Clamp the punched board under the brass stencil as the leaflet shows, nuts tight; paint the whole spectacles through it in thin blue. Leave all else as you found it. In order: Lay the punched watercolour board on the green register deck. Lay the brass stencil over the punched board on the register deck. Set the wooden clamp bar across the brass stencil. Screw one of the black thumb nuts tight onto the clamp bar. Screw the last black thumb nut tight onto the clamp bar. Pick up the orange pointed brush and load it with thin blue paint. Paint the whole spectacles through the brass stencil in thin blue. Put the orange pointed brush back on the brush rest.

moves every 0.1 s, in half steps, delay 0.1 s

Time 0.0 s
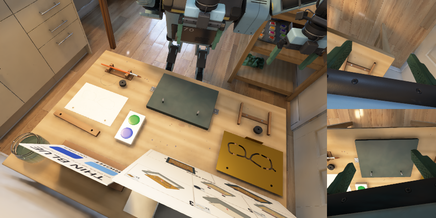C557 R531593376500600500599500483110e471561419 L618607371500600500599500484110e668558430

hold
B497499494
B488497479
B478495461
B471494450
B472494451
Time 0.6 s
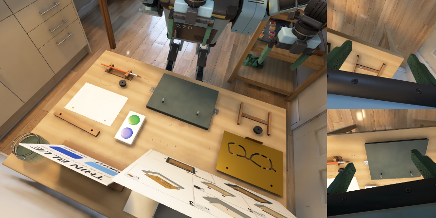C557 R521594384500600500597500475110e466561429 L608607372500600500597500476110e664558428

B479495463
B490497482
hold
hold
hold
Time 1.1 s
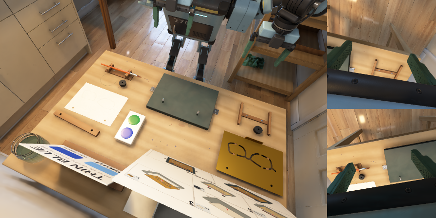C557 R510593396500600500594500467110e458561449 L595607376500600500594500467110e654558426

hold
hold
hold
hold
R490504492499510499500
R478508485497522497500
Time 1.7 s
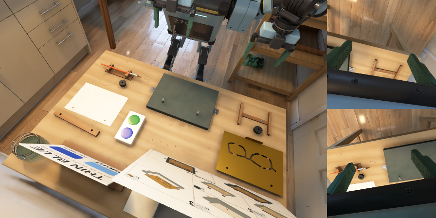C557 R511593395500600500594500467110e459561448 L596607376500600500595500467110e655558425

R459516473495540494500
R445522461490556492500
R432526451488568490500
R426528448486572488490
R423530445488574487500e460512515
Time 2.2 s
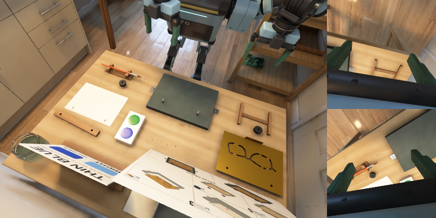C557 R499598387504600493573492432110e451564450 L596607376500600500595500467110e655558425

R423530445489576485475
R425528447491576484500
R425530447492574480463
R423528445491572478500
R423528445490572477470
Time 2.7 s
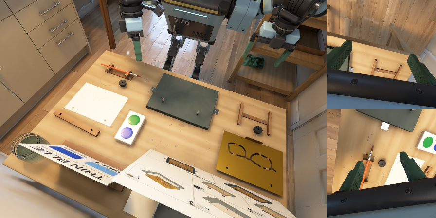C557 R479606372509597479510478403063e441569453 L596607376500600500595500467110e655558425

R425528447491572476500
R423528445494572473495e487522501
R423530445494572470500
R426530448493570469500
R433536453495568467500
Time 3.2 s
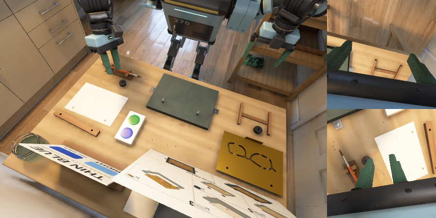C557 R458614358513593465442479421030e437576452 L596607376500600500595500467110e655558425

R443544458495566467500
R462562470496556471500
R478576482497542479500
R492576494498524486500
R499562499499512493500
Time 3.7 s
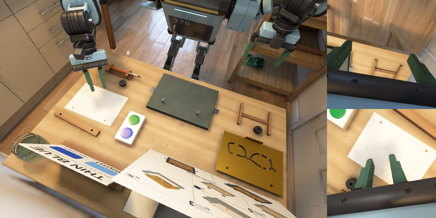C557 R445628349515587454407497464030e433586451 L596607376500600500595500467110e655558425

R500540500
R500520500
R500506500
hold
hold
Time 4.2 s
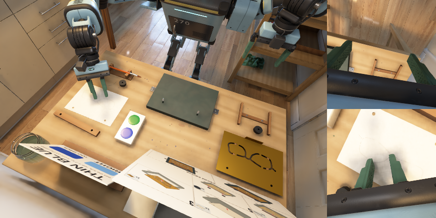C557 R444638348516587452405500469030e430590452 L596607376500600500595500467110e655558425

R500502500
R500506500
R500512500
R500514500
R500512500
R500510500
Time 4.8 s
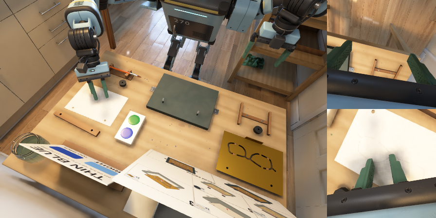C557 R444640348516587452405500469030e430591452 L596607376500600500595500467110e655558425

R491508502
R481508506
R465508512
R457508518
R451506520
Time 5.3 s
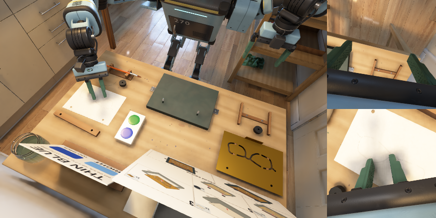C557 R441640350516586452405500469030e428592453 L596607376500600500595500467110e655558425

R450506519
R450506519
R451506520
R458506516
R470506511
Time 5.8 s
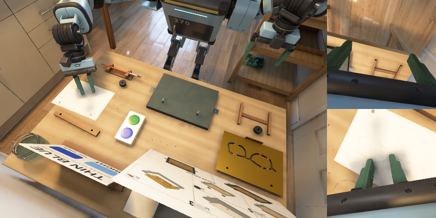C557 R430640354516586452405500469030e423593459 L596607376500600500595500467110e655558425

R483506508
hold
hold
hold
R500492500499500499500
R499484501499502496500
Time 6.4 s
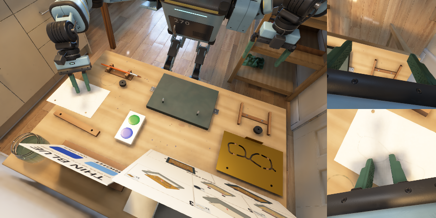C557 R425640356516586452405500469030e422594460 L596607376500600500595500467110e655558425

R494472511496508487500
R485468522494512478500
R476472536489520464500
R471482542488526454500
R468490545488528448500
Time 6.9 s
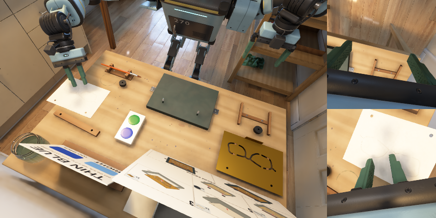C557 R422634360525580446404515478030e417594467 L596607376500600500595500467110e655558425

R468492542490530447503
R470492541493532447500
R471492537497534449500
R473492536498534448500
R473492533497534449500
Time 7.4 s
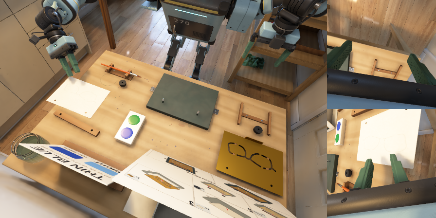C557 R414631372540560430418557503033e407602486 L596607376500600500595500467110e655558425

R472492531497534449500
R473494530497536452500
R476500524497536452500e492510556
R481506517495536453500e495510551
R487516509494534454500e497514538
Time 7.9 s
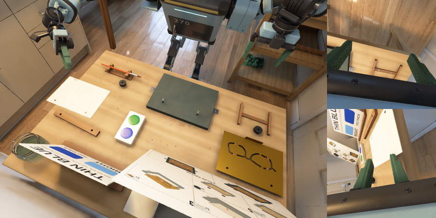C557 R406630380536539415457588522033e403607502 L596607376500600500595500467110e655558425

R493522504493530460500e499518528
R496518498496522471500
R499512499497514481500
R501506499
R500504500500502497500
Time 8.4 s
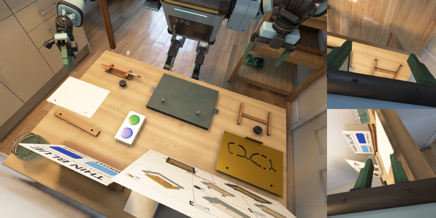C557 R404634381525525407491597524033e403611509 L596607376500600500595500467110e655558425

hold
hold
R501508499493500498500
R500516497483498496500
R500524497478498496500
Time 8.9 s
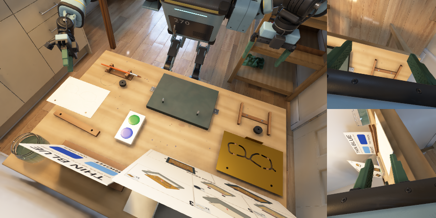C557 R404635381524522406495597522033e403612509 L596607376500600500595500467110e655558425

R502524496475500493500
R502524493476500495500
R502518482480500496500
R506510468487502498500
R510504461
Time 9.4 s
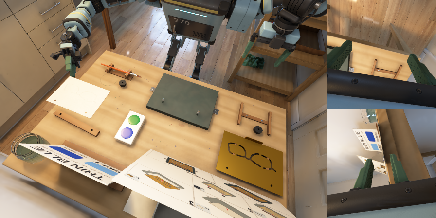C557 R405641380525504403499600504033e405627507 L596607376500600500595500467110e655558425

R510500461
R509498468
R505500479
hold
hold
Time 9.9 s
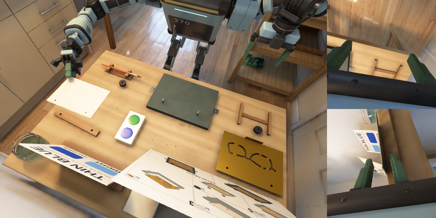C557 R407642370525500403500600500033e407631499 L596607376500600500595500467110e655558425

R500500500500500500467
hold
hold
hold
hold
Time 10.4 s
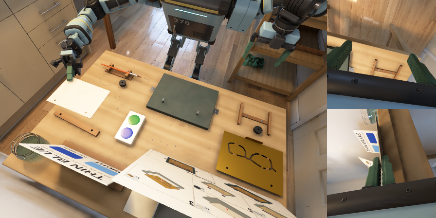C557 R407642370525500403500600500001e407631499 L596607376500600500595500467110e655558425

hold
R500486500
R501470501
R508446500
R520428501501500499500
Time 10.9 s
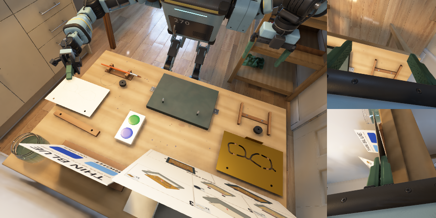C557 R407639370525500403500600500001e406629499 L596607376500600500595500467110e655558425

R544424501504500499500
R565432500504500499500
R586444500506498497500
R601456498507498496500
R608466500507500496500
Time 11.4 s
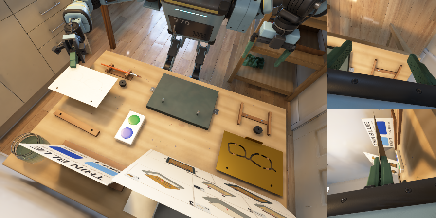C557 R421621369525503403501600503001e404616500 L596607376500600500595500467110e655558425

R610478500507500496500
R612490498509498498500e506466468
R615498498509498498500e511476455
R615502498509500498500e512480451
R615500498507500496500
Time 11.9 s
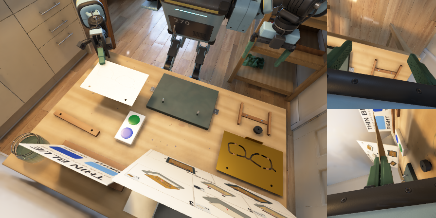C557 R450616369525509404504599510001e405605493 L596607376500600500595500467110e655558425

R618502499507500496500
R616502497509500498500
R615502498507498499500
R613502500506498497500e541488423
R612508498e546494420
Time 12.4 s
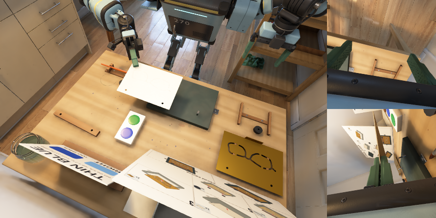C557 R478616368525515404506598517001e411601475 L596607376500600500595500467110e655558425

R609510498501500499500e558498418
R598514498
R581520500
R551524500
R528516499
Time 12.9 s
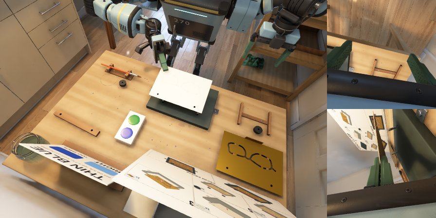C557 R507619368526517405507598519001e425602455 L596607376500600500595500467110e655558425

R511512501500500500500
R503508500
hold
hold
hold
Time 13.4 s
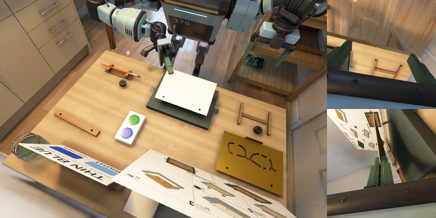C557 R512622368526517405507598519001e427605452 L596607376500600500595500467110e655558425

R500502500
R501504501
R500508503501502499500
R500510503
R500510500
R500510500
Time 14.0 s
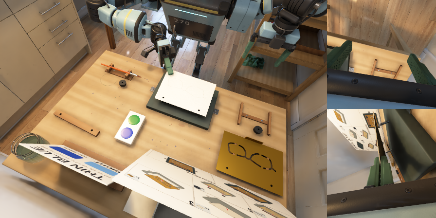C557 R512624369525517405508598520001e428606452 L596607376500600500595500467110e655558425

R500510500
R500510500
R500510500
R500510500e501500499
R500510500
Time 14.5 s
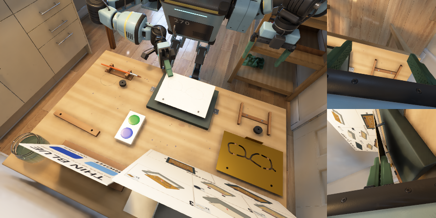C557 R512627368525517405508598520001e428608452 L596607376500600500595500467110e655558425

R500510500
R500510500
R500508500
R500506500
hold
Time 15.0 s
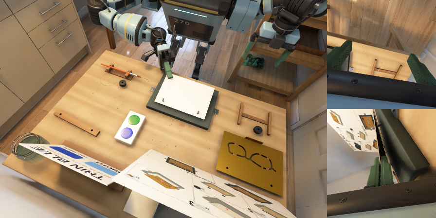C557 R512629368525517405508598520001e428609452 L596607376500600500595500467110e655558425

hold
hold
R500500500500500500539
hold
hold
hold
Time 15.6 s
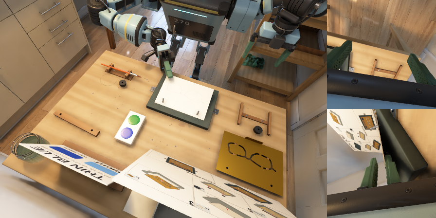C557 R512630368525517405508598520023e428609452 L596607376500600500595500467110e655558425

hold
hold
R500500503
R500498508
R498498515
R493496522
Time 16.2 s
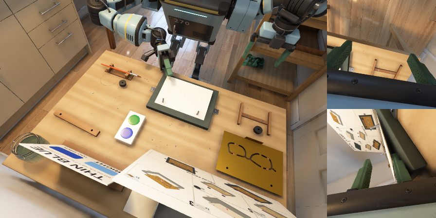C557 R512630369525517405508598520040e428609452 L596607376500600500595500467110e655558425

R492494529
R490488533
R491478532
R493462528e487470515
R496450522e494458511
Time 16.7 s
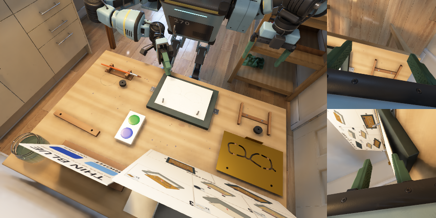C557 R510627377525517405508598520040e424608456 L596607376500600500595500467110e655558425

R496442514e494454511
R497448508
R500462506
R500478503
hold
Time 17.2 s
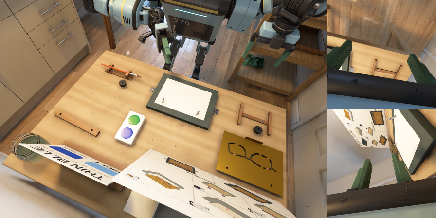C557 R509614381525517405508598520040e422598459 L596607376500600500595500467110e655558425

hold
hold
R500500500
L503498500
L506498500499496501500
L511498501499494501500
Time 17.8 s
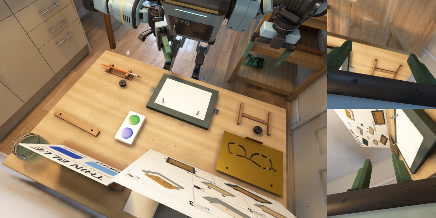C557 R509612381525517405508598520040e422597459 L596607376500600500595500467110e655558426

L516496499500492503500
L521496500500490503500e513502515
L524496500498488504500e516500521
L525494501497488506500e520504522
L531494501498486507500e524508524
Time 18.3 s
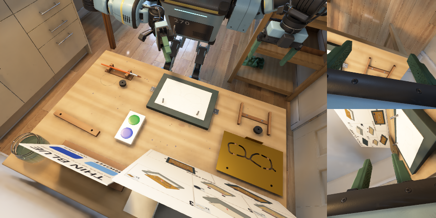C557 R509612381525517405508598520040e422597459 L601606376497600498597503477110e658559429

L535494503498482507500e526510525
L535496503500480508500e527512527
L537498505499480511500e528516528
L537500505499480511500e531518531
L538500506501480513500e533522530
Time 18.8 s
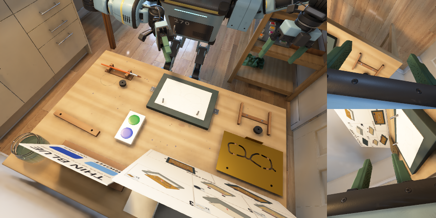C557 R509613381525517405508598520040e422597459 L611605377489599496599511493110e666562436

L536502507501480513500e533526530
L534506507501480516500e531532528
L529510508502480517500e531536526
L526512508503480519500e530538524
L521516508503480519500e529544520
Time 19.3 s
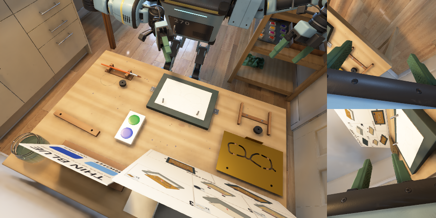C557 R509612381525517405508598520040e422597459 L620606379475597494596525512110e675570444

L514518506506482519500e525544515
L508518506508484520500e522546512
L503520506506486522500
L494520505506488522500
L484520503509490522500e513550496
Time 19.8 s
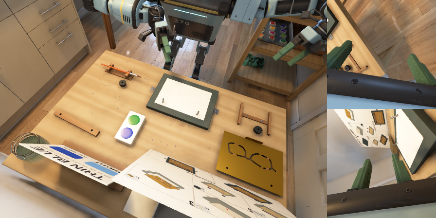C557 R509613381525517405508598520040e422597459 L622611380460591493587540527110e682583448

L476520503510492520500e509554486
L470518503510496520500e506554483
L466514501509498519500e501548477
L459512502510500517500e497544473
L453510502511502515500e493540466
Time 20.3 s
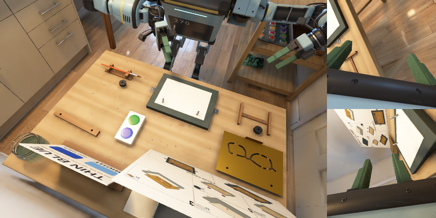C557 R509612381525517405508598520040e422597459 L614616381442581499576554537110e684596445

L449506503509502513500e492534464
L445502504508504512500
L444500507509506510500e486526461
Re499498499 L444498507508506509500e482516462
Re499500499 L443494509508508506500e481508461
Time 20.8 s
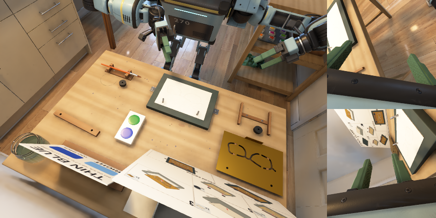C557 R509612381525517405508598520040e422597459 L600617382433574508571559539110e681606435

L443492511506508503500e478506458
L444490513504508502500e478500461
Re501498499 L448490515506508500500e478494464
L451490515504508499500e480488466
L454490515503506497500e475486466
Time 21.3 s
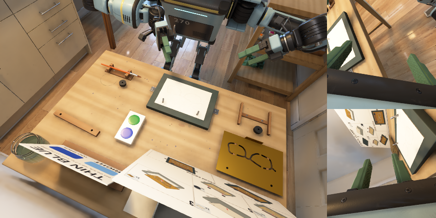C557 R509612381525517405508598520040e422597459 L586615385433572516572558537110e675606425

L457488515502506496500e477484469
Re500498500 L461492517503506494500e479480473
L465494515502506493500e480480475
Re500496500 L468492515500504494500e481478479
L472492514500504494500e480476483
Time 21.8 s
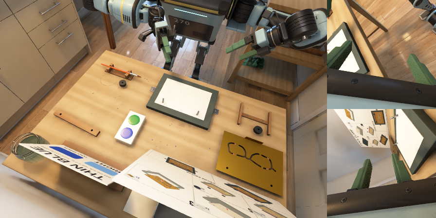C557 R509612381525517405508598520040e422597459 L574612390438575522577554534110e669602417

L478494515500504494500e485480487
L481494512500502494500e484478488
L484496509499502493500e489482491
L485496508e488480492
L487498506499500496500
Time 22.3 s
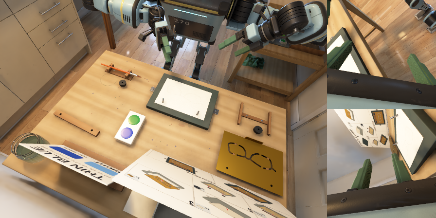C557 R509613381525517405508598520040e422596459 L569611393443579523581549532110e664596413

L491498505499500496500
L496500504
L497498503
hold
hold
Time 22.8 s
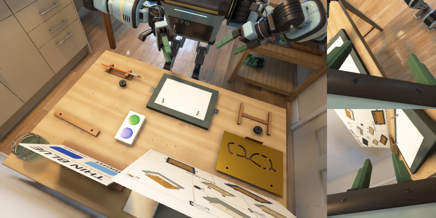C557 R509612381525517405508598520040e422596459 L567610394445580523582547532110e663594412

hold
R486502496509500498500 L504502486502496493500
R468506494519502497500 L510502469502490487496e488484492
R441510489533506495500 L517504444504480478500
R421512485547510492500 L525504423504472469470
R413512484554512491500 L528506415504468466500
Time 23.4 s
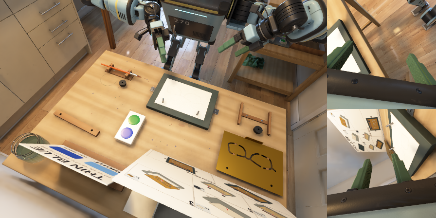C557 R502614379523530407511594533040e419593464 L569611388451585520584539539106e660591410

R413510484554512491500e487470533 L530506414503466468500
R409508486554516491503e492496515 L531506409500462467460
R397512485561520493500e502504496 L535506398498458462500
R390514486567522493500 L536506391496454460463
R393512486567524496500 L536506391493454463500e436468474
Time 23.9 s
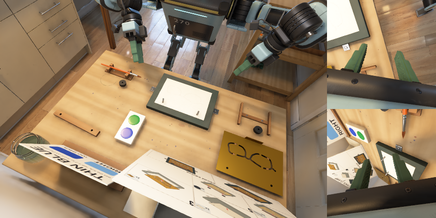C557 R477617375515570431525565572043e417587471 L577612364475596510574512566048e649585403

R400508488562524500500 L534506401492460467500e436470477
R408508491555524504500 L529508419493472474500
R414508492551524505500 L522512434495480483500
R421504491544522506500 L514512453496488490500
R430506491534518507500 L508510471
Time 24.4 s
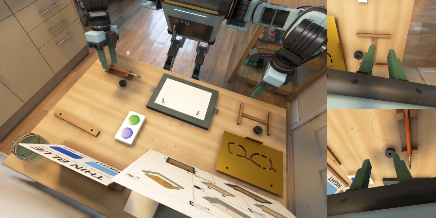C557 R450619372506597475543520588043e426582459 L585614340499600502551499586026e633580397

R432508491528516507500 L506508483
R438510491521512505500 L503506492
R445514490515508505500 L500506494
R461514492
R482510495503502503500
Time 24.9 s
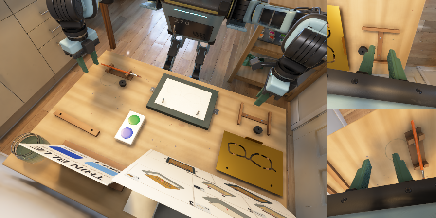C557 R433621370501600499554500584043e441583446 L587616335501600501550499587026e630581396

R493506498
hold
hold
L500500500500498500500
hold
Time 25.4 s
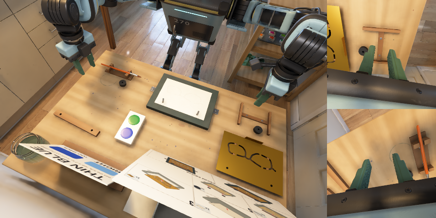C557 R431622370500600500554500584043e443584444 L587617335501600500550499587026e630581396

hold
hold
B505498502
B517495507
B531490514
B544486520
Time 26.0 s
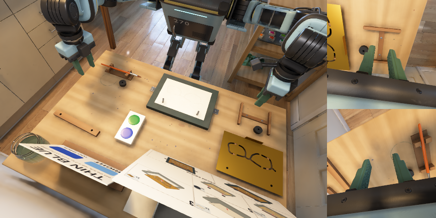C557 R431621369500600500554500584043e442584441 L587616335501600500549500587026e629581394

B552484523
B556483524
B554483524
B547485521
B535489516
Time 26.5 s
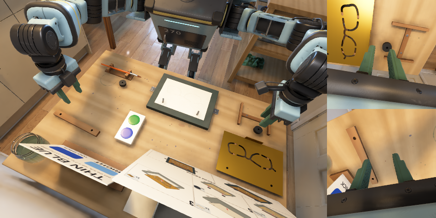C557 R427622334500600500546500589043e432584409 L585617313501600500541499591026e623581378

B521494510
hold
hold
hold
hold
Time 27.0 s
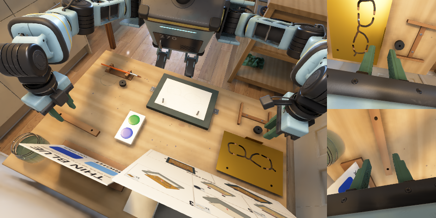C557 R427622321500600501543499590043e429584396 L585617306501600501538499593026e621581372

hold
hold
hold
L500508500
L500518500
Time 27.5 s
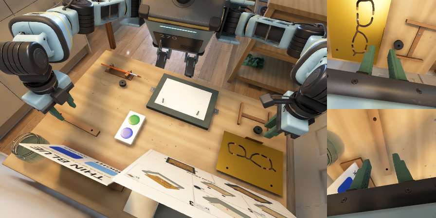C557 R427622321500600500544500590043e429584397 L585617306501600500538499593026e621581372

L501532501
L503540503
L501546501499498501500
L501546501
L501546501
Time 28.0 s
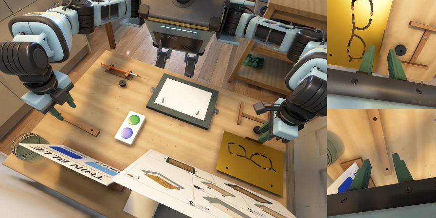C557 R427622321500600500544500590043e429584397 L586625307501600500537500593026e624585372

L501544501500500500494
L501538501
L500532500500500500494e504510499
L500524500e503504500
L500516500e501500501
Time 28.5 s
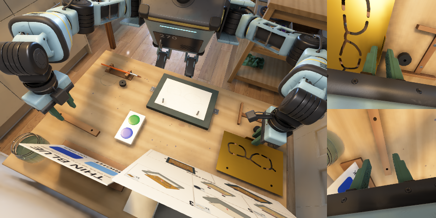C557 R427622321500600500544500590043e429584397 L586637307501600500537500593018e627590372

Le503500503
hold
hold
L500502500500500500482
hold
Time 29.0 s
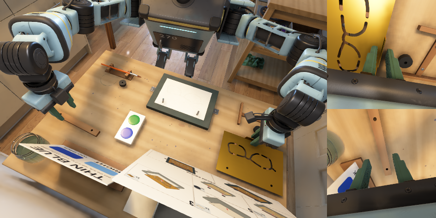C557 R427622321500600500544500590043e429584397 L586638307500600500537500593018e627590372

hold
hold
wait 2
L499486501
L496470504
L487448515
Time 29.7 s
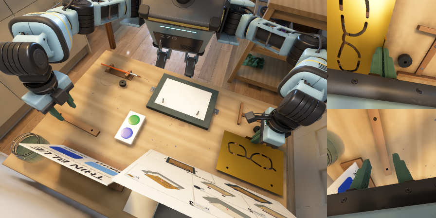C557 R427622321500600500544500590043e429584397 L586638307501600500537500593001e627589372

L475434529
L458440549
L443456565
L435476578e507480510
L428488584e501480507
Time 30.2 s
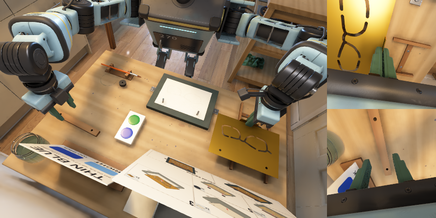C557 R427622321500600500544500590043e429584397 L575624319501600500537500593001e627584374

L425496587e497488503
L425498587e492488500
L425500587e483484496
L424498588e476480495
L422500590e465478491
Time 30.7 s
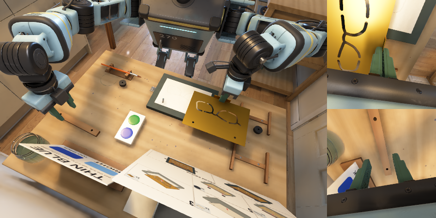C557 R427622321500600500544500590043e429584397 L558623340500600500537500593001e626580374

L422500590500500500500
L427504586
L433506577
L449510557
L467512538
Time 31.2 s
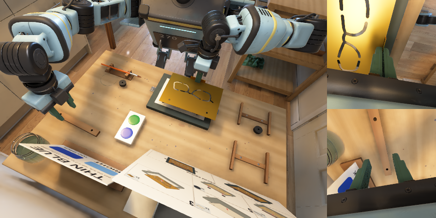C557 R427622321500600500544500590043e429584397 L538624363501600500537500593001e614574371

L484512518
L494508505
hold
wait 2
L499500499
L499504499
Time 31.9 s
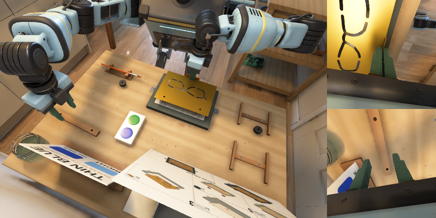C557 R427622321500600500544500590043e429584397 L533626368500600500537499593001e610574370

L496506498
L496508498
L496508498
L499510499
L499508499e503500500
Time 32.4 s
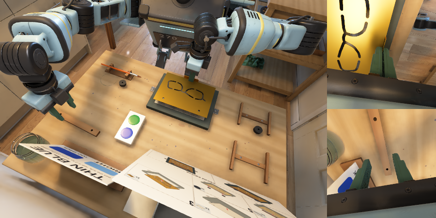C557 R427622321500600500544500590043e429584397 L533629368500600501537499593001e610575370

L500510500499498501500e501498501
L500510500
L499510499
L499508499
L500510500
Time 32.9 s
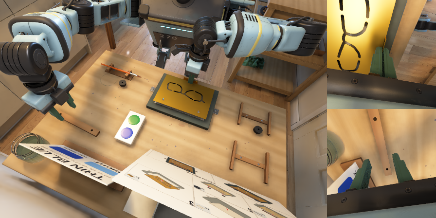C557 R427622321500600500544500590043e429584397 L533631368500600500536500593001e610576369

L500510500
L501510499
L500510497
L499512499
L500498500500500500500
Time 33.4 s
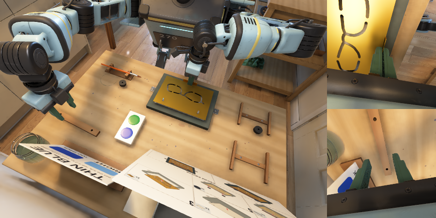C557 R427622321500600500544500590043e429584397 L533634368499600499537501593001e610577369

hold
hold
hold
hold
L500498500499500499500
hold
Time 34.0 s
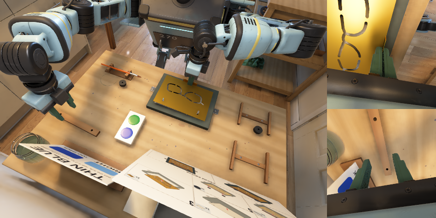C557 R427622321500600500544500590043e429584397 L533634368499600500537501593001e611577369

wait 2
L501500499
L501502499
L500506500501500499500
L500508500
L500510500
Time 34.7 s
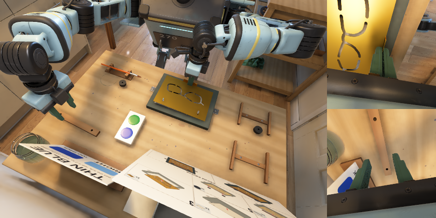C557 R427622321500600500544500590043e429584397 L533634368499600500537500593001e610577369

L500498500500500500500
hold
hold
hold
hold
hold
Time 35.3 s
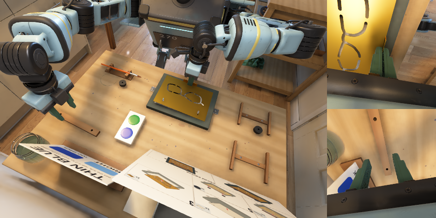C557 R427622321500600500544500590043e429584397 L533634368499600500537500593001e610577369

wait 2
L501500501
hold
L500500500500502497500
hold
L501498499
hold
L501498501
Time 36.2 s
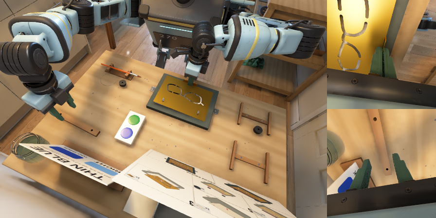C557 R427622321500600500544500590043e429584397 L533635368501600500537500593001e610577369

hold
hold
L499502501
L499506501
L500508500
L500508500
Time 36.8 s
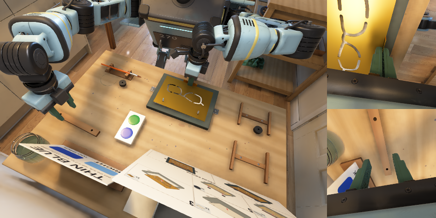C557 R427622321500600500544500590043e429584397 L533635368501600500537500593001e610577369

hold
hold
hold
L500502500501500501519
hold
hold
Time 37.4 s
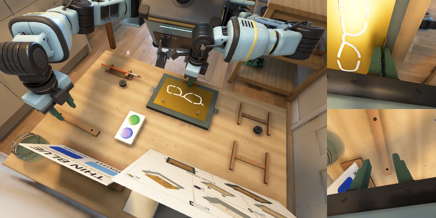C557 R427622321500600500544500590043e429584397 L533636368501600500537500593012e610578368

hold
R500506500 L500492500
R499516501 L500480500
R499530501 L504464496499500499500
R500542500 L513452491
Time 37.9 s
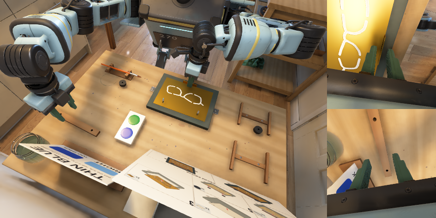C557 R427624321500600500543500590043e428585397 L533633368500600500537500593020e610578369

R503550500 L531456475500498500500
R503552500 L559474452500496500500
R501548499 L580492433500492500500e566514522
R501542499 L590500426500490500500
R500530500 L593498424500488500513
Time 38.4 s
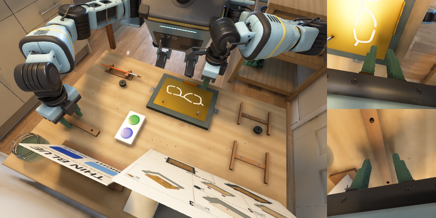C557 R427636321500600500543500590043e423591398 L545626358501600500534500594020e620577373

R501520501 L594500422500488500500
R500510500 L596500421500488500522
L597500420500486500500e537516520
R500502500 L594502420499486501500e530510518
L594502420499488501500
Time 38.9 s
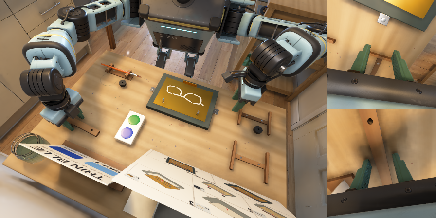C557 R427641321500600500543500590043e421594398 L573626335500600501522499598043e634583378

L590508426500490500500
L578520434499492499500
L556524452
L530520473499498499500
R499498501500500500460 L509512489
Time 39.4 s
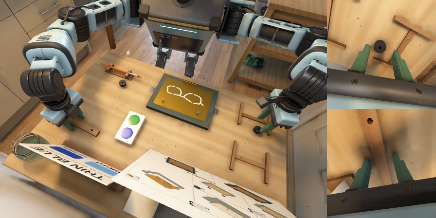C557 R427641321500600500543500590043e421594398 L593630319500600500515500599043e638588380

R499500501500500500460 L500504497
R500500500500500500462
hold
hold
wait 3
R500488500
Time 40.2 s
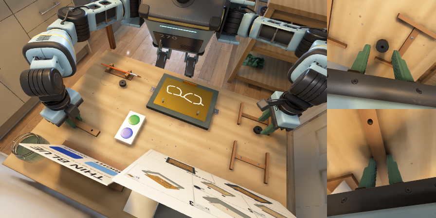C557 R427641322500600500543500590021e421594398 L593631318500600500515500599043e638588380

R504472502
R517450504
R532438506e516464499
R558440510500498500500e515462502 Le500492503
R576450515
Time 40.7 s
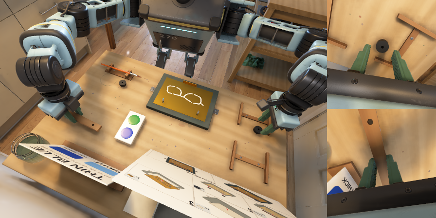C557 R430632322500600500544500590021e423589398 L593631318500600500515500599043e638589380

R591466517500498500500
R600484518
R605494518501496499500e523490493
R607498519e527488491
R607500519e533490489
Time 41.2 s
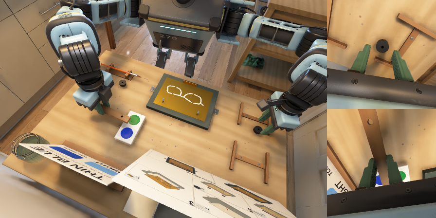C557 R457624327500600500541500591021e427584398 L593631318500600500515500599043e638588380

R608500521500498500500e539492486
R608500521500496500500e545494484
R610498519e550494484
R607500519501496499500e556498484
R607500519e563494486
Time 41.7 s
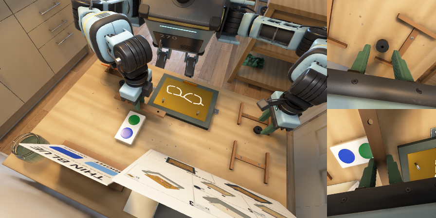C557 R484624332500600500539500592021e439581394 L593631318500600500515500599043e638587380

R608500518500498500500
R607502519499498499500
R597506517
R583510514500498500500
R560514510
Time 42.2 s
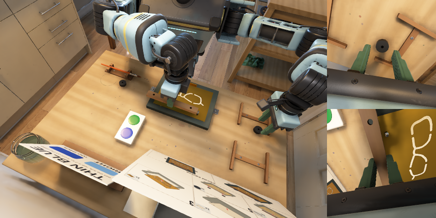C557 R514625337500600500537500593021e456581390 L593631318500600500515500599043e638588380

R538514506
R515510502e507500502
R504506502e501496501
hold
hold
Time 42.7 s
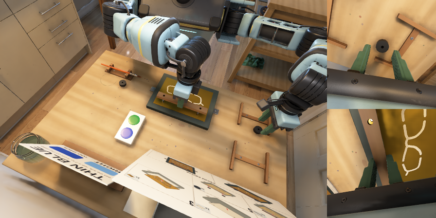C557 R521628338500600500537500593021e463582390 L593631318500600500515500599043e638587380

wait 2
R499502501
R499506501
R499510501
R499512501
R500510500
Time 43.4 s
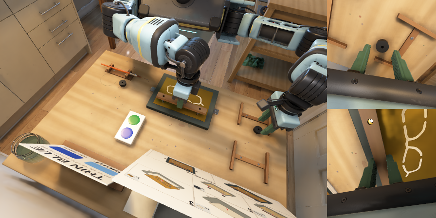C557 R521629338500600500537500593021e463582389 L593631318500600500515500599043e638587380

R500510500
R500510500
R500510500
R500510500
R500510500
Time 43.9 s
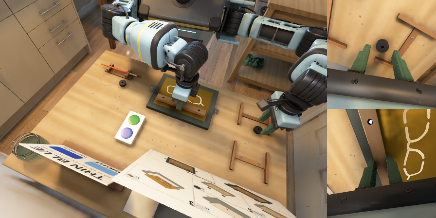C557 R521632339500600500537500593021e462584389 L593631318500600500515500599043e638587380

R500510500
R500510500
R500510500
R500510500
R500510500
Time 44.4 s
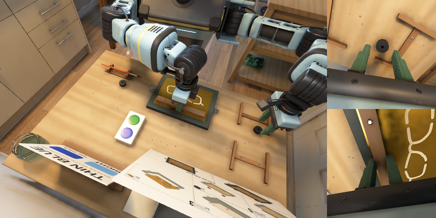C557 R521634339500600500537500593021e461585388 L593631318500600500515500599043e638587380

R500508500
hold
hold
hold
R500500500500500500515
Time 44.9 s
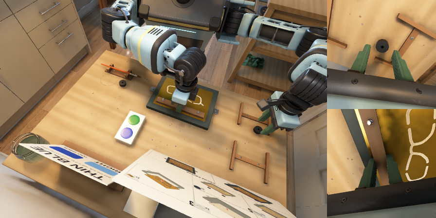C557 R521636339500600500537500593021e461586388 L593631318500600500515500599043e638587380

hold
hold
hold
R500492500 L501506501
R500480500 L503514500
R500460500 L504524502
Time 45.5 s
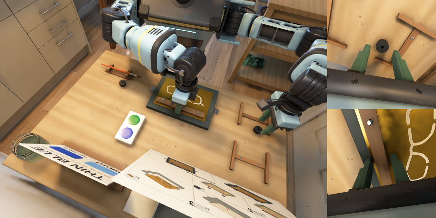C557 R521636339500600500537500593036e461586388 L593631318500600500515500599043e638588380

R499438501e514464509 L503534503
R493416504 L501536501
R480402508 L501530501
R464402514 L500520500
R450404519e469452523 L500510500
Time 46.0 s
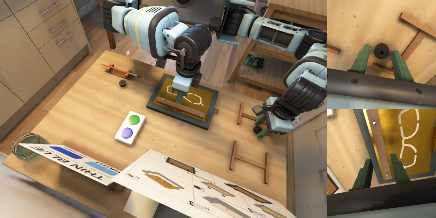C557 R519617339500600500537500593036e463577391 L594639318500600500515500599043e640591380

R434424525e446456524
R416454533
R401482536
R392494539
R389500541500500500500e389502539
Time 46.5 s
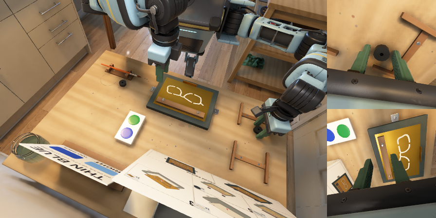C557 R499601347500600500537500593036e445569397 L594641318500600500515500599043e640591380

R389500541e396504546
R389500541e403508551
R388502543
R388502543
R386502541
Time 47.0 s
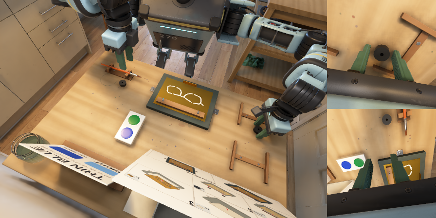C557 R473601356500600499537501593036e417571410 L594640318500600500515500599043e640591380

R386500541e426522564
R385500543e433518569
R388502543e440522568
R389504541e446526568
R405504535e459522556
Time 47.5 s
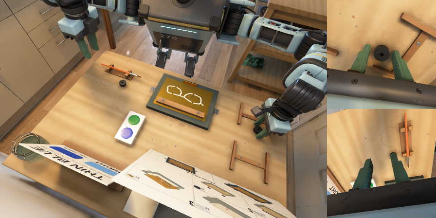C557 R442601368501600500537500593036e398577427 L594640318500600500515500599043e640591380

R431504525
R460504515 L500500500500500500460
L500502500500500500460
L500500500500500500461
L500500500
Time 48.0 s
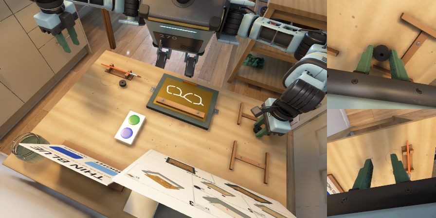C557 R423602375501600500537500593036e391582437 L594640318500600500515500599032e640591380

R500500500
hold
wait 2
L500488500
L496474501
L484452503
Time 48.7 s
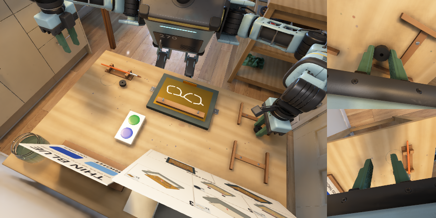C557 R423602375500600500537500593036e391582437 L594639318500600500515500599029e640591380

L471440507500498500500
L448438512500496500500
L428450516500496500500
L413466520500496500500e458470481
L405484524501496499500e453476478
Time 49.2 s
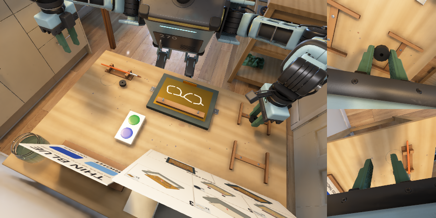C557 R423602375500600500537500593036e391582437 L581625321500600500512500599029e634585378

L400494523500494500500e447480475
L397500523501494501500e445486475
L400502523500496500500e439486474
L400502523500496500500e435488476
L408504521e439490480
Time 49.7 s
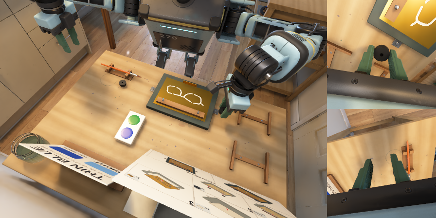C557 R423602375500600500537500593036e391582437 L557624327501600500508500600029e619580371

L421510517501498501500e448496485
L444512513
L464512508
L484510503
L496508501
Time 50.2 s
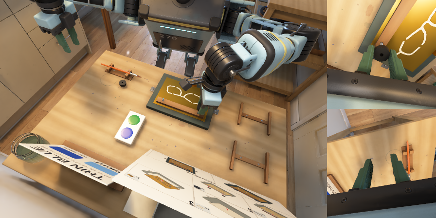C557 R423602375500600500537500593036e391582437 L538626332500600500506500600029e606579367

hold
hold
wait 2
L501504499
L501508499
L499510499
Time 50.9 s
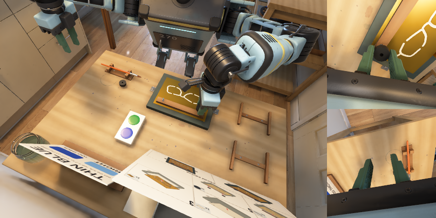C557 R423602375500600500537500593036e391582437 L538627331500600500506500600029e606580367

L499508499
L500510500
L500510500
L500510500
L500510500
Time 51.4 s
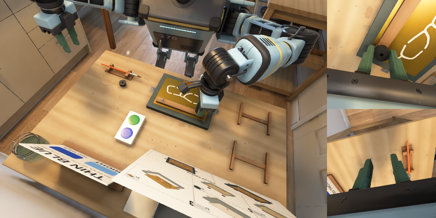C557 R423602375500600500537500593036e391582437 L537630331500600500506500600029e606581366

L500510500
L500506500
hold
L501502499500498500500
hold
hold
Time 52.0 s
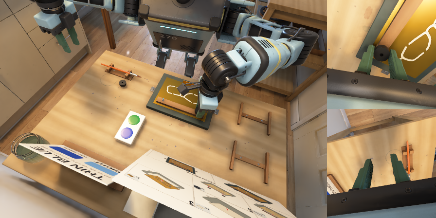C557 R423602375500600500537500593036e391582437 L537632331500600500506500600029e606582366

L501502499500546500500
L501502499500594500500e500508497
L501502499500612500500
L501504499500612500500
L501504499499612501500e502514496
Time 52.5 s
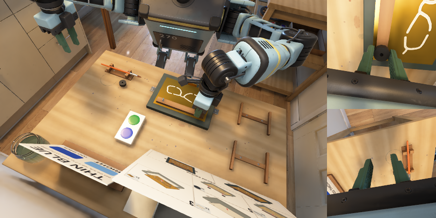C557 R423602375500600500537500593036e391581437 L537632331500600500556500583029e606583366

L501504499499614501500
L501502499500614500500
L501502499500614500500e500512497
L501502499499614501500
L501502499499612501500e500510497
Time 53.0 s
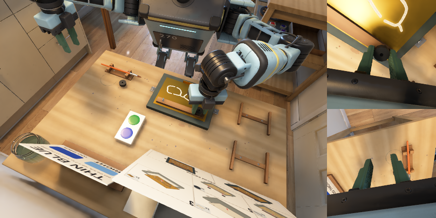C557 R423602375500600500537500593036e391581437 L537632331500600500600500493029e606587364

L503502500500612500500
L503502500500612500500e501508499
L503502500500612500500
L503502500500614500500e501508499
L503502500500614500500
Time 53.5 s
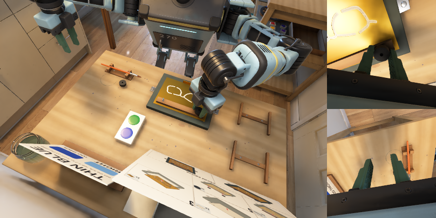C557 R423602375500600500537500593036e391582437 L537632331500600500544500410029e606589364

L503504500499612501500
L503504500500612500500e503510497
L503504500500614500500
L503504500499612499500e503504500
L504504499499612499500
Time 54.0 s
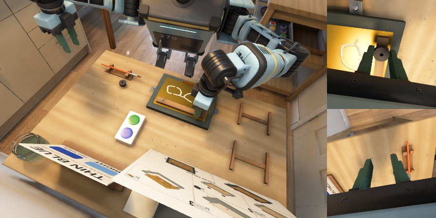C557 R423602375500600500537500593036e391582437 L537632332500600500444500417029e606592363

L504504499500612500500
L503504497500614500500e503506500
L501504499499614501500
L501504499499612501500
L504504499500612500500
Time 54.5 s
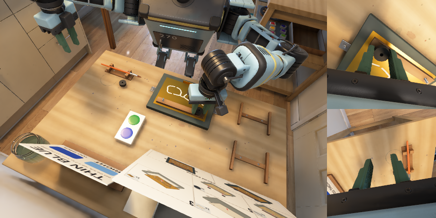C557 R423602375500600500537500593036e391581437 L537632332500600500400500496029e606593363

L503504497500610500500e503504500
L501504499500590500500
L501504499500564500510
L501502499500534500509
L501502499500512500500
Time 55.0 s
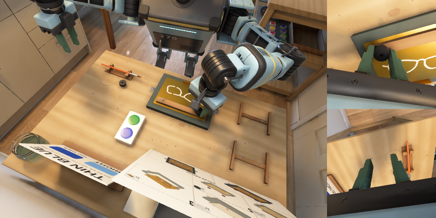C557 R423602375500600500537500593036e391582437 L537632331500600500440500580031e606595363

hold
hold
hold
L500500500500452500500e508476506
L500500500500404500500
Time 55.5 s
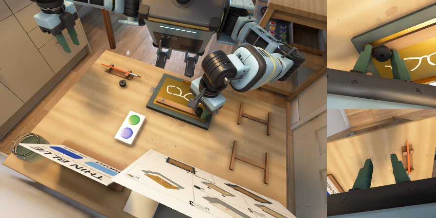C557 R423602375500600500537500593036e391582437 L537632331500600500442500581038e606595362

L500498500500384500500e503482503
L500500500500382500500
L500500500500380500500e501484504
L500502500500380500500
L500500500500378500500
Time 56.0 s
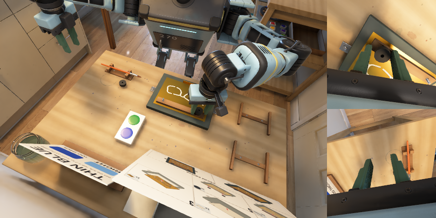C557 R423602375500600500537500593036e391582437 L538632331500600500401500487038e607590364

L500498500500378500500e499490501
L500500500500380500500
L499500501500380500500e500488503
L500502500501378499500
L500500500500378500500e498482504
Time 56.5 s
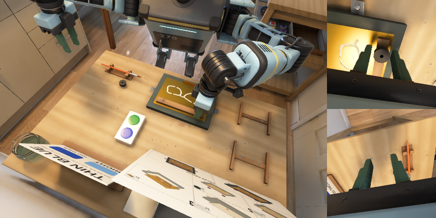C557 R423602375500600500537500593036e391582437 L538632331500600500469500405038e607588364

L500500500500380500500
L501498501500380500500
L500500500501380501500e501486504
L500500500501380501500
L500500500500382500500
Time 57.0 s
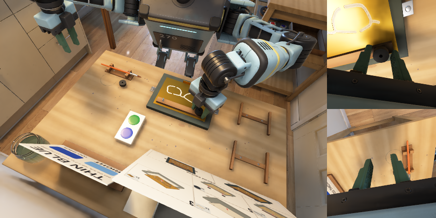C557 R423602375500600500537500593036e391582437 L538632331500600500572500430038e607584365

L500500500501386499500
L500500500500388500500
L500500500500384500500
L500500500500380500500e498486504
L500500500500378500500
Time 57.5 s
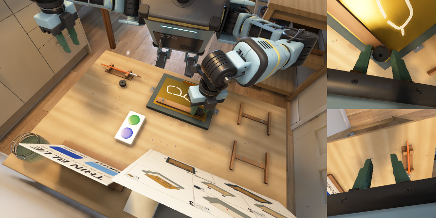C557 R423602375500600500537500593036e391581437 L538632331500600500595500530038e607582366

L500500500500378500500e497482506
L500500500501380501462
L500498500500416500500
L500500500500464500500
L500500500500492500500
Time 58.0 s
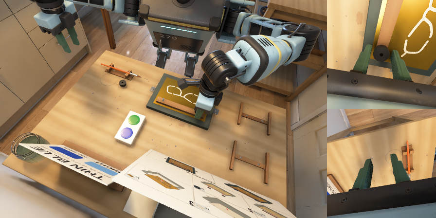C557 R423602375500600500537500593036e391582437 L538632331500600500532500595038e606579367

hold
L500500500
hold
hold
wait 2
L500500500500548500500e500500500
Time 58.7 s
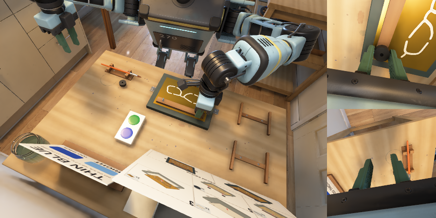C557 R423602375500600500537500593036e391582437 L538632331500600500531500595028e606579367

L500500500500596500500
L501500501500614500500
L500500503500616500500e504516496
L500500503500616500500
L501500501500616500500e503512497
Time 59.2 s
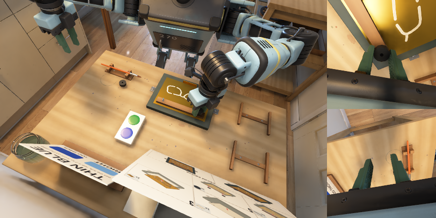C557 R423602375500600500537500593036e391582437 L537632331500600500593500537028e606581366

L503500503500616500500
L503500503500616500500e502514496
L503500503500616500500
L504500502500616500500e499510496
L503500500500616500500
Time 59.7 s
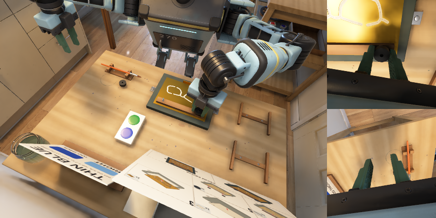C557 R423602375500600500537500593036e391582437 L537632331500600500583500444028e607585365

L503500500500616500500e500510497
L503500500500616500500
L503502500500616500500e500510497
L503502500500616500500
L503502500500616500500
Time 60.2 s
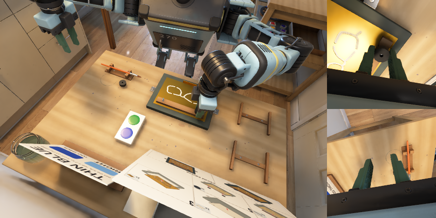C557 R423602375500600500537500593036e391582437 L537632331500600500479500402027e607588364

L503502500500616500500e501510499
L503502500500616500500
L503502500500614500500e501508499
L503502500499616501500
L503502500499616501500e500506497
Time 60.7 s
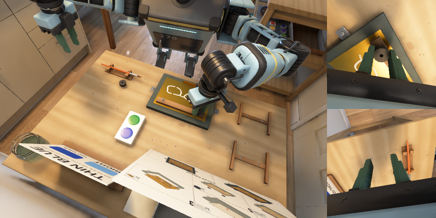C557 R423602375500600500537500593036e391582437 L537632331500600500404500471027e606591363

L503502500500616500500
L503502500500616500500
L503502500499612501500e501506499
L503502500499592501500
L503500500500564500511
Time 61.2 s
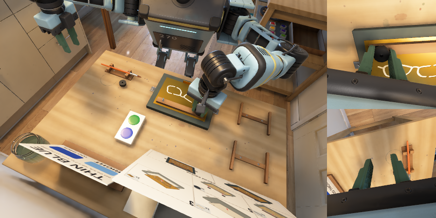C557 R423602375500600500537500593036e391582437 L537632331500600500427500568027e606593363

L503500500500534500500
hold
hold
L500500500500500500500
hold
hold
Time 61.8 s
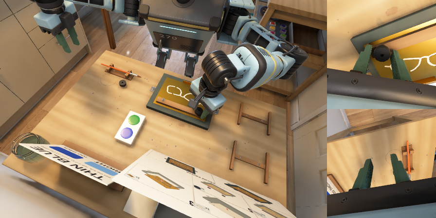C557 R423602375500600500537500593036e391582437 L537632331500600500444500583038e606594363

L500500500500452500500
L500500500500406500500e501492501
L500500500500388500500
L500500500500386500500e501488501
L500502500500386500500
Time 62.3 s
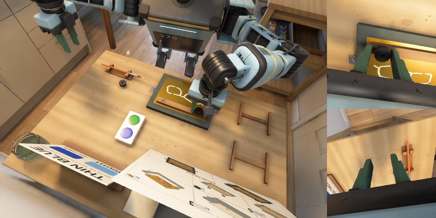C557 R423602375500600500537500593036e391582437 L538632331500600500405500532038e606593363

L500500500500386500500e500490503
L500500500500386500500
L500500500500386500500e500488503
L500500500500386500500
L500498500500386500500
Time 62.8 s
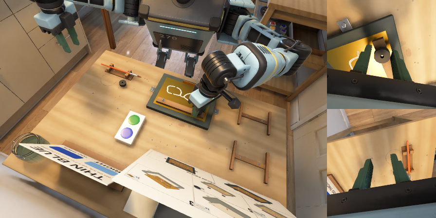C557 R423602375500600500537500593036e391582437 L538633331500600499426500433038e607590364

L500500500501386501500e500486503
L500502500501386501500
L500500500500386500500
L499500501501386499500
L499498501501386499500e497488503
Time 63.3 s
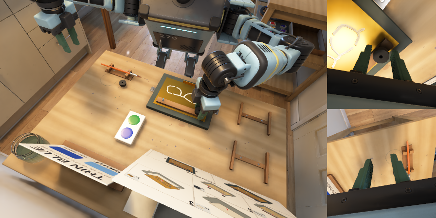C557 R423602375500600500537500593036e391582437 L538633331500600499522499402038e607588364

L500500500500386500500
L500500500500386500500e501486504
L500500500501386501500
L500500500500386500500e498484504
L501500499500386500500
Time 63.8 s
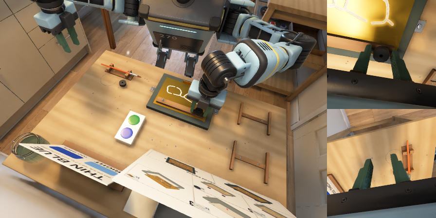C557 R423602375500600500537500593036e391582437 L537633331500600500596500471038e607585365

L500498500500386500500e500482506
L500500500500386500500
L500500500500386500500
L500502500501386501500e500484506
L500500500500384500500
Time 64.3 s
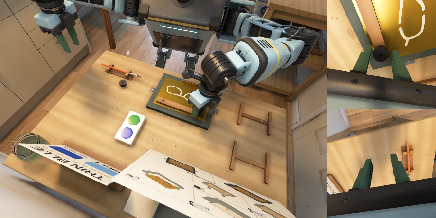C557 R423602375500600500537500593036e391582437 L538633331500600500572500569038e606581366

L500498500500392500462
L499500501500434500500
L500500500500476500500
hold
hold
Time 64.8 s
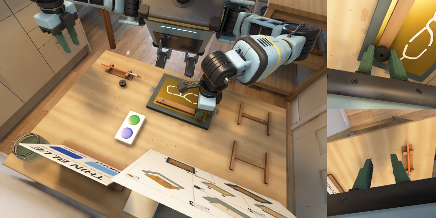C557 R423602375500600500537500593036e391582437 L537633331500600500518500598028e606578367

hold
L501500501500550500500e501504499
L501500501500598500500
L501500501500618500500e502512496
L501500501500620500500
L501500501500620500500
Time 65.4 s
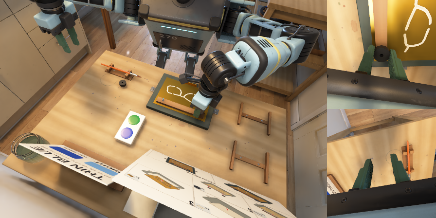C557 R423602375500600500537500593036e391582437 L537633331500600500568500574028e606580367

L501500501500620500500e502514496
L501500501500622500500
L501500501500622500500
L503500500500620500500e503512497
L503500500500620500500
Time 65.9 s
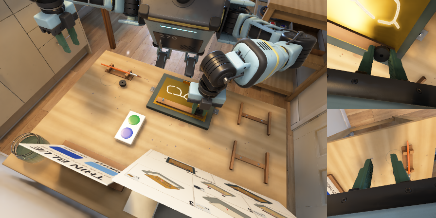C557 R423602375500600500537500593036e391582437 L537633331500600500596500472028e607585365

L503500500500620500500
L503500500500620500500e500510497
L503500500500618500500
L503500500500618500500
L503500500500620500500e500512497
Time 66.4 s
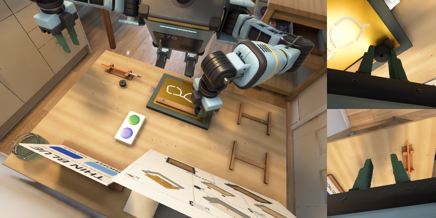C557 R423602375500600500537500593036e391582437 L537633331500600500518500402027e607587364

L503500500499620501500
L503500500499618501500e501506499
L503500500499618501500
L503500500499620501500
L503500500499620501500e503510497
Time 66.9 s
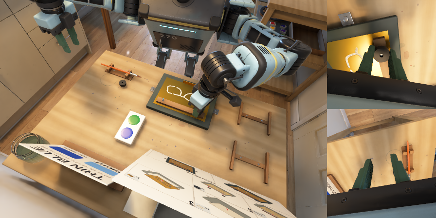C557 R423602375500600500537500593036e391581437 L537633331500600500428500431027e606590364

L503500500499620501500
L503500500499620501500e501506499
L503500500500620500500
L503500500500614500500e503506500
L503500500500592500500
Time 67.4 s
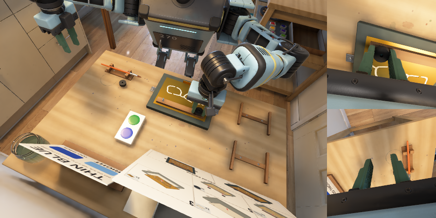C557 R423602375500600500537500593036e391582437 L537633331500600500410500544027e606593363

L503500500500566500511
L503500500500536500500
hold
L500500500500502500500
hold
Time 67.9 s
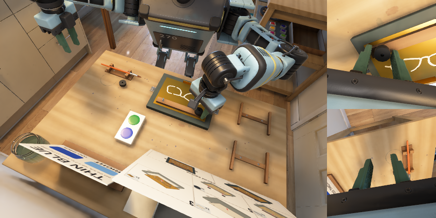C557 R423602375500600500537500593036e391582437 L538633331500600500444500583038e606594363

hold
L500500500500450500500e501492501
L500500500500400500500
L500500500500382500500
L500500500500380500500e501490501
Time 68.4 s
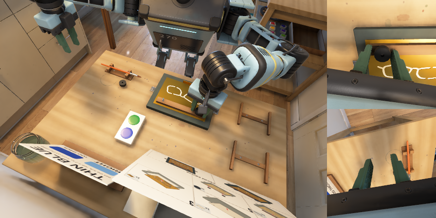C557 R423602375500600500537500593036e391582437 L538633331500600500413500549038e606593363

L500500500500380500500
L500500500500380500500e504490502
L500500500500380500500
L500500500500380500500e500488503
L500502500500380500500
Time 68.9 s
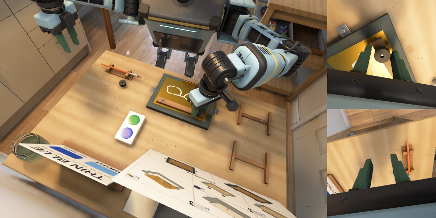C557 R423602375500600500537500593036e391581437 L538633331500600500418500443038e607591364

L500500500500380500500e500488503
L500498500501380499500
L500498500501380499500e497486503
L499500501500380500500
L499500501500380500500
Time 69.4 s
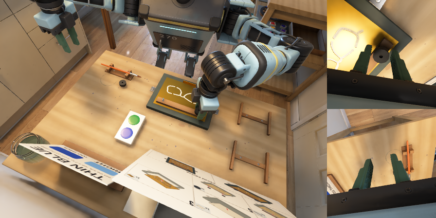C557 R423602375500600500537500593036e391582437 L538633331501600500503500400038e607588364

L500502500500380500500e500490503
L501500499500380500500
L500500500500380500500e503484506
L500500500501380501500
L500498500500380500500e498484504
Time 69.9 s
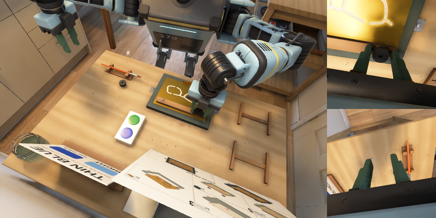C557 R423602375500600500537500593036e391582437 L538633331500600500595500469038e607585365

L500500500500380500500
L499500501500380500500e498486504
L500500500500380500500
L500498500500378500500e498478507
L500500500500388500462
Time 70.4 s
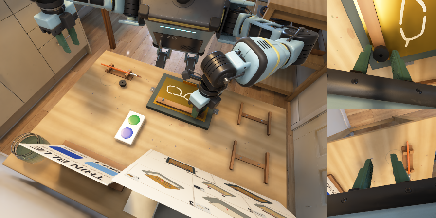C557 R423602375500600500537500593036e391582437 L537633331500600500570500572038e606581366

L500500500500430500500
L500502500500474500500
hold
hold
hold
L501502501500548500500
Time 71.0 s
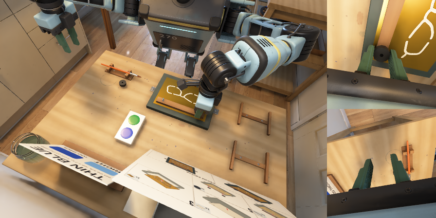C557 R423602375500600500537500593036e391582437 L537633331500600500533500594029e606579367

L501502501500596500500e502512496
L501502501500614500500
L501502501500616500500
L501502501500618500500e502514496
L501502501500618500500
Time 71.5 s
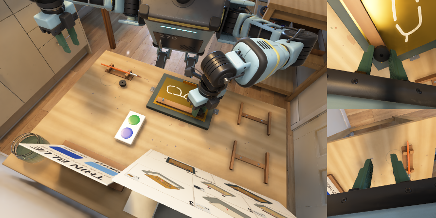C557 R423602375500600500537500593036e391582437 L537633331500600500589500546029e606582366

L501502501500616500500
L503502500500616500500e503512497
L503502500500618500500
L504502502500618500500
L504502502500618500500e503512497
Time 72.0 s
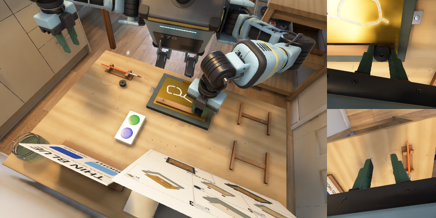C557 R423602375500600500537500593036e391582437 L537633331500600500582500443029e606585365

L504502502500616500500
L503502500500616500500e500510497
L503502500500618500500
L504502499499618499500e500512497
L504502499499616499500
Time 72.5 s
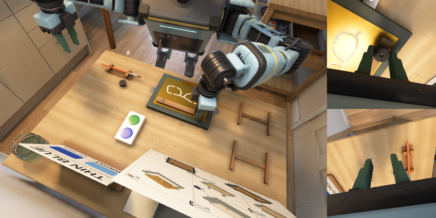C557 R423602375500600500537500593036e391581437 L537633331500600500479500402029e607589364

L504502499499616499500e501510499
L504502499500618500500
L504502499500618500500e501508499
L504502499499616501500
L504502499499616501500e501504499
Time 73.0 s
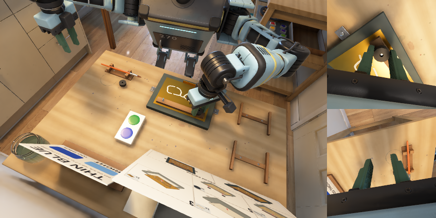C557 R423602375500600500537500593036e391582437 L537633332500600500404500472029e606591363

L503502497499616501500
L503502497499618501500
L503502497499614501500e501508499
L503502497500592500500
L501502499500566500510
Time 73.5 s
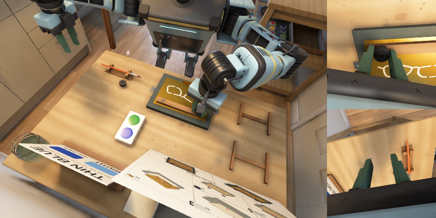C557 R423602375500600500537500593036e391582437 L537633332500600500427500568029e606593363

L501502499500538500509
hold
hold
hold
hold
L500500500500450500500e501492501
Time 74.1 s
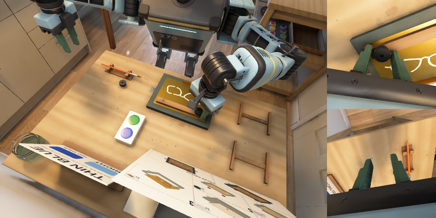C557 R423602375500600500537500593036e391582437 L537633331500600500444500583038e606594363

Re500500500 L500500500500400500500e505472506
L500498500500380500500e505466509
L500498500500380500500
L500500500500380500500
L500500500500380500500e500486503
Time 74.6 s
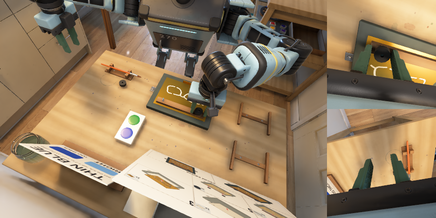C557 R423602375500600500537500593036e391582437 L537633331500600500402500518038e607589364

L500500500500380500500
L500500500500380500500e500488503
L500502500501380499500
L500500500501378499500e500482506
L500500500500378500500
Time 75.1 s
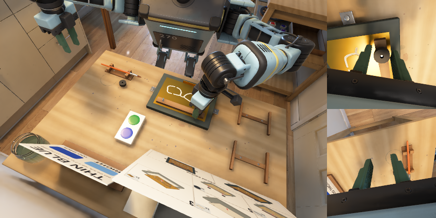C557 R423602375500600500537500593036e391582437 L538633331500600500432500427038e607587365

L500498500500380500500
L500500500500384500500
L500500500500388500500
L500500500500388500500
L500500500501384501500e500490503
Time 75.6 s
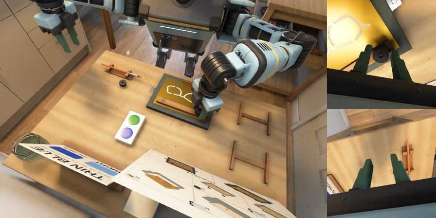C557 R423602375500600500537500593036e391582437 L538633331500600500535500406038e607584365

L499500501501380501500
L501500501500378500500e500482506
L500500500500380500500
L500500500500380500500e497482506
L500500500501380499500
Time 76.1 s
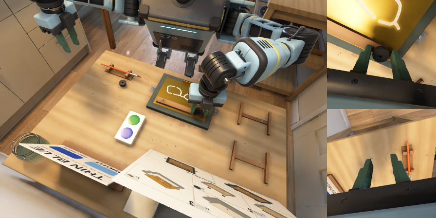C557 R423602375500600500537500593036e391582437 L538633331500600500600500499038e607581366

L500498500500380500500e494480505
L500500500500380500500
L500500500500382500462e495480507
L500502500501420501500
L500498500500466500500
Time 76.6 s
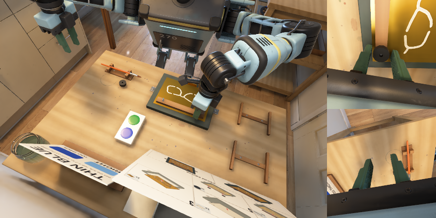C557 R423602375500600500537500593036e391582437 L538633331500600500546500589038e606576368

L500500500
L499500501500500500500
hold
hold
hold
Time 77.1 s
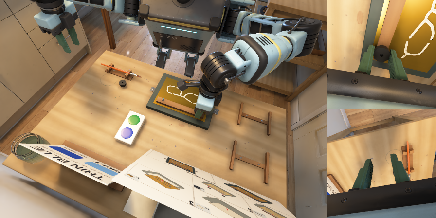C557 R423602375500600500537500593036e391582437 L538633331500600500532500595028e605575368

L500500500500550500500
L500500500500600500500e503516494
L501500501500620500500
L500500503500622500500e503516494
L500500503500622500500
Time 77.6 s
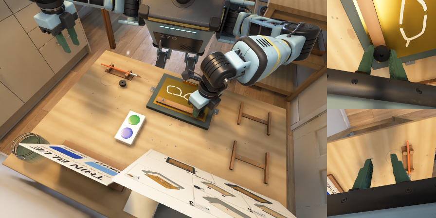C557 R423602375500600500537500593036e391582437 L537633331500600500585500553028e606578367

L501500501500622500500e504514496
L501500501501620501500
L503500503501620501500
L503500503500620500500e506514497
L504502502500622500500
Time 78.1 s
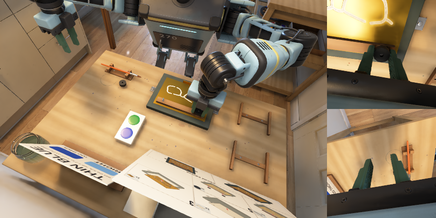C557 R423602375500600500537500593036e391582437 L537633331500600500584500446028e606583366

L503502500500622500500e499512496
L501502499500620500500
L501502499500620500500e503514497
L503502500500622500500
L503502500500622500500e504510499
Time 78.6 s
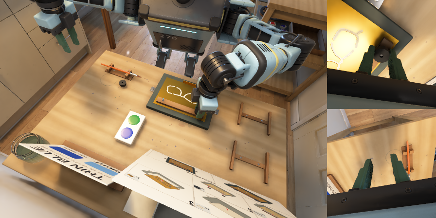C557 R423602375500600500537500593036e391582437 L537633331500600500488500401027e607586365

L503502500500620500500
L503502500500620500500
L503502500499616501500e504510499
L503502500499596501500
L503502500500574500500
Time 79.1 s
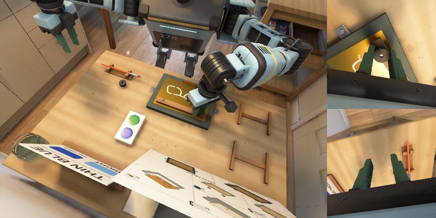C557 R423602375500600500537500593036e391581437 L537633331500600500407500464027e607589364

L503500500500562500500
L503500500500556500500
L503500500500544500500
L503500500500530500500e503496503
L503500500500522500500
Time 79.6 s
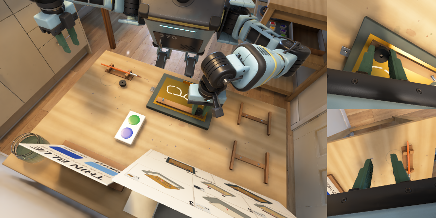C557 R423602375500600500537500593036e391581437 L537633331500600500400500509027e607591363

L504500502500520500500
R500500500 L500500500500498500500
hold
hold
hold
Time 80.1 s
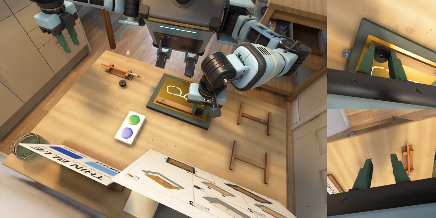C557 R423602375500600500537500593036e391582437 L537633331500600500402500517027e606591364

hold
L500500500500522500500
L500500500500542500500
L500500500500536500500
hold
hold
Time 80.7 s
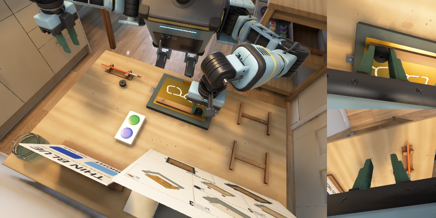C557 R423602375500600500537500593036e391582437 L537633331500600500406500535027e606591363

hold
L500500500500504500513
hold
hold
hold
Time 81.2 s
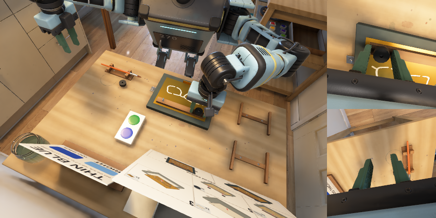C557 R423602375500600500537500593036e391582437 L537633331500600500407500537040e606592363

R504504499500496500500 L500496500500498500500
R510510499500486500500 L500490500500496500500
R521516497500472500500 L501474499500496500500
R537524493500456500500 L503456500e497474506
R551532491500442500503 L513446502500496500500e507468510
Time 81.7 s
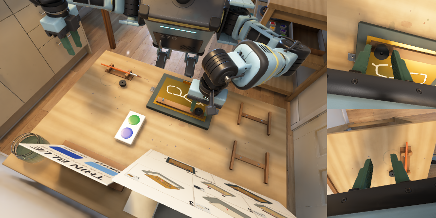C557 R426605375501600500522500597036e391583436 L537629331500600500406500535040e606590363

R560536492500432500500 L529446506500490500500
R564538490499428501505 L555456510500480500500
R564538490499428501500e516510467 L579474515500472500500
R564538490500428500500e517506468 L595490519500468500500
R564538490500428500500 L605498521501464499500
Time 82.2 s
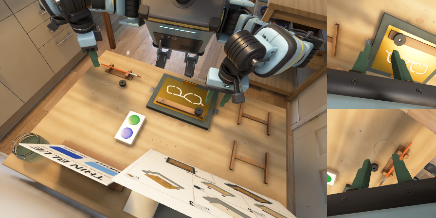C557 R442615372500600500460500591041e394586428 L551619334500600500402500519040e614585367

R564540490500428500500 L611498521501462499500e591508547
R561542490499430499500 L611500521500462500500e588510552
R556542493499440499503 L611500521500462500500e585514558
R547542492500456500500 L612502522501462499500
R533534495500472500500 L605502521501466499500
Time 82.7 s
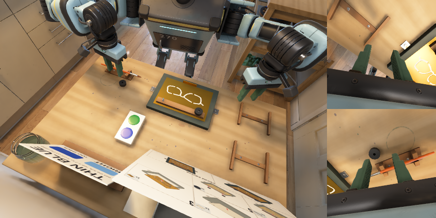C557 R458626370500600501414500551045e400590418 L581618339499600500401499484040e638588380

R520526498 L595504519501474499500
R509514498 L576504515500482500500
R503506497500500500500 L552504510
L528504504501498499500
L510502502
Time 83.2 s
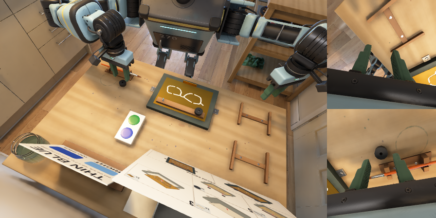C557 R462630369500600501410500544044e402592415 L600619343499600500406499467040e652593393

hold
hold
R500506500
R500516500
R499526499
R500532497
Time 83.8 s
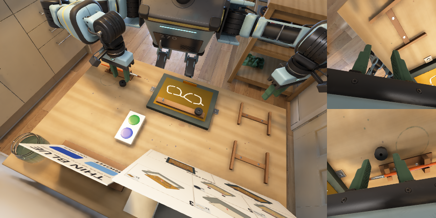C557 R462632369500600501410500544044e402593415 L602619343500600501406500467040e652594393

R500532497499500501500
R500528500
R500520500
R500512500
R500506500
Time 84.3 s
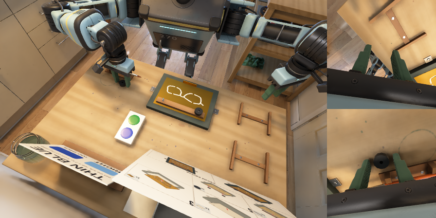C557 R462639369500600500410500544044e401597415 L602619343500600501406500467040e652594393

hold
hold
R500500500500500500460
R500500500500500500460
R500500500500500500463
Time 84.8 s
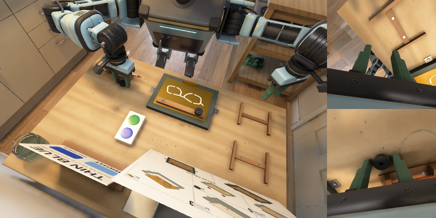C557 R462640369500600500410500544036e401597415 L601619343500600501406500467040e652594393

hold
hold
hold
R500488500500498500500
R503472497500492500500e504480499
R515450492500480500500
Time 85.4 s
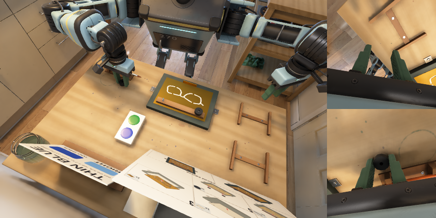C557 R462639369500600500410500543029e401597415 L601619343500600501406500467040e652594393

R529438484500468500500
R552440471500454500500
R570450461500442500500
R582468453499436501500e575478446
R589484449497434500500e582464453
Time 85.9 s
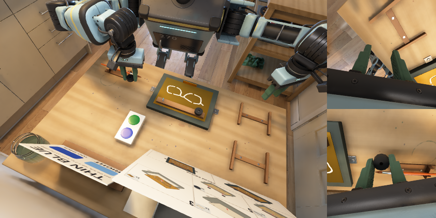C557 R475624361500600501400500504029e411590406 L601619343500600501406500467040e652594393

R592496449497434500500e584474456
R589502449499436499500e587494456
R583506452499448499500e585504460
R573510458499462501500e579506468
R554512470497478500500e559502479
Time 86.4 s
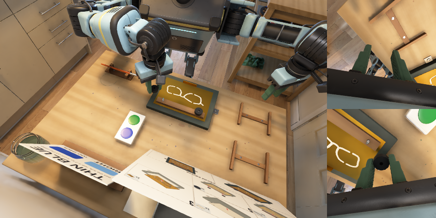C557 R498624348500600501413501451029e434586394 L601619343500600501406500467040e652594393

R534516480499490499500
R515512489
R504508496
hold
hold
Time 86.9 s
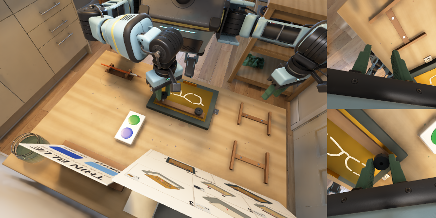C557 R504627345501600500417501445029e443587391 L601619343500600501406500467040e652594393

hold
R500502500
R499506501
R500508503
R501510501
R500510500
R500510500
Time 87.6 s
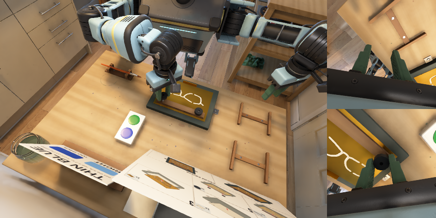C557 R504628345501600500417500445029e443588391 L601619343500600501406500467040e652594393

R500510500
R500512500
R500510500
R500508500
R500506500
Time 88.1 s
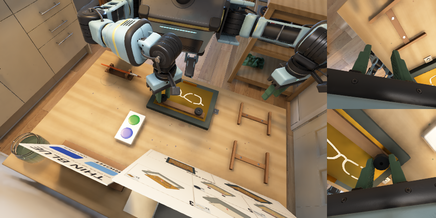C557 R505631345501600500417500445029e442589390 L601619343500600501406500467040e652594393

hold
hold
R499504501500546500500
R499504501501592499500e499492501
R500504500503612500500
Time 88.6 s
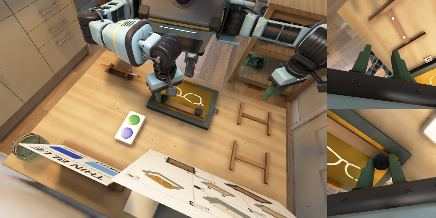C557 R505632345501600499406500465029e442590390 L602619343500600501406500467040e652594393

R500504500503614500500e501486504
R500504500501614499500
R500504500501614499500
R500504500503614497500e498488504
R500504500503614497500
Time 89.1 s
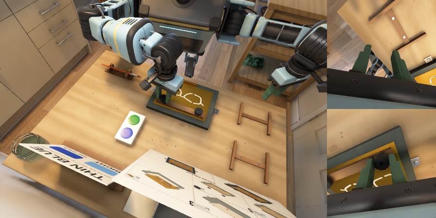C557 R505632345500600500422500563029e443587391 L602619343500600501406500467040e652594393

R500504500501614499500
R500504500501614499500e501484504
R500504500501614499500
R500504500501612499500
R500504500503612500500e506488503
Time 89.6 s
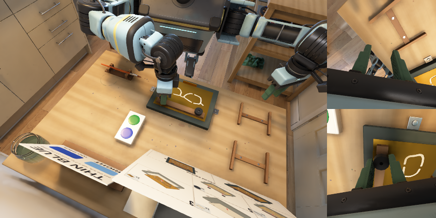C557 R505632345500600499505501600029e443582392 L602619343500600501406500467040e652594393

R500504500503614497500
R500504500503614497500e503482506
R500504500501612499500
R500504500503612500500
R500504500504612499500e505484506
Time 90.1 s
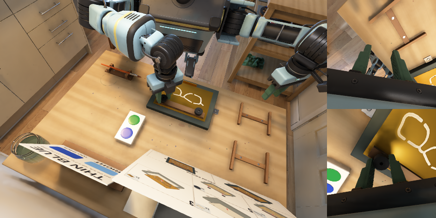C557 R505632344500600499593500537029e444578393 L601619343500600500406500467040e652594393

R500504500503612497500
R500504500501612499500
R501504501501612499500e504478510
R501504501501614499500
R500504503501614499500
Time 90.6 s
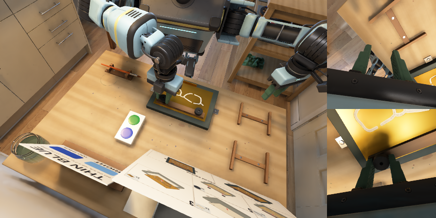C557 R504632344500600500585500447029e446573395 L601619343500600501406500467040e652594393

R500504503501612499500e507478510
R500504503501612499500
R501504501501608499500e512476510
R501504501501590499500
R501504501501566499510
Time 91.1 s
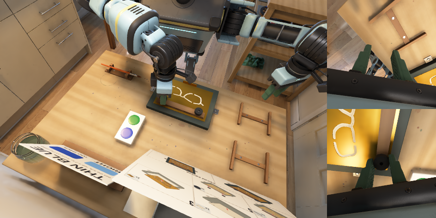C557 R504632345500600500490500401029e448567398 L601619343500600501406500467040e652594393

R501504501501536499509
hold
hold
R500500500
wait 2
R500500500500454500500e497506497
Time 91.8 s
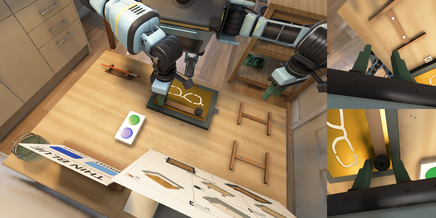C557 R504632345501600500468500405038e449566398 L601619343500600501406500467040e652594393

R500500500499406501500e486526488
R500500500499388501500
R500500500499388501500
R499500499499388501500
R500500500499388501500
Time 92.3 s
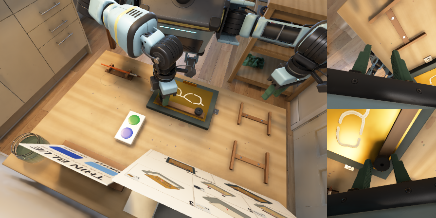C557 R505632345500600500541500409038e446572396 L601619343500600501406500467040e652594393

R500500500499388501500e495522491
R500500500499388501500
R500500500500388500500e496514496
R500502500500388500500
R500500500499388501500
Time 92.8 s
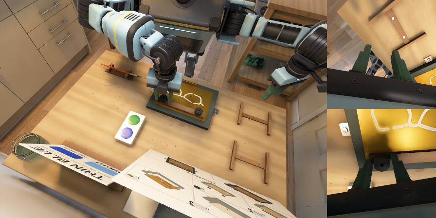C557 R505632345500600500599500489038e444578393 L602619343500600501406500467040e652594393

R500500500499388501500e497518494
R500500500499388501500
R500500500499388501500e499514496
R500500500499388501500
R500500500499388501500e499506499
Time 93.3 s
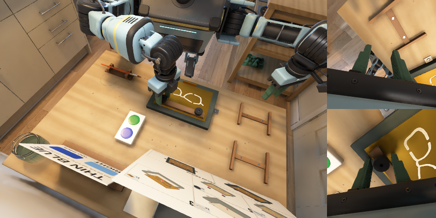C557 R505632345500600500559500581038e443583392 L601619343500600501406500467040e652594393

R500502500500390500500e500500500
R501500499500392500500
R500500500499390501500
R500500500497390500500e496510498
R500500500499388501500
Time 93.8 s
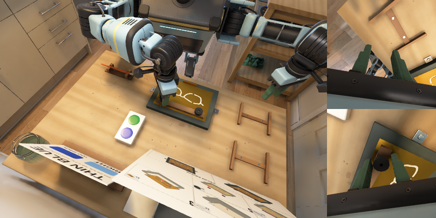C557 R505632345500600500462500593038e443585391 L602619343500600501406500467040e652594393

R500498500499388501500
R500500500499388501500e500510497
R500502500499388501500
R500500500499388501500e499510499
R500500500500392500462
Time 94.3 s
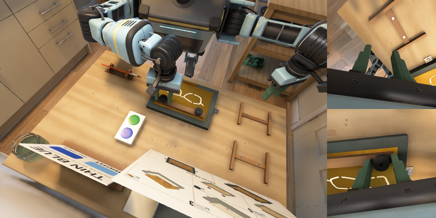C557 R505632345500600500401500515038e443588390 L601619343500600501406500467040e652594393

R500500500500430500500
R500502500500472500500
hold
hold
hold
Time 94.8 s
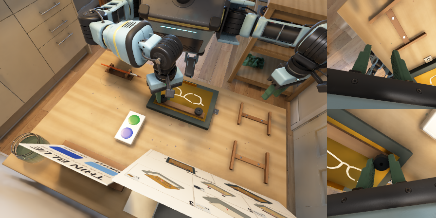C557 R505632345500600500407500462027e443590390 L602619343500600501406500467040e652593393

R500502500500550500500e498488504
R500502500500598500500
R500502500501616499500
R500502500501616499500e498488504
R500502500501618499500
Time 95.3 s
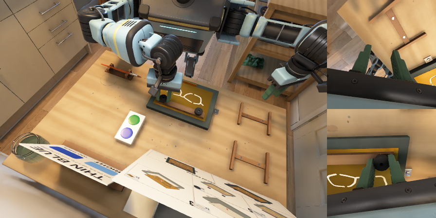C557 R505632345500600500404500528027e443588390 L602619343500600501406500467040e652593393

R500502500501618499500
R500502500501618499500e498490504
R500502500502618496500
R500502500502618496500e500486503
R500502500501616499500
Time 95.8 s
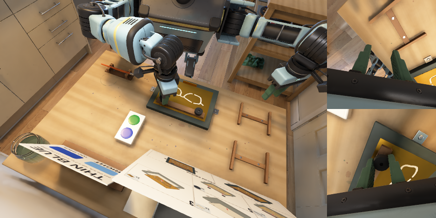C557 R505632345500600500470500596027e443585391 L602619343500600501406500467040e652594393

R500502500501616499500e504480504
R500502500501618499500
R499502501501618499500
R499502501503618497500e501486504
R501502501503616497500
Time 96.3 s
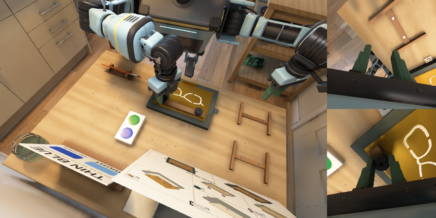C557 R505632345500600499571501571027e443581392 L602619343500600501406500467040e652594393

R501502501501616499500e507482505
R501502501503618497500
R501502501503618497500e505478509
R501502501503616497500
R501502501503616497500
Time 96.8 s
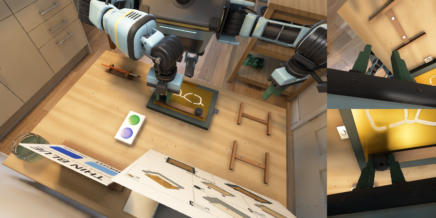C557 R505632345499600500592501460027e445575394 L601619343500600501406500467040e652594393

R501502501503618497500e507480507
R501502501501618499500
R501502501501618499500e511476509
R501502501501612499500
R501502501501592499500e508478512
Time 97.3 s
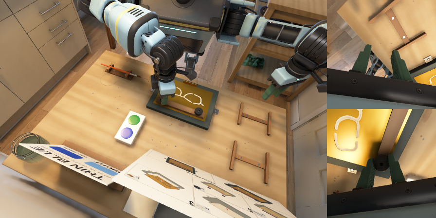C557 R504632345500600500518500402027e447570397 L601619343500600501406500467040e652594393

R501502501501566499511
R501502501501536499500
hold
hold
hold
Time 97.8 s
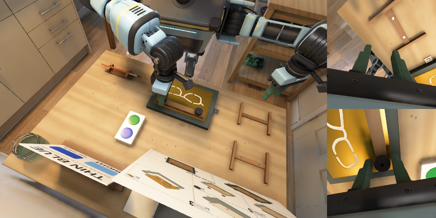C557 R505633345500600501467501406038e449566398 L601619343500600501406500467040e652594393

R500500500
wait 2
R500500500499452501500
R500500500499406501500e489520491
R500500500500388500500
R500500500499386499500e488524490
R500500500497386500500
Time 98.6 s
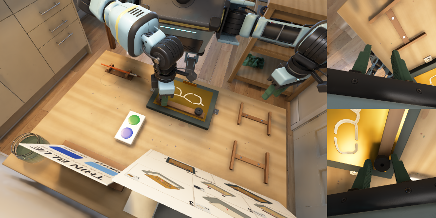C557 R505633345500600501521501402038e447570396 L601619343500600501406500467040e652594393

R500500500499386501500e493520493
R499500499499386501500
R499500499499386501500e493516495
R500500500499386501500
R501500501499386501500
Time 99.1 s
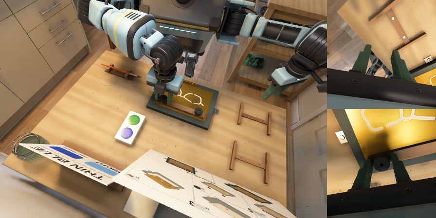C557 R505633345500600500592500461038e444576394 L602619343500600501406500467040e652594393

R500502500499386501500e496520493
R499500499499386501500
R500500500500386500500e499512496
R500500500499386501500
R500500500499386501500
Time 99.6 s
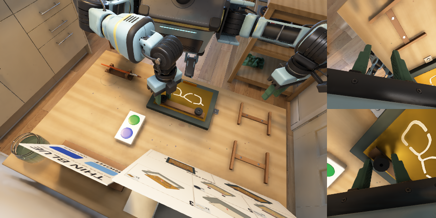C557 R505633345500600500572500569038e443581393 L601619343500600501406500467040e652594393

R500500500499386501500e496518496
R499500499499386501500
R500500500499386501500e500508497
R500502500499386501500
R501500499499386501500
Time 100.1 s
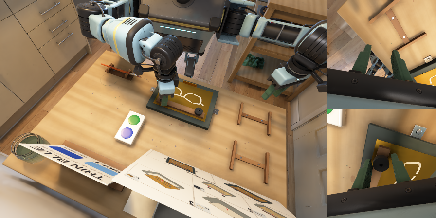C557 R505633345500600500486500599038e443585391 L601619343500600501406500467040e652594393

R500500500500386500500e497516497
R500500500499386501500
R500500500499386501500e497510500
R500502500499386501500
R499500499499386501500e497508500
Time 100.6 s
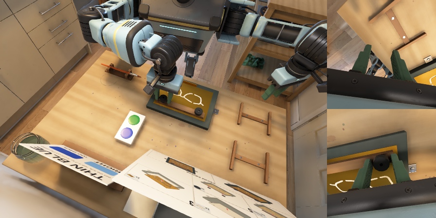C557 R505633345500600500407500536038e443588390 L601619343500600501406500467040e652594393

R500500500500394500462
R500500500500432500500
hold
hold
hold
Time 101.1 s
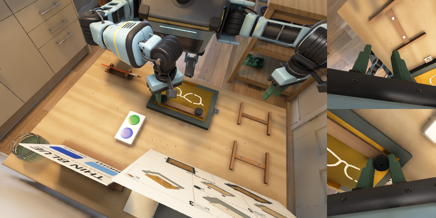C557 R505633345500600500411500455028e443590390 L602619343500600501406500467040e652594393

hold
R500500500500548500500e498490504
R500500500500598500500
R500500500501618499500
R500500500501618499500e498488504
R500500500501618499500
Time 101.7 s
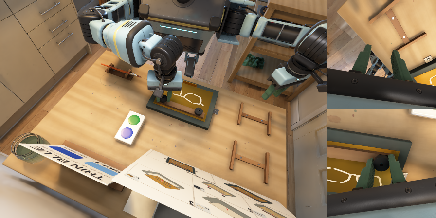C557 R505633345500600500401500511028e443589390 L602619343500600501406500467040e652593393

R500502500501620499500e497486506
R500502500501620499500
R500502500501618499500e503484503
R500502500501618499500
R500502500501620499500
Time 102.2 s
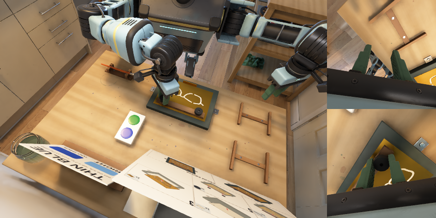C557 R505633345500600500464500593027e443585391 L601619343500600501406500467040e652594393

R500502500503620500500e504484504
R500502500503618500500
R500502500501618499500
R500502500503620497500e503482506
R501502501503620497500
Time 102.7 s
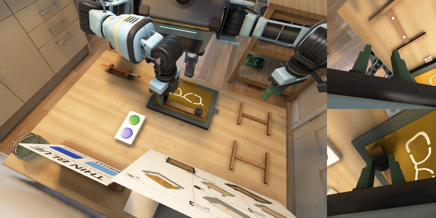C557 R505633345499600499567501574027e443581392 L602619343500600501406500467040e652594393

R501502501503618497500
R501502501503618497500e503484506
R501502501503620497500
R501502501501620499500e505478509
R501502501501618499500
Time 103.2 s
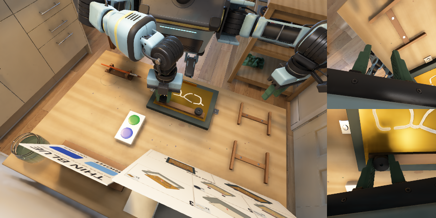C557 R505633345499600500599501484027e445576394 L601619343500600501406500467040e652594393

R501502501501618499500e505480509
R501502501501618499500
R501502501501618499500e509476510
R501502501501614499500
R501502501501594499500
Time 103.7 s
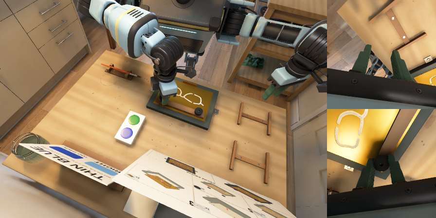C557 R505633345500600500520500402027e447570396 L601619343500600501406500467040e652594393

R501502501501566499511e505484509
R501502501501536499500
hold
hold
hold
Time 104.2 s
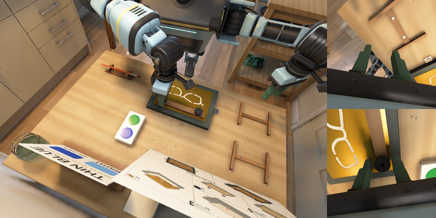C557 R505633345500600500468500405038e449567398 L602619343500600501406500467040e652594393

hold
R500500500500450500500
R500500500499402499500
R499500499497382500500e486522491
R500500500499382501500
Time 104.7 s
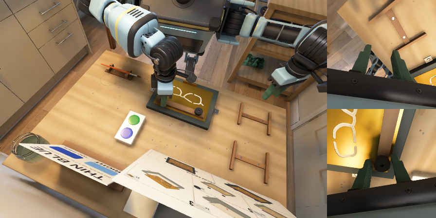C557 R505633345501600500502500400038e447570396 L602619343500600501406500467040e652594393

R501498501499382501500e492522491
R500500500499380501500
R499500499499380501500e495522491
R499500499499382501500
R500500500499380501500e495518494
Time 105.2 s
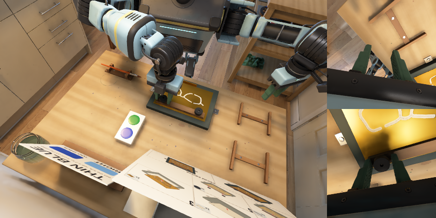C557 R505633345500600500594500467038e445576394 L601619343500600501406500467040e652594393

R500502500500380500500
R500500500499382501500e497516494
R500500500499382501500
R500500500499380501500e500514494
R500500500500382500500
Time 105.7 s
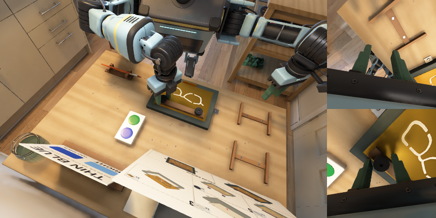C557 R505633345500600500572500570038e443581392 L602619343500600501406500467040e652594393

R500500500499382501500e497512497
R500500500499380501500
R500500500499380501500
R500502500499382501500e497514497
R500500500497382500500
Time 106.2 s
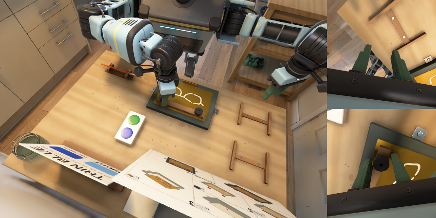C557 R505633345500600500470500595038e443586391 L601619343500600501406500467040e652594393

R500500500499380501500e500510497
R499500499499380501500
R501500499499382501500e500512497
R500500500499382501500
R500500500499388501462e500506500
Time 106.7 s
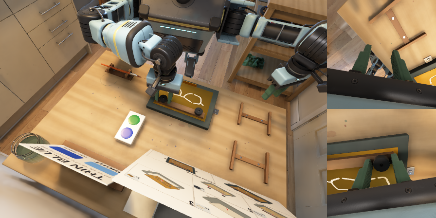C557 R505633345500600500404500527038e442589390 L602619343500600501406500467040e652594393

R500502500500428500500
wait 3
R500500500500500500500
hold
hold
R500500500500548500500
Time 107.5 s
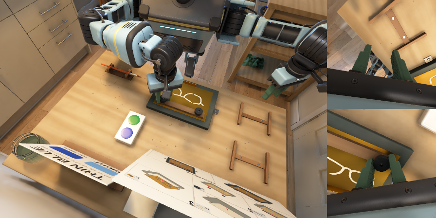C557 R505633345500600500404500474029e443590390 L602619343500600501406500467040e652594393

R500500500501594499500e501490501
R500500500501612499500
R500500500501614499500
R500500500501614499500e500490503
R500500500501614499500
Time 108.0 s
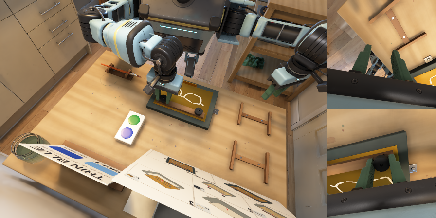C557 R505633345500600500412500547029e443588390 L601619343500600501406500467040e652593393

R500500500501616499500e500482506
R500500500501616499500
R500500500501614499500
R500500500501614499500e500484506
R500500500501614499500
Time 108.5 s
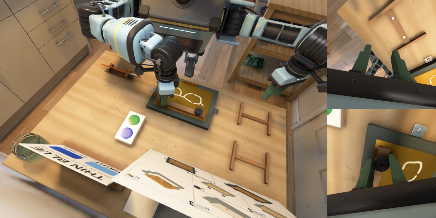C557 R505633345500600500488500599029e443585391 L602619343500600501406500467040e652594393

R500500500501614499500
R500500500501614499500e503488503
R501500501503614497500
R501500501503616497500e501482507
R501500501501616499500
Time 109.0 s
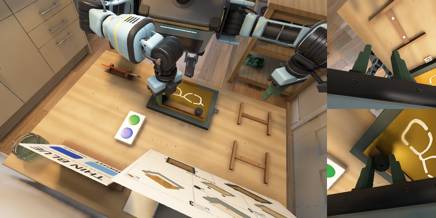C557 R505633345499600500586501550029e443581393 L601619343500600501406500467040e652594393

R501500501501614499500e504480507
R501500501501614499500
R501500501501614499500e504482507
R501500501503614497500e505478509
R501500501502614496500
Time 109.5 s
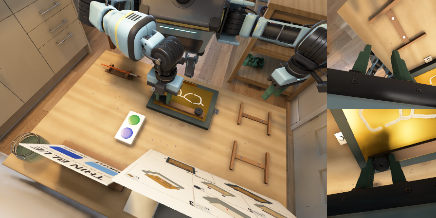C557 R505633345499600500586501449029e445575394 L601619343500600501406500467040e652594393

R501500501501614499500
R501500501501614499500e508478509
R501500501501612499500
R501500501501590499500e511478509
R501500501501564499510
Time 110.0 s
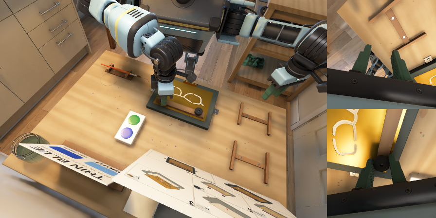C557 R505633345500600500498500400029e447570396 L601619343500600501406500467040e652594393

R501500501501536501509
hold
hold
hold
hold
R500500500499450499500
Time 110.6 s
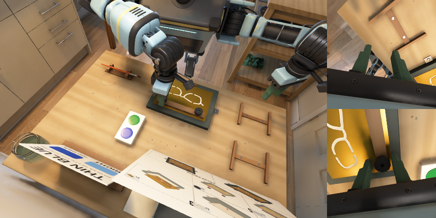C557 R505633345500600500468500405038e449568397 L602619343500600501406500467040e652594393

R500500500499400499500e486520491
R499502499500380500500
R500500500499380501500
R500502500499380501500e492524491
R500500500499380501500
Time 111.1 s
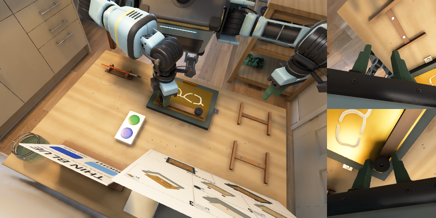C557 R505633345500600500546500411038e446573395 L601619343500600501406500467040e652594393

R500500500499380501500e495518494
R500500500499380501500
R500500500499380501500e493518495
R500500500500380500500
R499500499499380501500e497516494
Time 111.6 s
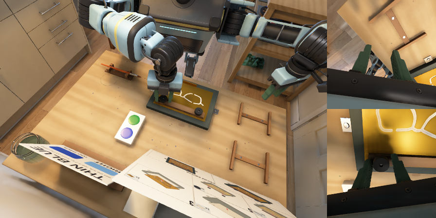C557 R505633345500600500600500502038e444578393 L601619343500600501406500467040e652594393

R500502500499380501500
R500500500499378501500e496518496
R500500500499378501500
R500498500499380501500e499514496
R500500500499380501500
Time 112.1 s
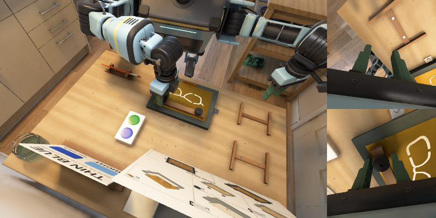C557 R505633345500600500541500591038e443584392 L601619343500600501406500467040e652594393

R500500500499380501500e496512498
R500502500500380500500
R500500500499380501500e499508499
R499500499499380501500
R500500500499380501500
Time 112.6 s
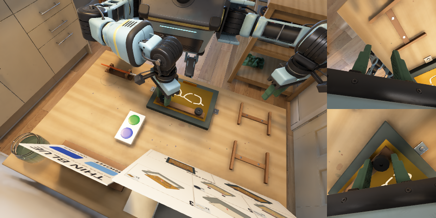C557 R505633345500600500437500577038e443587391 L601620343500600501406500467040e652594393

R500500500499378501500e499510499
R500500500499378501500
R500500500500388500462
R500500500500430500500e499504499
R500500500500474500500
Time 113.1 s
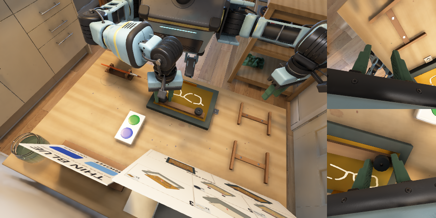C557 R505633345500600500402500479036e443591390 L602619343500600501406500467040e652594393

R500500500
hold
hold
R500500500500546500500
R500500500500590500500e496494504
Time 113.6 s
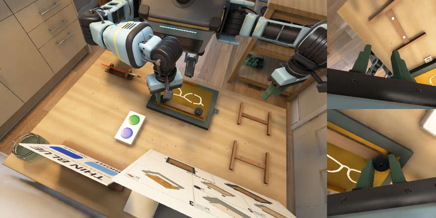C557 R505633345500600500404500471028e443590390 L601619343500600501406500467040e652594393

R500500500501608499500
R500500500501610499500e498488504
R500500500501610499500
R500500500501610499500e497486506
R500500500501610499500
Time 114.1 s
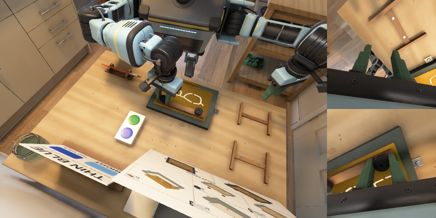C557 R505633345500600500424500565028e443588391 L602619343500600501406500467040e652594393

R500500500501610499500
R500500500501610499500e498488504
R500500500501610499500
R500500500501610499500e501484504
R500500500503610500500
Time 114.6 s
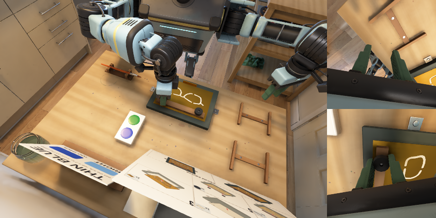C557 R505633345500600500516500599028e443585391 L601619343500600501406500467040e652593393

R499500501503610500500e504482504
R500498500501610499500
R500498500501610499500
R500498500501610499500e504484504
R501498501501610499500
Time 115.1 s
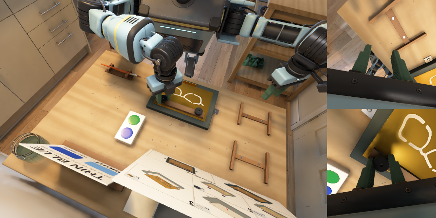C557 R505633345500600500592500538027e443581392 L601619343500600501406500467040e652594393

R501498501503610497500e504480507
R501498501503610497500
R501498501501608499500
R501498501501590499500e504486504
R501498501501568499500
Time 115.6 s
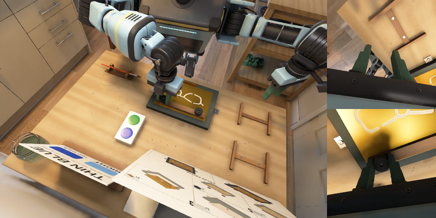C557 R505633345499600500582501443027e445576394 L601619343500600501406500467040e652594393

R501498501500560497500e503484506
R501498501500558497500
R501498501501558499500
R501498501501556499500
R501498501501544499500
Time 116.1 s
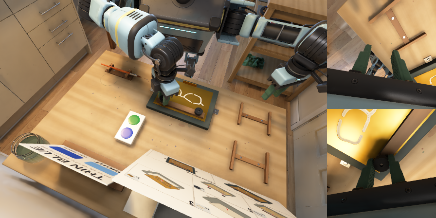C557 R505633345500600500541500409027e446573395 L601619343500600501406500467040e652594393

R500500500500498500500
hold
hold
hold
hold
R500500500500522500500
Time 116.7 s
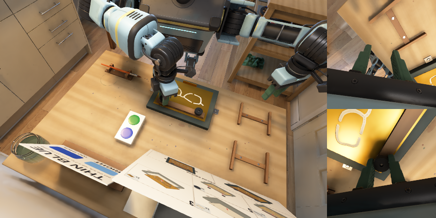C557 R505633345500600500537500407027e446573395 L602619343500600501406500467040e652594393

R500500500500542500500e506490503
R500500500500536500500
hold
hold
hold
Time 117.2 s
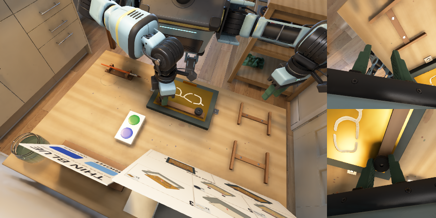C557 R505633345500600500518500402027e446572396 L602619343500600501406500467040e652594393

R500500500500504500513
hold
hold
hold
R500496500500498500500
R500488500500496500500
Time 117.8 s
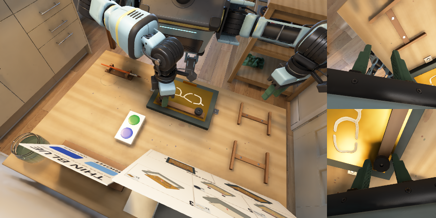C557 R505633345500600500517500401040e446572396 L601619343500600501406500467040e652594393

R497474503500496500500
R493462507
R485460513499490499500e478492509
R475470523499476499500e458502511
R465482529497460497500
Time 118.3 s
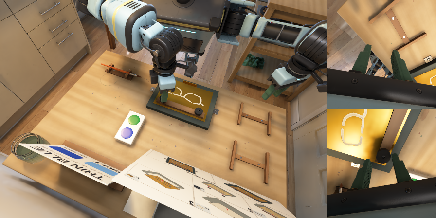C557 R503626346500600500521500402040e444570397 L602619343500600501406500467040e652594393

R462492532496444496500
R460498533496434496500
R462500532494428497500e439512523
R462500532493426495500e441514524
R463500534493426495500e442516526
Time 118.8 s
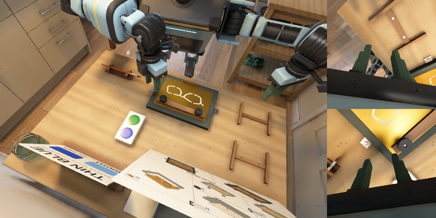C557 R493624355504600497567495426040e428572402 L601619343500600501406500467040e652594393

R462502532492426497496
R462500532490426498500
R462500532489426497497
R462500532487426498500
R463500534489428499500e455520533
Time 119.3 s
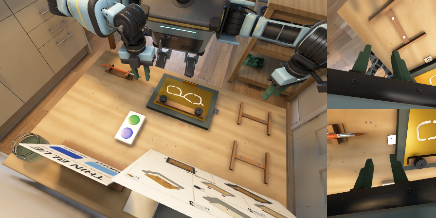C557 R483624363512599494598488487033e413579410 L602619343500600501406500467040e652594393

R464500532489428499500e454520536
R466498531486426499500e457522536
R465500529484426501500e460522536
R466502528484428501497
R468500527483428499500
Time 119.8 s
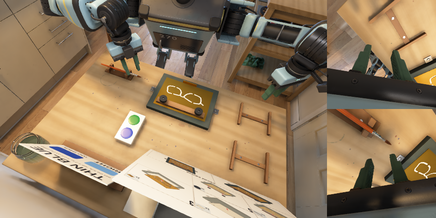C557 R473624372518598492584489553033e401585419 L601619343500600501406500467040e652594393

R466502531484432501500
R462502535484442501500
R460506533489456499500
R463512531494472500500
R473514524499486501500
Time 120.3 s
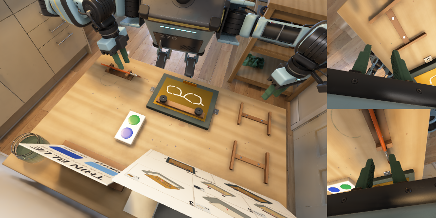C557 R465624379523597490545499589030e391592431 L602619343500600501406500467040e652594393

R485510513
R494506505
hold
hold
hold
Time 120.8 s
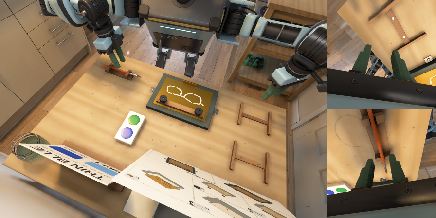C557 R460626384524597491536500593030e388595436 L602619343500600501406500467040e652594393

R500506497497500494500
R500512497496500490500e491508519
R501522499492500483500e483518535
R501528499490500477497
R501532499490500474500
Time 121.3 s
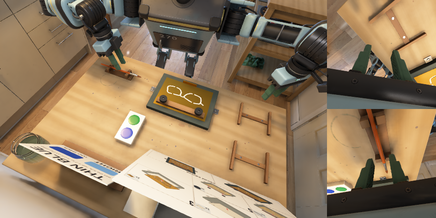C557 R460630383533593487536500593029e386597440 L602619343500600501406500467040e652594393

R503530497490500474497
R503528497491500478500
R501524499492500483500
R500518500495500486500
R500512500498500491500
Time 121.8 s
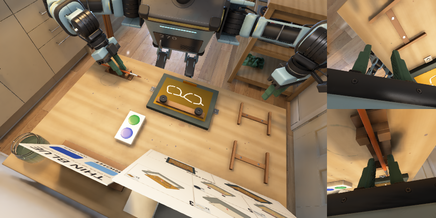C557 R461637383550584480536501593023e382605451 L601619343500600501406500467040e652594393

hold
hold
R500500500500500500476
hold
hold
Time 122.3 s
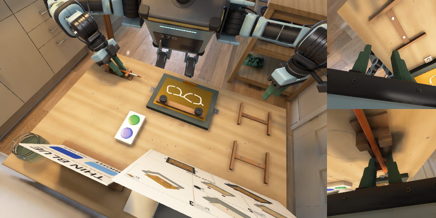C557 R461639383553582479536500593020e382606453 L602619343500600501406500467040e652594393

hold
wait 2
R499492499
R499482499
R500466500
R500452500
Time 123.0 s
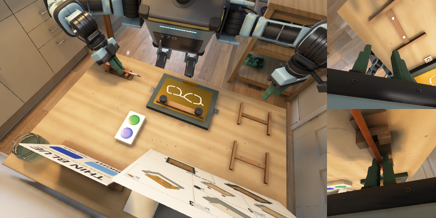C557 R461638383553582479536500593007e382605453 L601619343500600501406500467040e652594393

R493440493497498503500
R484434482494496505500e505474482
R469438463488492511500e507474478
R452446444481486517500e508480474
R437458425473480527500e511480468
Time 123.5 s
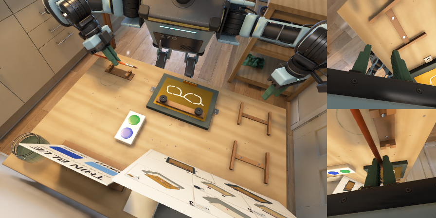C557 R457621379550583477533506594007e383600449 L602619343500600501406500467040e652594393

R428466412464476535500
R425470406461474541500
R425470403461472546500
R427468402462470551500
R431466400463470555500e522478459
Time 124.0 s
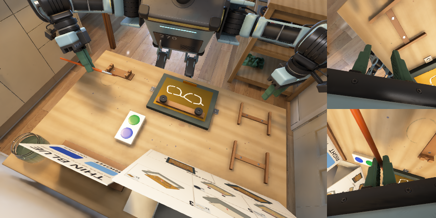C557 R438612356530587461503540591007e386596439 L601619343500600501406500467040e652594393

R435462402467468559500e525474459
R440460404470468562500e528474456
R442460404473470562500e530474456
R447464403476472565500e532478458
R451470404481472568500e536482454
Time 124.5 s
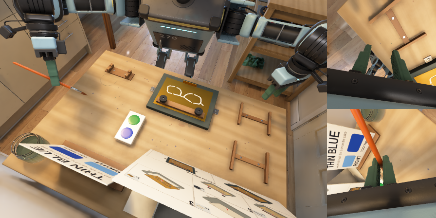C557 R421602330501581442452551571007e393590427 L601619343500600500406500467040e652594393

R456472404485474570500e541480452
R459476405487478569500e543482453
R462478408490480566500
R460486417493484555500
R461492427494488541500
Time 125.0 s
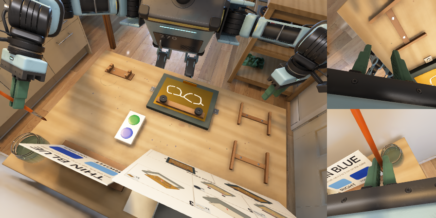C557 R411595308473567431417521552007e405585414 L602620343500600501406500467040e652594393

R466500447495492524500
R476502468497496511500
R487502485
hold
hold
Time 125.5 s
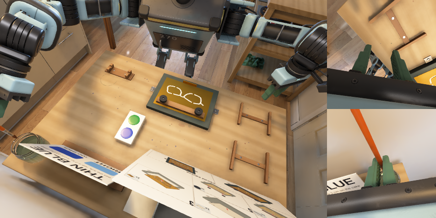C557 R402594293463556426411500545007e411586408 L601619343500600501406500467040e652594393

hold
R501512499
R501526499
R500550500
R499568501
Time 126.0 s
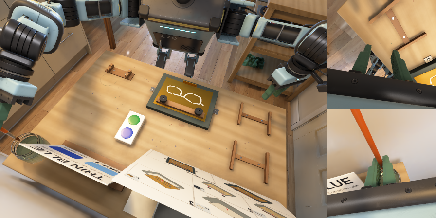C557 R402598293463556426411500545007e411587408 L602619343500600501406500467040e652594393

R500576500e483528508
R501566499
R500542500501500499500
R500518500
R500486500
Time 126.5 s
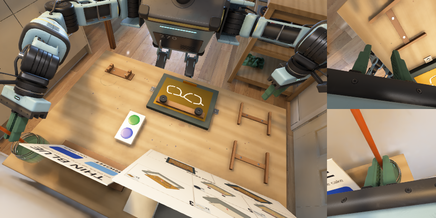C557 R402613293463556426411500545007e407594409 L601619343500600501406500467040e652594393

R500460500
R501432501
R507418502
R524426505500498500500
R550446511500494500500
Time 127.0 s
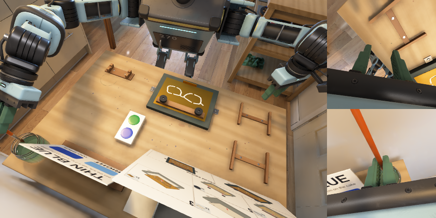C557 R403599294463556426411501545007e409589408 L601619343500600501406500467040e652594393

R583472517501486501500e501480507
R607490522503478500500e495486510
R619500524503472500500e495492507
R623500526501468499500
R625502527501466499500
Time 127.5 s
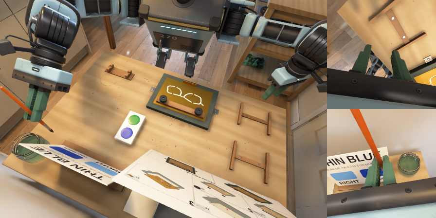C557 R429593299477557421404499528007e410584409 L601619343500600501406500467040e652593393

R623502526501466499500
R621504526500466500500
R615512525497466500500e506500495
R597538523497468500500
R574564519499472499500
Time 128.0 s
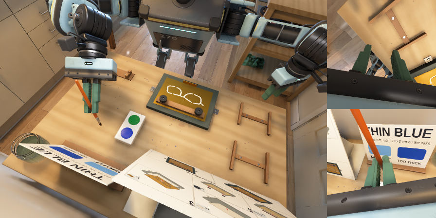C557 R460596306502557418400500498007e411584408 L602619343500600501406500467040e652594393

R552574512499482499500
R534566507500490500500
R517544504500496500500
R504524502
hold
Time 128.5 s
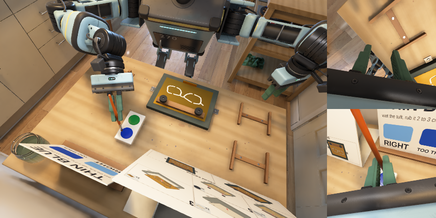C557 R471611308512556418401500486007e410592407 L602619343500600501406500467040e652594393

R500504500
hold
hold
hold
R500502500
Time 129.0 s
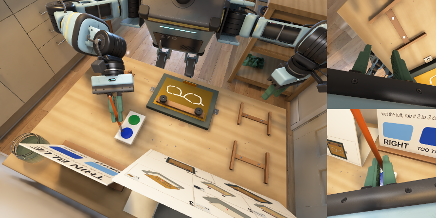C557 R471612308512556418401500486007e409593407 L601619343500600501406500467040e652594393

R500504500
R500506500
R500506500
R500506500
R500506500
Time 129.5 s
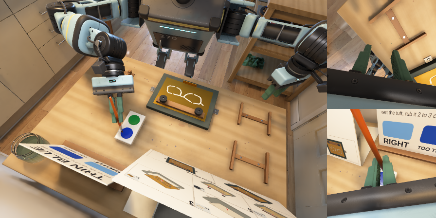C557 R471613308512556418401500486007e409593407 L601619343500600501406500467040e652594393

R500506500
R500506500
R500506500
R500506500
R500500500
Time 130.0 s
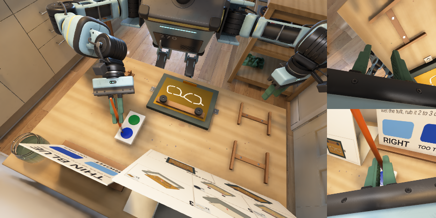C557 R471614308512556418401500486007e409594407 L601619343500600501406500467040e652594393

hold
hold
hold
hold
hold
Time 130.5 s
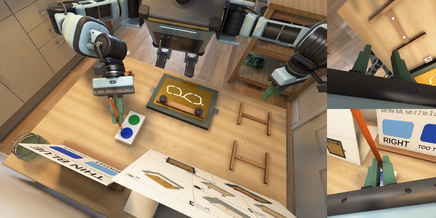C557 R471614308512556418401500486007e409594407 L602619343500600501406500467040e652594393

R504502499
R511502501
R518504502
R522504504
R524504503
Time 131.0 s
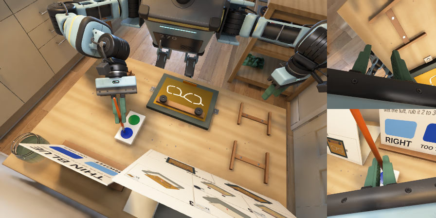C557 R473614309512556418401500486007e410594406 L601619343500600501406500467040e652594393

R522504504
R515504502
R507502502
R501496499
R501488499
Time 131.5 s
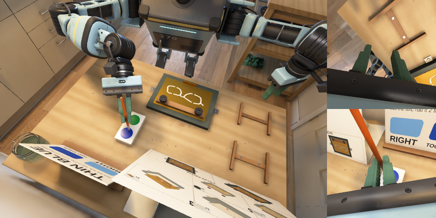C557 R477614309511556418401500486007e412594405 L602619343500600501406500467040e652594393

R503478500500498500500
R507472505
R524466511500492500500
R547464519503484500500
R575472532504476502500
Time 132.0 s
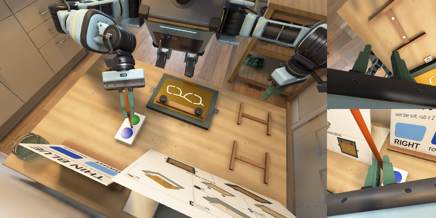C557 R481607311516556419402500481007e413591405 L601619343500600501406500467040e652594393

R597484541504468502500
R611494548503462500500e526492484
R614498551501460501500e528496483
R614500554500458500500e535496479
R615500555499458499500
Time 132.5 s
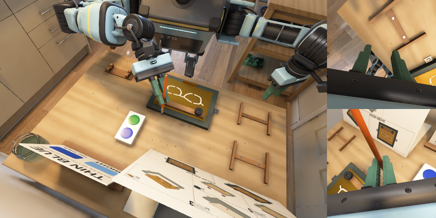C557 R508604322539559429413499451007e420588401 L601619343500600501406500467040e652594393

R613500556499458499500
R609504555499458499500
R601512552497462497500
R590522545497472497500
R569532534500482497500
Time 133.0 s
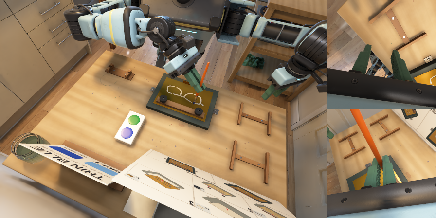C557 R537606337563557447436500423007e430590394 L602619343500600501406500467040e652594393

R547534522
R524528511499498499500
R510516505
hold
R500504500
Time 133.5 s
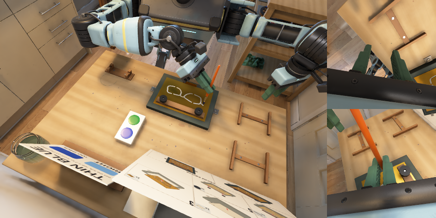C557 R546612341566556451440500420007e436594391 L601619343500600501406500467040e652594393

hold
hold
hold
R500500503e499494501
R501502504e497490503
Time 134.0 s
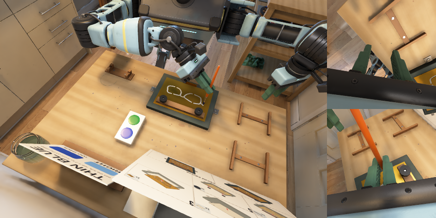C557 R546613341566556451440500420007e436594391 L601619343500600501406500467040e652594393

R500506503e500500500
R499506501e501504499
R500506500
R500506500
R500506500
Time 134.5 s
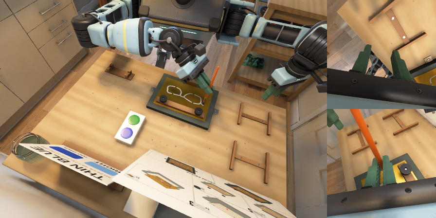C557 R546614342566556450440500420007e436594391 L601619343500600501406500467040e652594393

R500508500
R500500500 L500500500
hold
hold
hold
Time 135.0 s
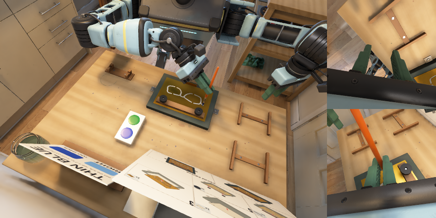C557 R546615342566556451440500420007e435595391 L602619343500600501406500467040e652594393

hold
hold
R503502497503500503500
R504502496504500504500
R501502501
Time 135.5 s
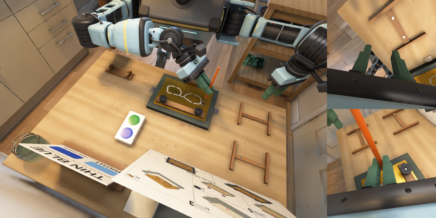C557 R546615341566557451440500420007e436594391 L601619343500600501406500467040e652594393

R495502507501500501500
R491502508
R490502507
R490502504
R490502501
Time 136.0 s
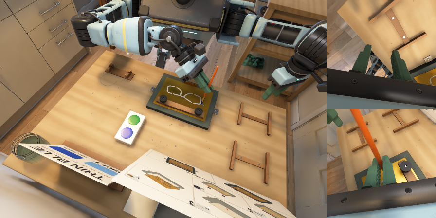C557 R545615343565558452440500420007e435594392 L601619343500600501406500467040e652594393

R490502498
R490502498
R487502498
R486502499
R483502499
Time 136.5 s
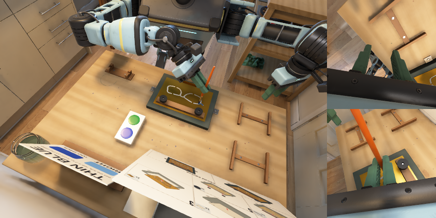C557 R542615343565558452440501420007e433594392 L602619343500600501406500467040e652594393

R482502501
R480502502
R481502503
R489502502
hold
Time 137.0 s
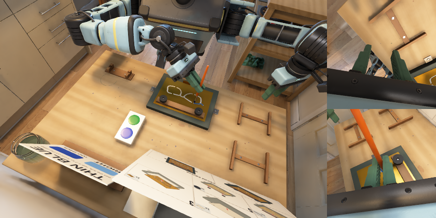C557 R537615343565558452440501420007e429595394 L601619343500600501406500467040e652594393

hold
R500498500
R499494499
R493492504
R487496506
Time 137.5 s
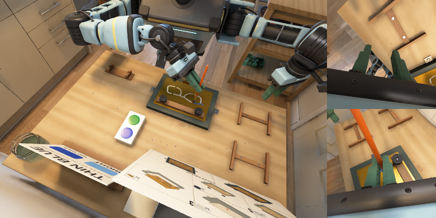C557 R537614343565559452440501420007e429594394 L602619343500600501406500467040e652594393

R488502505
R494508503
R494508505
R488504511
R482502513
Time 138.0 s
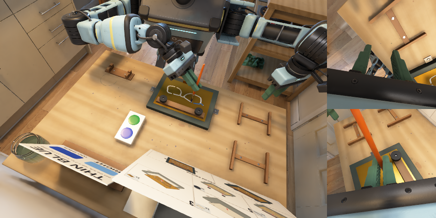C557 R535615345565558452440500420007e426595395 L602619343500600501406500467040e652594393

R481504515
R481504515
R482504516
R482504513
R487504512
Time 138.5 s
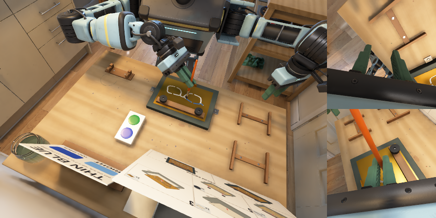C557 R530615348566558451440500420007e421596398 L602619343500600501406500467040e652594393

R488504508
R490504507
R488504505
R487504504
R486504505e490490509
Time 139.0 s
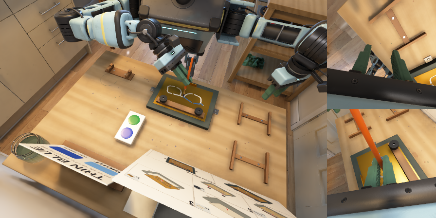C557 R527615351566558452440501420007e418596400 L602619343500600501406500467040e652594393

R487504506e490490509
R488504508e488498508
R488504505
R487502504
R486502502
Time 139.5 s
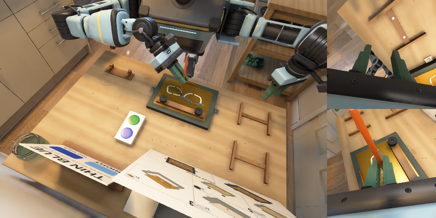C557 R524615352566558452440501420007e415595402 L602619343500600501406500467040e652594393

R481502503
R477504505
R477502505
R480504505
R487504504
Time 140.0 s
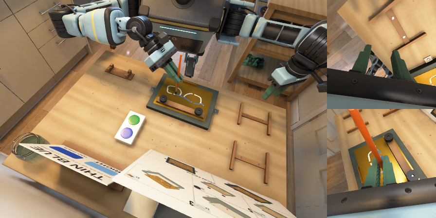C557 R519615353566558452440501420007e411596405 L601619343500600501406500467040e652594393

hold
hold
hold
R500498497503498506500
R497494497505498509500
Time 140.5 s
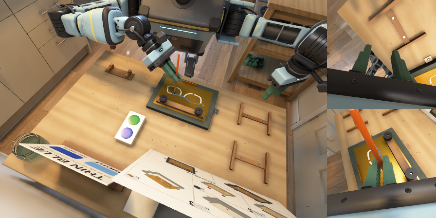C557 R518615354565558452441501420007e409596406 L602619343500600501406500467040e652594393

R492494500504498507500
R489496502
R490504501
R496508501
R491506502
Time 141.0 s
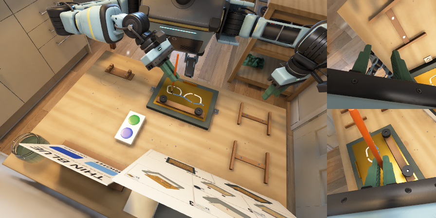C557 R515614354564562454442500419007e410595407 L601619343500600501406500467040e652594393

R486502505
R484502506
R487502506
R490502507
R492502510
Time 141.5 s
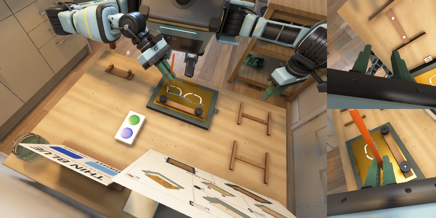C557 R512615355564562454442500419007e407596409 L601619343500600501406500467040e652594393

R497502511
R498502513
R499502517
R502502520
R503502521
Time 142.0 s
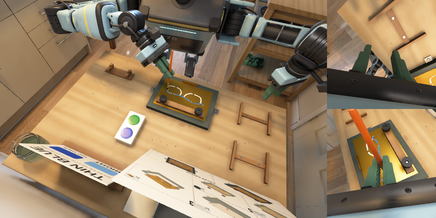C557 R511615358564562454441500419007e405596410 L601619343500600501406500467040e652594393

R503502521
R505502517e500490503
R506502516
hold
hold
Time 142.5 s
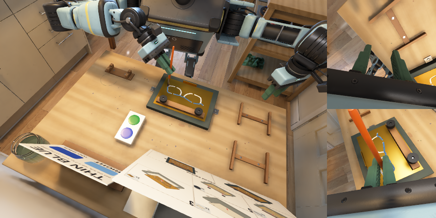C557 R512615363563562454441500419007e405594411 L601619343500600501406500467040e652594393

R501502501
hold
R501500501
R499486499
R494468497500502500500
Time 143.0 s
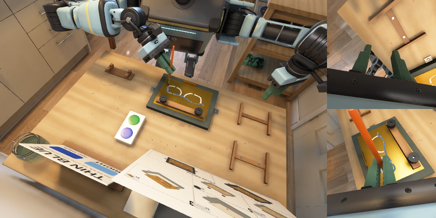C557 R512615363563562454441500419007e405594411 L601619343500600501406500467040e652594393

R485440487501506501500
R470424476503512503500
R450422459506520503500
R430436444507530505500e498460518
R414460432507536505500e493470520
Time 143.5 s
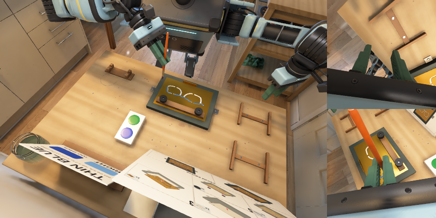C557 R506599358558564450434501424007e405587413 L602619343500600501406500467040e652594393

R403482426507540505500e492480518
R395496423507544505500
R393498424505546506500
R392500425503546506500
R389500425501546504500
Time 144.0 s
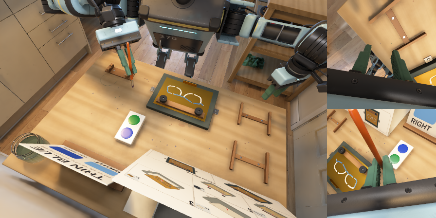C557 R480594339534570438411502454007e403582417 L601619343500600501406500467040e652594393

R386502425500546503500e500496503
R387500427499546501500e504494499
R387498429497546503500e507498493
R389500431494544503500e510500488
R386502431491544502500e512500486
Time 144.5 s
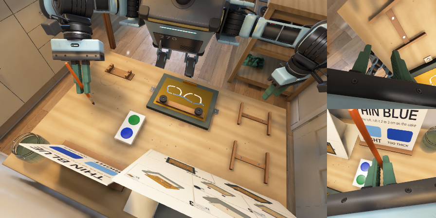C557 R447594318501571429400499498007e404581417 L601619343500600500406500467040e652594393

R384500432490544501500e516500482
R384498432489542502500e521502478
R387500432489540502500
R395502438490534501500
R409504445491524502500
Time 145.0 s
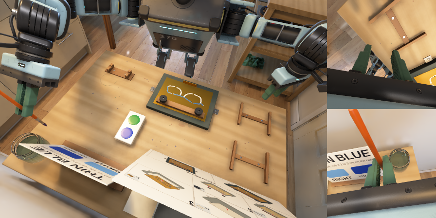C557 R419594302475565428405499533007e409582411 L601619343500600500406500467040e652594393

R434504460494514503500
R460504474
R484502485499502501500
hold
hold
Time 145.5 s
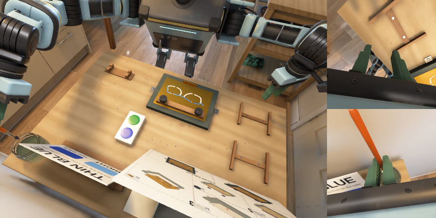C557 R403595292465562430410500544007e416584405 L601619343500600501406500467040e652594393

hold
R500512500
R500530500
R499554501
R499572501
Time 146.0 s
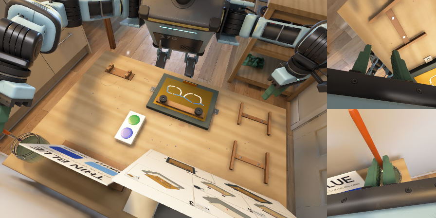C557 R403599292465562430410500544007e415585405 L602619343500600501406500467040e652594393

R499574496e483528508
R502564490
R509538495
R513518502
R502506514
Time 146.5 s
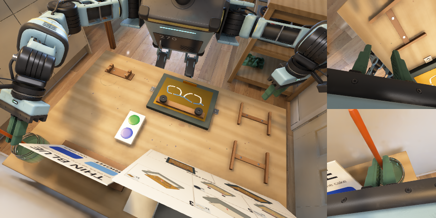C557 R404614291465562430410500544007e411592406 L601619343500600501406500467040e652594393

R491502519
R483500505
R487500485
R504502483
R520498492
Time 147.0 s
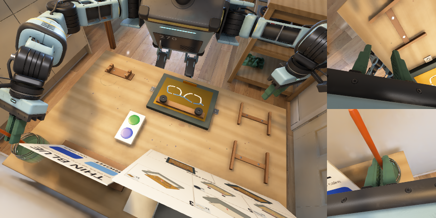C557 R402615292465562430410500544007e410593407 L601619343500600501406500467040e652594393

R515496508
R503492516
R492474510
R492452497
R499430493
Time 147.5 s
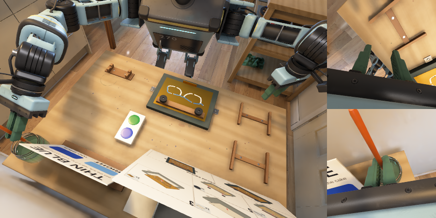C557 R403611293465562430410500544007e409592408 L601619343500600501406500467040e652594393

R506418497
R529430508500496500500e517460498
R556454514500492500500
R584478518501486499500
R607494522503478500500
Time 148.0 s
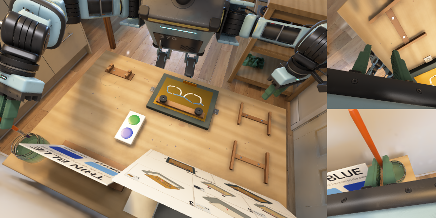C557 R412594294468562428409500540007e414583406 L601619343500600501406500467040e652594393

R618498525503472500500
R621500526501468499500e495492507
R621500526501466499500
R619502527501466499500
R619504527500468500500
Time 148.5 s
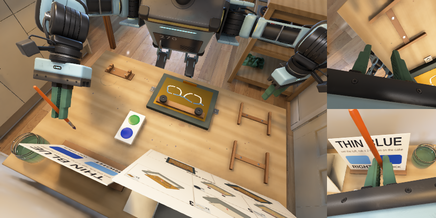C557 R443594301489563423401500514007e413581408 L601619343500600501406500467040e652594393

R613514527499468499500
R598538525499470499500e499518493
R577564519497472500500e492524497
R552574512497480500500
R532568509500490500500
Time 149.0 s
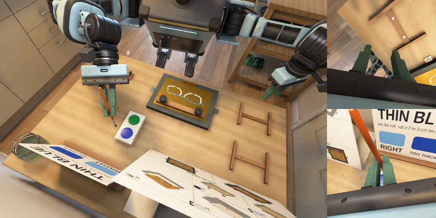C557 R469604307510562422401500487007e413585407 L601619343500600501406500467040e652594393

R517544504500496500500
R507522502
R500508500
hold
hold
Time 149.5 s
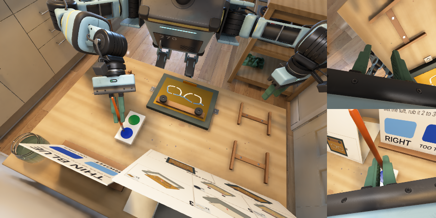C557 R472612308512562422401500484007e412590406 L601619343500600501406500467040e652594393

hold
R500500500
R500504500
R500506500
R500506500
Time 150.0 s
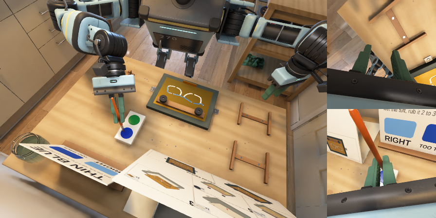C557 R472613308512562422401500484007e412590406 L601619343500600501406500467040e652594393

R500506500
R500508500
R500508500
R500506500
R500500500
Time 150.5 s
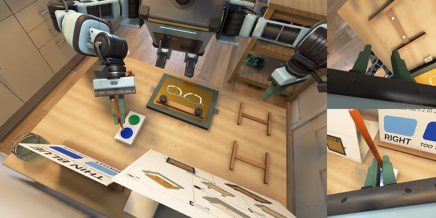C557 R472614308512562422401500484007e411591406 L601619343500600501406500467040e652594393

hold
hold
hold
hold
hold
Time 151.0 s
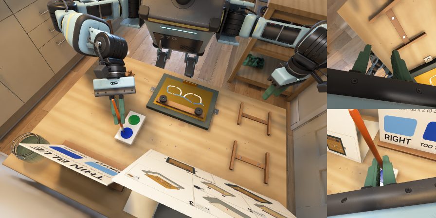C557 R472614308512562422401500484007e411591406 L601619343500600501406500467040e652594393

hold
R504502502
R508502500
R515504502
R518504502501500499500
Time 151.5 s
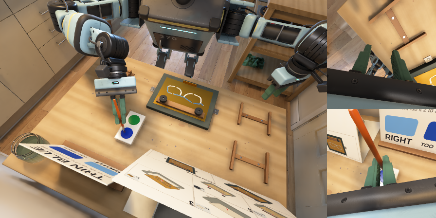C557 R473614308512562422401499484007e412591406 L601619343500600501406500467040e652594393

R520504504
R518504502
R513504502
R506502500
R503496500
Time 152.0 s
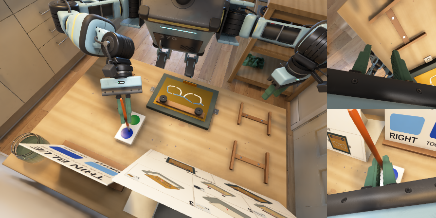C557 R477614309512562422401499485007e414590404 L601619343500600501406500467040e652594393

R503486500
R503478500
R506474503500498500500
R522468512500492500500
R544464522501484501500
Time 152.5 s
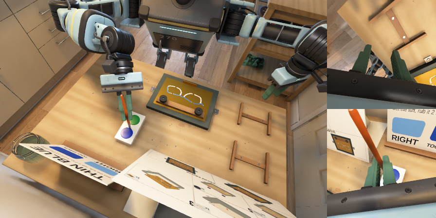C557 R478610309513562423401500483007e415589404 L601619343500600501406500467040e652594393

R573472533504476502500
R593486543504468502500
R604494552503464500500e523492487
R609498555503462500500e525496486
R611498556501460499500e528500483
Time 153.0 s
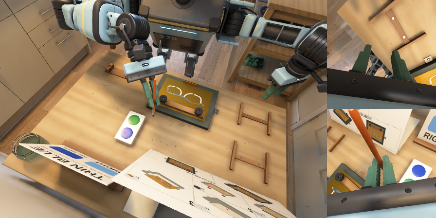C557 R500605320532565431409500458007e419585402 L601619343500600501406500467040e652594393

R613502559499458499500e531506480
R609502560499458499500e535506479
R607502562497458497500e535510479
R601510557497462497500e539512478
R591522550497470497500e538514479
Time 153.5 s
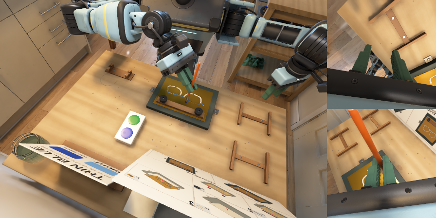C557 R530605336557563447431500427007e428586396 L601619343500600501406500467040e652594393

R570528539500482497500
R548530529500490497500
R525526515
R510516505
R503508500
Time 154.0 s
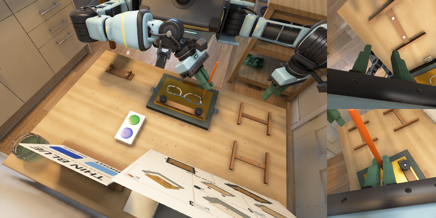C557 R544612344564562454441501419007e436590392 L601619343500600501406500467040e652594393

R501504501
R500502500
hold
hold
hold
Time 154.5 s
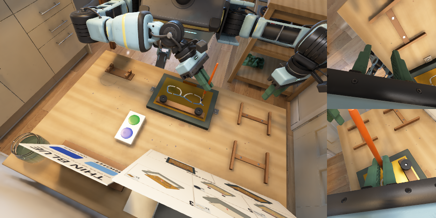C557 R544613344564562454441501419007e436590392 L601619343500600501406500467040e652594393

R500502500
R500504500
R500506500
R500506500
R500506500
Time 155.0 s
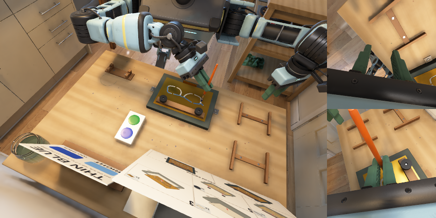C557 R544614344564562454441501419007e436591392 L601619343500600501406500467040e652594393

R500506500
R500506500
R500506500
R500508500
R500500500
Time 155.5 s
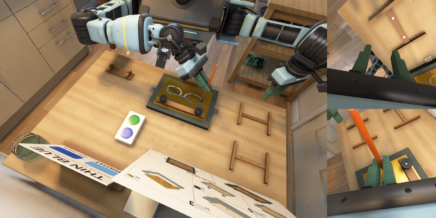C557 R544615344564562454441501419007e436592392 L601619343500600501406500467040e652594393

hold
hold
hold
hold
hold
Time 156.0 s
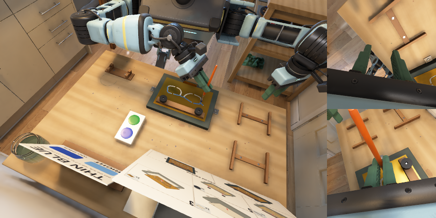C557 R544615344564562454441501419007e436592392 L601619343500600501406500467040e652594393

R500502500499502501500
hold
R503502506
R504502513
R505502520
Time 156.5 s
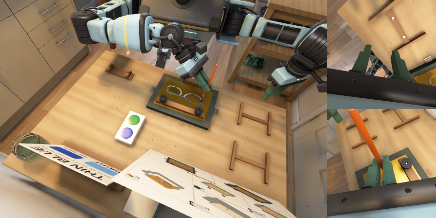C557 R545615345563562453440500420007e436591392 L601619343500600501406500467040e652594393

R505502523
R503502519
R501502516
R498502513
R494502511
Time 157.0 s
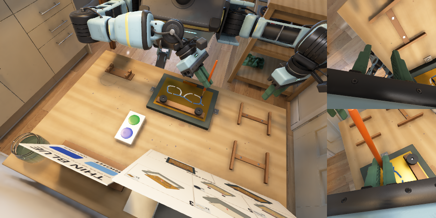C557 R545615349563561453440500420007e435591392 L601619343500600501406500467040e652594393

R491502511
R488502511
R485504511
R481504512
R480504510
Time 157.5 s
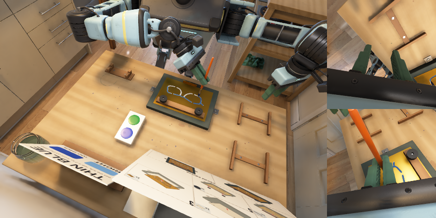C557 R543615352563561453440500420007e432591393 L602619343500600501406500467040e652594393

R480504510
hold
hold
hold
R499498499501500504500
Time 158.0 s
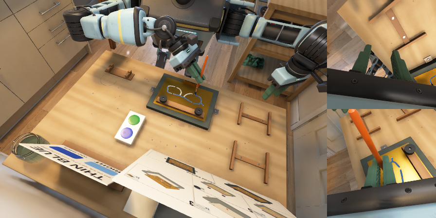C557 R539615354564561453440500420007e429591395 L601619343500600501406500467040e652594393

R497492500503500506500
R491492502
R486498505
R489504502
R496508501
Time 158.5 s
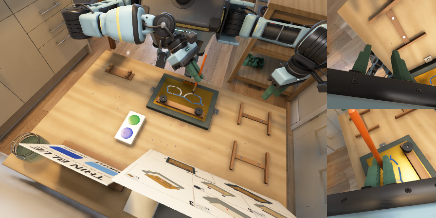C557 R537614355562563454440500420007e428590396 L601619343500600501406500467040e652594393

R494508500
R490504501
R484502501
R483502499
R483502496
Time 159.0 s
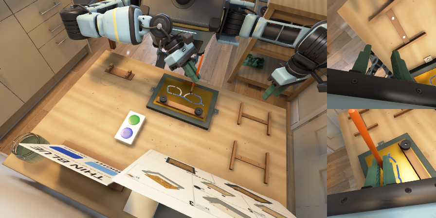C557 R535615355562563453440500420007e426591396 L601619343500600501406500467040e652594393

R482502495
R483502494
R485502492
R486502488
R487502485e493496504
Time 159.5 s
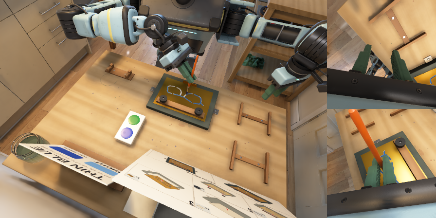C557 R531615354562563454440500420007e422592398 L602619343500600501406500467040e652594393

R488502484
R489502485
hold
hold
hold
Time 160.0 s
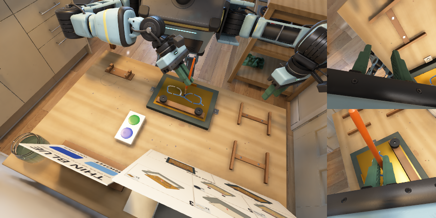C557 R528615351562563454440500420007e421592399 L601619343500600501406500467040e652594393

R500496497
R497492497
R491488502
R487490509
R484498512
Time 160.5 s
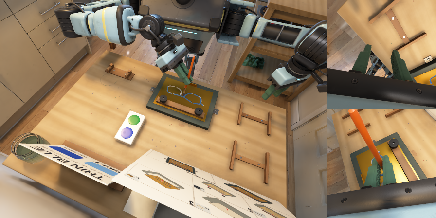C557 R527613351562563454440500420007e420591399 L602619343500600501406500467040e652594393

R484506509
R490510504
R497510503
R504508507
R506504513
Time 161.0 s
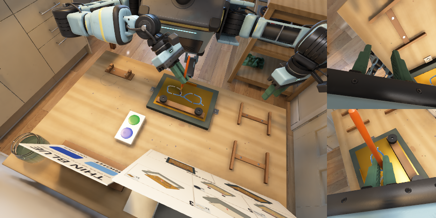C557 R524615353562563454440500420007e417592401 L601619343500600501406500467040e652594393

R506502516
R505502517
R503502516
R501504516
R498504515
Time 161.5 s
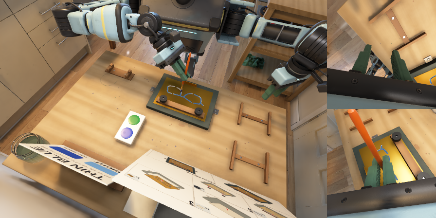C557 R526615356562563453440499420007e417592401 L601619343500600501406500467040e652594393

R495504515
R494504514
R492504512
R490504512
R488504511
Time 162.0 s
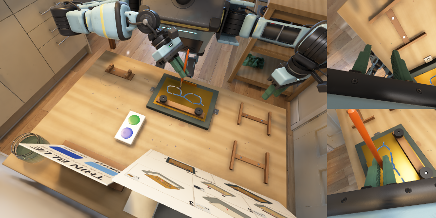C557 R524615360562563453440499420007e415592403 L602619343500600501406500467040e652594393

R484504509
R484504509
R488504505
hold
hold
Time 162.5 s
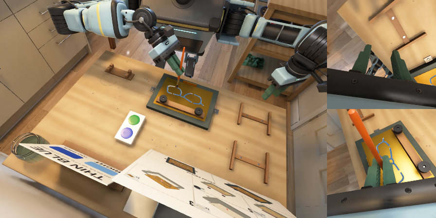C557 R521615362563563453440500420007e412592405 L601619343500600501406500467040e652594393

hold
R499498499503500503500
R497494500e504486502
R491492502e498486507
R486498505
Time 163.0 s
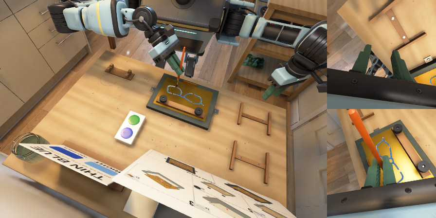C557 R521614362562564454440500420007e412591405 L601619343500600501406500467040e652594393

R490504504
R496510501
R496506501
R489502502
R484502503
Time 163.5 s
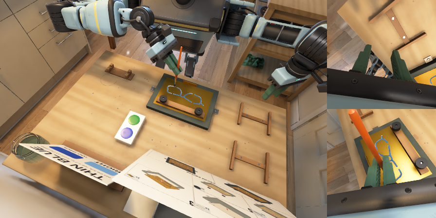C557 R519615363562564454440500420007e410591407 L602619343500600501406500467040e652594393

R483502505
R483502502
R484502501
R485502498
R486502499
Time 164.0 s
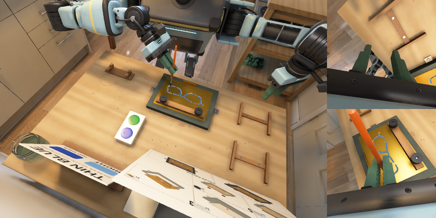C557 R514615364562564454440500420007e407593410 L602619343500600501406500467040e652594393

R490502498
hold
hold
hold
R499492499503502500500
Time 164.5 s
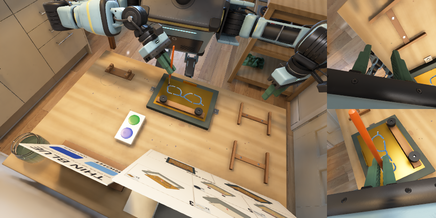C557 R513615364562564454441500420007e405593411 L602619343500600501406500467040e652594393

R496482496507506496500
R489472488515514489500
R480470481526524484500
R469478477539534478500e491494511
R457490477547542471500e484502518
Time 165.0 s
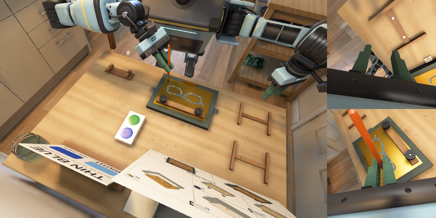C557 R509609361562565456431518430007e405592411 L601619343500600501406500467040e652594393

R447498478551546470500e478506523
R443504482552546471500
R441508486552546471500
R441512491552546471500
R442516499551548473500
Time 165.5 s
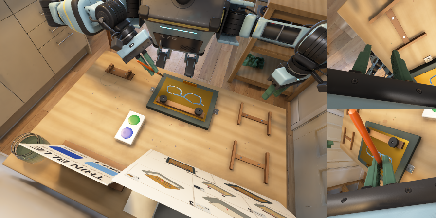C557 R497609356562568461422557476007e399594417 L602619343500600501406500467040e652594393

R444522507551548476500e473506536
R445528517552548477500e470502541
R446530524552548477500
R448532529552550477500
R448532531552550477500
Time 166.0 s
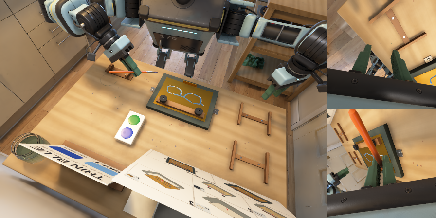C557 R480616360562571466445569547007e392597428 L602619343500600501406500467040e652594393

R452530536553550479500
R457528539553550479500e476504551
R462526545552550480500
R468524548552552483500
R472524550552552483500
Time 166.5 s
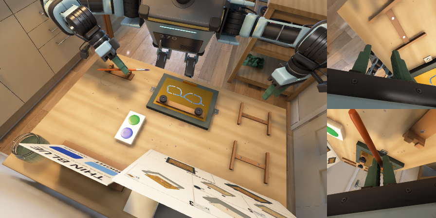C557 R468624370561574472491541591007e385599442 L602619343500600501406500467040e652594393

R476524548549550483500
R478526544543542485500
R480528537536534489500
R483528526522522494500
R488526514510510496500
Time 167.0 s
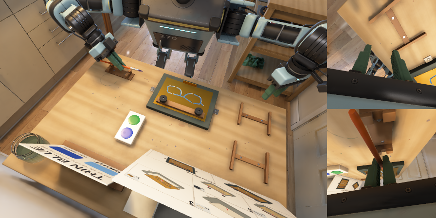C557 R462630381561576477530505595007e382602454 L601619343500600501406500467040e652594393

R494520505
R497512500
hold
hold
R500500500
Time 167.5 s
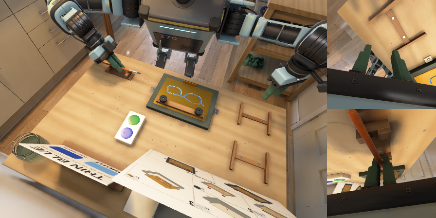C557 R461634383561576478534500594007e381604457 L602619343500600501406500467040e652594393

hold
R500502500
R500506500500502500500
R500512500
R501514501
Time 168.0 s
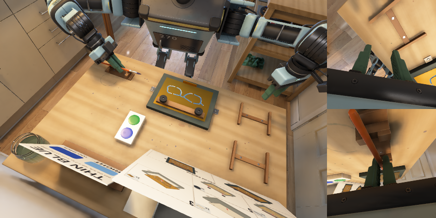C557 R461635383561576477535500594007e381604457 L601619343500600501406500467040e652594393

R503516500
R501512499
R500508500
hold
hold
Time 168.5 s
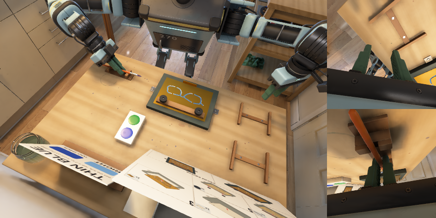C557 R461638383561576477535500594007e381605457 L602619343500600501406500467040e652594393

hold
R500500500500500500519
hold
hold
hold
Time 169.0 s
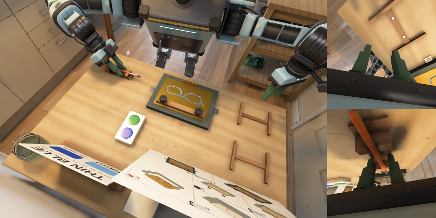C557 R461638383561576477535500594026e381605457 L601619343500600501406500467040e652594393

R499498501
R494494503
R488484505
R481472506
R478456509
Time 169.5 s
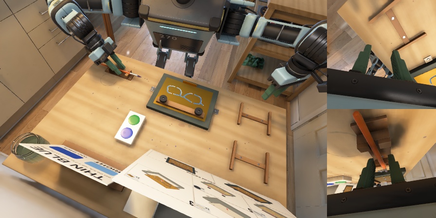C557 R459636384561576477535500594026e381604459 L601619343500600501406500467040e652594393

R477442510
R478428509e500478508 Le499500501
R481416506
R486412505
R490418504
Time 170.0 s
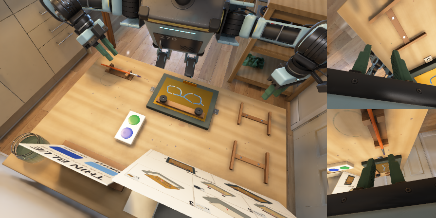C557 R453617386561576477535500594026e381601462 L601619343500600501406500467040e652594393

R493436504
R494456503
R499476501
hold
hold
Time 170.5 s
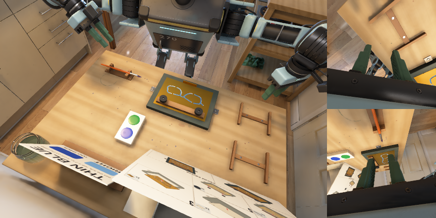C557 R452605387561576477535500594026e381597459 L601619343500600501406500467040e652594393

hold
hold
hold
hold
hold
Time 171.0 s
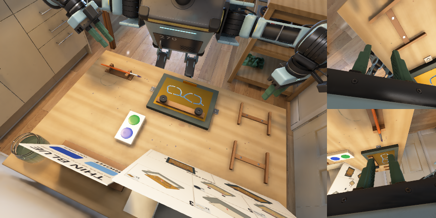C557 R452604387561576477535500594026e381597459 L601619343500600501406500467040e652594393

hold
hold
hold
hold
hold
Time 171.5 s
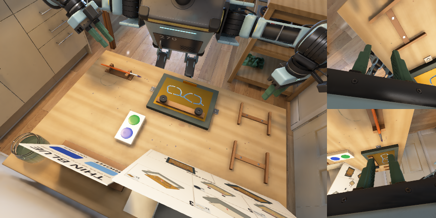C557 R452605387561576477535500594026e381597459 L601619343500600501406500467040e652594393

hold
hold
hold
hold
hold
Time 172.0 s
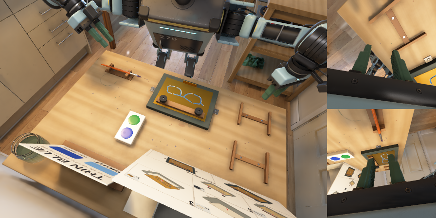C557 R452605387561576477535500594026e381597459 L601619343500600501406500467040e652594393

done
